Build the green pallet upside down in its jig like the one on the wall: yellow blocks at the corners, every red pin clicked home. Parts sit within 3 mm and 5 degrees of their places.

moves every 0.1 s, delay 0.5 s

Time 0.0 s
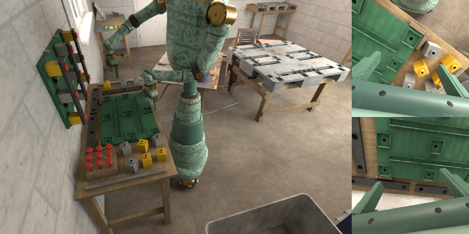C540 R386676583500600501559501420110e425596638 L461690504500600499559500419110e534632508

hold
R501502500 L500502500
R501508500e501510500 L500508500e500509500
R500517500e501520500 L500516500e500518500
R500524500e501525500 L501524500e501523500
R500526500e502526499 L500527500e500522499
R501525500e502525499 L500525500e500521499
R500521500e501522500 L500521500e500521499
R500519500e500521500 L501520500e500521500
R500519500e500521501 L501519500e500521500
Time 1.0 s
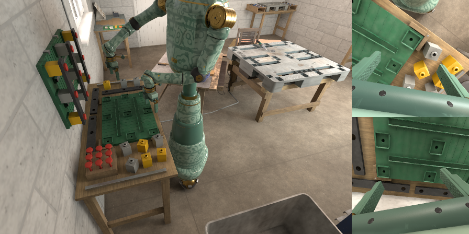C540 R386683583500600501559500420110e425603637 L461697504500600499559499419110e534638508

R500516500e500520502 L500516500e500521501
R500510500e499515503 L500510500e500518502
hold
hold
hold
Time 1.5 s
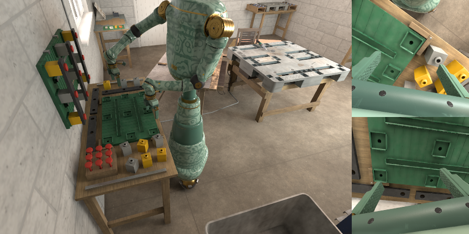C540 R386695583500600501559501420110e426615637 L462709505500600499559499419110e534650507

R501500500
hold
L500500499
L499500495500501501500e500499492
L498502487500502502500e500498479
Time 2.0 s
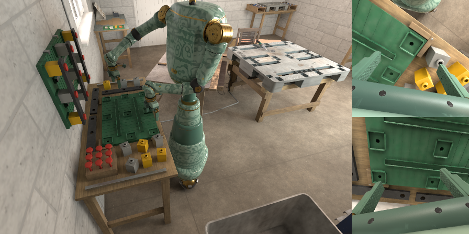C540 R386698583500600501559501420110e425619638 L461712505500600499559500419110e534654508

L497504477500503502500e501497465
L499506465500503502500e502493453
L503507454e504487442
L510506444500499501500e506480436
L517504433501496499500e510473434
L523499426501492498500e513467437
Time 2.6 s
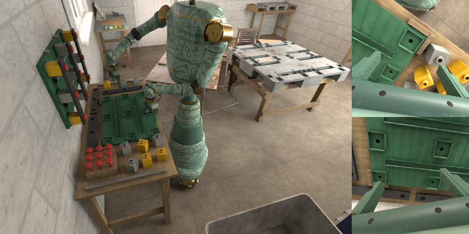C540 R386698583500600501559500420110e425619638 L461713499498600499557500418110e534654500

L528495424501489498500e516464443
L530491427501487498500e518463450
L529489437501487499500e517467461
L525489450500488499500e515473472
L518491466500491500500e511481483
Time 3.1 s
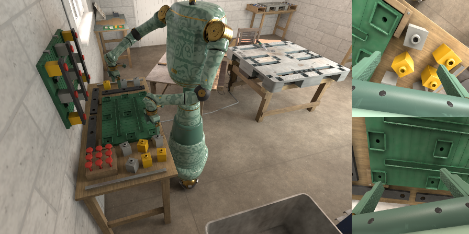C540 R386698583500600501559501420110e425619638 L469715464499600499562500422110e538642467

L509495483500495500500e506490492
hold
L500499500
hold
hold
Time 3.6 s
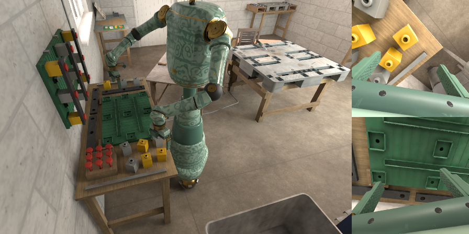C540 R386698583500600501559501420110e425619638 L482710437500600500577500436110e547626449

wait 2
Re500502501 Le501502499
hold
Re499503503 Le502503497
R500498500e499504503 Le502504496
Re499505503 Le503506496
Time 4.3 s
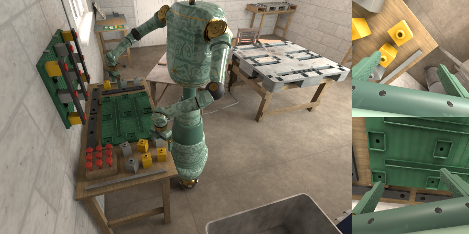C540 R386698583500600501559501420110e425619638 L482710437500600500577500436110e547625448

Re498505503 Le503506496
Re498506503 L500499500e503506496
Re498506504 Le503507495
Re498507504 Le503507495
Re498508504 Le503508494
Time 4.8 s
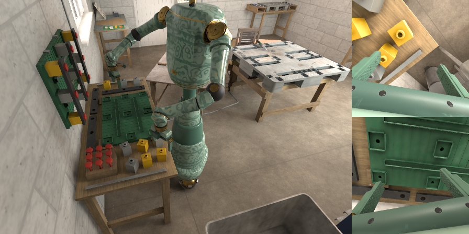C540 R386698583500600501559501420110e425620639 L482710437500600500577500436110e549627447

Re497508504 L500499500e503509494
Re497508505 Le504510494
Re497509505 Le503510494
R500499501e497510505 Le503511494
Re497511504 Le503511493
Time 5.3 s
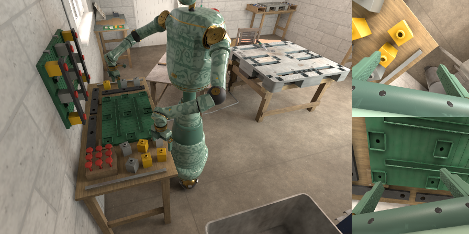C540 R386698583500600501559501419110e424624641 L482710437500600500577500436110e550631444

Re497511504 L500499500e503511493
R500499500e497511504 Le503511493
Re497511504 Le502512493
Re497511504 Le502512493
Re497512503 Le502512494
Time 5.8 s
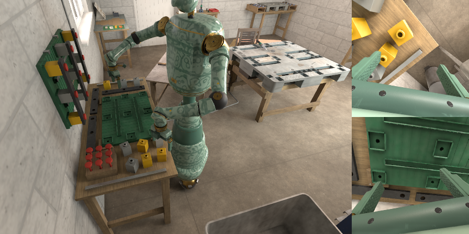C540 R386698583500600501559501419110e422629643 L482709437500600500577500436110e552637441

Re497511503 L500499500e501512494
Re497511503 Le501511494
Re497511503 Le501511494
Re497512503 Le500511494
Re497512502 Le500511494
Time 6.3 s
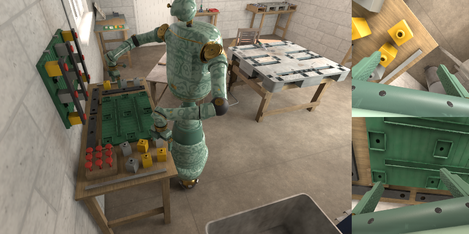C540 R386698583500600501559500419110e420635645 L482709437500600500577500436110e554643437

Re497512502 L500500500e500511494
Re497511502 Le500511494
R501499500e497512502 Le500511494
Re497512502 Le499511494
Re497513501 Le499511494
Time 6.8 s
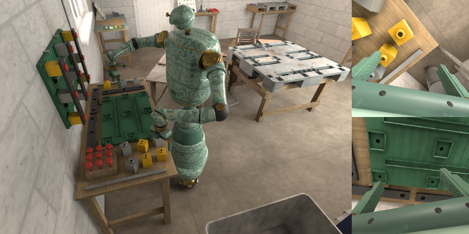C540 R386698583500600501559501419110e419641647 L482709437500600500577500436110e554649434

Re497512501 Le499511494
R500500501e497512501 Le499511494
Re496513500 Le498511494
Re496514500 L500500500e498511494
Re496514500 Le498511494
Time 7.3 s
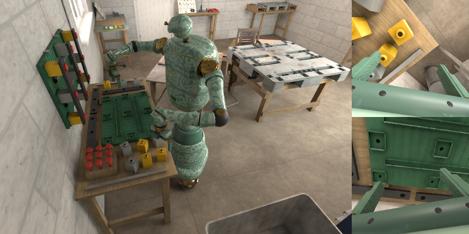C540 R386697583500600501559500419110e417648647 L482709437500600500577500436110e554655431

Re496514499 Le498512494
Re496514499 Le498512494
Re496514499 Le498511494
Re495514498 Le497511494
Re496512498 Le497509495
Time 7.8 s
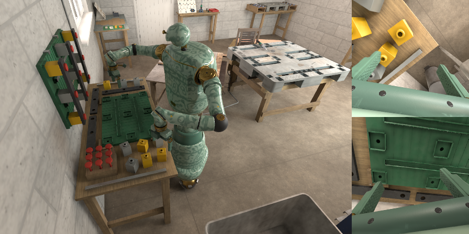C540 R386698583500600501559500419110e415654648 L482709437500600500577500436110e554661428

R501501500e497510499 Le498508496
Re497509499 Le498507497
R501501500500499500500e497509498 Le498506497
Re497508498 L500501500e498505497
R500500500500500500500e497506499 Le498505497
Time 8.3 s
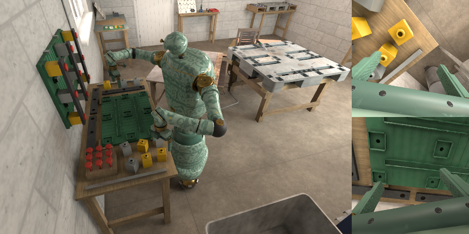C540 R386698583500600501559500419110e412662647 L482709437500600500577500436110e552667425

Re498506499
Re498505499 Le499504499
hold
R500501501e499503499 Le499503499
hold
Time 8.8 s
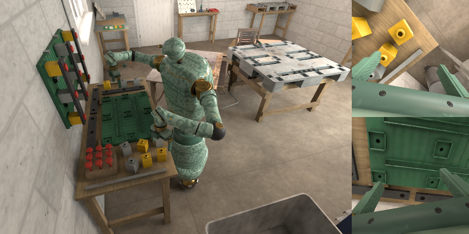C540 R386698583500600501560500420110e411666646 L482710437500600500577500436110e551670423

hold
hold
R501500500
hold
hold
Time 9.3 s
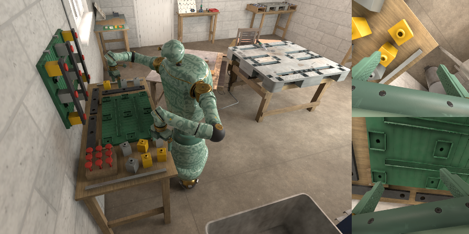C540 R386698583500600501559500419110e410667646 L482710437500600500577500436110e551671423

hold
R500503500e500501500 L501499500e500502499
R500508500e499504501 Le499503498
R500512500e499508501 L500499500e498505497
R500515500e498512501 Le497507496
R500517500e498515500 Le496508496
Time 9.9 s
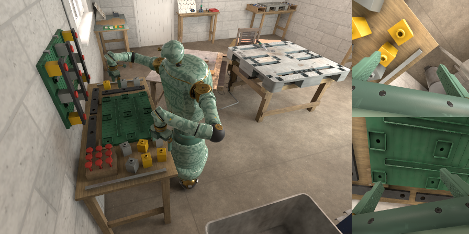C540 R386698583500600501559500420110e410667646 L482710437500600500577500436110e551671423

R500519500e498517500 Le496509495
R500518500e498517501 Le496508495
R500517501e498517500 Le496509496
R501514501e499514500 L500500500e496507497
R502511501e499511500 Le497505497
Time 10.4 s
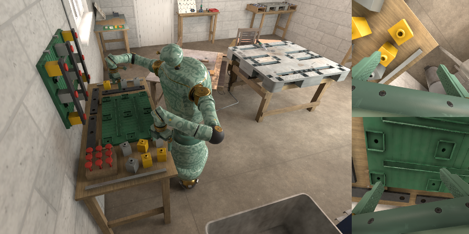C540 R386705583500600501559500420110e410672646 L482710437500600500577500436110e550674421

R501507501e499508499 L501501500
hold
hold
hold
hold
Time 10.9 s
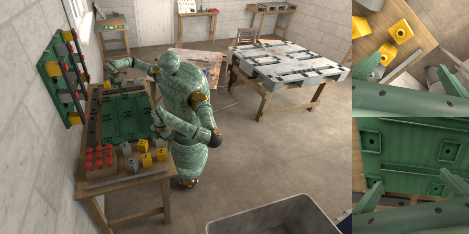C540 R386714583500600501559500419110e409680647 L482710437500600500577500436110e548678419

hold
B500500499
R501499500 B499497491
B498493475
B497488458
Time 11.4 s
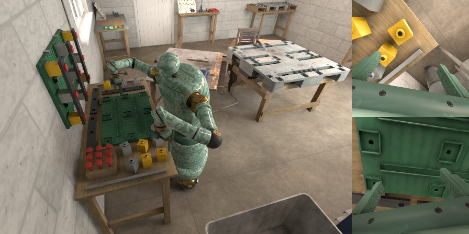C540 R386714583500600501559500419110e409681647 L482710437500600500577500436110e548678419

B495484444
B494481436
B494480433
B495481436
B495484444
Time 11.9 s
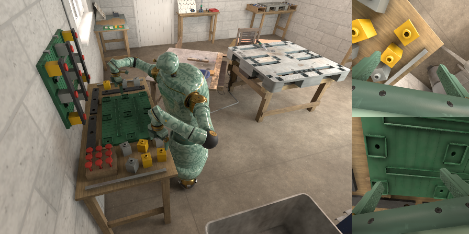C540 R387714595500600501554501416110e414681657 L473710442500600500573500431110e537678420

B496488457
B498493475
hold
hold
hold
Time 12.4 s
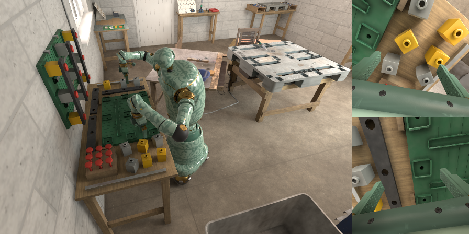C540 R395714636501600500533500406110e436681691 L444710469500600500555500416110e501678432

hold
hold
hold
hold
L496501486500501500460
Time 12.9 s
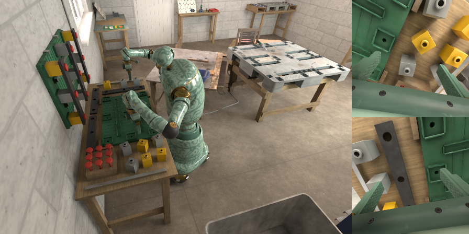C540 R398714643500600501529500404110e441681696 L439710474500600500551500414110e495678434

L491502470500502500460
L487504457500504500460
L484505451500505500500
L483505449499506500500
L484505448499506501460
L484505449499506501466
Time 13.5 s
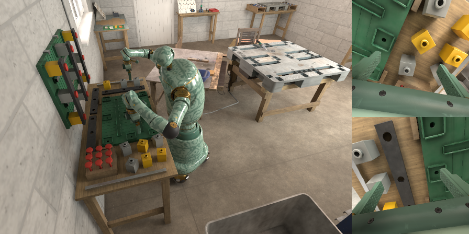C540 R398714644500600500529500404110e441681696 L438710470500600500550500414110e496679434

L484505448499506501500
L482505448499507501500
L483505448498506501500
L483505448498506500500
L483504449499505500500
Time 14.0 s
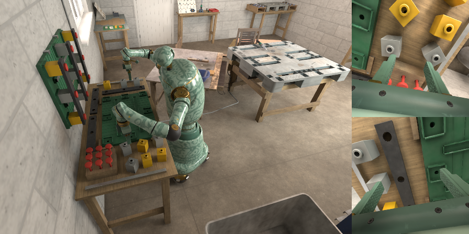C540 R398714643500600500529500404110e441681696 L429713441500600501541501409036e496683434

L486504458499504501500
L489503468499503501500
L494501482498502500500
L497500494498501500500
L499499499
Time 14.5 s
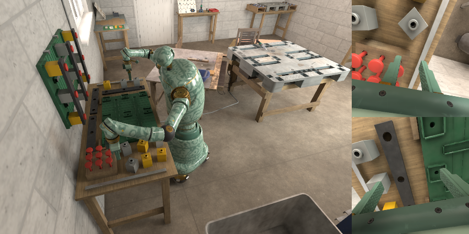C540 R398714643500600501529500404110e441681696 L421715413500600501531501405036e483685438

hold
hold
hold
hold
L501499501
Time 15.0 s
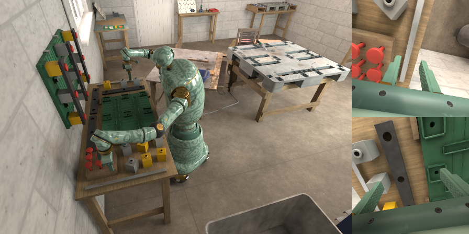C540 R398714644500600501529500404110e441681696 L418717404500600500528500404036e476684442

hold
hold
L500499500
hold
L504506501
L511518503
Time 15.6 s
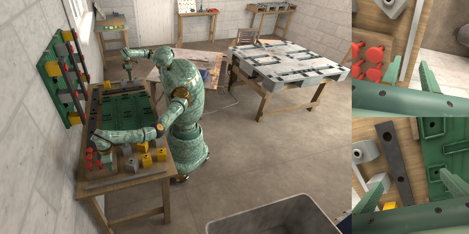C540 R398714643501600501529500404110e441681696 L418716404500600500528500404036e476684441

L519531504
L524539506
L525544507
L523546506
L518538505
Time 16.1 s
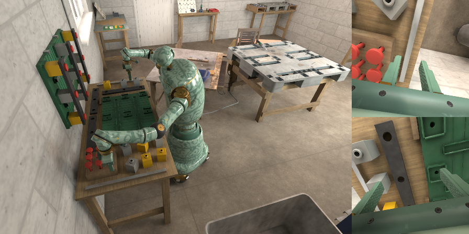C540 R398714644501600500529500404110e441681696 L421722405500600499528499404036e479687440

L510524503
L504516501
L501516500
L500516500
L501512500
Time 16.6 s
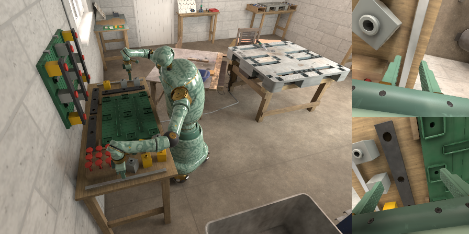C540 R398714643501600500529500404110e441681696 L431742408500600499527499404036e497698436

L501506500
L500502500
L500501500500500501464
L500501500
L501501500500500500500
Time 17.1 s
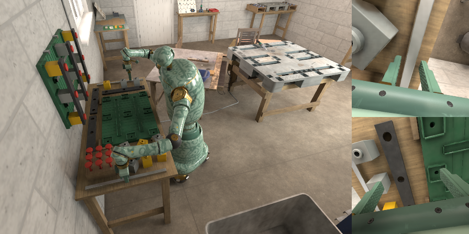C540 R398714643501600501529500404110e441681696 L432751408500600500528500404036e498701436

hold
hold
hold
hold
L501485500500502500500
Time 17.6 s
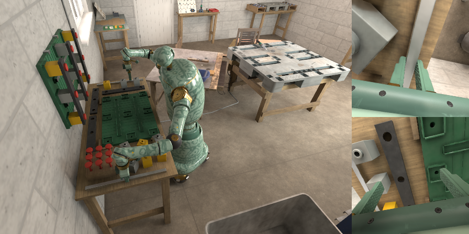C540 R398714644500600500529500404110e441681696 L432751408499600500528500404020e499701436

L501468500500504500500
L500452500500507500500
L500444501500509500500
L500442501500510501500
L499442501500511501500
L497448508500511501500
L494456517500512500500e493475500
L490474532500512500500e498481500
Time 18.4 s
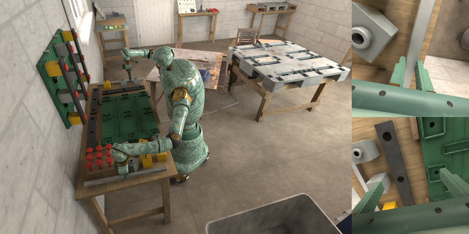C540 R398714643500600501529500404110e441681696 L432735408500600500518500402020e497695435

L486492545500513501500e499492500
L484504552500514501500
L484507554500515500500
L484507554500515500500
L484507553501515500500
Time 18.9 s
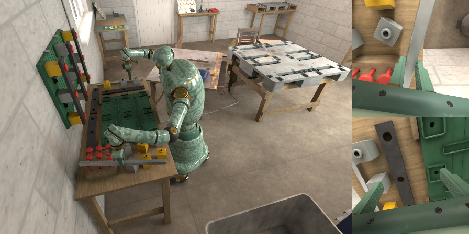C540 R398714643501600501529500404110e441681696 L430712413500600500499500400020e494683435

L484507553501515500500
L484507553500515500500
L484507553500515500500
L484507553501515500500e471509515
L485508553501515500500e469512518
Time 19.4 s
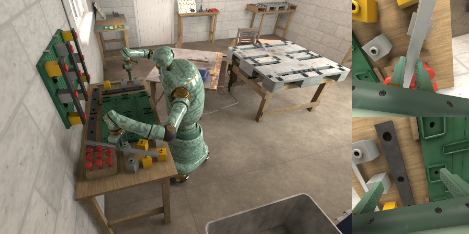C540 R398714643501600501529500404110e441682696 L421715440499600499473499404020e488685436

L485507553500515500500e469509520
L484507553500516500500
L484506552500515501500
L485507551500514501500
L485507551500514500500
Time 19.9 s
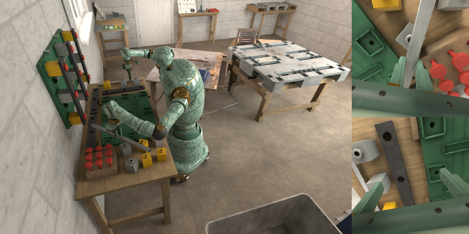C540 R398714643500600501529500404110e441681696 L412720468500600500448500415020e474689443

L484507552501514500500e470511535
L484507552501514501500
L485507552500513501500
L485507552500513501500
L484507552500512500500e478510546
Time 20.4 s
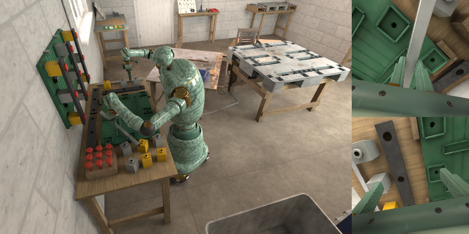C540 R398714643501600501529500404110e441681696 L403725495500600499426499433020e456692457

L484507552500511500500
L484508551500511501500
L486509549500510501500
L489515538500508501500
L493518523500506501500
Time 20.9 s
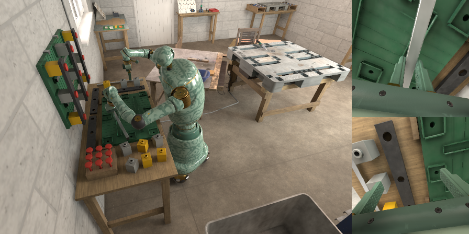C540 R398714644500600501529500404110e441681696 L393730523500600499411499454020e442697479

L497513511501503500500e503514515
Le502507506
L500499499
hold
hold
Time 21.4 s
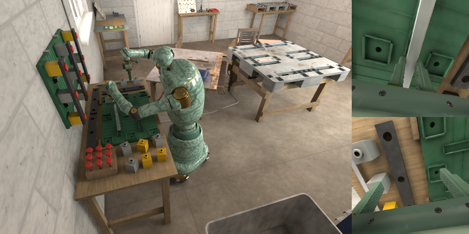C540 R398714644501600501529500404110e441682696 L385738548500600499404499471020e437702501

L501503500
L501508500
L501510500
L500508499
L501507500
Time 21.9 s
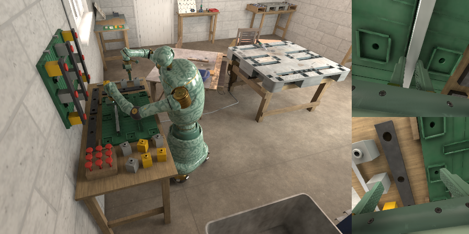C540 R398714644501600501529500404110e441681696 L385739548500600500404500472020e437704503

L501505500
L500503500
L500503500500500501500
hold
hold
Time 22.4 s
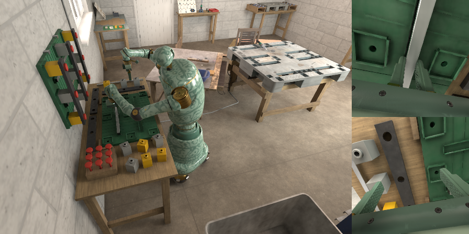C540 R398714644501600500529500404110e441681696 L385744548500600500404500472020e439708503

R489502510500500501460 L501502499501500500512
R476504521499501502460 L501501498
R465507530499501504460 L505494490501498500500
R460507535499501506466 L509486481501496500500
R458507537499501506500 L514485466500494500500
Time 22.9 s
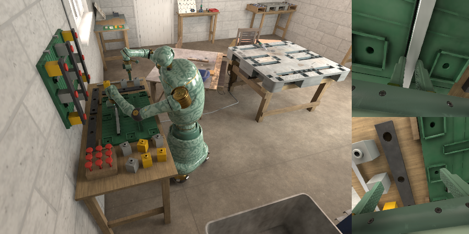C540 R398714644500600500529500404110e441681696 L385746549499600499404499472020e439708504

R457508537499501506500 L518488454500491500500
R457508536499502507500 L521491448500489500500
R457507536499502507500 L522491447500488499500e520495449
R457508537499501507500 L522490447500487499500
R458508536499501507500 L522491447500487499500
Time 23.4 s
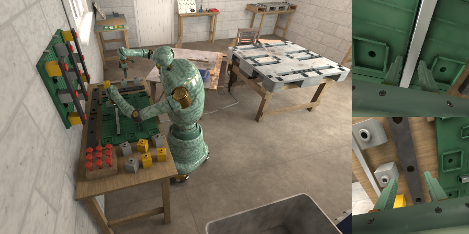C540 R382717657495600499527500404036e442683696 L387743543499600500405499468032e440707493

R464507531500501505500 L522491447500486499500
R471504525500501504500 L522490447500485499500e531490459
R484501514 L522490447500485499500e533491462
R495499505 L523491447500485499540e535491465
L523491446500485499540
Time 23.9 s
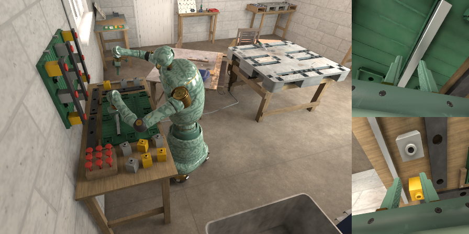C540 R359722676485599496526500403036e434687692 L399738516498600499414498449032e451704467

R500499500 L522491447500485500532
L522490447500485500500
L522490447500485499500
L522491448499486499500e536491483
L522491448499486500500e536493486
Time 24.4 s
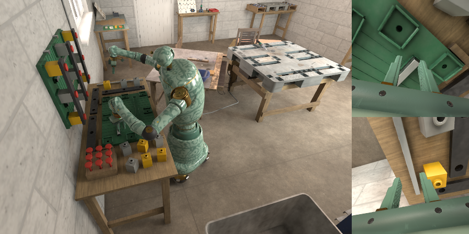C540 R349724684481598495525500403036e429689688 L412733486499600500433499426072e470699447

L521491449500487500500
L522491448500487499500
L522493448500488499500
L521496449499490500500
L518503457499492500500
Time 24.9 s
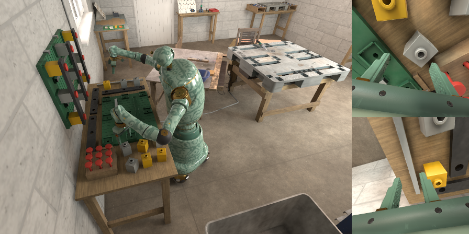C540 R349724684481598495524500403036e429689688 L424728458499600499455499411078e490693437

L513509470499494500500
L507508484499496500500
hold
L500500500500500500500
L500499501
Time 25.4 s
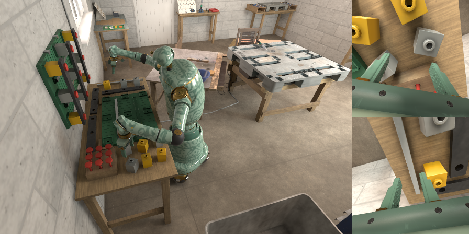C540 R349724684481598495524500403036e429689688 L435726432500600500473500404078e505689433

hold
hold
hold
R501499500
hold
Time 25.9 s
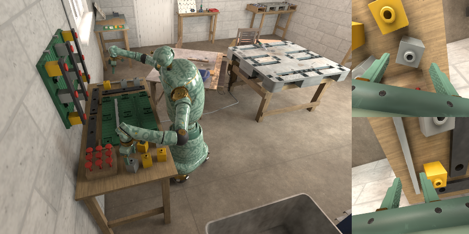C540 R349724684481598496524500403036e429689688 L437728428500600499477499403078e507689433

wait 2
R507509502
R514519504
R520528507
R522533507500499501500
R521537507
R518536505
R511525503
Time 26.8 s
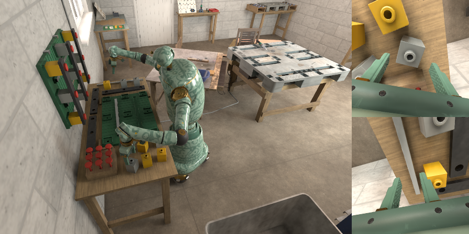C540 R352728685481598496524501403036e433689690 L437728428500600499477499403078e507689433

R504513501
R500511500
R499515500
R499514500
R499509500
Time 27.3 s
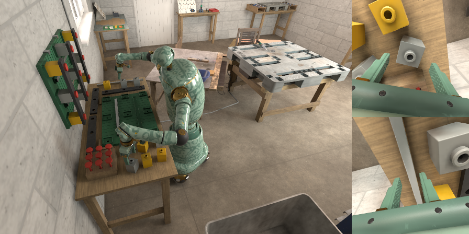C540 R361745688480598496525501403036e444687697 L437728428500600499477499403078e507689433

R500504500
R500502500500500500464
hold
R500501500
hold
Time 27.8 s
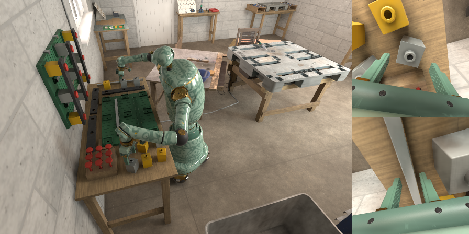C540 R361751688480598496525501403036e443689697 L437728428500600499477499403078e507689433

hold
hold
hold
R500485500500498500500
R501468500501495499500
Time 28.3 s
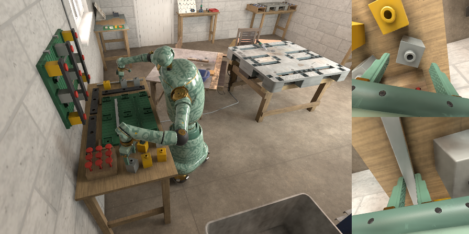C540 R360752688480598495526501403019e443689696 L437728428500600499477499403078e507689433

R501452499501492499500
R502446497501489500500
R505449490501488500500
R510459479501488500500
R516477465501487499500
R522493455500485499500
R524502451500484499500
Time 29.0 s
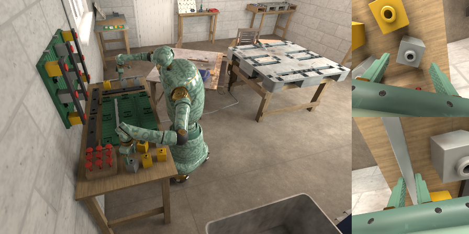C540 R361736688483598495536501407019e442687696 L437728428500600499477499403078e507689433

R525504450500483499500
R526505449500483498500
R526505450500483498500
R525505449500482499500
R525504449499482499500e490507495
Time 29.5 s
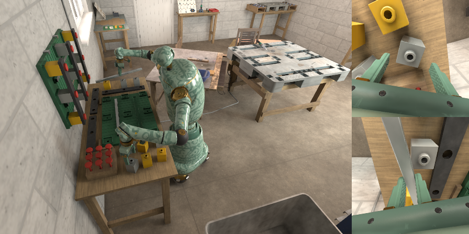C540 R368726672486599493556502417019e445684698 L437728428500600499477499403078e507689433

R525504449499482499500
R524504450499482500500
R525505449499482500500
R525504451499482499500
R525504450498482499500
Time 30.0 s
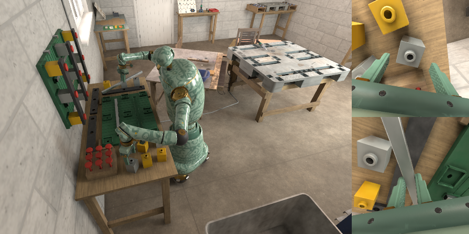C540 R383730643492599490581501442019e441686696 L437728428500600499477499403078e507689433

R524504450498482500500
R524504451498483500500
R525504451498484500500
R525504450498484500500
R524504451498485500500
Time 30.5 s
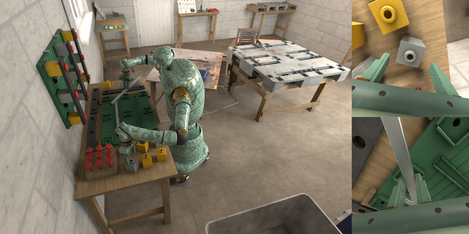C540 R397734617497599486596499472019e430695687 L437728428500600499477499403078e507689433

R525504451498485500500e476517455
R525504451498486500500
R525505451497487500500
R524504452497488500500
R520503459498490500500
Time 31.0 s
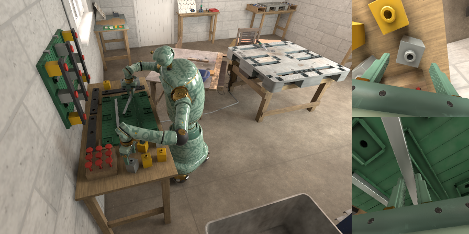C540 R410737590501599484600499502019e415703668 L437728428500600499477499403078e507689433

R515502469499493500500e495509465
R509501483e499508480
R503499495499499500500e500503495
Re500500501
hold
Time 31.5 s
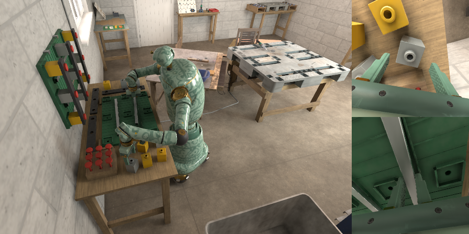C540 R422740566505598482597500525019e406710643 L437728428500600499477499403078e507689433

hold
hold
R500503500499501500500
R500508499
R500510499
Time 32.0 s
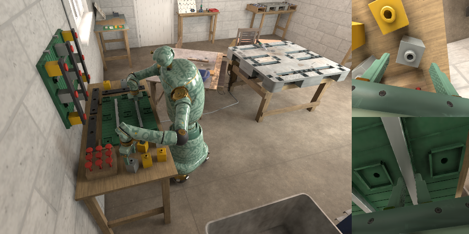C540 R424741561506598481596500529019e406712637 L437728428500600499477499403078e507689433

R501509500
R501507500
R500505501
R500503501
R501503500
R501501500
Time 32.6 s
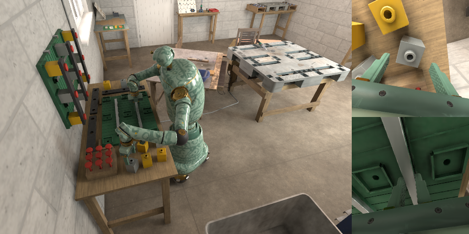C540 R424744561506598480596500528019e408716638 L437728428500600499477499403078e507689433

hold
hold
R500500500500500500512 L500509501500503500500
R500498500 L500518501500505500500
R501490500 L500526501500504500500
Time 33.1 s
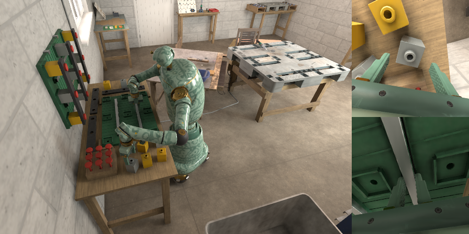C540 R424747561506598480596500528019e409718638 L437728428500600499477499403078e507689433

R501481501 L500528501
R501478501 L500523501
R500480500 L500515500
R500488500 L500507500
L501503500500500501460
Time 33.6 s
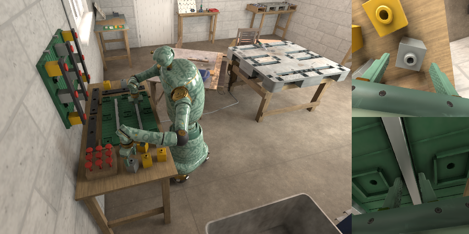C540 R424746561506598480596500528031e409716638 L437735428500600500472500404078e508691433

L501500500500500501460
L501500500500500500460
L500500500500500500490
L500500500500500500490
L501500500500500500490
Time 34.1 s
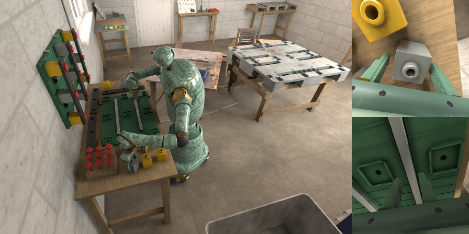C540 R424738561506598480596500528031e405709637 L437743428500600500472499404061e509694434

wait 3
R495498515500500500540e503501514 L500484501500501500500
R490497530501500500540e506499531 L500467502500503500500
R486496543502501500529e510495543 L501453508500506500500
R483496549502501501500 L502450515500508500500
R482497552503500501500 L502456527500508500500
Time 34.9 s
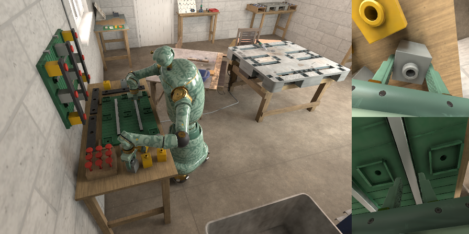C540 R424738561506598480596500528031e405709637 L437743428499600500472500404056e509694434

R482497553503500501500 L502467540500509500500
R482496554503501500500e525489547 L503480550500510499500
R484496553503501501500e528488543 L504492555500510499500
R485496553504501501500e530485540 L504501557501511500500
R487496555504501501500 L504504558501512500500
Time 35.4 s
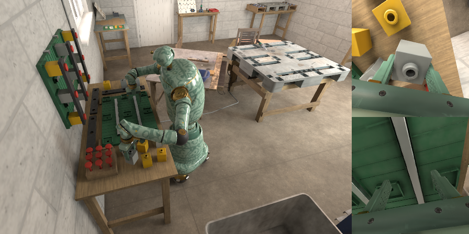C540 R416737582505598483596500527078e411706660 L437722435499600500462499408056e507687433

R490496556504501501500 L504505558501512500500
R492496556504500501500 L504505557500512500500
R495496555504500501500 L504504557501512500500e467506509
R497496556504501501500 L504504558501512499500e461502512
R498496556503501501500 L504504558501512499500e459497515
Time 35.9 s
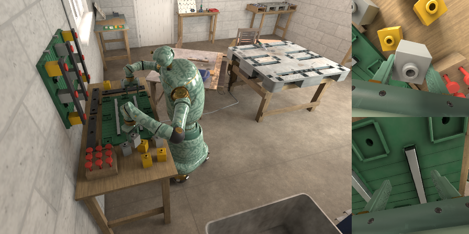C540 R407735611504599488597500525078e427699683 L438718462499600499444499417056e500686434

R499495556503501501500 L504504557500512500500
R500495556503500501500 L505504557501512500500
R500496555503500500500 L505505557501512500500
R499496555503500500500e529477502 L504505557501511500500
R500495555503501501500e526484501 L504505558501511500500e453503541
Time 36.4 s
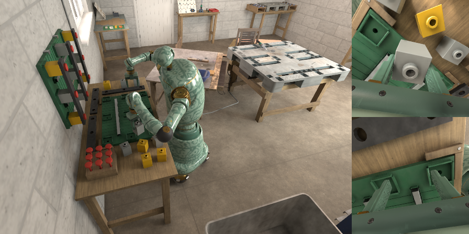C540 R404733640502600494597499524078e448680699 L439721492499600499428499431056e482687439

R500496547 L504504558501511500500e456504546
R501497535502500501500 L504504558501511500500e460503550
R501498519 L504504557501511500500e465503552
R500499506501500500500 L504505557501510500500e470504554
L504507557501509500500e475507556
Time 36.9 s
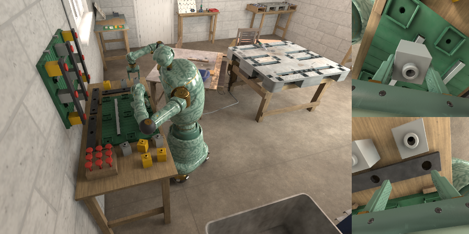C540 R403730670501600499597499523078e466664702 L441723522499600499415499448056e458686455

L504510555501508500500e481510554
L504514545501507500500e488515544
R501499500 L503515531501505500500e495517531
L502511516
L501504506
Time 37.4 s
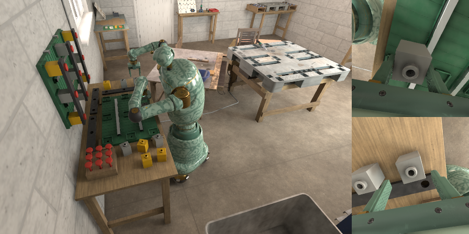C540 R403730679500600500597499523078e470662702 L442727554499600498406499466056e439687482

hold
hold
L501503500
L502507501501500500500
L502510501
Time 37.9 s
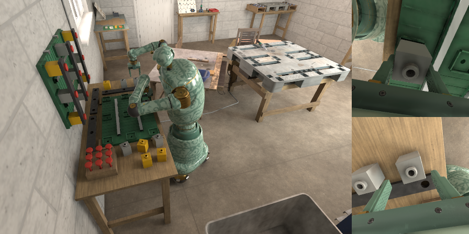C540 R403730679500600501597499523078e470662702 L442732565499600499404499471056e436693496

L501511500
L500510500
L501509500
L501505500
hold
hold
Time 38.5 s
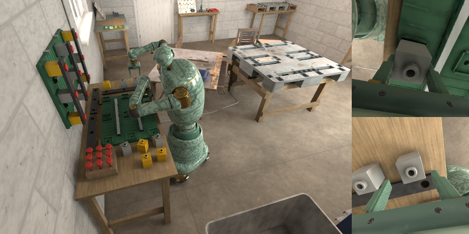C540 R403730679500600500597499523078e470662702 L443736566499600500404499471056e437697496

R502509501500496500500 L500501500500500500516
R503518502500492500500 L500499500
R502525502500494500500 L501486500
R501528501 L501473500e495477501
R501523500 L501468500e495473502
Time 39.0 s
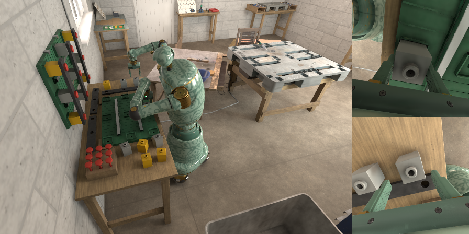C540 R403730679500600500597499523078e470662702 L443739566499600500404499472056e437699496

R501515500 L500471500e496475501
R500507500 L501482499
R500503500500500500460 L501493500
R500501500500500500460
R501500500500500500460 L500500500
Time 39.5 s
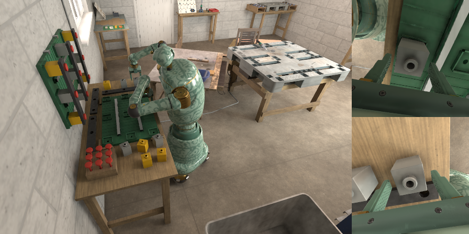C540 R404742680501600500595499530078e468665703 L443730566499600500404499472072e436691496

R501500500500500500490
R501500500500500500490
R500500500500500500490
hold
hold
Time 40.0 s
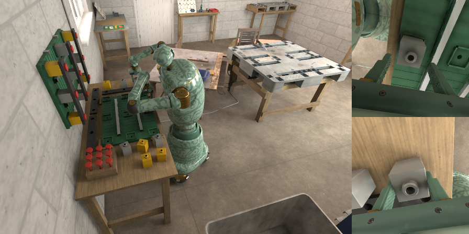C540 R404744680501600500595499530055e468666703 L443725566499600500404499471072e435687496

hold
R499485495 L499500486500497500506
R497472488 L497500471500494500500
R493469471 L496501457500490500500e513501457
R489477457 L495501452500487500500e518502452
R485486449 L494502449500484500500e523501449
R484492446 L494502448499483500500e526500449
R485496445 L494501449499483500500e529500453
R485497445499501500500 L495501450499482500500e532500457
R484497445 L496501450500482500500
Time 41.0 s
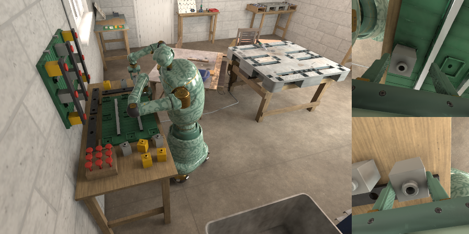C540 R402734672501600501595499530055e463667702 L442726552499600500408499461078e440687480

R484498445 L497501451500483500500
R485498445 L499501452499483499500
R485497445500501501500 L501501452499482499500
R485497446 L503501451499482500500e544502472
R485498445 L505501450499482501500
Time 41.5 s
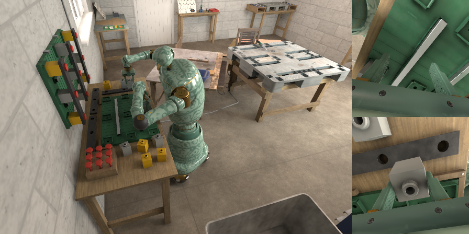C540 R393731640501600500595499530055e438691694 L439727523499600500427499432078e458688455

R485498445e467495457 L507502450500483500500
R485497446 L509502450500483500500
R486497446 L511501450499484500500
R485498445 L512501451499486500500
R485498446499501500500 L510501459499490500500
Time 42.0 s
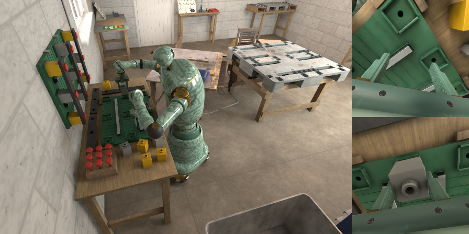C540 R385730614501600500596499529055e415698671 L440727500499600500450500414078e481688439

R485498446 L508501468500492500500
R485499446e491501444 L504500482
R485499446e496502441
R485501447e501501440 L500499500499500500500
R485503448 L501499501
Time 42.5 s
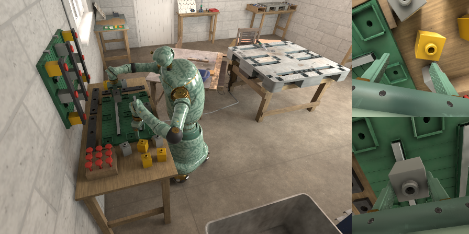C540 R377729581501600501596499529055e402695645 L446728472499600500477500403078e506686433

R489510459
R492514471500501501500
R495511485
R498505496499500500500
hold
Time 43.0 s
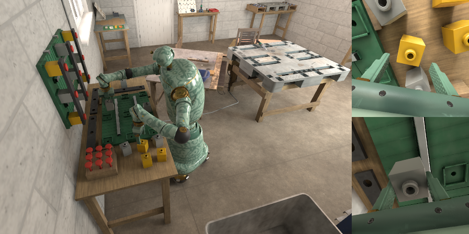C540 R369729555501600501596499528055e402694613 L447728467499600500481499402078e509685433

hold
hold
hold
R500502500
R499506500
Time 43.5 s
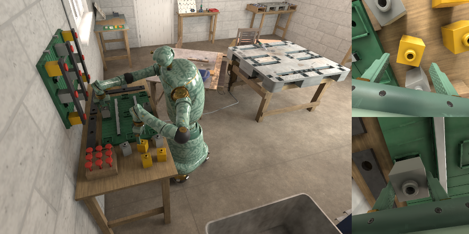C540 R367733544500600501596500528055e404695603 L447728467499600499481499402078e509685433

R499509499
R500510500
R501510501500500501500
R500509501
hold
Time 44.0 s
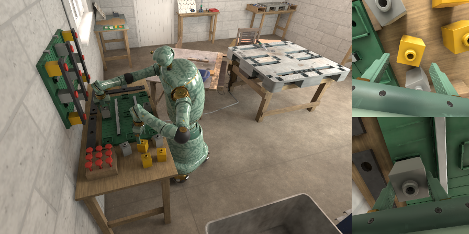C540 R366735544501600500596499528055e404696603 L447728467499600499481499402078e510685433

hold
R501500500
hold
R501500500500500500517 L500501500
L501509500
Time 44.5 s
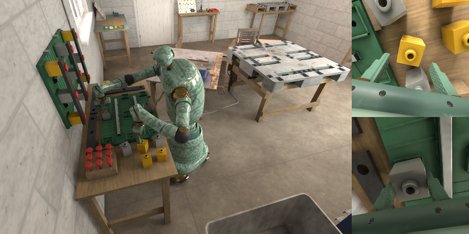C540 R366740544500600500596500528055e405698603 L447728467499600499481499402078e509685433

R500498500 L501518501500501500500
R500486500 L501525501
R500473501 L501528500
R500467501 L501523500
R501470501 L501515500
R501482500 L500507501
L500503501500500500460
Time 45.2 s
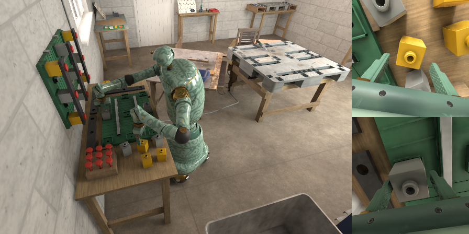C540 R366739544500600500596500528072e405697603 L447734467500600499480499402078e510687433

L500501500500500500460
L501500500500500500460
L501500500500500500490
L501500500500500500490
L501500500500500500490
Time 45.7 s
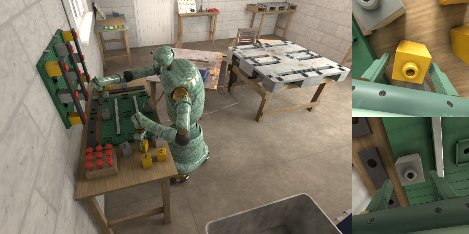C540 R366726544500600500596500528072e404690603 L447743467500600499480499402057e510689433

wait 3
R501499515500500500506 L497486503501503500500
R502500531 L493473506500507500500
R503501544 L482469515500512500500
R504501550 L472475522500516500500
R504502553 L467483525500518500500
R504501554e502507552 L466490525500518500500
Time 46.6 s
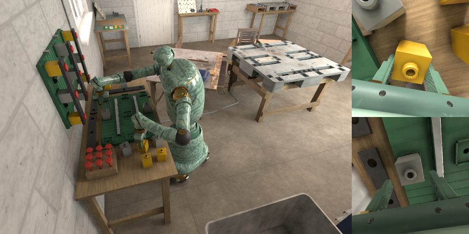C540 R366726544500600500596500528072e403690605 L447743467500600500479500402055e510689433

R504500554e505503551 L467495524500518501500
R504501555e508497552 L467497522500519501500
R504501555 L466496518500518501500
R505501554 L466496514499518501500
R505501553 L464497509499518501500
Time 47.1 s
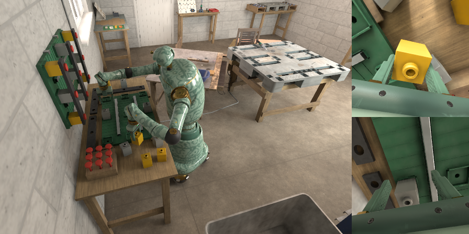C540 R367727569500600500596500528078e400694632 L434730476500600500455500411055e490690436

R504501553 L463497505500518501500
R504501554 L462496500500518501500e473508521
R505501554 L460497495500518501500e474509523
R504501553500499500500 L457498490500518501500e474508526
R504501553 L457501487500517501500e475505527
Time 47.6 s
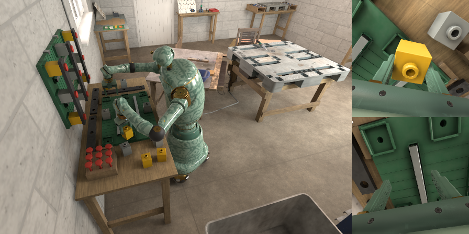C540 R369728597500600500596500528078e407694658 L416729486500600500427500431055e470692445

R504502553 L464508489499515501500e480504523
R504501553 L474513491499511501500
R505501552 L487509495
R505501552
R505501553 L501500498499500501500
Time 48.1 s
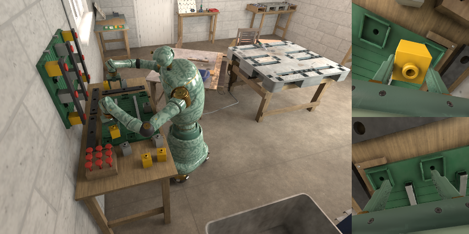C540 R371729628500600500596500529078e419694677 L392728483500600501408501462055e456695458

R504501552 L501500499
R503501544
R503500534
R502499518
R501499506
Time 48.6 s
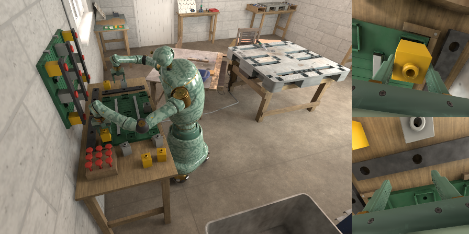C540 R372730653500600500596500529078e434690691 L385731481500600500404500471055e452697463

hold
hold
L501502500
L500506500501501500500
L500509500
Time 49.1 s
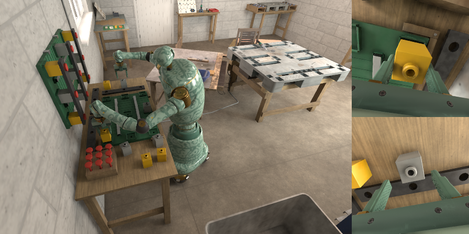C540 R373730671500600500596500529078e440687695 L385731480499600499404499471055e452697463

L501510501500500500500
L501510501
L501509500
hold
L501501500
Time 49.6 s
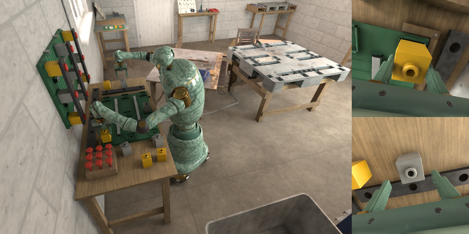C540 R373730671500600500596500529078e440687695 L384734480500600500404500472055e452699463

hold
hold
R501508501 L500500500500500500517
R502518501501500500500 L500498500
R502526501 L500486500
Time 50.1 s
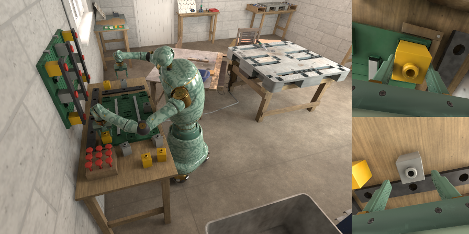C540 R373730671500600500596500529078e440687695 L385738480499600500404499472055e453701464

R502528501 L501473500
R501523501 L501467500
R501515500 L501470500
R500507500 L500481499
R500502500500500500460
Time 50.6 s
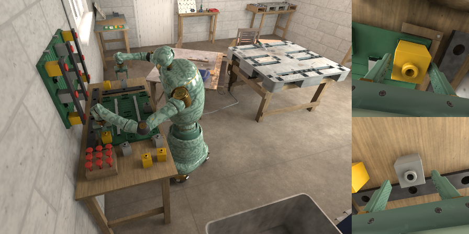C540 R373737671501600501596499529078e441688695 L384736480500600500404499472072e452700464

R501501500500500500460 L501499500
R501501500500500500460
R501500500500500500490
R500500500500500500490
R500500500500499500490
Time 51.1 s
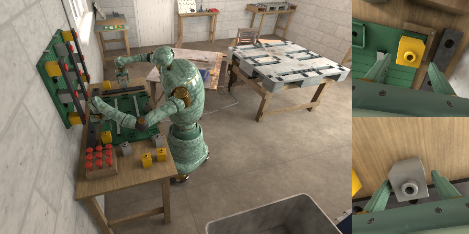C540 R374744671501600501596499529074e441689696 L384724480499600500404499472072e451692463

hold
R501500500500500500500
hold
hold
R501486496 L510500494500498500506
R503473489 L521502487500496500500
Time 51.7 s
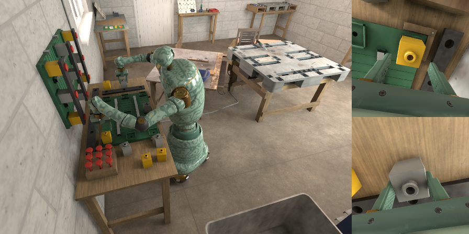C540 R374744671501600501596499529056e441689696 L385724480499600500404499472072e451692462

R507470473 L532503481500493500500
R510477458 L537503478501491500500
R511487450 L540504477501490499500
R512494448 L540504476500490499500e537503473
R513498446499501499500 L540504476500490499500
R513499445 L539504477500490499500
R513500446 L533503480500492500500
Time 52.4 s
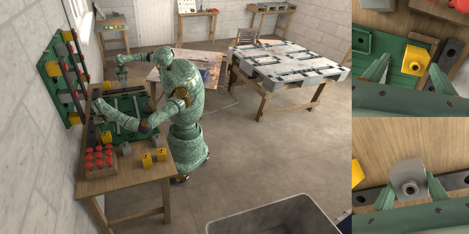C540 R376734661500600501596499529056e439689694 L397725473499600500407499463078e462693451

R512500449 L524502486500495500500
R510499456 L513501492
R508499466 L505500497
R505500481
R503499494
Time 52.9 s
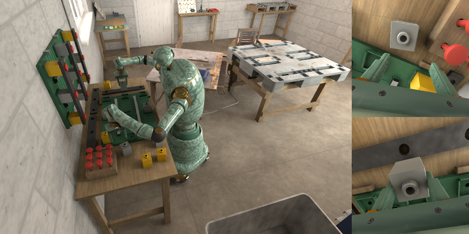C540 R382733635501600501596499528056e428694686 L415728463499600499414499448078e482693439

R501499500 L500499501
hold
hold
hold
R501503500500500501500
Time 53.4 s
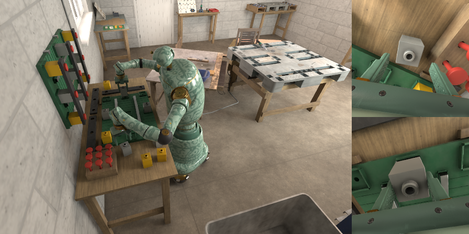C540 R387733618501600501596499528056e420695678 L420728460499600499416499446078e486693438

R501507500
R501509500e502509499
R501510500
R500510500
R500509500
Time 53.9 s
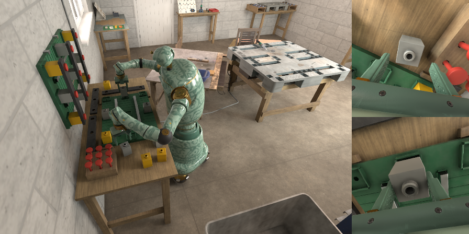C540 R387734618501600500596499528056e421696678 L420728460500600499416499446078e486693438

hold
R501501500
hold
hold
R500501501500501500516 L502509500
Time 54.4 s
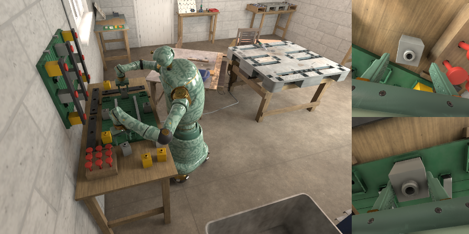C540 R387740618500600501596499528056e422700678 L420728460500600499416499446078e486693438

R500498501 L503518501
R501486500500500500500 L502526501501500500500
R501473500 L501528501
R501468500 L501524500
R500471500 L501515500
R500482500 L500507500
L500503500500500500460
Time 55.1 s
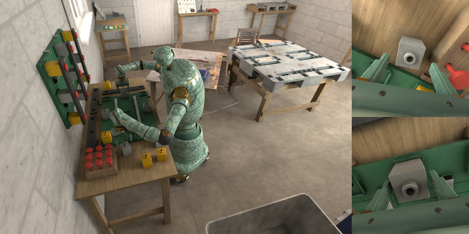C540 R387738618501600501596499528072e421699678 L420735460500600500416500446078e487697438

R501499500 L500501500500500500460
L501500500500500500460
L501500500500500500490
L501500500500500500490
L501500500500500500490
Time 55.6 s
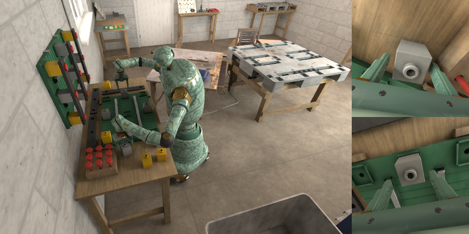C540 R387726618501600501596499528072e419692678 L420743460500600500416500446058e488701439

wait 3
L500484503500502500500
L501470508500505500500
L503469524499508500500
L505478540499511500500
L505489551500513500500e479499508
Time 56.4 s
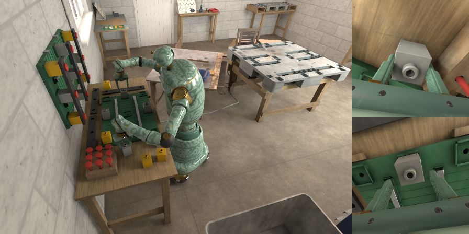C540 R387726618501600501596499528072e419692678 L421743460500600500416500446056e488701439

L505496555501513500500
L505500549501511500500
L505499538500508500500
L503500522
L501500508
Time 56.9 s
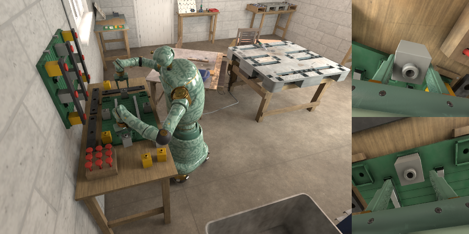C540 R387727618501600501596499528072e419692678 L422731479499600499407499463056e482695440

hold
hold
hold
L501503500501500500500
L501506499
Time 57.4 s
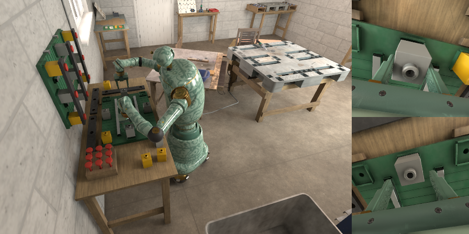C540 R387726618501600501596499528072e419692678 L423732492500600499404499471056e473695444

L501509499
L500510500
L501510501
L501509500
L501505500
hold
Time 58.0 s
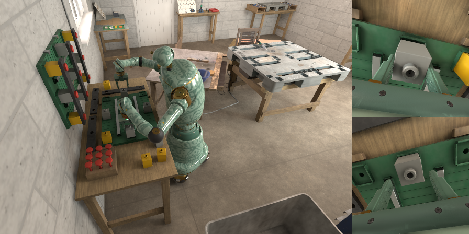C540 R387726618501600501596499528072e419692678 L423734492500600500404500471056e474697444

hold
R500492500 L500500500500500500516
R500485500 L500498500
R500482500 L500489500
R501484500 L501477500
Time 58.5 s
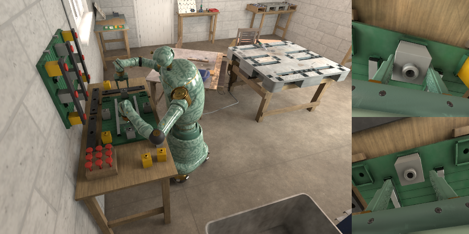C540 R387726618501600501596499528072e419692678 L423738492500600500404500471056e475700444

R501490500 L501466500e495478499
L501460500e494474499
L500464500
L500474500
L500485500
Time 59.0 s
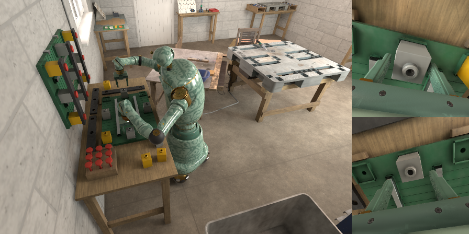C540 R387720618501600501596499528072e418688678 L423733492500600500404500471072e474696444

hold
hold
hold
hold
L501499500
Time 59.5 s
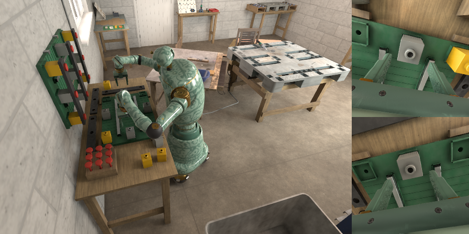C540 R387719618501600501596499528072e418687678 L423718492500600500404500471072e472685443

B499494506
B498483517
B497471529
B496461539
B495454546
B495448552
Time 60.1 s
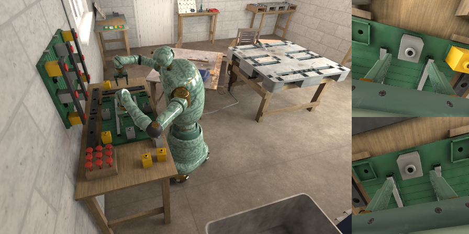C540 R387719618501600501596499528072e418687678 L423718492500600500404500471072e473685444

B495446553
B495446554
B495450550
B495457543
B496465535
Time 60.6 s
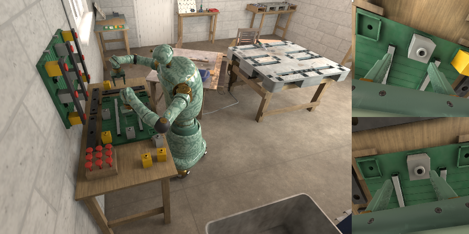C540 R379719618501600501592499540072e399687682 L431718498500600500409500459072e488685458

B497476524
B499489511
hold
hold
hold
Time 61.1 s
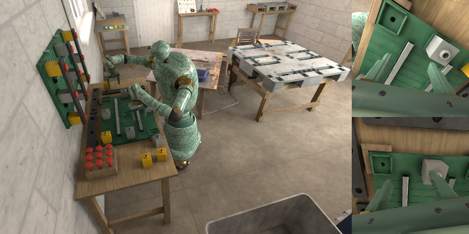C540 R368719617500600501583499556072e378687683 L441718508500600500418500443072e503685479

hold
hold
hold
L509503491500501500506
L518506481
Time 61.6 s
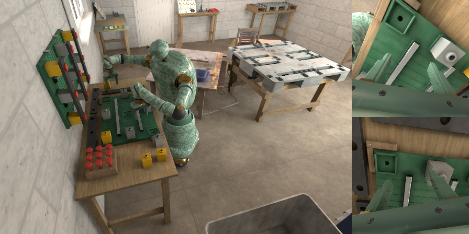C540 R366719616500600501581499559072e375687683 L443718510500600500420500441072e505685481

L526509473500502500500
L530510468500503500500
L532511466500503500500
L532512466499503500500
L532512465499503500500
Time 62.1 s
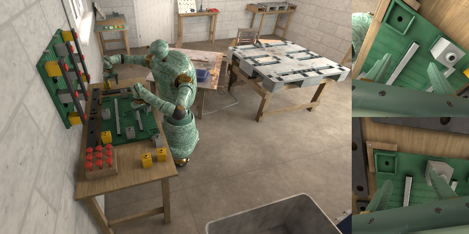C540 R365719616500600501581499559072e375687683 L445719507500600500419500441078e510686480

L531511466
L527509472499502499500
L520506480e520502505
L511503488
L504501496500500500500
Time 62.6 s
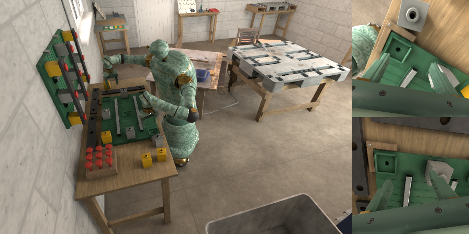C540 R366719616500600501581499559072e375687683 L461725490499600500416500446078e532690481

hold
hold
L500508502
L500518502500501500500
L500526502
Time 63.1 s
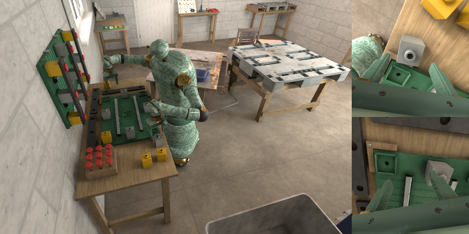C540 R366719616500600501581499559072e375687683 L472728479500600500415500448078e541691483

L500528501
L501524501
L501516500
L501507500
L500502500500500500460
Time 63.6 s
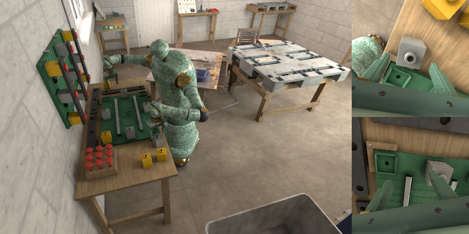C540 R366719616500600501581499559072e375687683 L471734480500600500414500448078e542693484

L500500500500500500460
L500501500500500501460
L501501501500500501490
L500501501500500500490
L500501500500500500490
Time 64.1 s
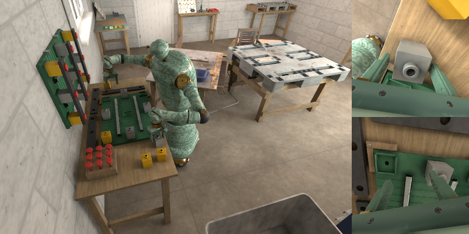C540 R366719616500600501581499559072e375687683 L472743480500600500414500448078e543696484

hold
hold
hold
L500486500
L499471502500501500500
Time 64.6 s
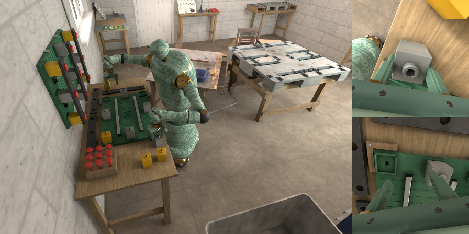C540 R366719616500600501581499559072e375687683 L471743480500600500414500449056e543696484

L495460508500502500500
L488461516500502500500
L477474527500503500500
L469489536500504500500
L466497540500504500500
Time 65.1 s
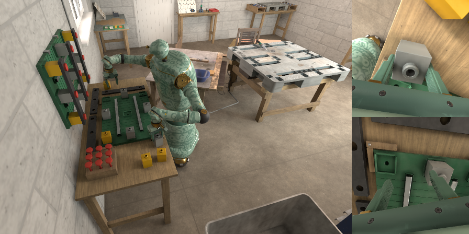C540 R366719616500600501581499559072e375687683 L471737480500600500414500449056e543694484

L465499542501504500500
L466500541501504500500
L466500541500504501500
L466499541500504501500e451503507
L466499541501504500500e450503511
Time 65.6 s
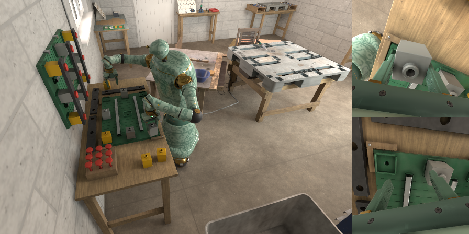C540 R366719616500600501581499559072e375687683 L458726494500600499411500454056e526692480

L465499541501504500500e450501515
L466499541500504501500e453499518
L466499541500504501500e454500521
L466500541500503501500e455500524
L465500540500503501500e457500527
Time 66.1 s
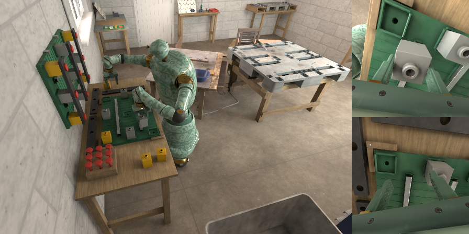C540 R366719616500600501581499559072e375687683 L437726518501600500408501461056e500693483

L466499540501503501500e460501531
L466499541501503501500
L468502539500503501500
L475510530500503501500
L483516519
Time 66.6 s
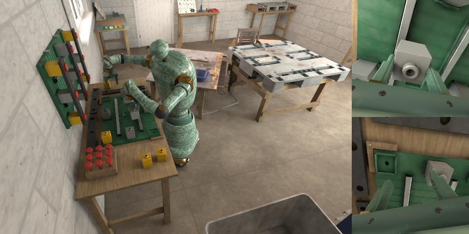C540 R366719616500600501581499559072e375687683 L420727537500600499406500467056e474692494

L493512508
L498504502
hold
L501499500
L501500500
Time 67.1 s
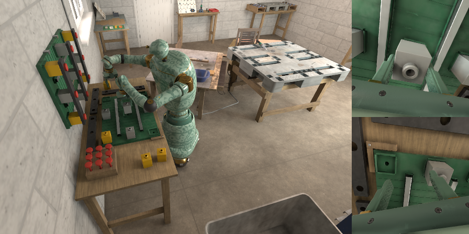C540 R366719616500600501581499559072e375687683 L405731554500600499404500471056e459694510

L500503499
L500507499e501510502
L500509499500501500500
L500510500
L500510500500500500500
L501509500
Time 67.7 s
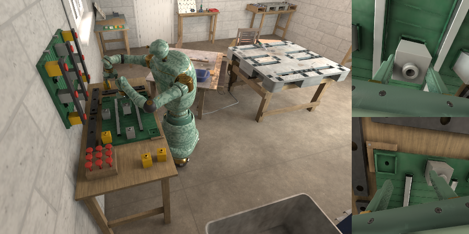C540 R366719616500600501581499559072e375687683 L405733554500600499404499471056e459696511

hold
L500501500
hold
hold
R489505505500502500504 L500500500500500500516
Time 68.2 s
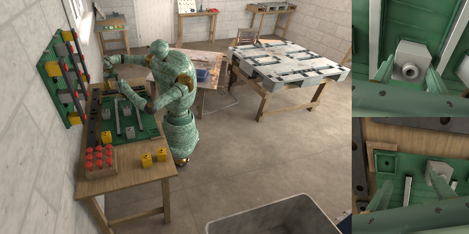C540 R366719616500600501581499559072e375687683 L404738554500600499404500472056e460701512

R476511510500504500500 L501497500
R465516514500507500500 L501485501
R460518516500509500500 L503471498
R457519518500510501500 L515466489
R457519518500510501500 L528469479e518477472
R457519515500511501500 L536475472
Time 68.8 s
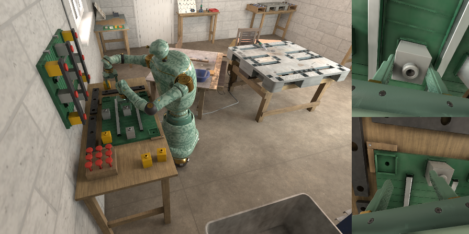C540 R362721617500600501582499557076e376689684 L404738554500600500404500472072e460701512

R455520513500511501500 L540480469
R454520506500510501500 L543482468
R456519499500509501500 L544484467
R464516493500507502500 L543485467
R472512493501505502500 L542484467
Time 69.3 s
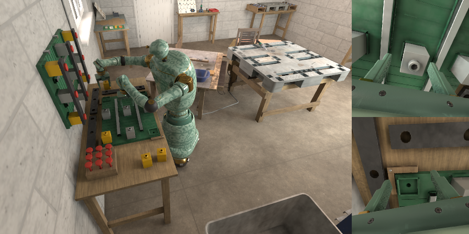C540 R341731625501600501590499543076e376695684 L412724548499600500404499472072e466689501

R484506495 L543483467
R495500498500501501500 L543484467e555480483
L543485468e558480487
L544484468e557486492
L543484467e558490496
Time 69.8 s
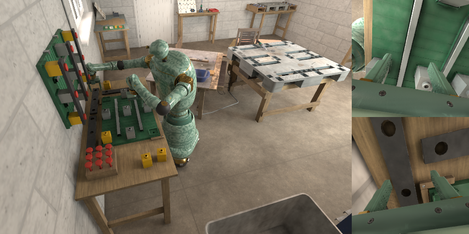C540 R319741626501600501596499528076e373699669 L435715532499600500404499472072e489681485

L542485467e557490501
L537487472
L528490479
L516494488e519495504
R500500500
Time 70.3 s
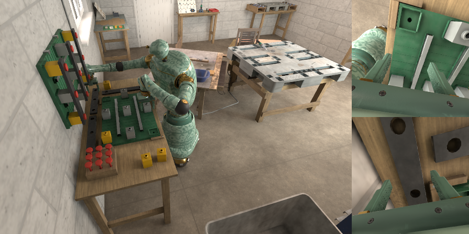C540 R316742625501600501597499526076e373699667 L457707515499600500404499472072e520673480

hold
hold
hold
hold
R500499500
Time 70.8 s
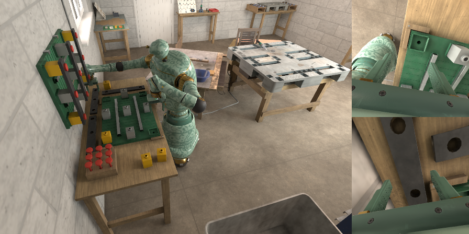C540 R316742625500600501597499526076e373699667 L472702504500600500404500472072e536671482

R499499500
hold
hold
R501499500
hold
R501504500
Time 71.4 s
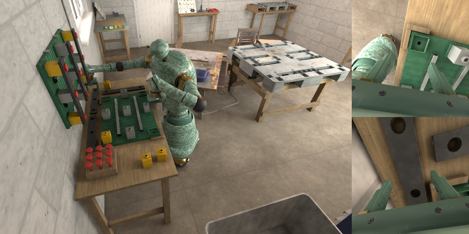C540 R316742625500600501597499526076e373699667 L472702504500600500404500472072e536671482

R501512500500501501500
R501520500
R500525500
R500523500
R501516500
R501508500
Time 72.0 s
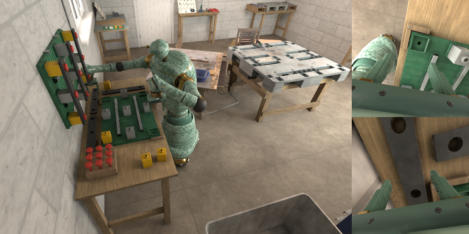C540 R316744625500600501597500526076e373700667 L472702504500600500404500472072e536671482

R500504500
R500501500500500500460
R500500500500500500460
R501500501500500500460
R501500501500500500490
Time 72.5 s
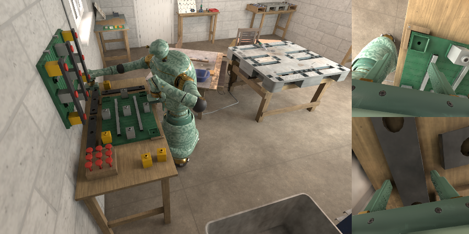C540 R316754625499600501597500525076e374705667 L472702504500600500404500472072e536671482

R500500500500500500490
R500500500500500500490
hold
hold
hold
R501484501500497500500
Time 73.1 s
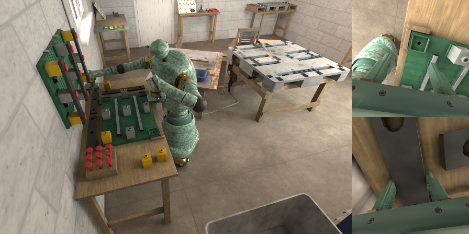C540 R316755625500600501597500525055e374705666 L472702504500600500404500472072e536671482

R503468501500494500500
R511454503499490500500
R520450505499486500500
R532459509499484500500
R543470511499483499500
R550482508500482499500
R553489501500482499500
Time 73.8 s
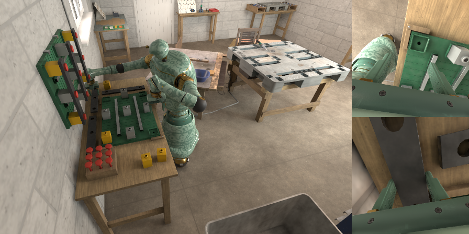C540 R317747625500600502595500531055e374701669 L471702504500600500404500472072e536671482

R549493488500482498500
R543493477499481498500e499501498
R536493467499481498500e493504484
R531493461500481499500
R526493457500481499500
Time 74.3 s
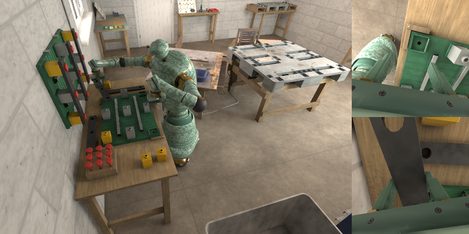C540 R337731629498600501581501559055e378694687 L472702505500600500404500472072e536671482

R523493457499481499500e489496467
R523494457499481499500e490492466
R522493457499481500500e491491464
R522494456499481499500
R523494455499481499500e495495459
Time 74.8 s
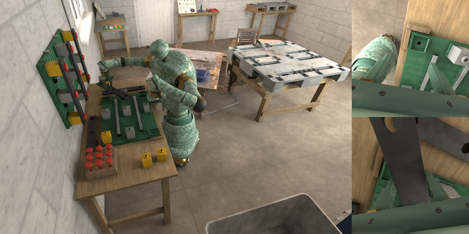C540 R357728615499600502556499583055e374695678 L472702504500600500404500472072e535671482

R523493455499482500500e498492457
R524493453499481500500
R525493452499481499500
R525494452500482499500
R525495450499484500500e511494450
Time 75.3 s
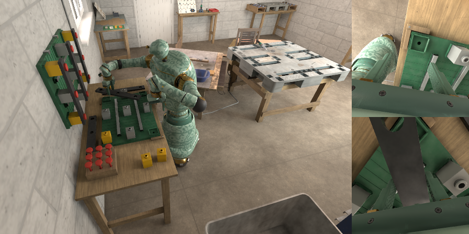C540 R368726591500600501523499597055e370691657 L472702504500600500404500472072e535671482

R524499452499485500500e514497454
R520505461499488499500
R514509473499491499500
R507507486
R503502496
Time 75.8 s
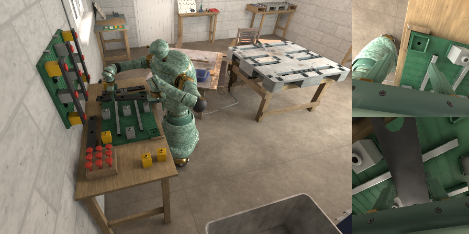C540 R383723563499600501486499599055e374688631 L472702504500600500404500472072e535671482

hold
hold
hold
hold
R499503501501499499500
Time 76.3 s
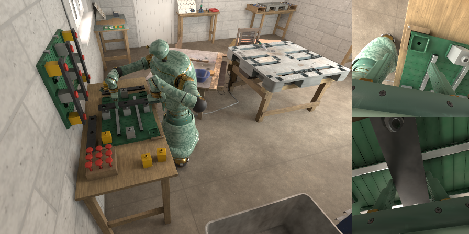C540 R389726551499600500473499596055e379691619 L472702504500600500404500472072e535671482

R498507501
R499509500
R500509500
R501509501
R501508501
R500507500
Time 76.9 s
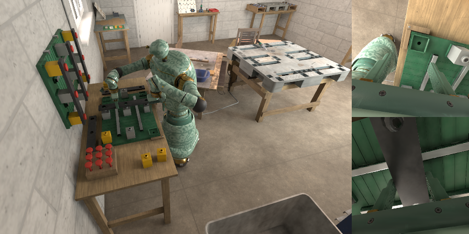C540 R389727551500600501472499596055e379692619 L472702504500600500404500472072e536671482

hold
hold
hold
R500500501500500500514 L497505486500500500506
R500498501 L494511471
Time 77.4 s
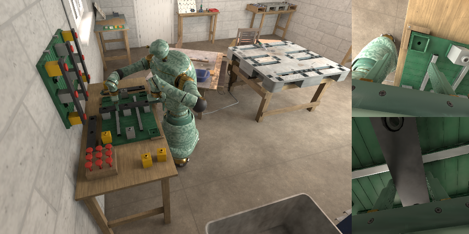C540 R389732551500600501472499596055e380696619 L472702504500600500404500472072e536671482

R499486503501502500500 L491516460500499500500
R497475508501504500500 L490518454
R489478524500509500500 L489519452499498501500
R482488539500513500500e484491537 L489520450
R477496548500516500500 L488519450
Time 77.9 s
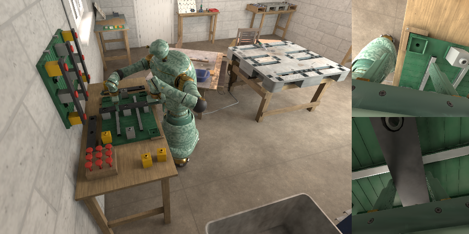C540 R389732551500600501472499596069e380696620 L470705496500600501404500472078e536673482

R477501550500518499500 L488519450499498500500
R477502549500520499500 L489519450
R478503548501520500500 L489520450498498501500
R479502545501519500500 L489519451
R480502544501519500500 L489519451499499500500
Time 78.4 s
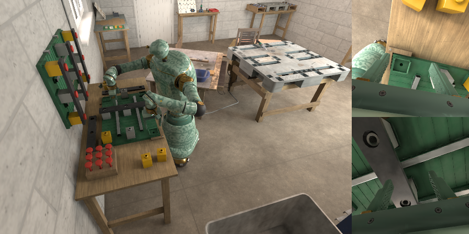C540 R380724568499600500493500600069e373689633 L464715470500600501405500469078e534680481

R481502543500519500500e503501541 L490516459499499500500
R481502542500520500508 L492513468
R481502541501519499500 L496506482
R481502541501519499500
R481502541500519500500
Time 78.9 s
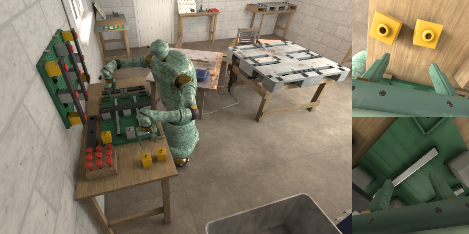C540 R368726591500600501529499596069e370687659 L459726444500600501406501466078e521685479

R481501541500519501500
R481501542501519500500
R481502542501519500500
R480502543500519500500
R479502544500519500500
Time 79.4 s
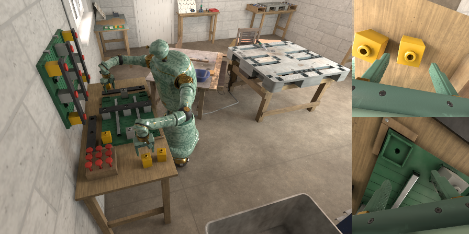C540 R359727611501600501558499582077e374687679 L458728438500600500406500466078e515687480

R479502546500519500500
R478502548501519500500
R477502549501518501500
R477502549500517501500
R481501542500514500500
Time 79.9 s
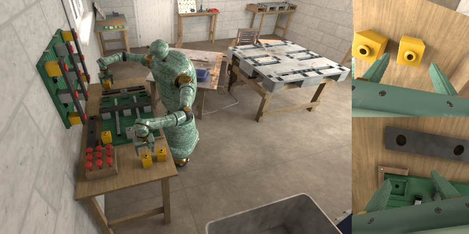C540 R348728633501600501583499556077e381685696 L457728438500600500406500466078e515687480

R485501533501510500500
R492501518
R497500507
R500499501500500501500
hold
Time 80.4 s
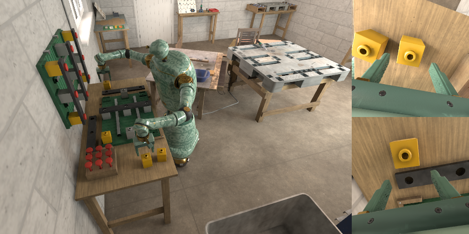C540 R336729658501600501596499527077e388683706 L457728438500600500406500466078e515687480

hold
hold
hold
hold
R501500499
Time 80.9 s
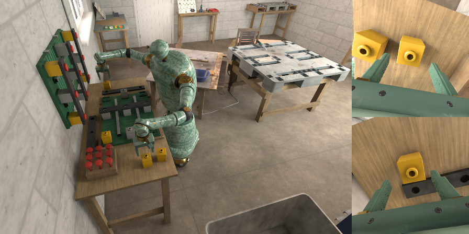C540 R333730663500600501597499523077e389683707 L457728438500600500406500466078e515687480

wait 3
L501508500
L501518501
L501527500
L500529500
L500523500
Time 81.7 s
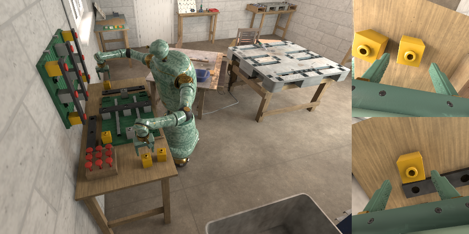C540 R333730663500600501597499523077e389683707 L457728438500600500406500466078e515687480

L501514501
L501507501
L501503500500500500460
L500501500500500500460
L500500500500500500460
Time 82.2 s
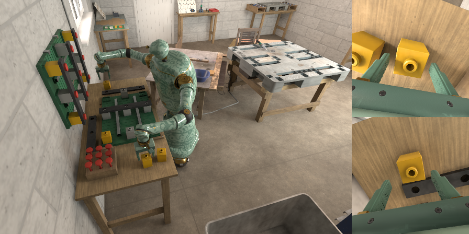C540 R333730663500600501597499523077e389683707 L457741438500600500406500466078e515693480

L500500500500500500490
L500500500500500500490
L500500500500500500490
hold
hold
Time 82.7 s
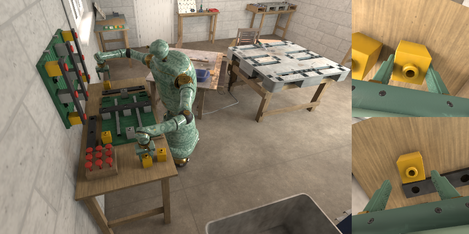C540 R333730663500600501597499523077e389683707 L457743438500600500406500466056e515694480

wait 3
L501501500
hold
hold
L501487505
L502474511
L503470526499501501500
L504476542
L505486551501501500500
L505493554
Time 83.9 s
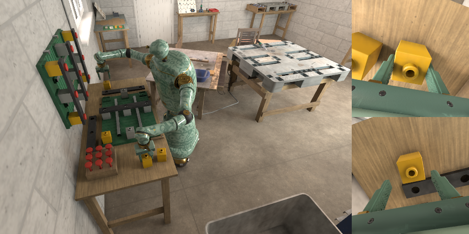C540 R333730663500600501597499523077e389683707 L457743438500600500406500466056e516693480

L505497554501502500500
L505498555
L505500555501502499500
L504500556
L504499555501501500500
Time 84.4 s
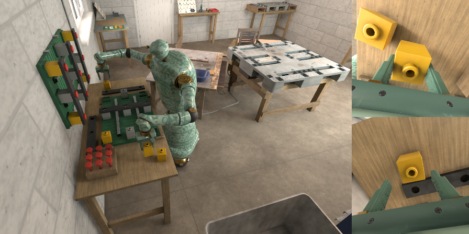C540 R334730663500600501597499523077e389683707 L459732457499600499406499467056e527689480

L505499554501501500500
L505500546501501500500
L503500536501501500500
L501499520
L501499507
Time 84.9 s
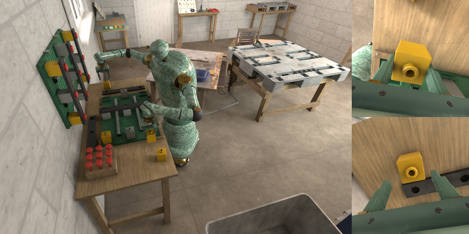C540 R333730663500600501597499523077e389683707 L460732485500600499405500470056e531688481

L501499501
hold
R500500501 L500500500
L500503500
L501506500
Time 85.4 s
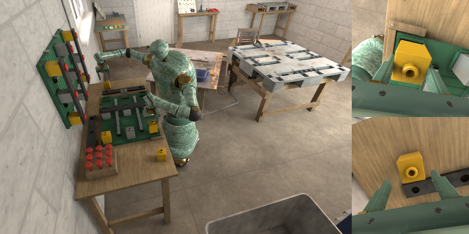C540 R333730663500600501597499523077e389683707 L462732503500600499404500471056e529687480

L501509500
L500510500
L500510500
L501508500
L501505500
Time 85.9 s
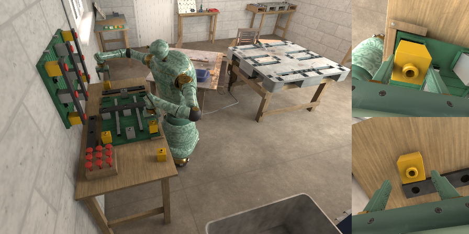C540 R333730663500600501597499523077e389683707 L462734503500600500404500471056e529688480

hold
hold
R502508501 L500500500500500500516
R503518502 L500498500
R502526502 L500487500
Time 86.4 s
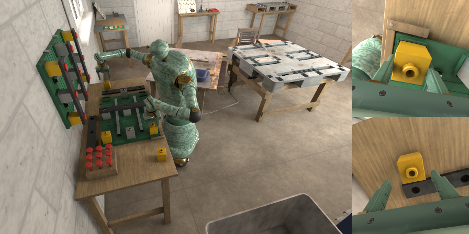C540 R333730663500600501597500523077e389683707 L462738503500600500404500471056e530690481

R501528501 L500474500
R501523501 L501468501
R501514500 L501471501
R501507500 L501483500
R500503500500500500460 L500494500
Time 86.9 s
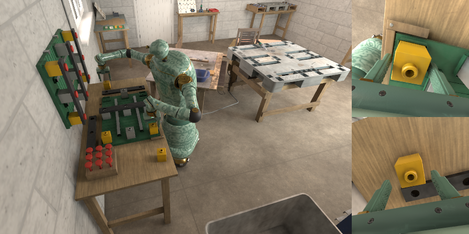C540 R334737663500600501597499523077e390684708 L462736503500600500404500471072e529689480

R500501500500500500460
R500500500500500500460
R501500500499500500490
R501500500499500500490
R501501500500500499490
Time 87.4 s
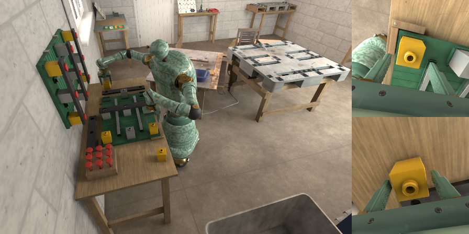C540 R334744663500600501597499523055e390685708 L462725503500600500404500471072e529684480

hold
hold
hold
R501486495 L504501487500501500506
R503472488 L509502472500502500500
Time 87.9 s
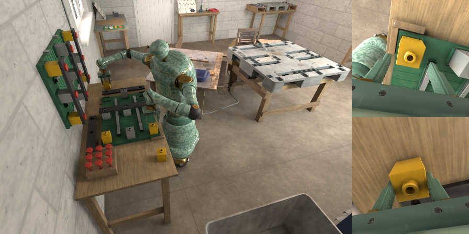C540 R334744663501600501597499523055e390685708 L462725503500600500404500471072e528684480

R507470471500499500500 L514502460500503500500
R511477456 L516502454500504501500
R512487447500499500500 L515503451499505500500
R512494445500498500500 L515503451499505500500
R513499444 L516502451499505500500
R514500445e481501467 L516502451499505500500
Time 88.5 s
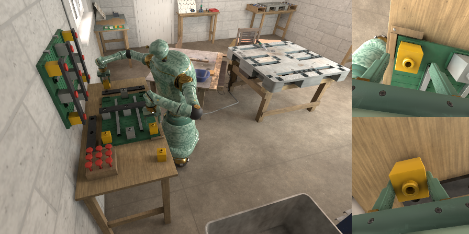C540 R336736657501600501597499524055e388685706 L465726493500600500403500474078e535684481

R514499445499499501500 L516503451499505500500
R513499446499498501500 L515503453499504500500e503498501
R511500454 L513502460499503500500
R508499465 L509501470
R505499480 L505500484499501500500
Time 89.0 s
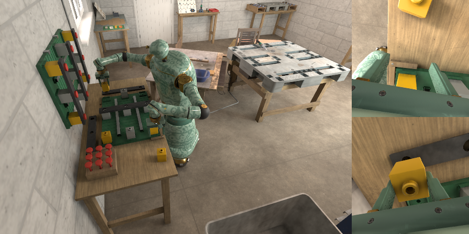C540 R342733631501600501597499526055e378687689 L473727470500600500402500482078e543685483

L501499495
hold
L500499501
hold
hold
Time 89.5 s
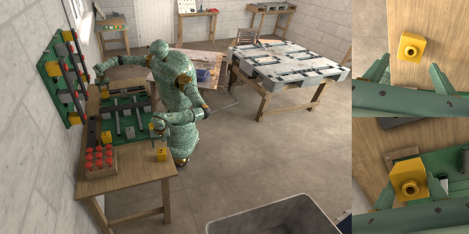C540 R348733607500600501596500528055e372687673 L480728449500600500401500488078e543685483

R500503500
R500507500500499500500
R500510500
R501510501
R501510501
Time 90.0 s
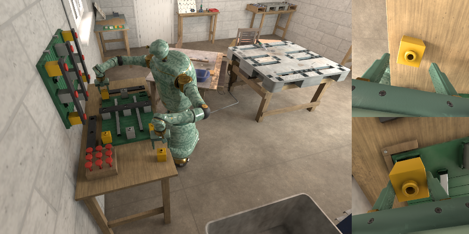C540 R348733607500600501596500528055e372687674 L480728449500600499401500488078e543685483

R500508501
R500505500
hold
hold
hold
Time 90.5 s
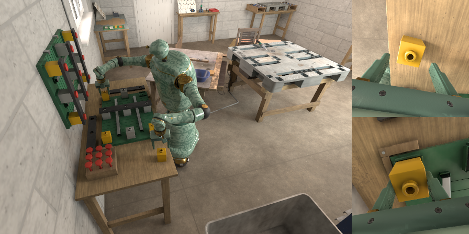C540 R348738607500600501596500528055e372690674 L480728449500600499401500488078e543685483

R501501500500500500517 L500508500
R501498500 L501518500501501501500
R500486500 L501526501
R500473500 L501528501500500500500
R500468501 L500523500
R500471501 L500515500
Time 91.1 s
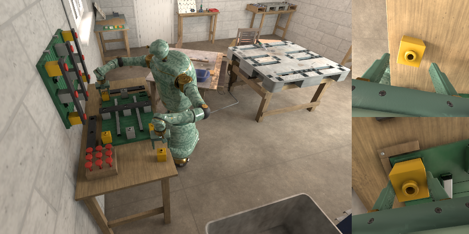C540 R348740607500600501596499528070e372691673 L480730449500600499401500488078e543685483

R500482500 L500507500
R501493500 L501503501500500500460
L500501501500500500460
L500500500500500500460
L500500500500500500490
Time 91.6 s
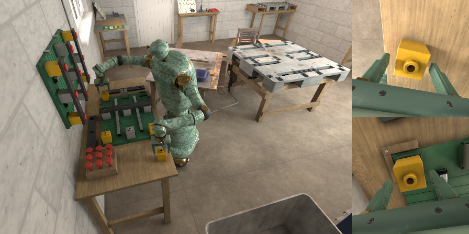C540 R348728607500600501596500528072e372685673 L480742449500600500401500489078e543689483

R500499500 L500500500499500501490
L500500500499500501490
hold
hold
hold
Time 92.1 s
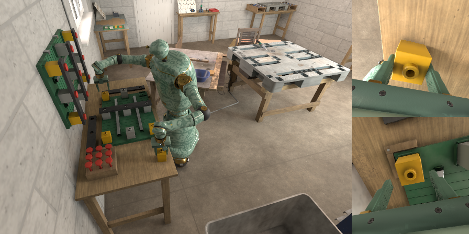C540 R348726607500600501596499528072e372684673 L480743449500600500401500489056e543689483

R511489503 L501486500
R522478505 L501470500
R527473506 L501455501
R524477506 L501449501
R514486504500500499500 L500447500
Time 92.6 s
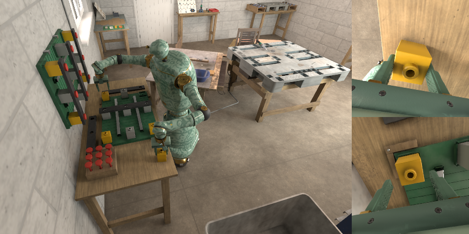C540 R348726607500600501596499528072e372684673 L480743449500600500401500489056e543689483

L500448500
L500456501
L500466500
L500481500
hold
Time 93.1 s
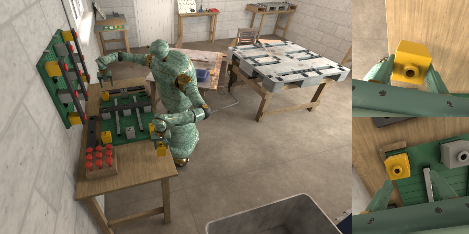C540 R358716609500600501596500528072e373677677 L480721449499600499401499489056e542684483

hold
hold
B500500499
B500500493
B500500481
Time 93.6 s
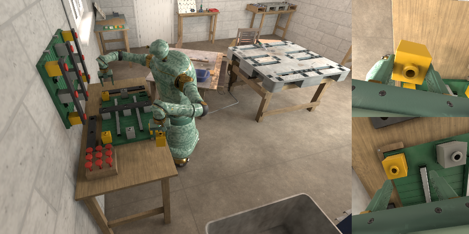C540 R358716609501600501596499528072e373677677 L480706449499600499401499489056e539679482

B499500467
B499500455
B499500444
B499500435
B499501428
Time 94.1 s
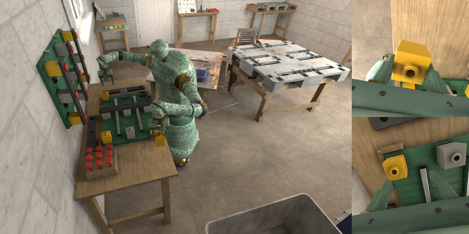C540 R358716614501600501597499525072e374677680 L474707450499600500400499493056e535679481

B499501425
B498500425
B498500426
B499500431
B499500437
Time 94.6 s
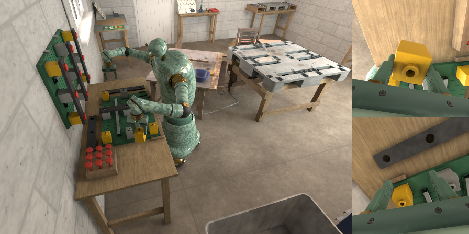C540 R359716645501600501600499505072e390677708 L440707461499600500401499513056e504679479

B499500446
B499500457
B500500470
B500500484
hold
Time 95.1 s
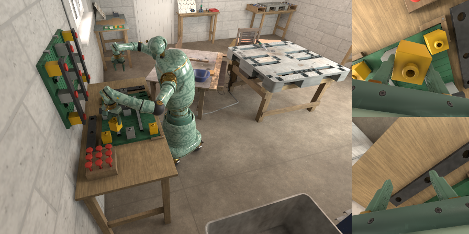C540 R372716687501600500597499476072e417677736 L397707487499600500409499540056e467679485

hold
hold
hold
hold
L504496512500499500500
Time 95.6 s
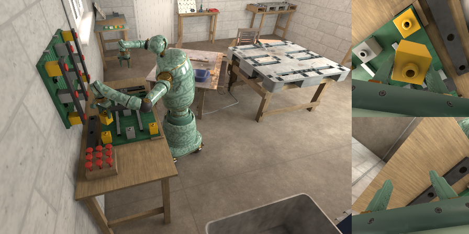C540 R377716697501600500595499469072e428677745 L387707496499600500412499547056e454679490

L508494525500497500500
L513497539500495500500
L516501549501494500500
L517504554501493500500
L517504555501492499500
L517504555501492499500
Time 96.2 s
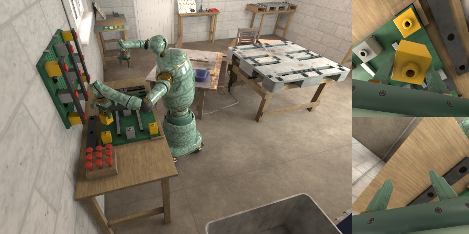C540 R377716697501600500595499469072e428677745 L388706499499600500411499546056e455678490

L517504555501491500500
L517504555501491500500
L517504555501490499500
L517504556501490499500
L517504555500490500500
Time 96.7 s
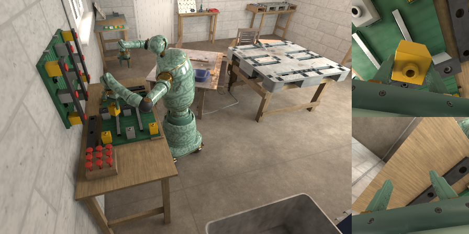C540 R377716697501600500595499469072e428677745 L396707525499600500406499534056e453677490

L517504555500490500500
L517504555501490500500
L517504555501490500500
L517504555501490500500
L517504556501490500500
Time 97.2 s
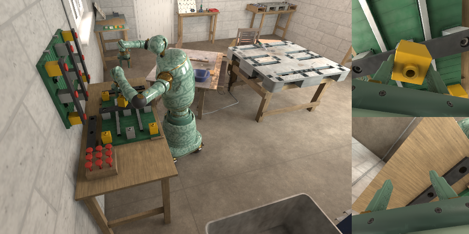C540 R377716697501600500595499469072e428677745 L404710554499600500402499517056e440673497

L517504556501490500500
L517503555501491500500e470492551
L517504555501491499500e474493554
L517507555501491500500e479492556
L517510554501492500500e483496557
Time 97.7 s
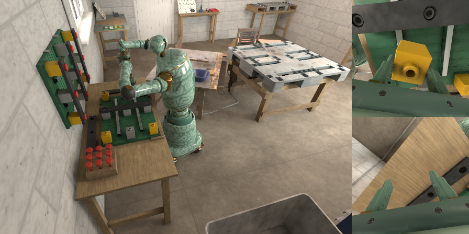C540 R377716697501600500595499469072e428677745 L412713583499600499400499499056e421666516

L515520549501493500500
L513529543501493500500
L509533529501494500500
L506531516501495500500
L502519506
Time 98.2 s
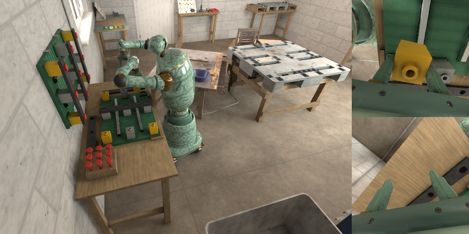C540 R377716697501600500595499469072e428677745 L421717615499600499402499481056e408661545

hold
hold
hold
L500503500501500500500
L500507500
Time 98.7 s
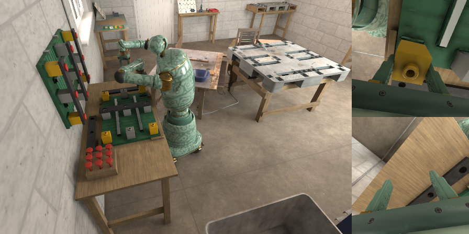C540 R377716697501600500595499469072e428677745 L424732628500600499404499471056e404669560

L500510500
L500510500
L501510500
L501509500e499511500
hold
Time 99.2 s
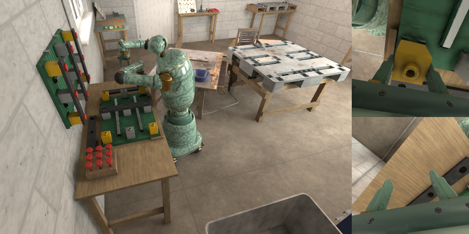C540 R377716697501600500595499469072e428677745 L424734628500600500404500471056e404671559

hold
hold
R500507487500506500504 L500501500500500501516
R500515473500514500500 L500498500
R499523460500523500500 L500484499
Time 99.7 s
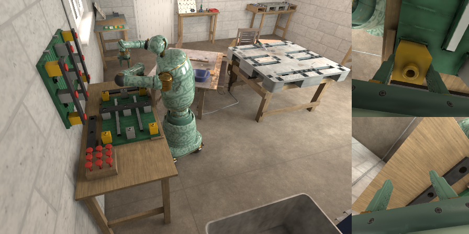C540 R377716697501600500595499469072e428677745 L424738628500600500404500471056e403675560

R498527452500530500500 L501467499
R499528449500534501500 L501454499
R499528449500535501500 L500446498e509461495
R499529449499534500500 L497445492500500501500e511463488
R499528450499532500500 L494450483
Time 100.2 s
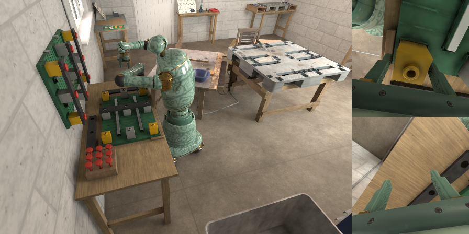C540 R377722687501600500587499451076e423678740 L424736628499600500404499471072e403673560

R499524457500525501500 L488463468499500501500
R499517468500517501500 L483478456
R500509483499509500500 L481496449499500501500
L480507448
L479513448499500501500e514524450
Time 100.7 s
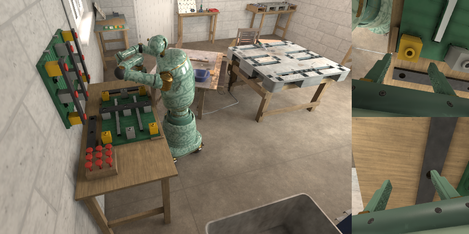C540 R377736663501600501548500412076e410681724 L423712626498600501404498472072e408654554

L480515448499499502500e517528452
L479516447e522527453
L480515448498500501500
L480516447498500501500
L480516447498500502504
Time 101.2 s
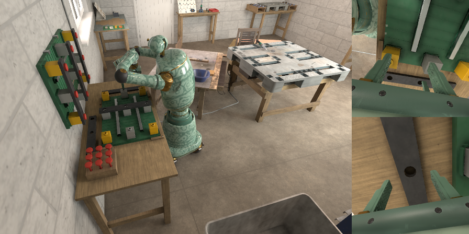C540 R376742652501600500528500404076e406682717 L415706602496600500404497472072e416657527

L480516447
L480515447499500502500
L480515447499500502500
L480515447498500502500
L480516448
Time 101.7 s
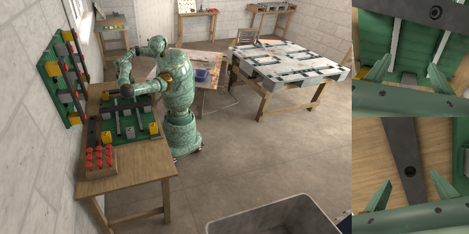C540 R376742652501600500528500404076e406682717 L404714574494600499404494471072e431670505

L479516448499499502500
L478516448499499502500
L476516449
L472516452498500502500
R500500500 L467516456
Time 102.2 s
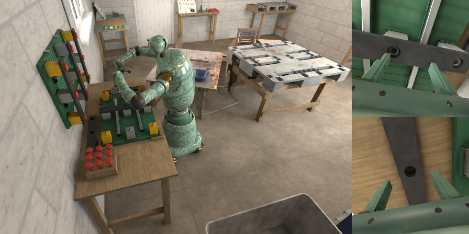C540 R376742652501600500528500404076e406682717 L394721547491600498404491472076e446679493

L461517461
L456517467499500502500
L452517474
L450516480498500502500
L456514485
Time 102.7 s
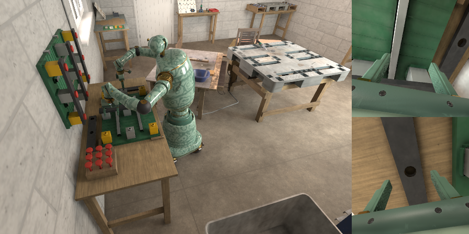C540 R376742652501600500528500404076e406682717 L379730518489599497405489471076e451684491

L465511489
L481506494
L493503498
hold
hold
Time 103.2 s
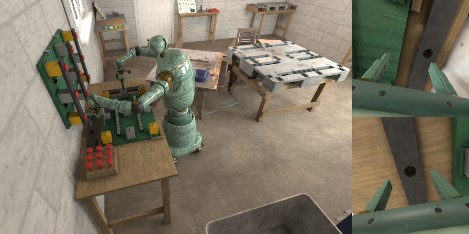C540 R376742652501600500528500404076e406682717 L357737506487599497405487472076e434689502

R501508500 L501500500
R501517501500500501500
R500524501
R500525500
R501520500
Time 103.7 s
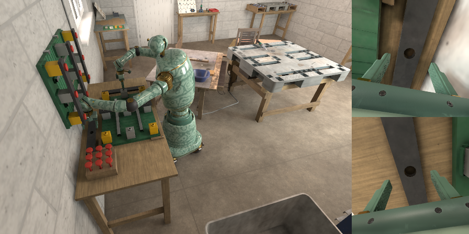C540 R376742652501600500528500404076e406682717 L350739503487599496405486472076e429690506

R501513500
R500506500
R500502500500500500460
R501501500500500500460
R501501500500500500460
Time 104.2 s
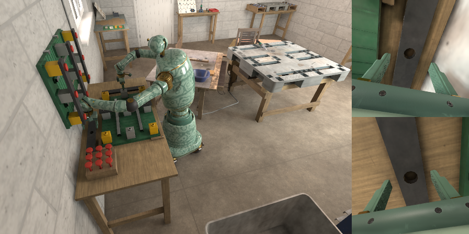C540 R376753652500600500529500404076e407689717 L350740503487599496405486472076e429690505

R501501501500500500490
R501501500500500500490
R501501500500500500490
hold
hold
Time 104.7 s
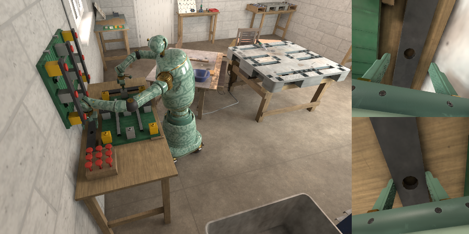C540 R376755652500600500528500404055e407690716 L350739503487599496405486472076e429690505

hold
R501488500
R501474498
R503462491
R506458483e494477488
R508459474
R509464467
R511471462
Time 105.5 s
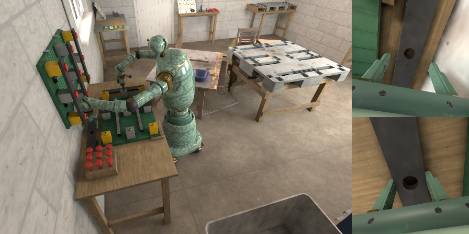C540 R377748651501600500528500404055e406687717 L350740503487599496405486472076e429690505

R512475460
R513479458
R513483459
R511492466
R508500476
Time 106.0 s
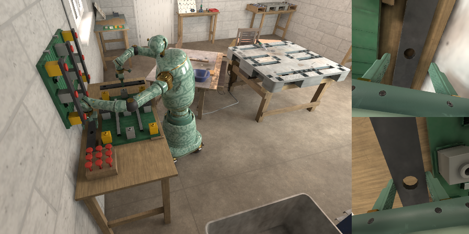C540 R380731638501600501528500404055e402675706 L350740503487599496405486472076e429690506

R504503488
hold
R501499500
hold
hold
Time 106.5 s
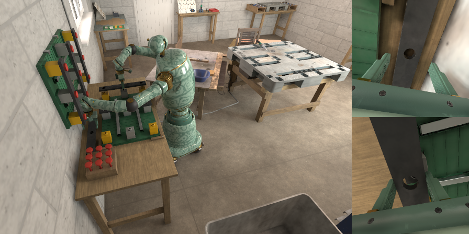C540 R386726619500600501528501404055e400668689 L350740503487599496405486472076e429690506

R500502500
R500506500
R500509500
R501509500
R501509500
R501508501
R501505500500500500500
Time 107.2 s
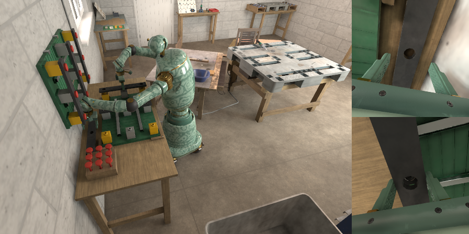C540 R386728618500600500528500404055e400670688 L350740503487599496405486472076e429690506

hold
R501500500
hold
R501500500500500500514 L500501500
L500508501
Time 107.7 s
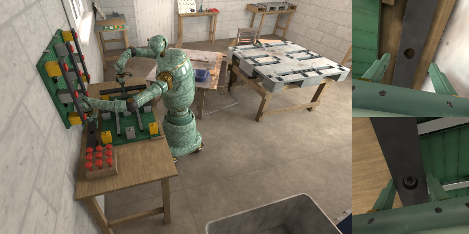C540 R386732618500600500528500404055e400673688 L350740503487599496405486472076e429690506

R501499500 L499516501500501501500
R501490500e500497500 L498523500
R500479500 L499525500
R500473501 L500520500
R501476500 L500511499
R501486500 L500505500
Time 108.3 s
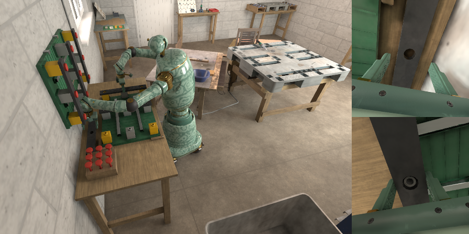C540 R386732618500600500528500404055e400673688 L349743503486599496405486472076e429691506

L500502501500500500460
L500501500500500500460
L500501500500500500460
L500501500500500500490
L500501500500500500490
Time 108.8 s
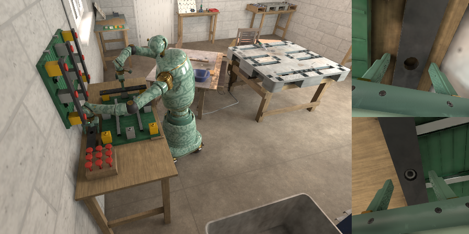C540 R386722618500600500528500404069e401667688 L349752503486599496405485472076e429695507

L500501500500500500490
hold
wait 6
L502492501501500500500
L503481502502501501500
L505467506503503501500
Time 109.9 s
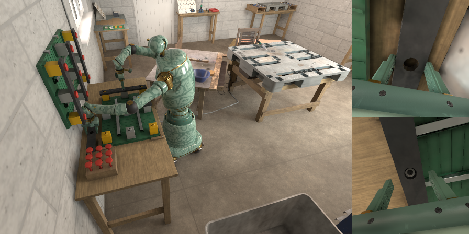C540 R386722618500600500528500404069e401667688 L348752503486599496405486473057e428695507

L508460510504504500500e505482492
R501499501 L507460512504504499500
L507463512503503498500
L510467510502503497500
L514472507502503498500
L520478503501504499500
L525484500500506499500
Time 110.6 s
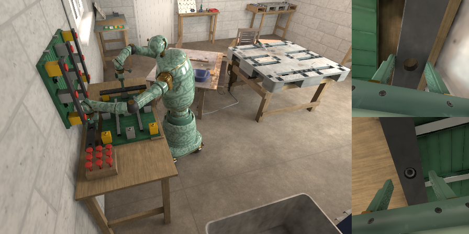C540 R386722618500600500528500404069e401667688 L351739506485599501404486476057e431689504

L531489497500511499500
L535491496500515499500
L535494494500517500500
L532496492499518500500
L530498491499519500500
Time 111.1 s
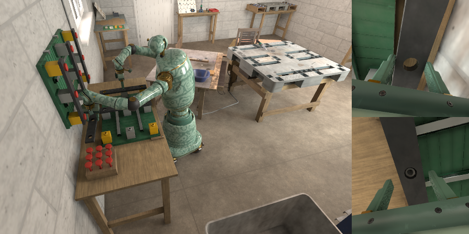C540 R386722618500600500528500404069e401667688 L359725510489599505402490484057e436684499

L528499492500519500500
L527499492500519501500
L527498491499519501500
L527498491499518501500
L527499491499518500500
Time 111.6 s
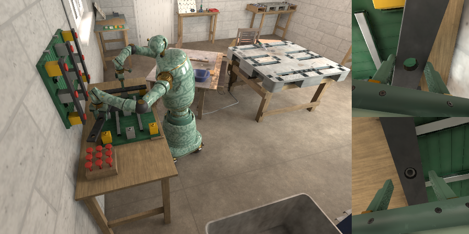C540 R386722618500600500528500404069e401667688 L375723507490599507401490511057e451684491

L528499491500519500500
L528499491500519501500
L528499492500518501500
L528499492499518501500
L529499491500518501500
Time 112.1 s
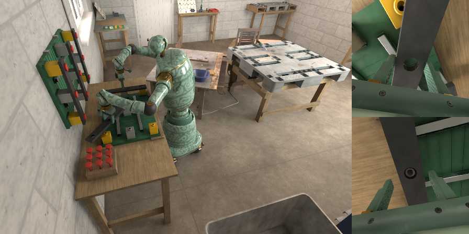C540 R386722618500600500528500404069e401667688 L389723503492599509412489545057e465683487

L529499491500518501500
L529500491500518501500
L529500491500518501500e528497501
L527499491500517501500e526499502
L525499492500516501500e524497503
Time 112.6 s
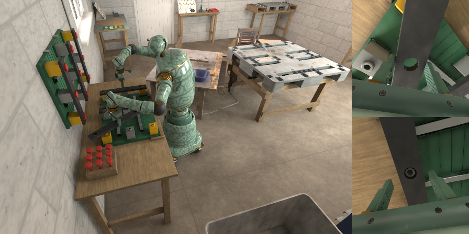C540 R386722618500600500528500404069e401667688 L404724499493599510433488573057e480679485

L520500495500512501500
L514499496500509501500
hold
hold
hold
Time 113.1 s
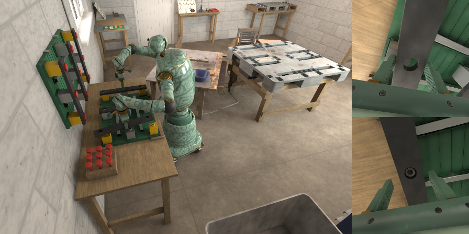C540 R386722618500600500528500404069e401666688 L420724494495599513464486592057e495676486

hold
hold
L501498500
hold
hold
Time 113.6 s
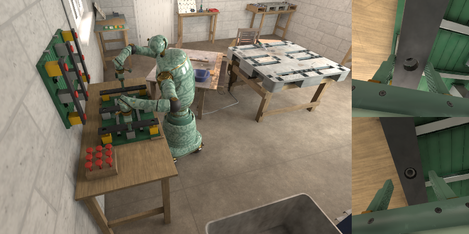C540 R386722618500600500528500404069e401667688 L424724493495599513472486595057e498676487

L501501501
L500504501499500499500
L500507500
L500509500
L501509500
L501508500
L501505501500500501500
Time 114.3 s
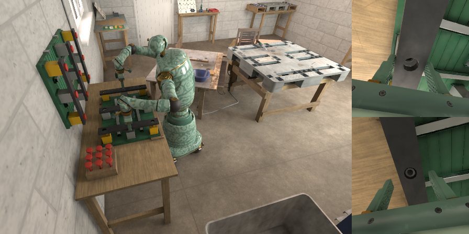C540 R386722618500600500528500404069e401667688 L423726493496599512472487595057e498676487

hold
hold
hold
L500499500500500500513
hold
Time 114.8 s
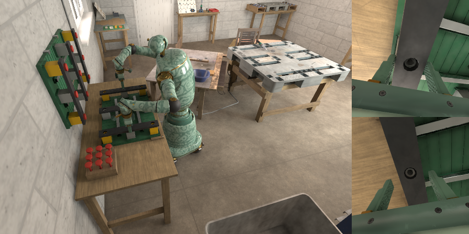C540 R386722618500600500528500404069e401667688 L424730493496599512472487595057e498676487

hold
hold
hold
hold
R501497500 L501498500e500497500
R501490500500500501500e505482499 L501491500e502483501
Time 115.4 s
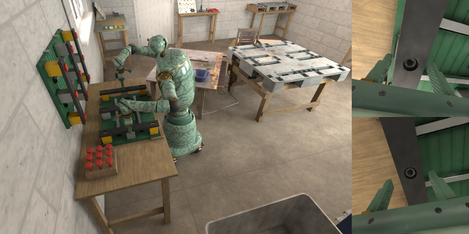C540 R386722618500600500528500404069e401667688 L424730493496599513472487595070e498676487

R502482500e509469498 L502483500500500501500e502471501
R502474500e512464497 L502476501e502467501
R501474500e511469497 L501476501e501471500
R500479500e510474497 L500479501e500475499
R500480500e509476497 L500479500e500476499
R501478500e509476497 L500478500e500476499
R501479501e509477497 L501479500e500476499
R500479501e509477497 L500479500e500476499
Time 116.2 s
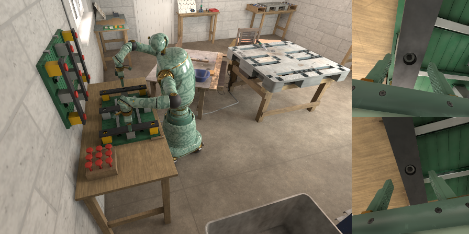C540 R387714618499600500528501404069e405652687 L424722493495599512472487595070e499663487

R500480500e508477497 L500479500e499476499
R500484500e507480496 L500483500e498477499
R500491500e504489497 L500491500e497482500
R499498500e501497498 L499498501500500500500e498493500
Le499499500
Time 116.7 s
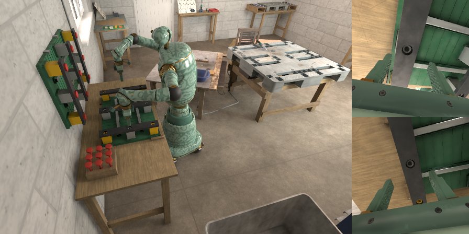C540 R387702618499600500528501404069e410640685 L424711493495599512472487595070e498651487

R500499500500500500500
L502498500500500500500
hold
B500501500
B499506499
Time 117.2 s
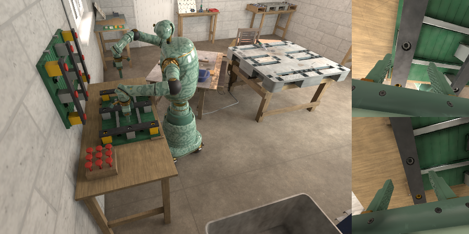C540 R386698618500600500528501404069e412634684 L423706493496599512472487595070e498644486

B498512498
B496519497
B495525496
B495530495
B494535494
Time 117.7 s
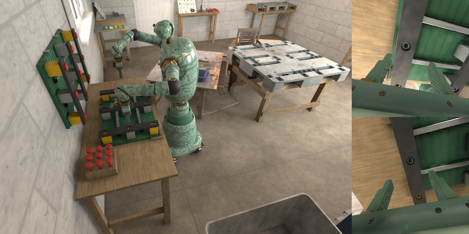C540 R386697617500600500528500404069e412634684 L424705493496599512472487595070e498643486

B493539493
B493543492
B492545492
B492547492
B492548492
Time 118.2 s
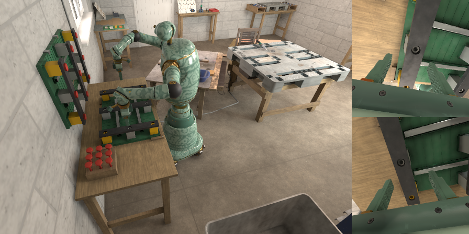C540 R389697605500600500527500404069e416634671 L424705480496599512474487596070e498643472

B492548492
B491548492
B492546493
B493543493
R500499501 B493539493
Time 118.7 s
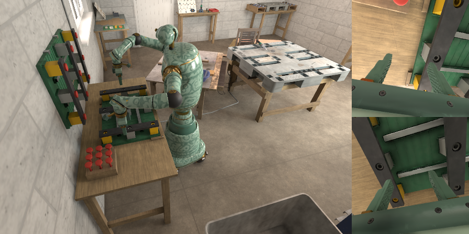C540 R394697584500600500524501403069e422634650 L425705458496599513476487596070e499643448

B494534494
B495530495
B496525496
B496519497
B497513498
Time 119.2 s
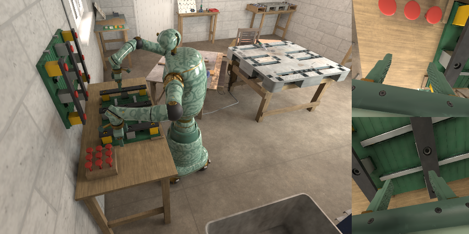C540 R397697565500600501521501402069e428634629 L425705438497599513479487597070e498643425

hold
hold
hold
hold
hold
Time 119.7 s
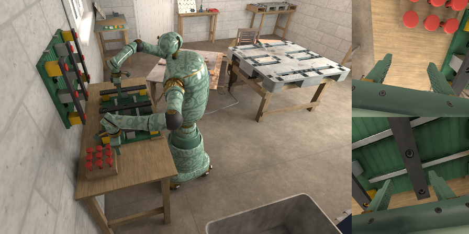C540 R399697554500600501520501402069e430634618 L425705426497599513480487597070e498643413

hold
hold
R506501514 L490503503499494499480
R511502529 L478508505498486498500
R514503542 L468512507497479497500
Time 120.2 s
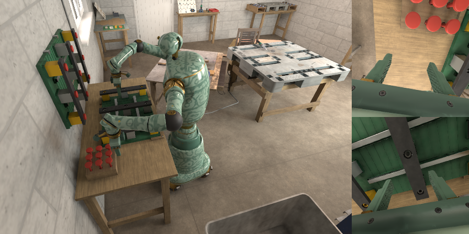C540 R399697553500600501520501402069e430634618 L425705426497599513480487597070e498643413

R517503548 L464513508497474497500
R519503551 L463513508496470497500
R520503551 L464513507495469497500
R519504551 L464513508495470498500
R519504551 L463513508495472498500
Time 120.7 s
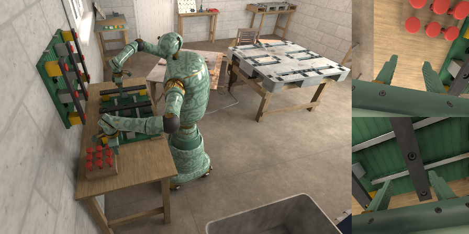C540 R402698561499600500520500402069e432634629 L419707427497599511467489594050e490652413

R519504552 L467511507496477499500
R519504551 L475508506497484500500
R520504551 L487504503498492501500
R520503551500500499500
R520503551
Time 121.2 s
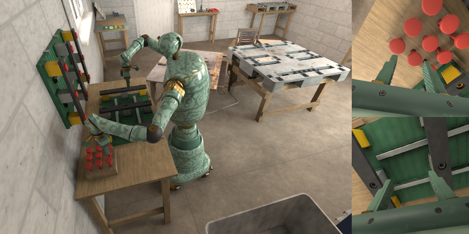C540 R412700590499600500520500402069e444635655 L397715430500600502420499560050e468671420

R519504550501500499500
R516503543
R512502533
R507501518
hold
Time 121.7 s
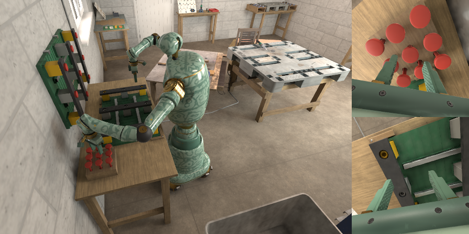C540 R422702617500600499520499402069e464641676 L390718432500600500412500548050e461674424

R500500501
hold
hold
hold
L500509499
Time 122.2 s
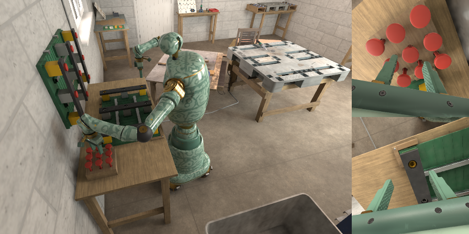C540 R427703631501600499520499402069e477645683 L390718432500600500412500548050e461674424

L500517498
L500520499
L501517499500499500500
L501510500
L500503500500500500460
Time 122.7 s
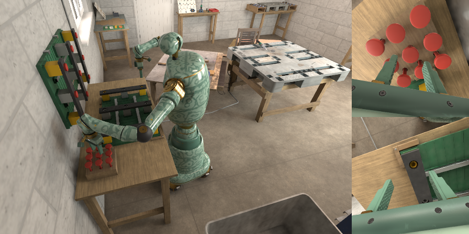C540 R427703631501600500520500402069e476645683 L390719432500600499412500548050e462674424

L500500500500500500460
L501500500500500500464
hold
hold
hold
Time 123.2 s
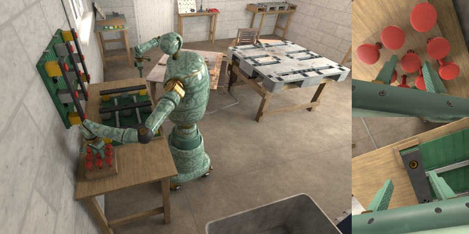C540 R427703631501600500520500402069e476645683 L390726431500600500412500548036e462677425

L500500500
L500498500
L500485500
L500469500
L501455501500499500500
L502448502500498500500
L504447506500497500500
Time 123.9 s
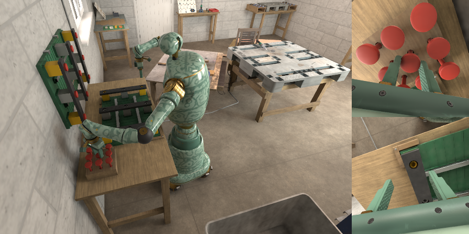C540 R427703631501600500520500402069e476645683 L390726431500600500412500548036e462677425

L507450512500496499500
L514464525500494499500
L518478538500493500500
L514491548500493500500
L505500553501494499500
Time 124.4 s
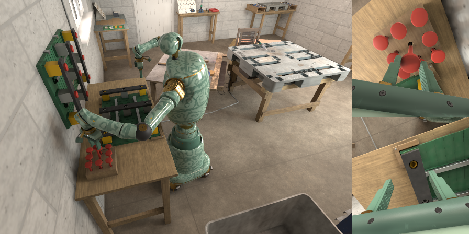C540 R427703631501600500520500402069e476645683 L391704433499600499411500545036e460668423

L493504554501494499500
L485504552501493500500
L480505550501493500500
L479508548501494500500
L482512538500496500500
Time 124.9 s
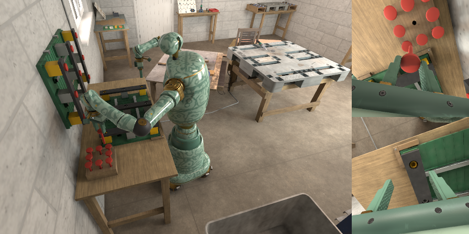C540 R427703631501600500520500402069e476645683 L396694456500600499406500534036e458661424

L488516526500497501500
L495511513
L499504503
hold
hold
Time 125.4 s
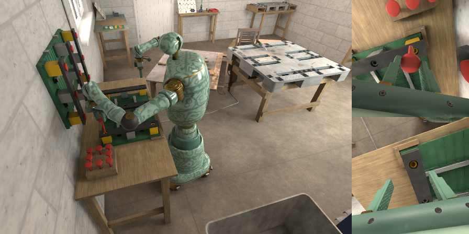C540 R427703631501600500520500402069e476645683 L386698479501600499403501524036e442663437

L501504500
L501508499500500499500
L501512499
L500516500
L500527500
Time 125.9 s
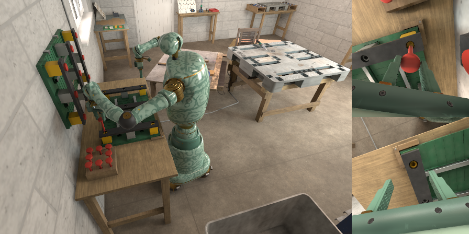C540 R427703631501600500520500402069e476645683 L385701481500600499403500523036e440665439

L500536500e505526502
L501542500e506530504
L501543499
L501534499
L501523500
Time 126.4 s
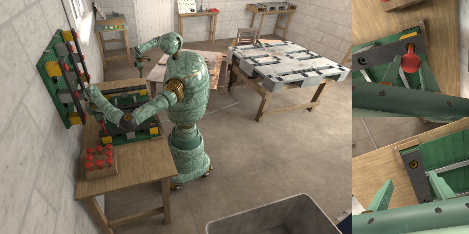C540 R427703631501600500520500402069e476645683 L385711481501600499403501523036e441670439

L500514500
L500514500
hold
hold
L500505500
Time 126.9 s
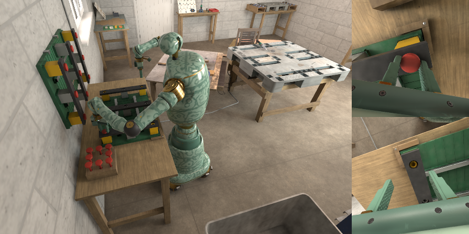C540 R427703631501600500520500402069e476645683 L385727480500600499403500523036e444681441

L500500500
L500498500
hold
hold
hold
hold
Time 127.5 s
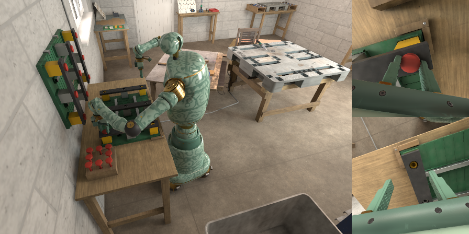C540 R427703631501600500520500402069e476645683 L385727480501600499403501523036e444681441

L500498500500500501516
hold
L501499500500500500500
hold
L502494498
L504482494
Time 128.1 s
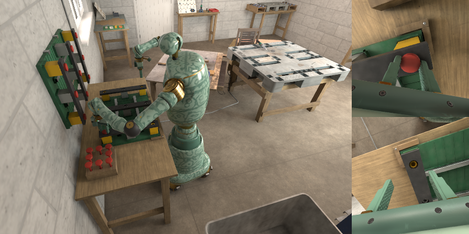C540 R427703631501600500520500402069e476645683 L385727480501600499403501523037e444681441

L510477484
L519483469
L525491459
L526496455
L519498452
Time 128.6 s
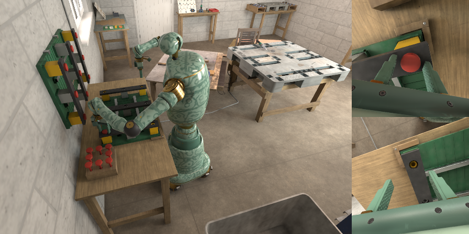C540 R427703631501600500520500402069e476645683 L385723479501600499403501523052e444679440

L507499450
L493499450500500500500
L480499454
L471500458
L464500463
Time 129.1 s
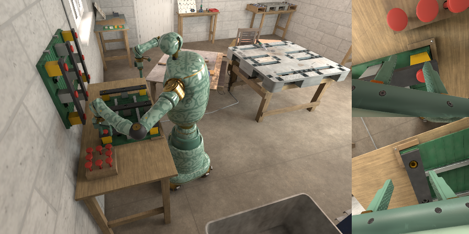C540 R427703631501600500520500402069e476645683 L396718462500600499403500523052e459673425

L464499469
L470499475499501501500
L480499484
L491499493499500501500
hold
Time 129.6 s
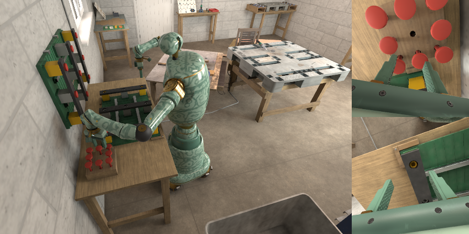C540 R427703631501600500520500402069e476645683 L386718435501600500403501523052e457673427

hold
hold
hold
L499509501
L499517501
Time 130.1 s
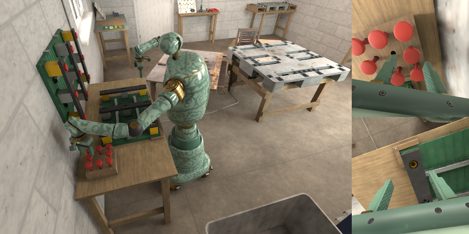C540 R427703631501600500520500402069e476645683 L377718427500600500403500523052e449673433

L500520500
L500516500
L501509500
L501504500500500500460
L500501500500500500460
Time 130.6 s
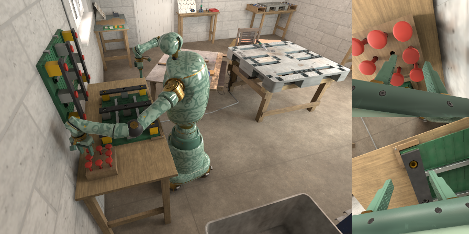C540 R427703631501600500520500402069e476645683 L377720428500600500403500523052e449675433

L500500500500500500460
L500500500500500501490
L501500500500500501490
L501500500500500500490
hold
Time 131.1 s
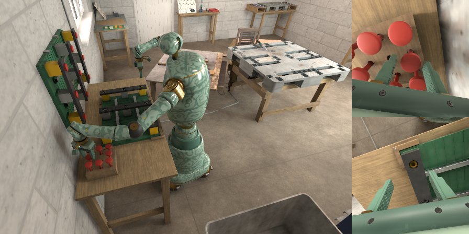C540 R427703631501600500520500402069e476645683 L377727428500600500403500523037e449677434

hold
hold
L500485500
L500468500
L501453501
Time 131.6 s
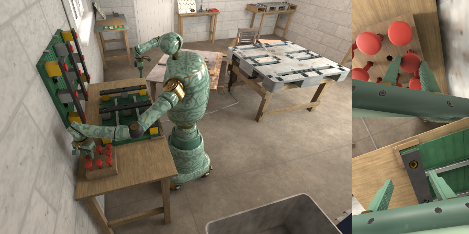C540 R427703631501600500520500402069e476645683 L377727428500600500403500523036e449677434

L502447504
L506448511
L511453521
L517464533
L522476543
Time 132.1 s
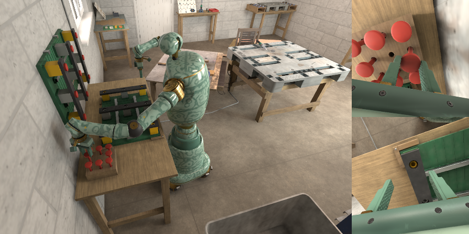C540 R427703631501600500520500402069e476645683 L377712428499600500403500523036e448672433

L524489548
L525497550
L526500551
L526501551
L526501551
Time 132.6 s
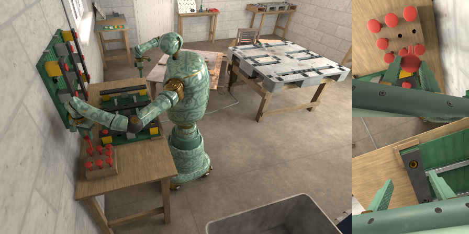C540 R427703631501600500520500402069e476645683 L385693444499600499403499523036e451662429

L526502551
L526502551
L526501551
L526501551
L525501551e479500520
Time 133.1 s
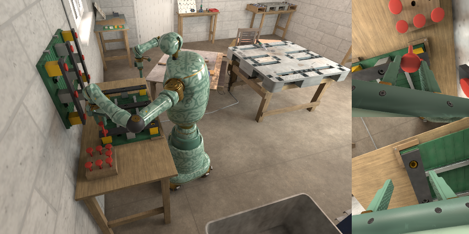C540 R427703631501600500520500402069e476645683 L397693470499600499403500523036e452660428

L525501551
L526502551
L526501550
L526501551
L526501551
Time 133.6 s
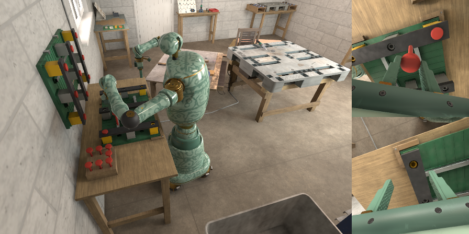C540 R427703631501600500520500402069e476645683 L410694497499600499403500523036e444658435

L525501550e478496543
L526500550e480497546
L526501551e482496549
L526501551e485496551
L525501551
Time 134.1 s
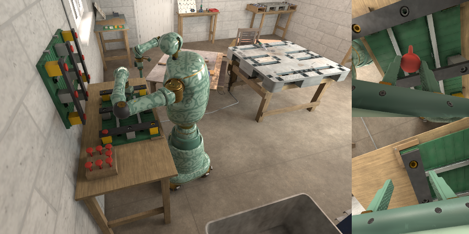C540 R427703631501600500520500402069e476645683 L422695524499600499403500523036e430654452

L525503550
L525506549
L520511540
L514514528e501514529
L508510515
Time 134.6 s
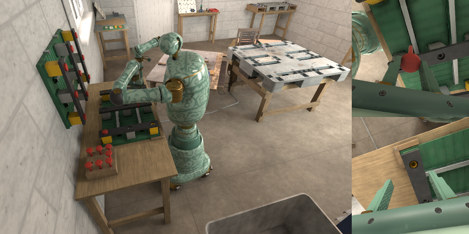C540 R427703631501600500520500402069e476645683 L435696550500600498403500523036e421651479

hold
hold
L500500500
L500501500
L500504499
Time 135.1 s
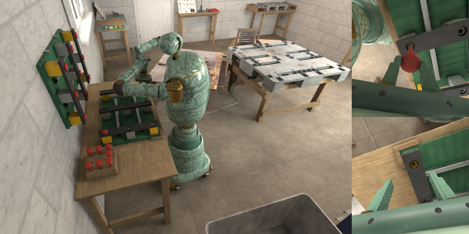C540 R427703631501600500520500402069e476645683 L442701566499600499403500523036e421654498

L500507499500500499500
L500512499
L500517500
L500526500
L501536500e503532499
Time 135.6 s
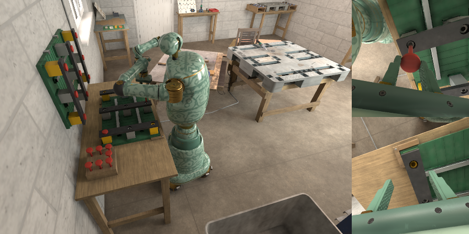C540 R427703631501600500520500402069e476645683 L442702566500600499403500523036e421655498

L501542500e505538498
L500543500e507538498
L500534500e507529498
L501523499e505520498
L501514499e504512499
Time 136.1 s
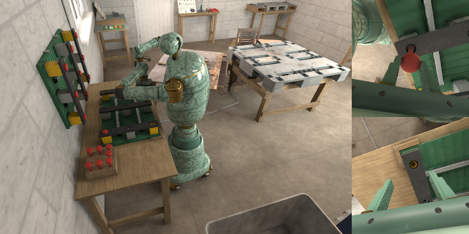C540 R427703631501600500520500402069e476645683 L442714566501600499403501523036e421665498

L500515499e503512499
Le503509500
hold
hold
hold
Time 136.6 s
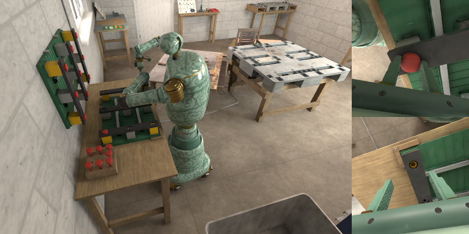C540 R427703631501600500520500402069e476645683 L442728566500600500403500523036e424677497

L500505499
L500500499
L500499499
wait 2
L500499500
hold
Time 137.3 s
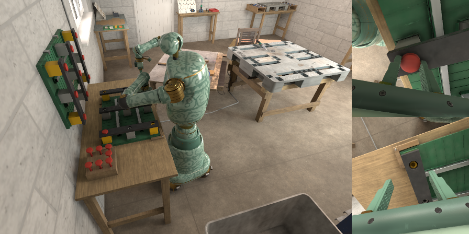C540 R427703631501600500520500402069e476645683 L442728566500600500403500523036e424677497

hold
L500499500499500500516
hold
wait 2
L499493496
L497482491
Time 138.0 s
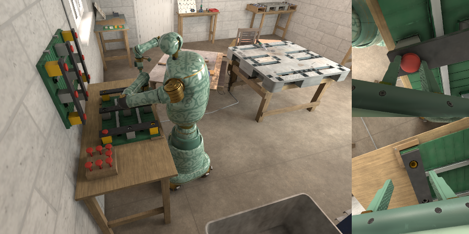C540 R427703631501600500520500402069e476645683 L442728566500600500403500523038e424677497

L491479480500501500500
L484484464e497491461
L480491453500502500500e501498448
L479496449500502500500e506501445
L479498448500502500500e511502444
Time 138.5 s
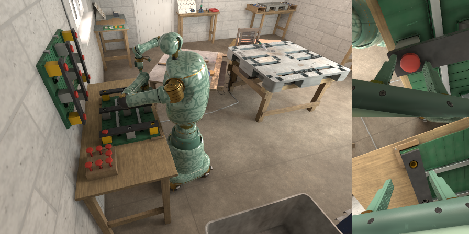C540 R427703631501600500520500402069e476645683 L442725565500600499403500523052e423673495

L479500449500503500500e516504446
L479501449499503500500e519503448
L478500448499503500500e522501451
L479500448e525501454
L479500449499502500500
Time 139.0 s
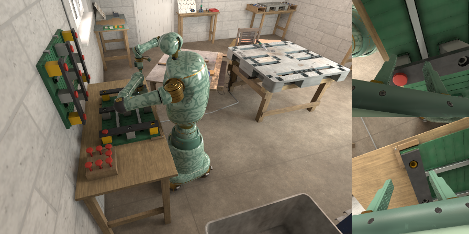C540 R427703631501600500520500402069e476645683 L432719541500600500404500527052e425671470

L479500449499503500500
L478500449500503500500
L479500449500503500500
L479499449499503501500
L479499449499503501500
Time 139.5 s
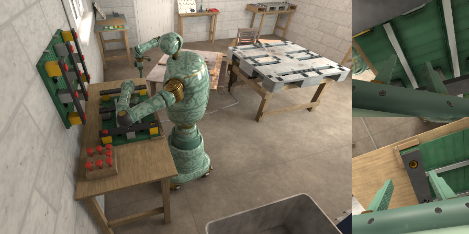C540 R427703631501600500520500402069e476645683 L422719516500600500405501531052e438673444

L479500449500503500500
L478500450500503500500
L478500450499503501500
L479499449499503501500
L479499450500503500500
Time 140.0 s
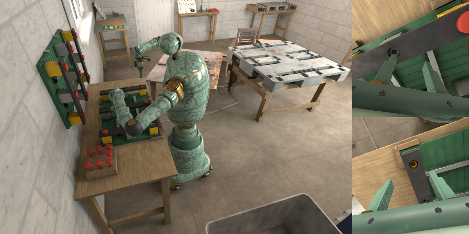C540 R427703631501600500520500402069e476645683 L410719486500600500407500537052e453671429

L478499449500502500500
L478500449499502501500
L479500450499503501500
L479499450
L478499450500502501500
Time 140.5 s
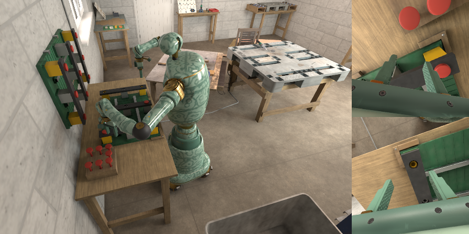C540 R427703631501600500520500402069e476645683 L399719459501600500409501542052e461669423

L478500450499502501500
L480500454499502500500
L483499463499502500500
L488499476
hold
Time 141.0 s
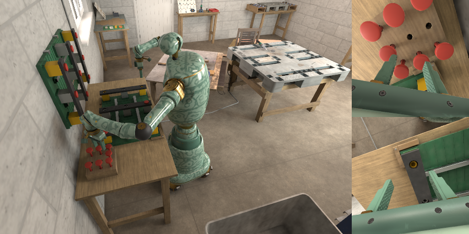C540 R427703631501600500520500402069e476645683 L389718434501600500411500545052e460669424

L498500499
hold
hold
L500499500
L500500500
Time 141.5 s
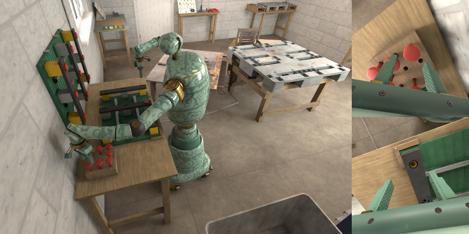C540 R427703631501600500520500402069e476645683 L381718414501600501412500548052e451669429

L500507500
L500515501500500501500
L501519500
L501517500
L500510500
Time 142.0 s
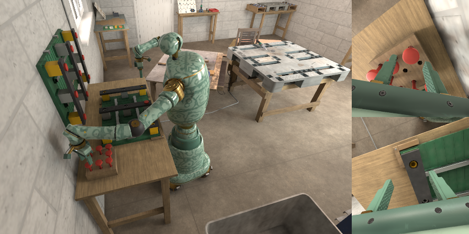C540 R427703631501600500520500402069e476645683 L381718414500600500412500548052e451669429

L500503500500500500460
L500501500500500500460
L501501500500500500464
hold
hold
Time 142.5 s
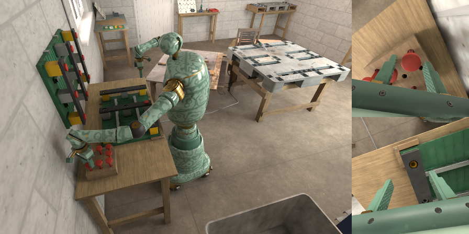C540 R427703631501600500520500402069e476645683 L381726414500600500412500547052e452672430

L500486500
L500469501
L501455501
L503448503
L505449510500499500500
L509453520500498500500
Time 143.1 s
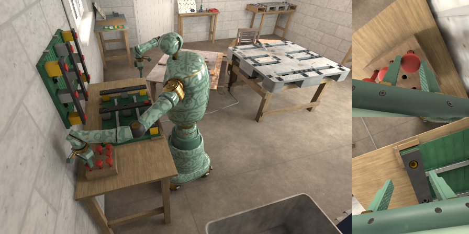C540 R427703631501600500520500402069e476645683 L381725414500600500412500548036e452672430

L515463532500497499500
L519474541
L522487547501498499500
L523496549501497499500
L522500550501497499500
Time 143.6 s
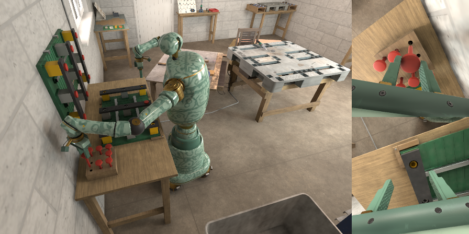C540 R427703631501600500520500402069e476645683 L383700419499600499411499546036e453663427

L519501553501497499500
L514502555501497499500
L508502555501497499500
L501502555501497500500
L495502555501497500500
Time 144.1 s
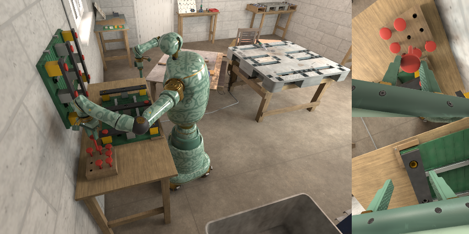C540 R427703631501600500520500402069e476645683 L392693440499600498409500542036e459659423

L489501554501497500500
L485501553501496500500
L482501551501496500500
L481501550500497500500
L480500551500498501500
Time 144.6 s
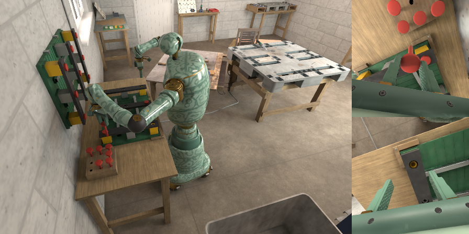C540 R427703631501600500520500402069e476645683 L396694468499600499407500537036e450658429

L480500551500497501500
L480501550501497501500
L480501550501497501500
L480501550500497501500
L480502551
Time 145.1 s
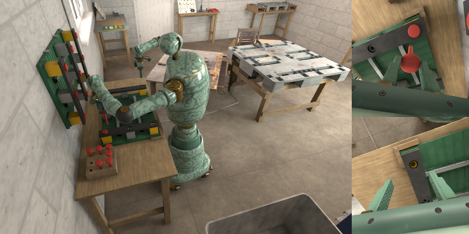C540 R427703631501600500520500402069e476645683 L386694496501600499405501531036e433657448

L480504550501498501500
L481506548501498501500
L485511538500498501500
L489514527
L494510513
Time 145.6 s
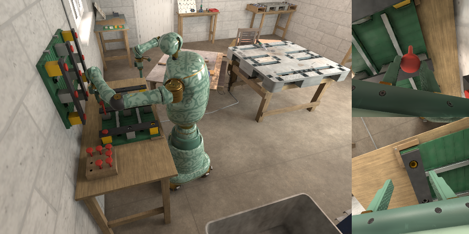C540 R427703631501600500520500402069e476645683 L374695525500600499403501526036e422655475

L498504503
hold
hold
hold
hold
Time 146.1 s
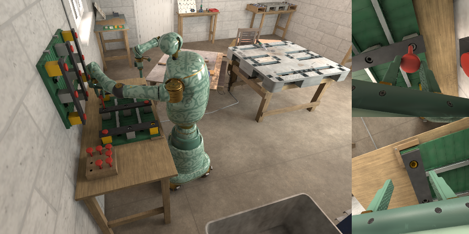C540 R427703631501600500520500402069e476645683 L366700543500600499403500523036e421656497

L500504499
L500508499
L500513499
L500516500
L501526500
L501536500
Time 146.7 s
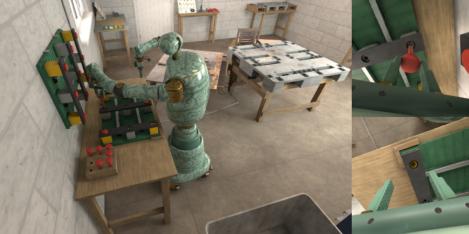C540 R427703631501600500520500402069e476645683 L366701543500600499403500524036e421657497

L500542500
L500542500
L501533500
L501522500
L500515499
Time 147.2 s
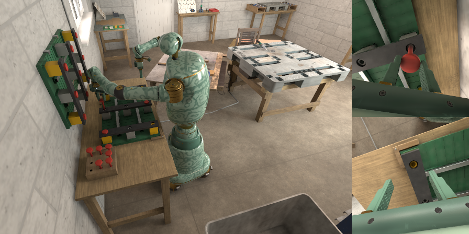C540 R427703631501600500520500402069e476645683 L366711543500600499403500523036e421664497

L500516499
L500513499
hold
hold
L500506499
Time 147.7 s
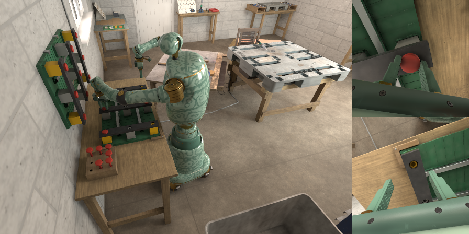C540 R427703631501600500520500402069e476645683 L366726543499600499403500524036e422671498

L500500499
L500498499
hold
hold
L500498500
hold
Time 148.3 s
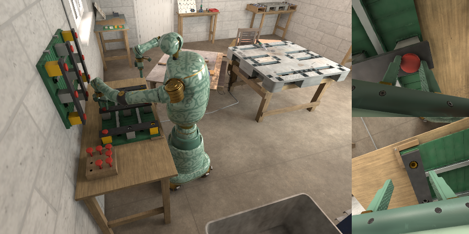C540 R427703631501600500520500402069e476645683 L366727543500600499403500524036e422671498

hold
L500498500500500500516
hold
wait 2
L501498499
L503488495
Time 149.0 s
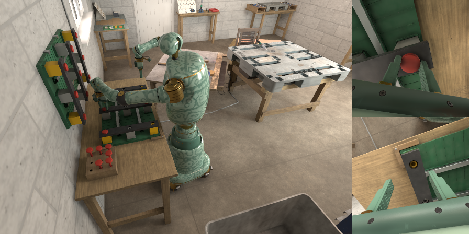C540 R427703631501600500520500402069e476645683 L366727543500600500403500524037e422671498

L505479487
L511480472500501500500
L516487459500502500500
L519494451500503499500
L520497449500503499500
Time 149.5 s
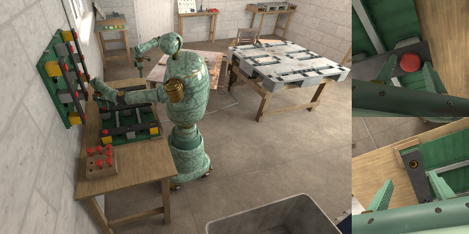C540 R427703631501600500520500402069e476645683 L366725542500600499403500524052e422671496

L521499449500503499500
L521500450500503499500
L521500449500504499500
L521500450500504499500
L521500449500504499500
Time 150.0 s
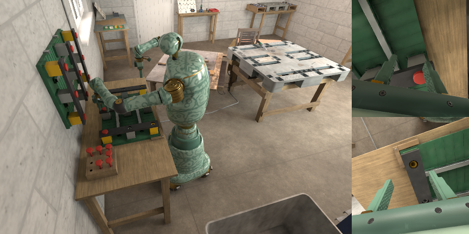C540 R427703631501600500520500402069e476645683 L375718519499600500404499528052e424671470

L520500450500504499500
L520501449499504499500
L520500449499504500500
L520500449500504500500
L518499449500503499500
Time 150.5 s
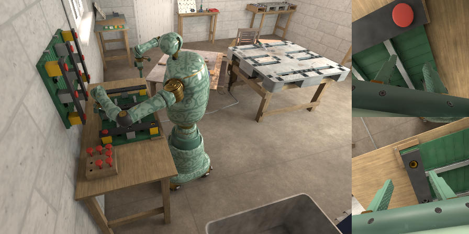C540 R427703631501600500520500402069e476645683 L387718493499600500406499534052e437671445

L511500448500503499500
L502500449500504500500
L487500453500503500500
L472499460499503500500
L460499469499503500500
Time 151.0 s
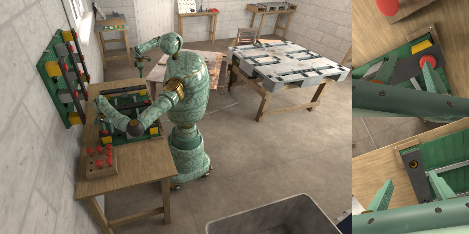C540 R427703631501600500520500402069e476645683 L397718466500600500409500541052e455669427

L454500478500503500500
L458500486
L467500491499501501500
L482499496
hold
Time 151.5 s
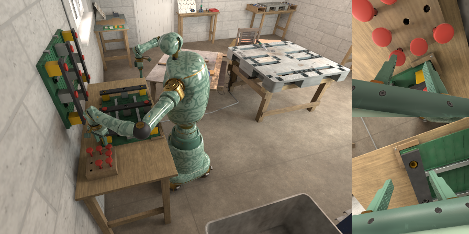C540 R427703631501600500520500402069e476645683 L387718446500600500411500546052e456669426

L499499501
hold
hold
hold
L500500500
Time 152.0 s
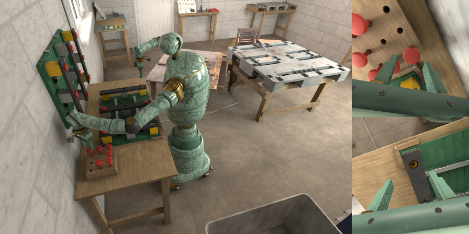C540 R427703631501600500520500402069e476645683 L373718440500600500412500548052e445670435

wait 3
L500508500
L500516500
L501519500
L501515500
L501510500
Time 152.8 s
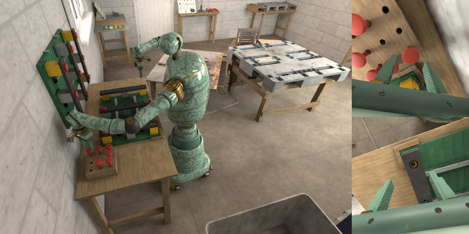C540 R427703631501600500520500402069e476645683 L373718441500600500412500547052e445670435

L500504500500500500460
L500501500500500500460
L500500500500500500460
L501500500500500500490
L501500500500500500490
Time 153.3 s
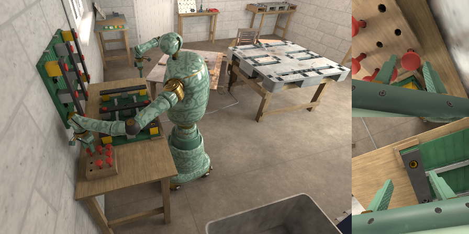C540 R427703631501600500520500402069e476645683 L373726441500600500412500547052e445673436

L501500500500500500490
hold
hold
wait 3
L501500499
hold
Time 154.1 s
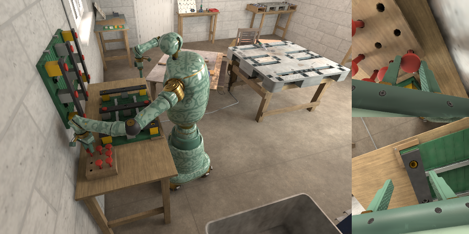C540 R427703631501600500520500402069e476645683 L373727441500600500412500548036e445674436

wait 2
L500485500
L500468500
L501454500
L502448501
L506446501
L511448504
L523462510
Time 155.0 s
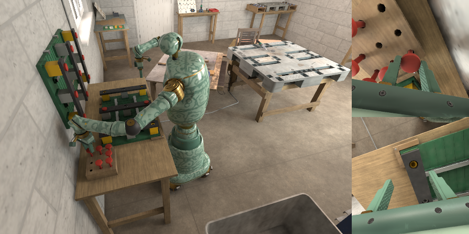C540 R427703631501600500520500402069e476645683 L373723440500600500412500547036e445671435

L533479518
L533492531
L527499544
L520502552
L515502555
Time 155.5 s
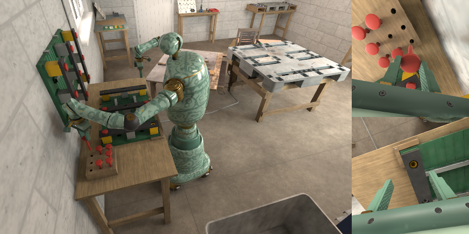C540 R427703631501600500520500402069e476645683 L378695443499600500412499548036e447660431

L512501555
L511501556
L510502556
L510501556
L510501555
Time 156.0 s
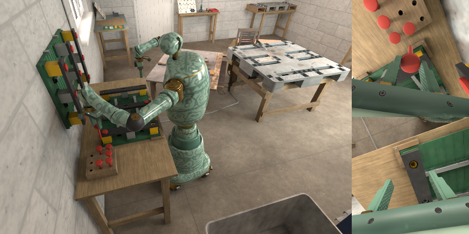C540 R427703631501600500520500402069e476645683 L390693462499600499412500548036e450658429

L510501554
L510501554
L510501554
L510501554
L510501554
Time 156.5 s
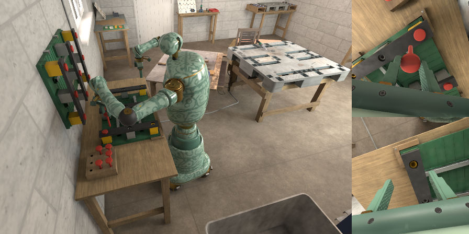C540 R427703631501600500520500402069e476645683 L395694494500600499412500547036e439656440

L510501554
L510501554e485500545
L510503554
L510506551
L508511542
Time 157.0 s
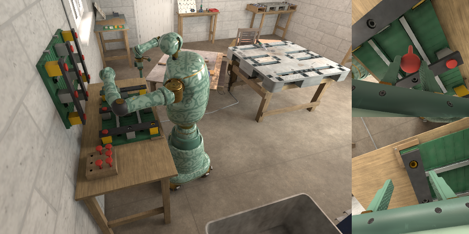C540 R427703631501600500520500402069e476645683 L400695523500600499412500548036e427653458

L505514529
L503510514
hold
hold
hold
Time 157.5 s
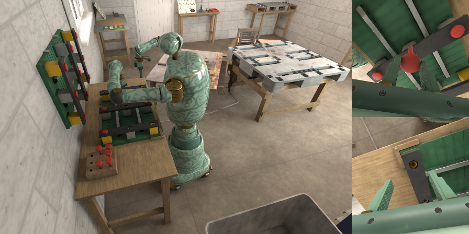C540 R427703631501600500520500402069e476645683 L404697549500600499412500548036e421653482

L500500500
hold
L500502500
L500506500499500499500
L500510500
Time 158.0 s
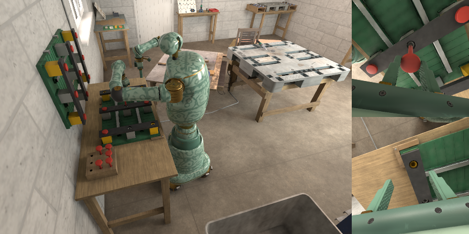C540 R427703631501600500520500402069e476645683 L404701554500600500412500547036e421655485

L500513500
L500521499
L500532499
L501540500e504534499
L501544500
L500538500
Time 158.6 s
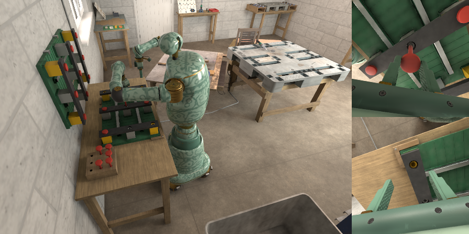C540 R427703631501600500520500402069e476645683 L404704554501600499412501548036e421658485

L500528500
L501518500
L501515499
L500513499
hold
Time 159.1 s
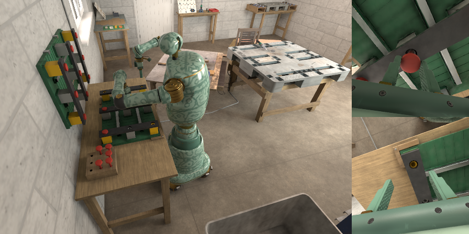C540 R427703631501600500520500402069e476645683 L404725554501600499412501547036e423673485

hold
L500506499
L500500499
L500499499
hold
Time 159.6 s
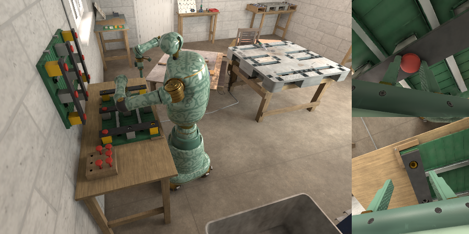C540 R427703631501600500520500402069e476645683 L404728554500600499412501548036e423675486

R501499500
hold
hold
hold
L500499500500500500516
hold
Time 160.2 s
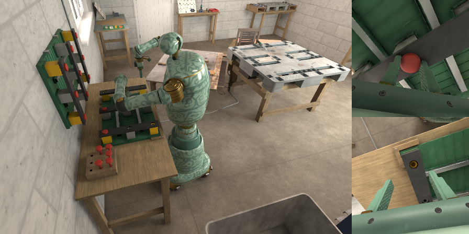C540 R427703631501600500520500402069e476645683 L404728554500600499412501548036e423675485

hold
hold
L501498500
L501490500
L500481500
L500478500
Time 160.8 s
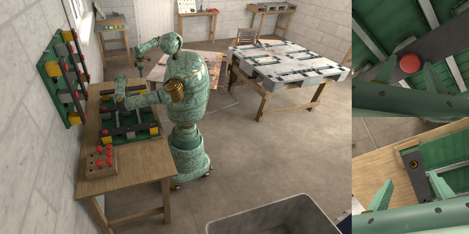C540 R427703631501600500520500402069e476645683 L404727554501600499412501548052e423675485

L501480500
L501488500
hold
L500499500
hold
hold
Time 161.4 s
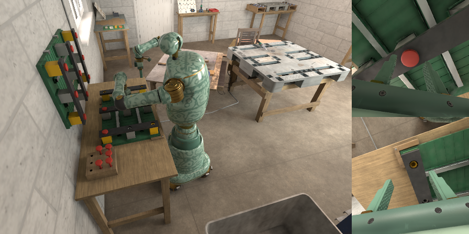C540 R427703631501600500520500402069e476645683 L404719554500600499412501547052e422669485

hold
B499503502
B494510508
B488521516
B482531524
B478538530
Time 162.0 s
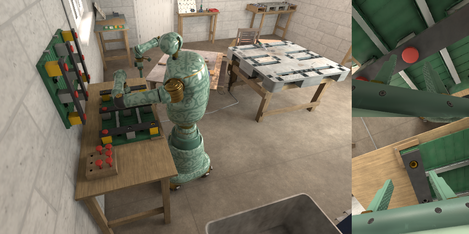C540 R427703631501600500520500402069e476645683 L404718554501600499412501548052e422668485

B475542533
B475542532
B477540530
B481534526
B486525520
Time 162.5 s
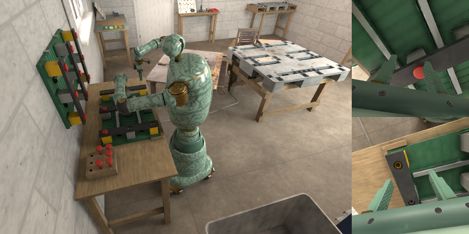C540 R428703612501600500526500404069e474645667 L410718534501600499409501541052e433668466

L500500502500500500500 B492514512
L500500502
hold
hold
hold
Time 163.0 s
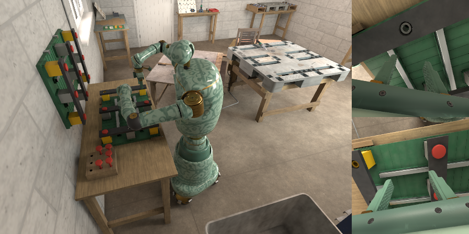C540 R433703580501600500536500407069e473645642 L424718501501600500405501531052e452668437

hold
hold
hold
R502499499 L492500489500501500497
R504499499 L484500476500502500497
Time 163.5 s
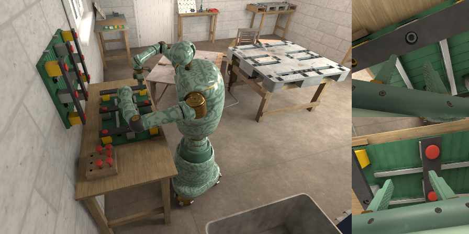C540 R433703580501600500537500407069e473645640 L424718501501600499405501531052e454668436

L477500465500502500500
L473500461500503500500
R501500500 L471500458500504500500
L471500458500504501500
L471499457500504501500
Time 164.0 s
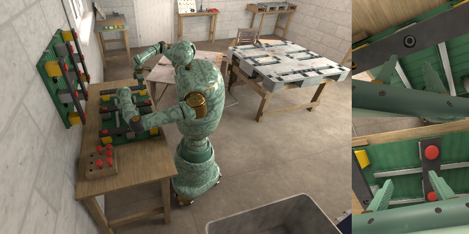C540 R434703580501600500537500407069e473645640 L420718494501600499406501533049e454668433

L471499459500505501500
L471500459499505500500
L471500459499504500500
L470500458500504501500
L472500459500504501500
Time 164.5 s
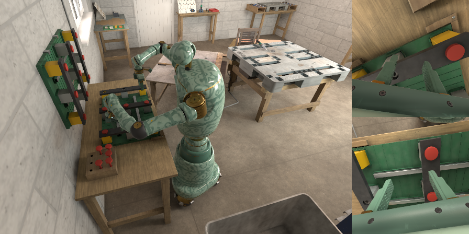C540 R434703580501600500537500407069e473645641 L406718474501600500408501539049e458670424

L476500466
L481499475499501501500
L490499487499501501500
R501499500
hold
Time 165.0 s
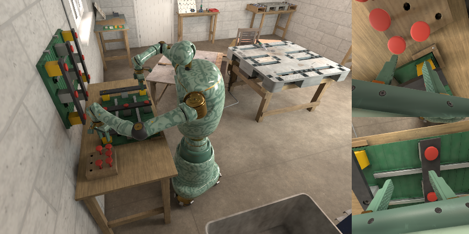C540 R434703580501600500537500407069e473645641 L390718449501600500412501547049e457669425

hold
hold
hold
L500508500
L500516500500500501500
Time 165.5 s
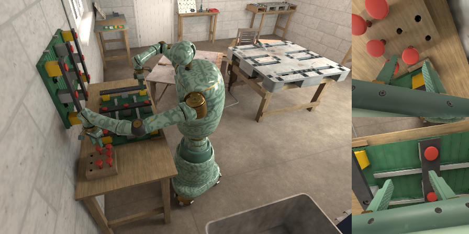C540 R434703580501600500537500407069e473645640 L386718444501600499412501548049e456668428

L501519501
L501516500
L501510500
L500504500500500500460
L500501500500500500460
L501500500500500500464
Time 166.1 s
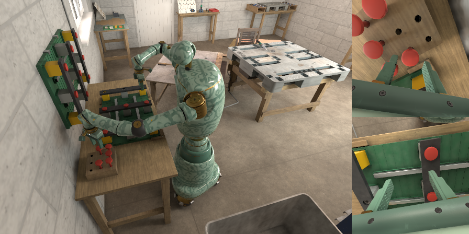C540 R434703580501600500537500407069e473645640 L386723444500600499412500548049e456671428

hold
hold
hold
L500485500
R500499499 L500469500
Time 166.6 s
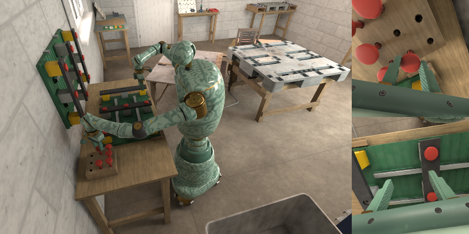C540 R434703580501600500537500407069e473645640 L386727444500600499412500548036e457672429

L500455500
L501449501500499500500
R501500500 L502445502500498500500
L506448505500497500500
L517462513500497500500
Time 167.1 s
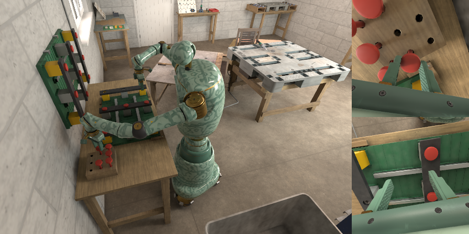C540 R434703580501600500537500407069e473645640 L386723444500600499412500548036e456669428

L530476522500497500500
L539490528501497499500
L543498531501496498500
L545502533501496498500
L545502533500496499500
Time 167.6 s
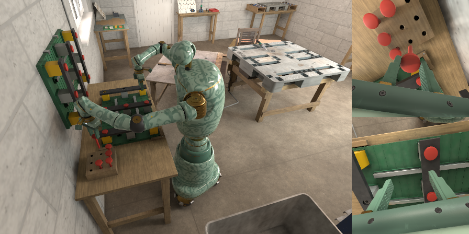C540 R434703580501600500537500407069e473645640 L388697446499600499411499545036e456657425

L545502534501496499500
L544502534501496499500
L544503533501496499500
L545503533500496499500
L545502534500496499500
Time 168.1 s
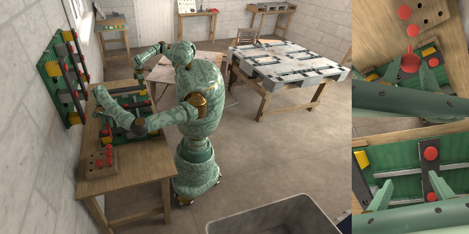C540 R434703580501600500537500407069e473645640 L410693464499600499408499538036e461655415

L544501534501496499500
L544502534501496499500
L545502534500496499500
L545503534500497499500
L543505532501497499500e490496529
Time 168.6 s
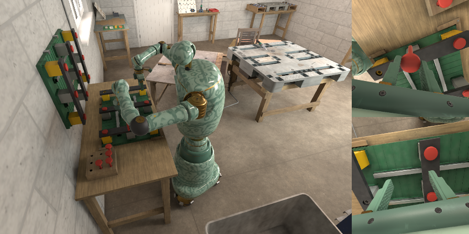C540 R434703580501600500537500407069e473645640 L431694479499600499405499532036e460650416

L533511525
L521516517501499500500
L511512508
hold
L501500501
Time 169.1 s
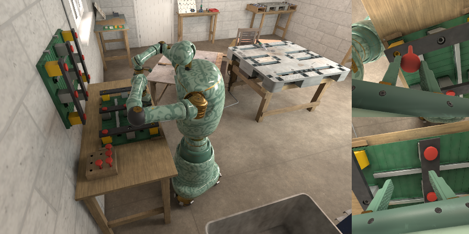C540 R434703580501600500537500407069e473645640 L453696497499600498403500525036e456645428

hold
L500501500
L501504499
L501508499
L501511500
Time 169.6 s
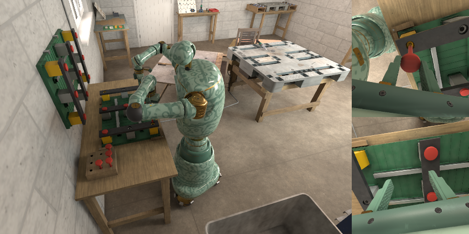C540 R434703580501600500537500407069e473645640 L461701503499600499403500524036e454647432

L500516500
L500526500
L501536500
L501543500500500500500e502539501
L501543500
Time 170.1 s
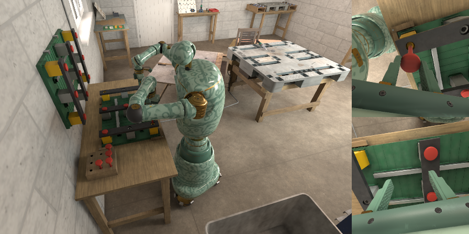C540 R434703580501600500537500407069e473645640 L461704503499600499403500524036e454650432

L501533499
L501523499
L500515500
L500514500
L499511499
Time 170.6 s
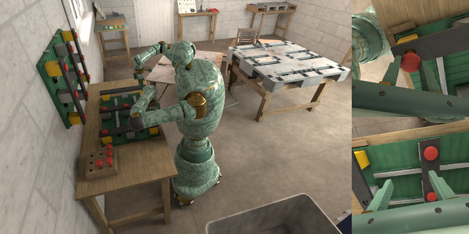C540 R434703580501600500537500407069e473645640 L461723503500600499403500524036e454666432

hold
hold
L499505499
L500500499
L500499499
hold
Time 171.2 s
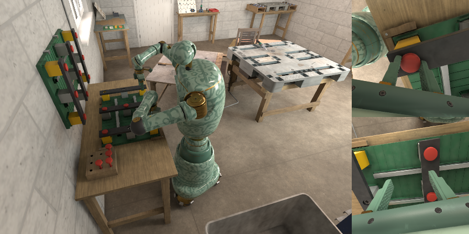C540 R434703580501600500537500407069e473645640 L461728503499600499403499524036e455669432

hold
hold
L500499500499500500516
L499497499
L497488496
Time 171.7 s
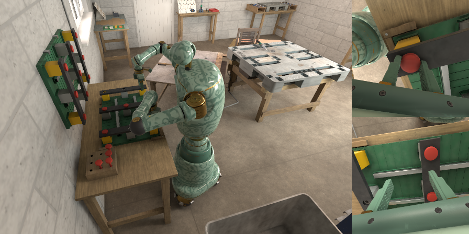C540 R434703580501600500537500407069e473645640 L461728503499600499403500524036e455669432

L493479491
L483480479500501500500
L474487467500503499500e512497466
L469494461500503499500
R500499500 L467497459500503500500
L467498459500504501500
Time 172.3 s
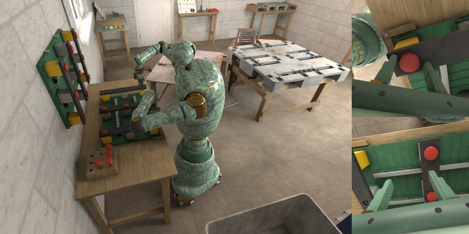C540 R434703580501600500537500407069e473645640 L460724502499600499403500524052e455665430

L467500459500504501500
L468500460500504500500
L468499460500504500500
L468500460499504500500
L468500460499504501500
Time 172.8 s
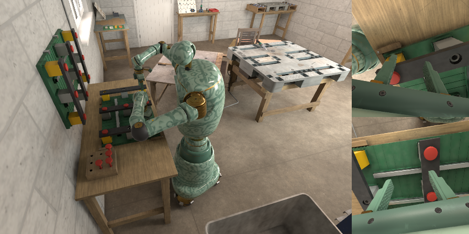C540 R434703580501600500537500407069e473645640 L446719484500600499404500529052e463665412

L467499460500504501500
L467499459500504501500
L468499460500503501500
L468499460499503501500
L467500460499504500500
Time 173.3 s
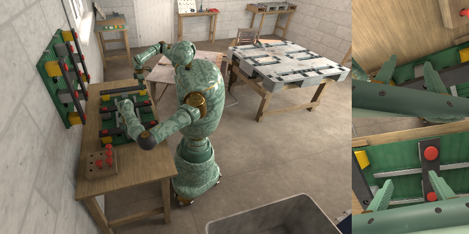C540 R434703580501600500537500407069e473645640 L429719462501600499407501536052e471666403

L467500461500504500500
L467499461500503501500
L468499462499503501500
L473499468499502501500
L480499476499502501500
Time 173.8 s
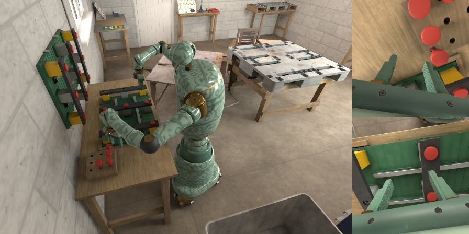C540 R434703580501600500537500407069e473645640 L412718440500600500409501542052e472668402

L489499487
hold
L499499501
hold
L500501501
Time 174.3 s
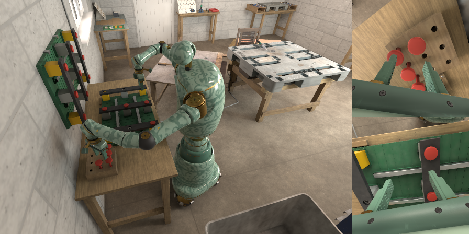C540 R434703580501600500537500407069e473645640 L396718420501600500412501547052e466667408

L499507501
L499515501
L499518501500500501500
L500516501
L500509500
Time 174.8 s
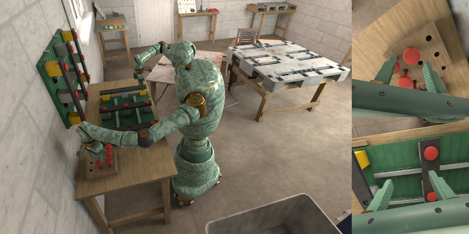C540 R434703580501600500537500407069e473645640 L394719418500600499412501548052e466667409

L501504500500500500460
L501501500500500500460
L501501500500500500460
L500501500500500500490
L500501500500500500490
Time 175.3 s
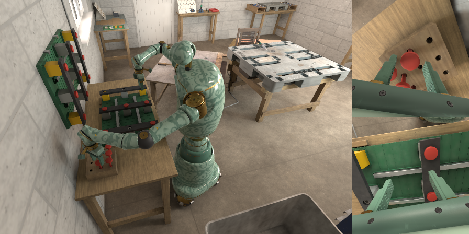C540 R434703580501600500537500407069e473645640 L394726418500600500412500547052e466671410

L500501500500500500490
hold
hold
hold
R501500499499500500500 L501485500
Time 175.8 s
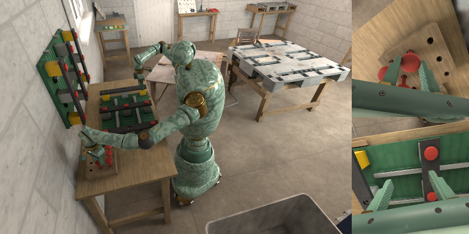C540 R434703580501600500537500407069e473645640 L394726418500600500412500548036e466671411

L501469500
R501499500 L501455501
L502449503
L504448511
L508453520
L514465532
L518476542
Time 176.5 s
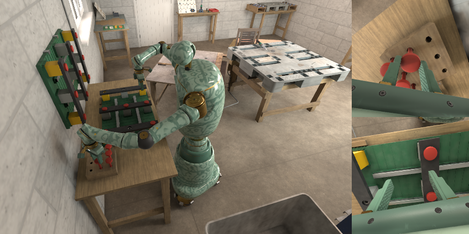C540 R434703580501600499537499407069e473645641 L394718418499600500412500548036e466666409

L520488548
L521496550
L522500551
L522502552
L521503551
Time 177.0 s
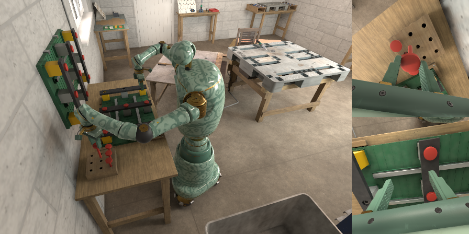C540 R434703580501600499537499407069e473645641 L398695429499600499412499548036e466655408

L522503552
L522502551
L521502550
L521505550
L520507548
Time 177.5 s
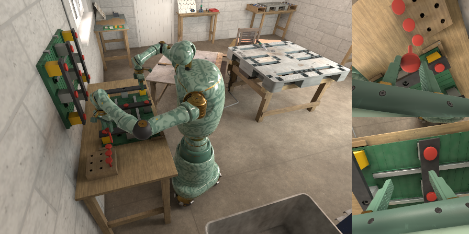C540 R434703580501600499537499407069e473645641 L408694455499600499412500547036e463653412

L516512539
L511514526
L507510513
L503503504
hold
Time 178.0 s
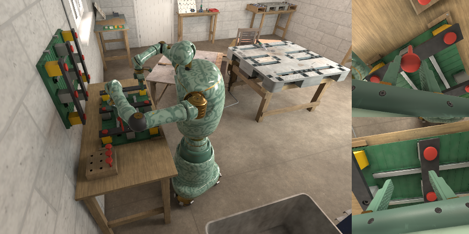C540 R434703580501600499537499407069e473645641 L420697485499600499412500547036e457651424

hold
hold
hold
hold
hold
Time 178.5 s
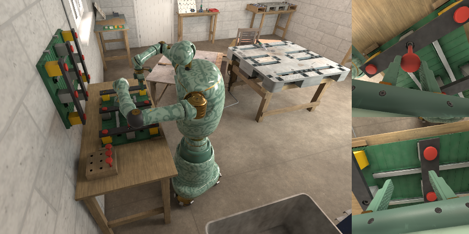C540 R434703580501600499537499407069e473645641 L423700492499600499412500548036e455653428

L500504499
L500509499
L501513500
L501516500
L501526500
L500536500
L500543500
L501542500e505534501
L501534500
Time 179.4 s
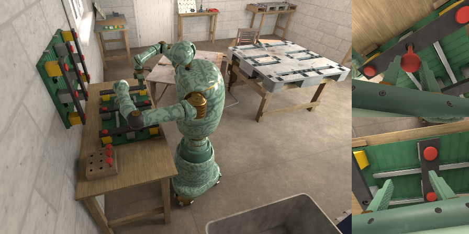C540 R434703580501600499537499407069e473645641 L423705492500600499412500547036e455657428

L501523500
L500515500
L500516500
hold
hold
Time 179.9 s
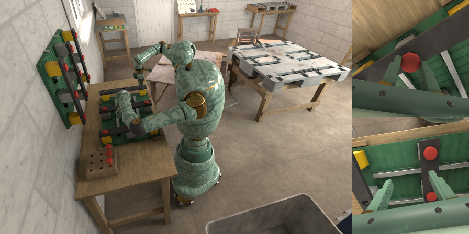C540 R434703580501600499537499407069e473645641 L423725492500600499412500548036e457671429

L500505499
L500500499
L500498499
hold
L500498500
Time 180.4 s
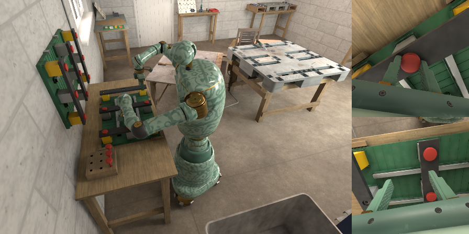C540 R435703580501600499537499407069e473645641 L423727492499600499412500548036e457673429

hold
hold
L500498500500500500516
R500500501501500500500 L500496499
L499487493
L497479485
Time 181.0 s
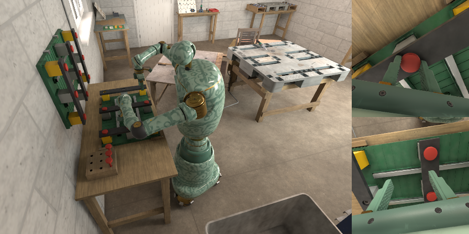C540 R434703580501600499537499407069e473645641 L423727492500600499412500548036e457672429

R501499499 L493480468
L489487453
L487494446
L487497445
L487499444
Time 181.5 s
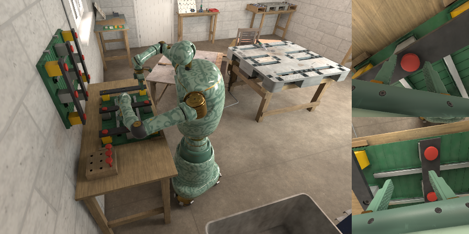C540 R434703580501600500537500407069e473645640 L422722489499600499412500548052e457669426

L487499444
L488500445
L487500444
L487499445
L487499446
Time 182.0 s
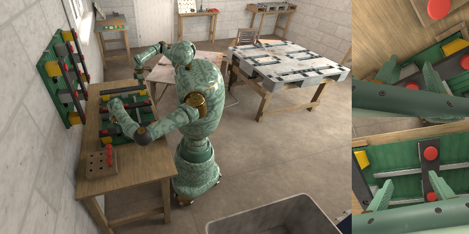C540 R434703580501600500537500407069e473645640 L416718461500600500412500548052e466667409

L489499453
L492500464
L496499481
L499499494
hold
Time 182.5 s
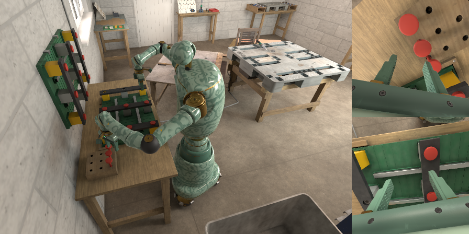C540 R434703580501600500537500407069e473645640 L409718432500600500412500548052e474668400

hold
hold
hold
hold
hold
L500500501
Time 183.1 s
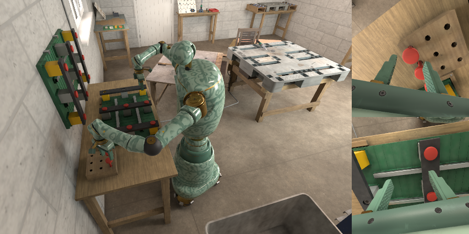C540 R434703580501600500537500407069e473645640 L407718422500600500412500548052e475668398

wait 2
L501499500
L501504500
L501512499
L501518499
L501518500
L500513501
L501507500
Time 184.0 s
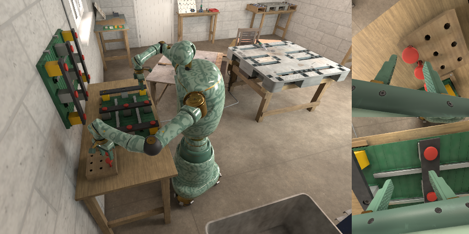C540 R434703580501600500537500407069e473645640 L407720422500600500412500548052e475668399

L500502500500500500460
L500501500500500500460
L500500500500500500464
hold
hold
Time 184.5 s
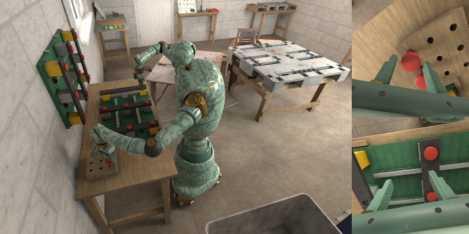C540 R434703580501600500537500407069e473645640 L407726422500600500412500548052e476672399

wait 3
L501485500
L502470500
L506458503
L512454506
L522455510
L530459514
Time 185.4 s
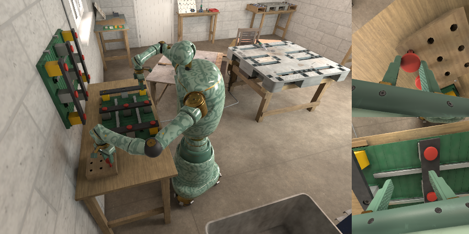C540 R434703580501600500537500407069e473645640 L407725422500600500412500548036e476671399

L534461516
L534462515
L529467513
L523475511
L513486506
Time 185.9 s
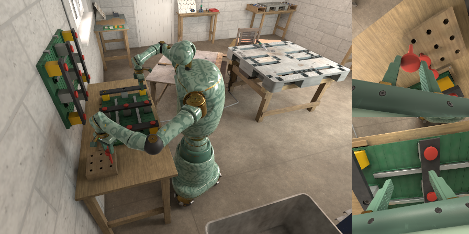C540 R434703580501600500537500407069e473645640 L414704425499600499412499548036e479659394

hold
hold
hold
hold
B502495499
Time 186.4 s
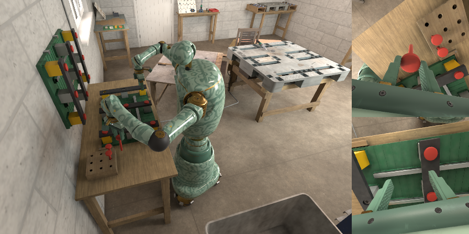C540 R434703580501600500537500407069e473645640 L428688432499600499412500548036e484650390

B504487497
B508478494
B511470492
B514462490
B516454488
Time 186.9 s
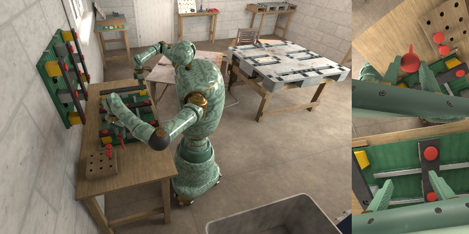C540 R434703580501600500537500407069e473645641 L429688432500600500412500548036e484649391

B518448486
B519442485
B521438484
B522436483
B523434483
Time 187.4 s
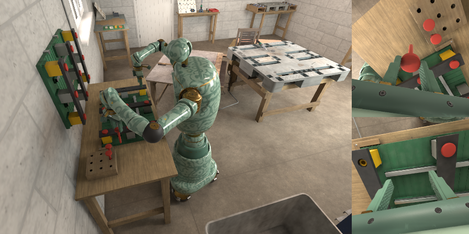C540 R428703600501600500534500406069e469645660 L418688453500600500414500551036e472650409

B523433483
B522434483
B521436483
B520441485
B519445486
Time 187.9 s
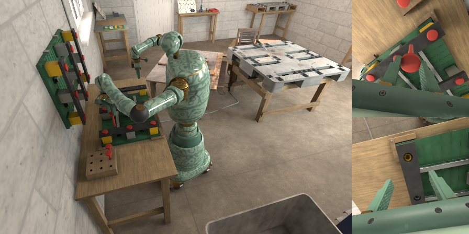C540 R419703635501600500528500404069e463645696 L401688488500600500417500555036e451649445

B517451487
B514459489
B512466491
B509474493
B506483495
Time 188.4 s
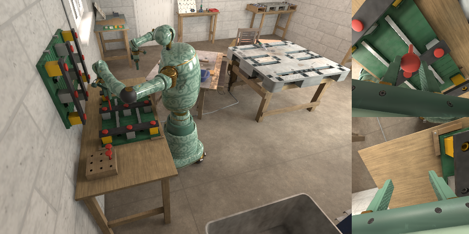C540 R412703674501600500523500403069e459645732 L385687529500600500420500560036e432649482

B503492498
hold
hold
hold
hold
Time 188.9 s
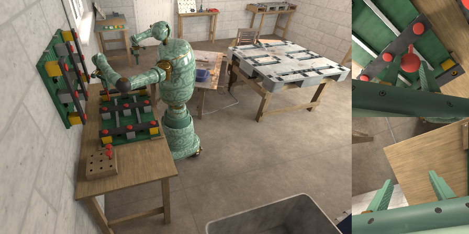C540 R408703698501600499519499402069e458645750 L376688554500600499422500563036e423649502

L494503513500498500500
L487506526500495500500
L480509537500492500500
L477510544500489501500
L476511547500488501500
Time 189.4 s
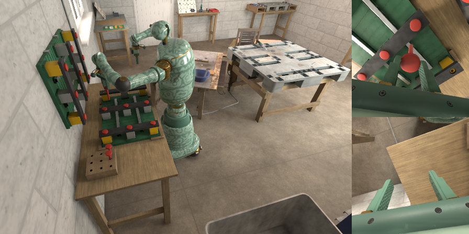C540 R408703698501600500519500402069e458645750 L376688554500600500422500563036e423650502

L476511547500487501500
L476512547500486501500
L476512547501487501500
L476511546501488501500
L477511544500488501500
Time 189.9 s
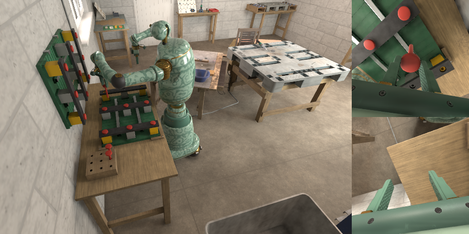C540 R408703698501600500519500402069e458645750 L367692571500600499415501552036e411650519

L480509539500491501500
L485507530500494501500
L492504516
L497501505
L500499500501499501500
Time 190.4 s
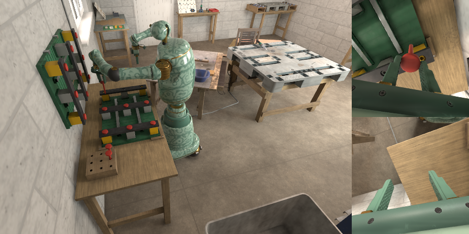C540 R408703698501600500519500402069e458645750 L352699597501600499404501529036e401652545

hold
L500500499500500500500
hold
L501499500
hold
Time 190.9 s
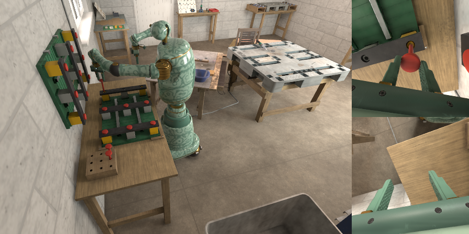C540 R408703698501600500519500402069e458645750 L348701605500600499403500524036e400653556

L500498499502500499500
L500499499503500498500
L500503499
L501508499
L501512500
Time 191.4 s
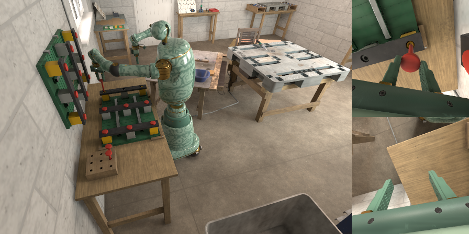C540 R408703698501600500519500402069e458645750 L348701605500600500403500523036e400653556

L501517500
L501527500
L500536500
L500542500
L500542499
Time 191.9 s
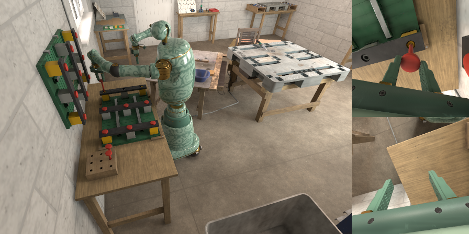C540 R408703698501600500519500402069e458645750 L348704605502600502403501523036e400655555

L501534499
L501522500
L501515500
L500516500
hold
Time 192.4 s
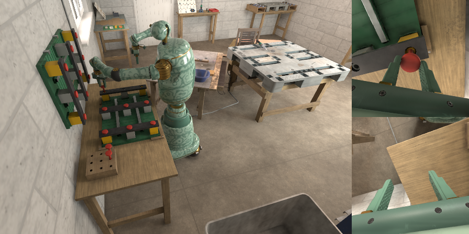C540 R408703698501600500519500402069e458645750 L348720605502600502403502523036e401666556

hold
L500505499
L500499499
L500498499
hold
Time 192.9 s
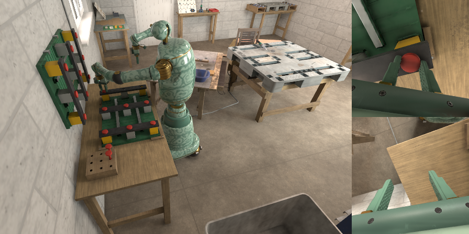C540 R409703698501600500519500402069e458645750 L348727605501600502403501523036e401668557

hold
L500498500500500500500
hold
hold
L501498500500500500516
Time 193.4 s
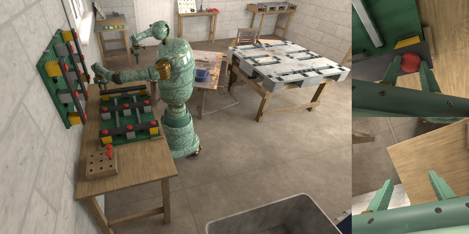C540 R408703698501600500519500402069e458645750 L348727605502600502403501523036e401668556

hold
hold
hold
L500498499
L502488494
L505478486
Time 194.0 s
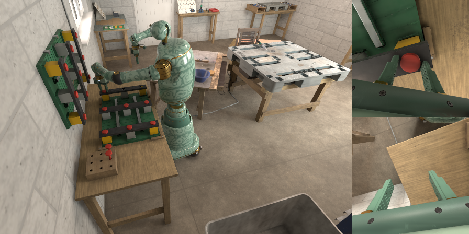C540 R408703698501600500519500402069e458645750 L348726605502600502403501523052e401668556

L510480470500501500500
L514487455500502500500
L517494447500502500500
L518497445500502500500e515496445
L518499446500503499500
L518500446499503499500
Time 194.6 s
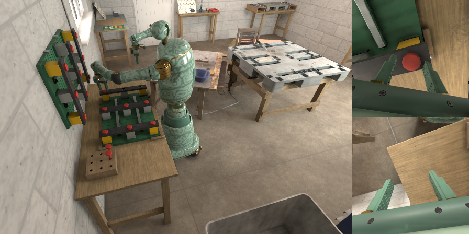C540 R408703698501600500519499402069e458645750 L350720599501600502403501524052e401665548

L518501445499503499500
L517500446500503500500
L517500446500503500500
L518500446
L517500447499503499500
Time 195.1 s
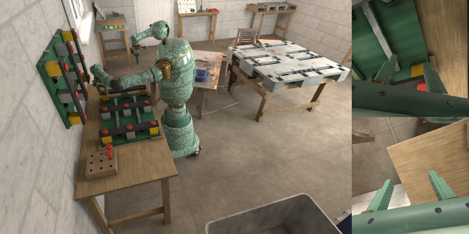C540 R408703698501600500519499402069e458645750 L358718573501600502404500528052e411664519

L517500446499503500500
L517499446499503500500
L518499446499503500500
L517500447499503500500
L517500447500503500500
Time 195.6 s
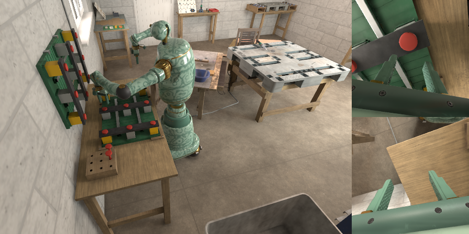C540 R409703698501600500519500402069e458645750 L369718542501600502406500533052e427664499

L517499447500503500500
L517499446499503500500
L517499447499502500500
L517499447499502500500
L517500447499503500500
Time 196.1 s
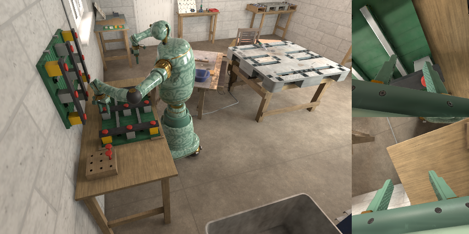C540 R409703698501600500519500402069e458645750 L377718517500600501407500538052e445662487

L517500447499503500500
L517499447500502500500
L517499446500502500500
L517499447499502501500
L516499449499502501500
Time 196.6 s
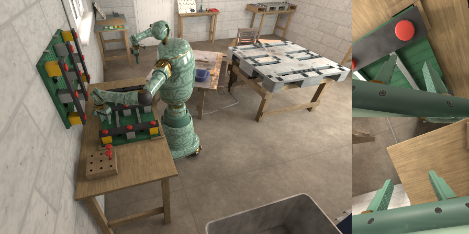C540 R409703698501600500519500402069e458645750 L387718489500600500409500542052e459658482

L514500456499502500500
L511500466
L506499481
L502499494
hold
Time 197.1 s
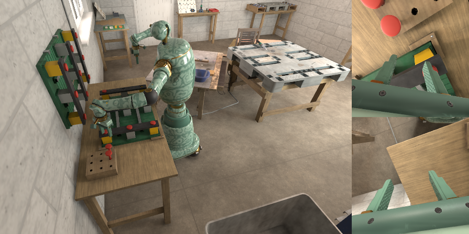C540 R408703698501600500519500402069e458645750 L396718461500600500411500546052e465656480

hold
L499509501
L499518501500501500500
L499521501
L499517500
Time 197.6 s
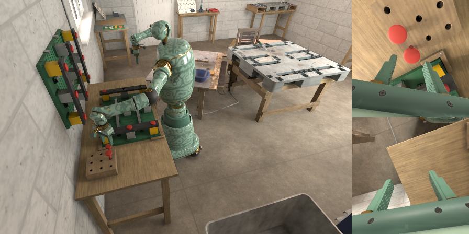C540 R409703698501600500519500402069e458645750 L400718449500600500412500547052e465656480

L500510500
L500504500500500500460
L501501501500500500460
L501500501500500501460
L500500500500500500490
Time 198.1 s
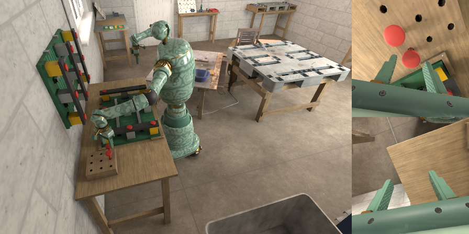C540 R408703698501600500519500402069e458645750 L400726449500600500412500548052e463658481

L500500500500500500490
L500500500500500500490
hold
hold
hold
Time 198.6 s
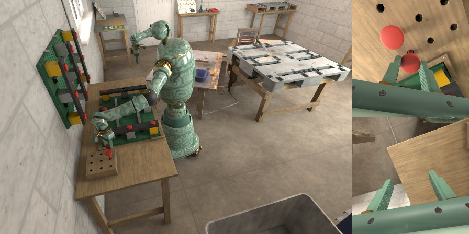C540 R409703698501600500519500402069e458645750 L400727449499600500412500548036e463658481

hold
hold
L501501500
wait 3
L501485499
L500469500
L500454502
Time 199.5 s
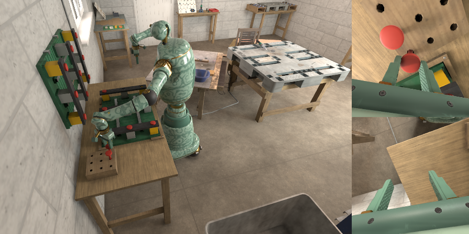C540 R409703698501600500519500402069e458645750 L400727449500600500412500548036e463658481

L500449506
L500452518500501500500
L499461532500502500500
L498473545
L497484552501502499500
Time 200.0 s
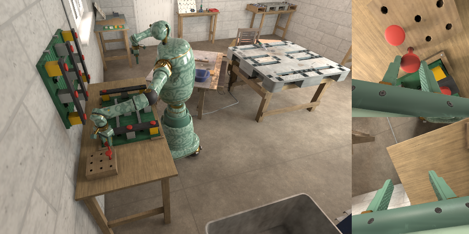C540 R409703698501600500519500402069e458645750 L400716449500600500412500548036e465656480

L497494556501502499500
L497499557501502500500
L497500558501503500500
L497500557
L497500557501502499500
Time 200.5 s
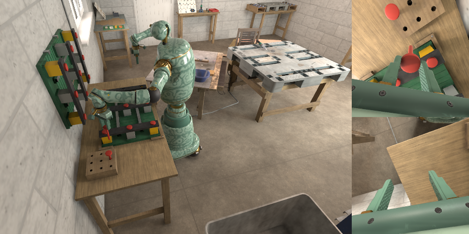C540 R409703698501600500519500402069e458645750 L398697470500600499414500551036e469653480

L497500557501503499500
L497500557501503500500e477504505
L497500557501503500500e474502506
L498500556501503500500
L497500556501503499500
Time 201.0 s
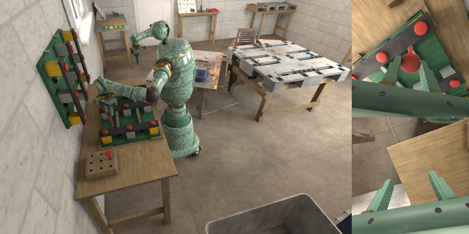C540 R408703698501600500519500402069e458645750 L396697499500600498416501555036e465654480

L497500556501503499500
L497499556501503500500
L498499556
L497499556500502500500
L497499556500503500500
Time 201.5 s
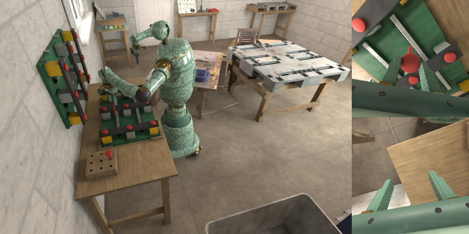C540 R408703698501600500519500402069e458645750 L393697529500600499419501559036e451656484

L497499556501503500500
L498499555501503500500
L498499556501503500500
L497499556
L497499555501502500500
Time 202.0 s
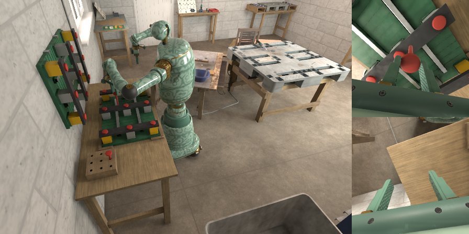C540 R408703698501600500519500402069e458645750 L391697558500600498422501563036e429657497

L497500555501503500500
L496500555
L497502555501502501500e482502550
L497504553501502501500e486506549
L498509543
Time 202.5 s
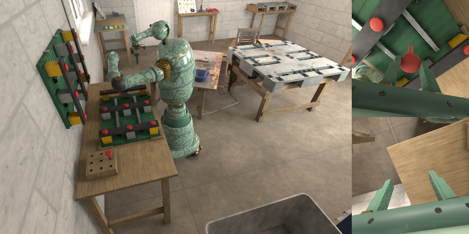C540 R408703698501600500519500402069e458645750 L389697588501600499425501566036e411655518

L498513530501501500500
L498510515
L499504504
hold
hold
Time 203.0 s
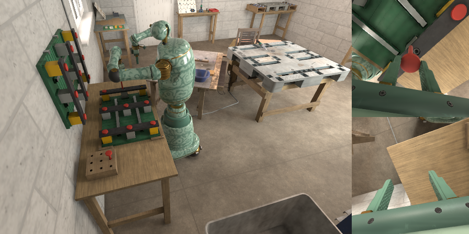C540 R408703698501600500519500402069e458645750 L387700614500600499427501569036e401656544

hold
hold
hold
L500499499
hold
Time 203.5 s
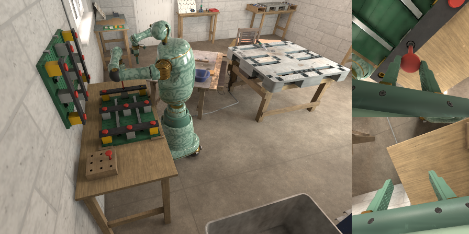C540 R408703698501600500519500402069e458645750 L386701616500600500428500569036e401658547

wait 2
L500502500499500500500
L500506500
L501511500
L501517499
L500527499
L500536500
L500543500e506535500
L500542500e508535500
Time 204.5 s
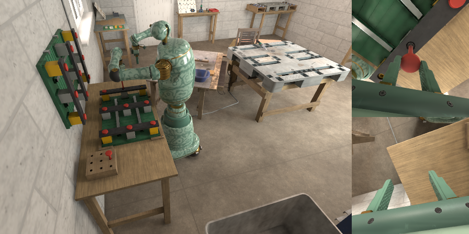C540 R408703698501600500519500402069e458645750 L386705616500600499428501569036e401659547

L501534499
L501523500
L501515500
L500513500
L500513499
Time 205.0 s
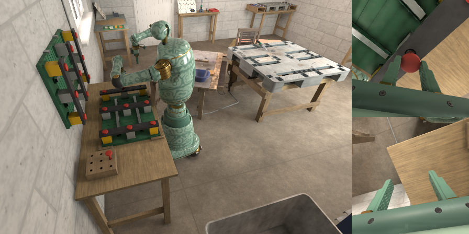C540 R408703698501600500519500402069e458645750 L386723616501600498428501569036e403674547

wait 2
L500506499
L500500499
L500499500
hold
L501498500
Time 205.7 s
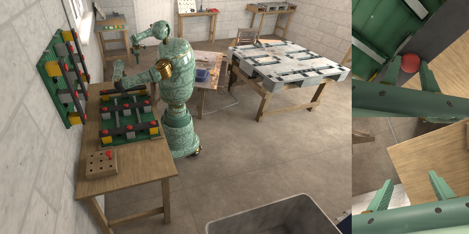C540 R409703698501600500519500402069e458645750 L386727616500600498428501569036e404677548

hold
hold
hold
L501498500500500500516
hold
hold
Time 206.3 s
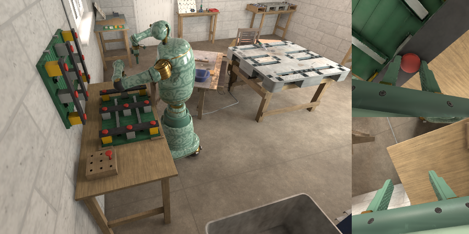C540 R408703698501600500519500402069e458645750 L386727616500600498428501569036e404677548

L500500499
L500494496
L501483492
L502479480
L503484462
L504491450
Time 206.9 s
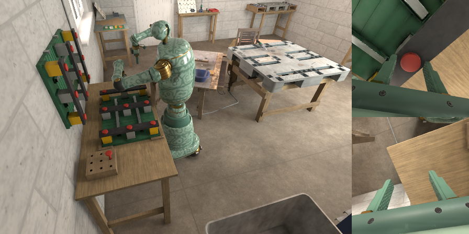C540 R408703698501600500519500402069e458644750 L386727616500600498428501569052e404677548

L504495446e516500451
L505498446
L505499446
L505500445
L505500445
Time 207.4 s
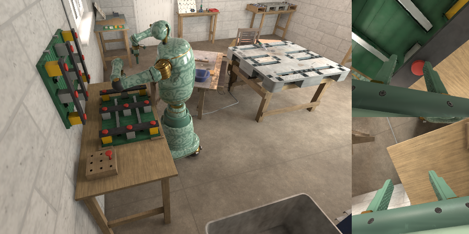C540 R408703698501600500519500402069e458645750 L387719602500600499428501569052e406671533

L505500445
L504499445
L504500446
L505500446
L505500446
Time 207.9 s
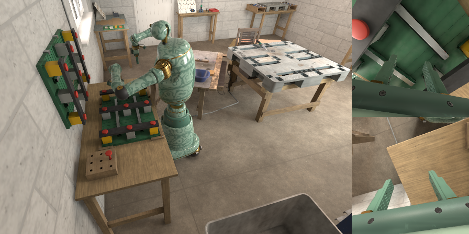C540 R408703698501600500519500402069e458645750 L391719570500600499428501569052e420671508

L504499446
L504499447
L504499446
L505499446
L505499447
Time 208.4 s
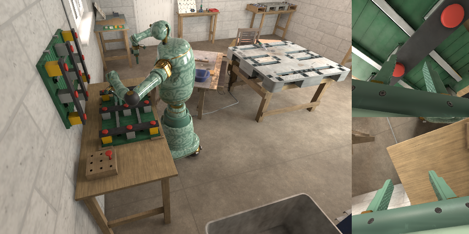C540 R409703698501600500519500402069e458645750 L393719542500600499428501569052e440667490

L504499447
L504500447
L505499446
L505499447
L504499446
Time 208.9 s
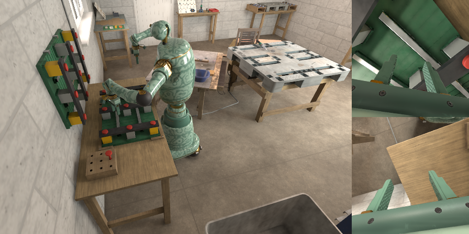C540 R409703698501600500519500402069e458645750 L396718513501600499428501569052e459660482

L504499446
L505499447
L505499447
L504500446
L504500447
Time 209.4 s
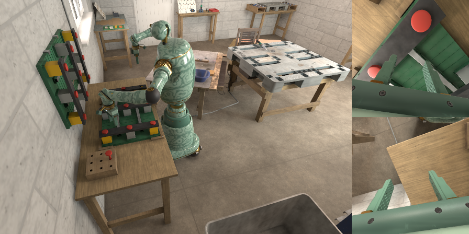C540 R409703698501600500519500402069e458645750 L399718487501600499428501569052e469654480

L504500447
L504499446499500501500
L503499451
L503500460
L502501475
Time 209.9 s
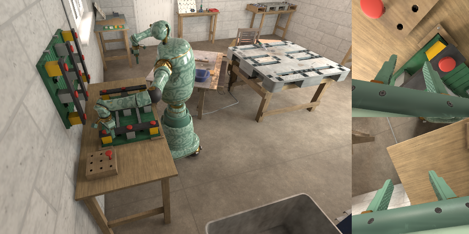C540 R409703698501600500519500402069e458645750 L402718459501600500428501569052e470654480

L500500489
hold
hold
hold
hold
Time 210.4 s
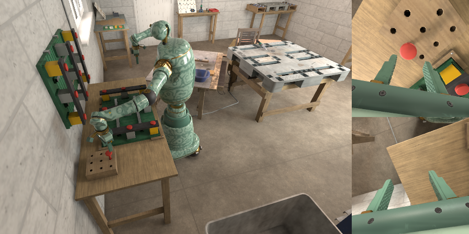C540 R408703698501600500519500402069e458645750 L404718436499600500428500569052e461659481

hold
L500500501
hold
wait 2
L501509500
L501518500501500500500
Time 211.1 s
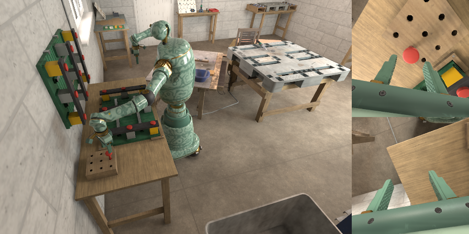C540 R409703698501600500519500402069e458645750 L404718435500600499428500569052e460659482

L500520500
L500516500
L500510501
L501504500500500500460
L501501500500500500460
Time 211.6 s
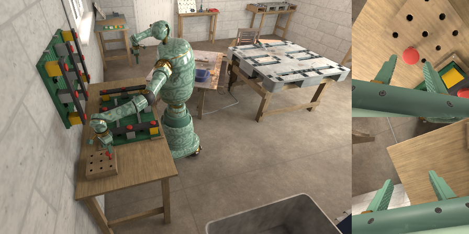C540 R409703698501600500519500402069e458645750 L404722436500600500428500569052e459660482

L500500500500500500460
hold
hold
L501500500500500500490
L501500500500500500490
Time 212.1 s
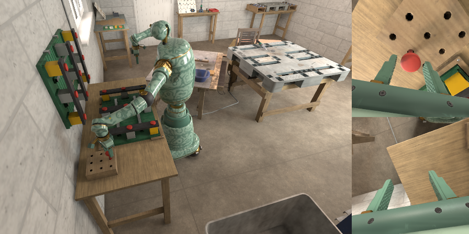C540 R409703698501600500519500402069e458645750 L404727436500600500428500569052e458662482

L501500500500500500490
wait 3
L500484500
L500466500
L501453502
L501449507
L501453519
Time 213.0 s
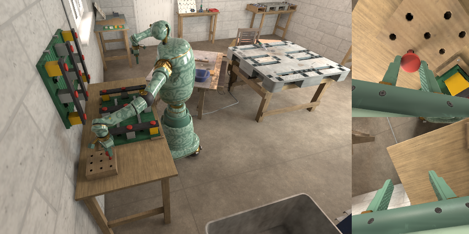C540 R409703698501600500519500402069e458645750 L404727436500600500428500569036e458662482

L501460533
L501473546
L502485554
L503495557e520493497
L502499558e515497499
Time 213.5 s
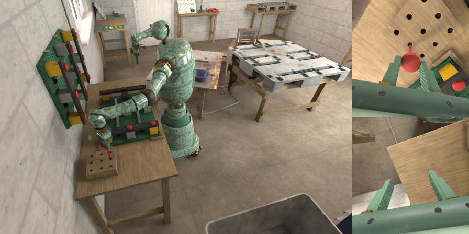C540 R408703698501600500519500402069e458645750 L404704439499600499428500569036e463656481

L502500558
L502500558
L502500557
L502500558
L502500559
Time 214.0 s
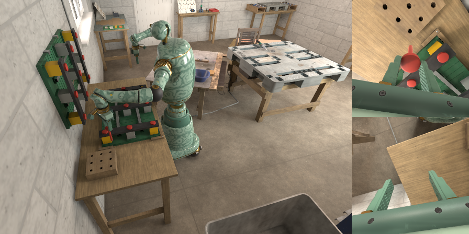C540 R409703698501600500519500402069e458645750 L404697463499600498428501569036e475651479

L502501559
L502501559
L502500559
L502500558
L502500557
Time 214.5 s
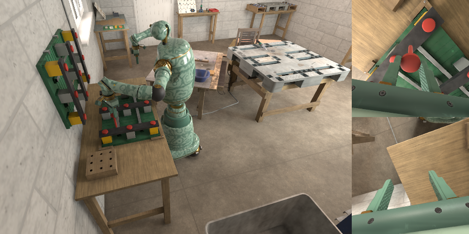C540 R409703698501600500519500402069e458645750 L404696493500600499427501569036e474650479

L503500557e460513512
L503500558e455510517
L502499557
L503499557
L505499556
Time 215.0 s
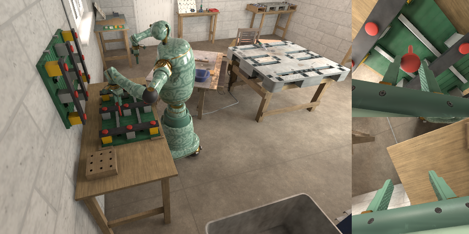C540 R409703698501600500519500402069e458645750 L404696523499600499428500569036e459657482

L508499557
L510499556
L511499556
L514499554
L516499554e467497547
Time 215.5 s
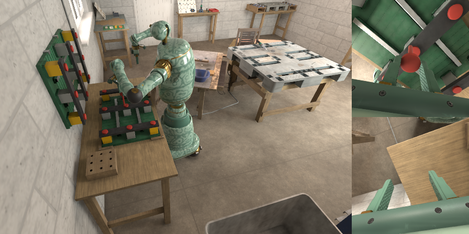C540 R408703698501600500519500402069e458645750 L405696556500600499428501569036e433661494

L518499554e470497552
L519499554e474496555
L519500554
L518500554
L519502554
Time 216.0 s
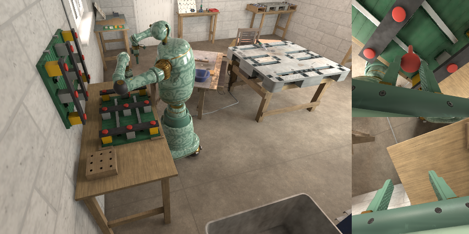C540 R408703698501600500519500402069e458645750 L410696583499600498428501569036e412658516

L519504552e494502557
L515509543
L511513531
L505510516
hold
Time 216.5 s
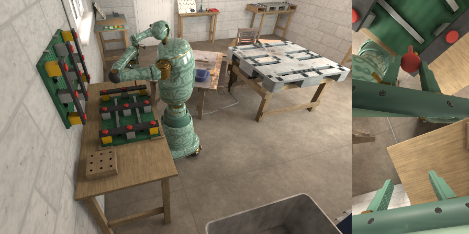C540 R408703698501600500519500402069e458645750 L419696611499600498428501569036e401654547

hold
hold
L500504500
L500508500
L501512500
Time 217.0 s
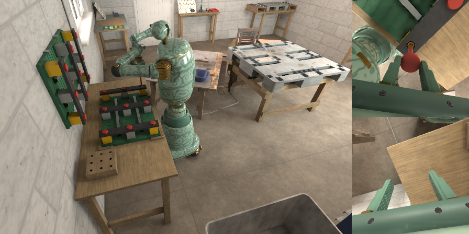C540 R408703698501600500519500402069e458644750 L424701628499600499428500569036e400657562

L501517500
L501527500e503527499
L500536499e505536498
L500542499500500500500e507540497
L500542500e509538496
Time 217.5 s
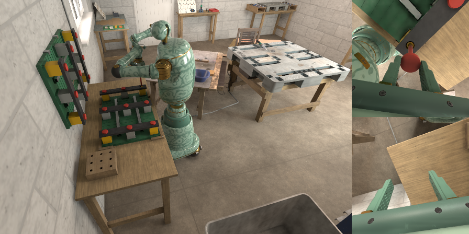C540 R408703698501600500519500402069e458644750 L424704628499600499428500569036e400660561

L501533500e509530497
L501523500
L501515499
L500514499
hold
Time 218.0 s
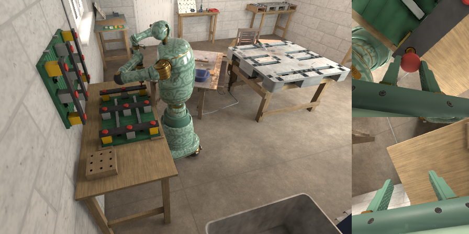C540 R408703698501600500519500402069e458645750 L424721628500600499428501569036e403678560

hold
L500505499
L500499499
L500498499
hold
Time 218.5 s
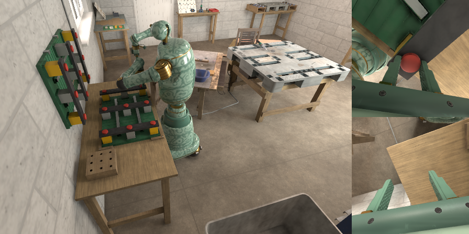C540 R409703698501600500519500402069e458645750 L424728628499600499428500569036e405682560

hold
hold
L500498500499500500516
hold
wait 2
L501497500
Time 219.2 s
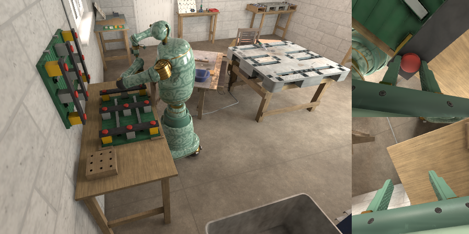C540 R408703698501600500519500402069e458645750 L424728628500600500428500569036e405682560

L501485499
L500471500
L500459500e492466503
L500452500e492461502
L501456500
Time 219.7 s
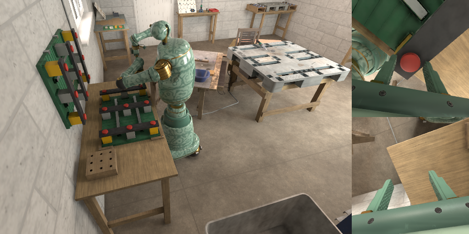C540 R408703698501600500519500402069e458645750 L424727628500600499428501569052e404681560

L501467500
L500481500
hold
hold
hold
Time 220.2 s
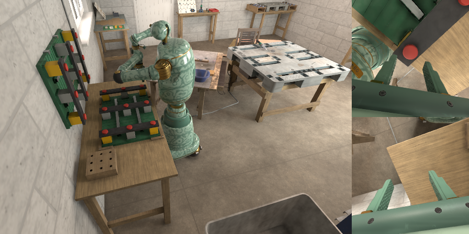C540 R409703698501600500519500402069e458645750 L424707628499600499428500569052e401663562

hold
hold
hold
hold
hold
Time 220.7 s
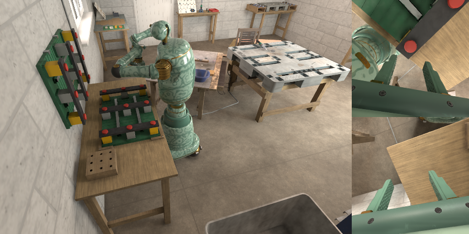C540 R408703698501600500519500402069e458645750 L424702628500600499428501569052e400658562

hold
hold
hold
hold
hold
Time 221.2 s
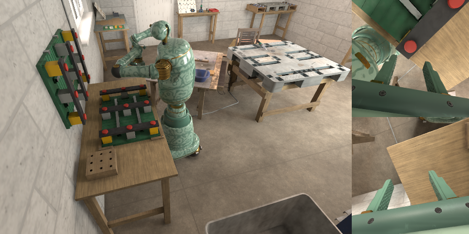C540 R408703698501600500519500402069e458645750 L424702628500600499428501569052e400658562

done
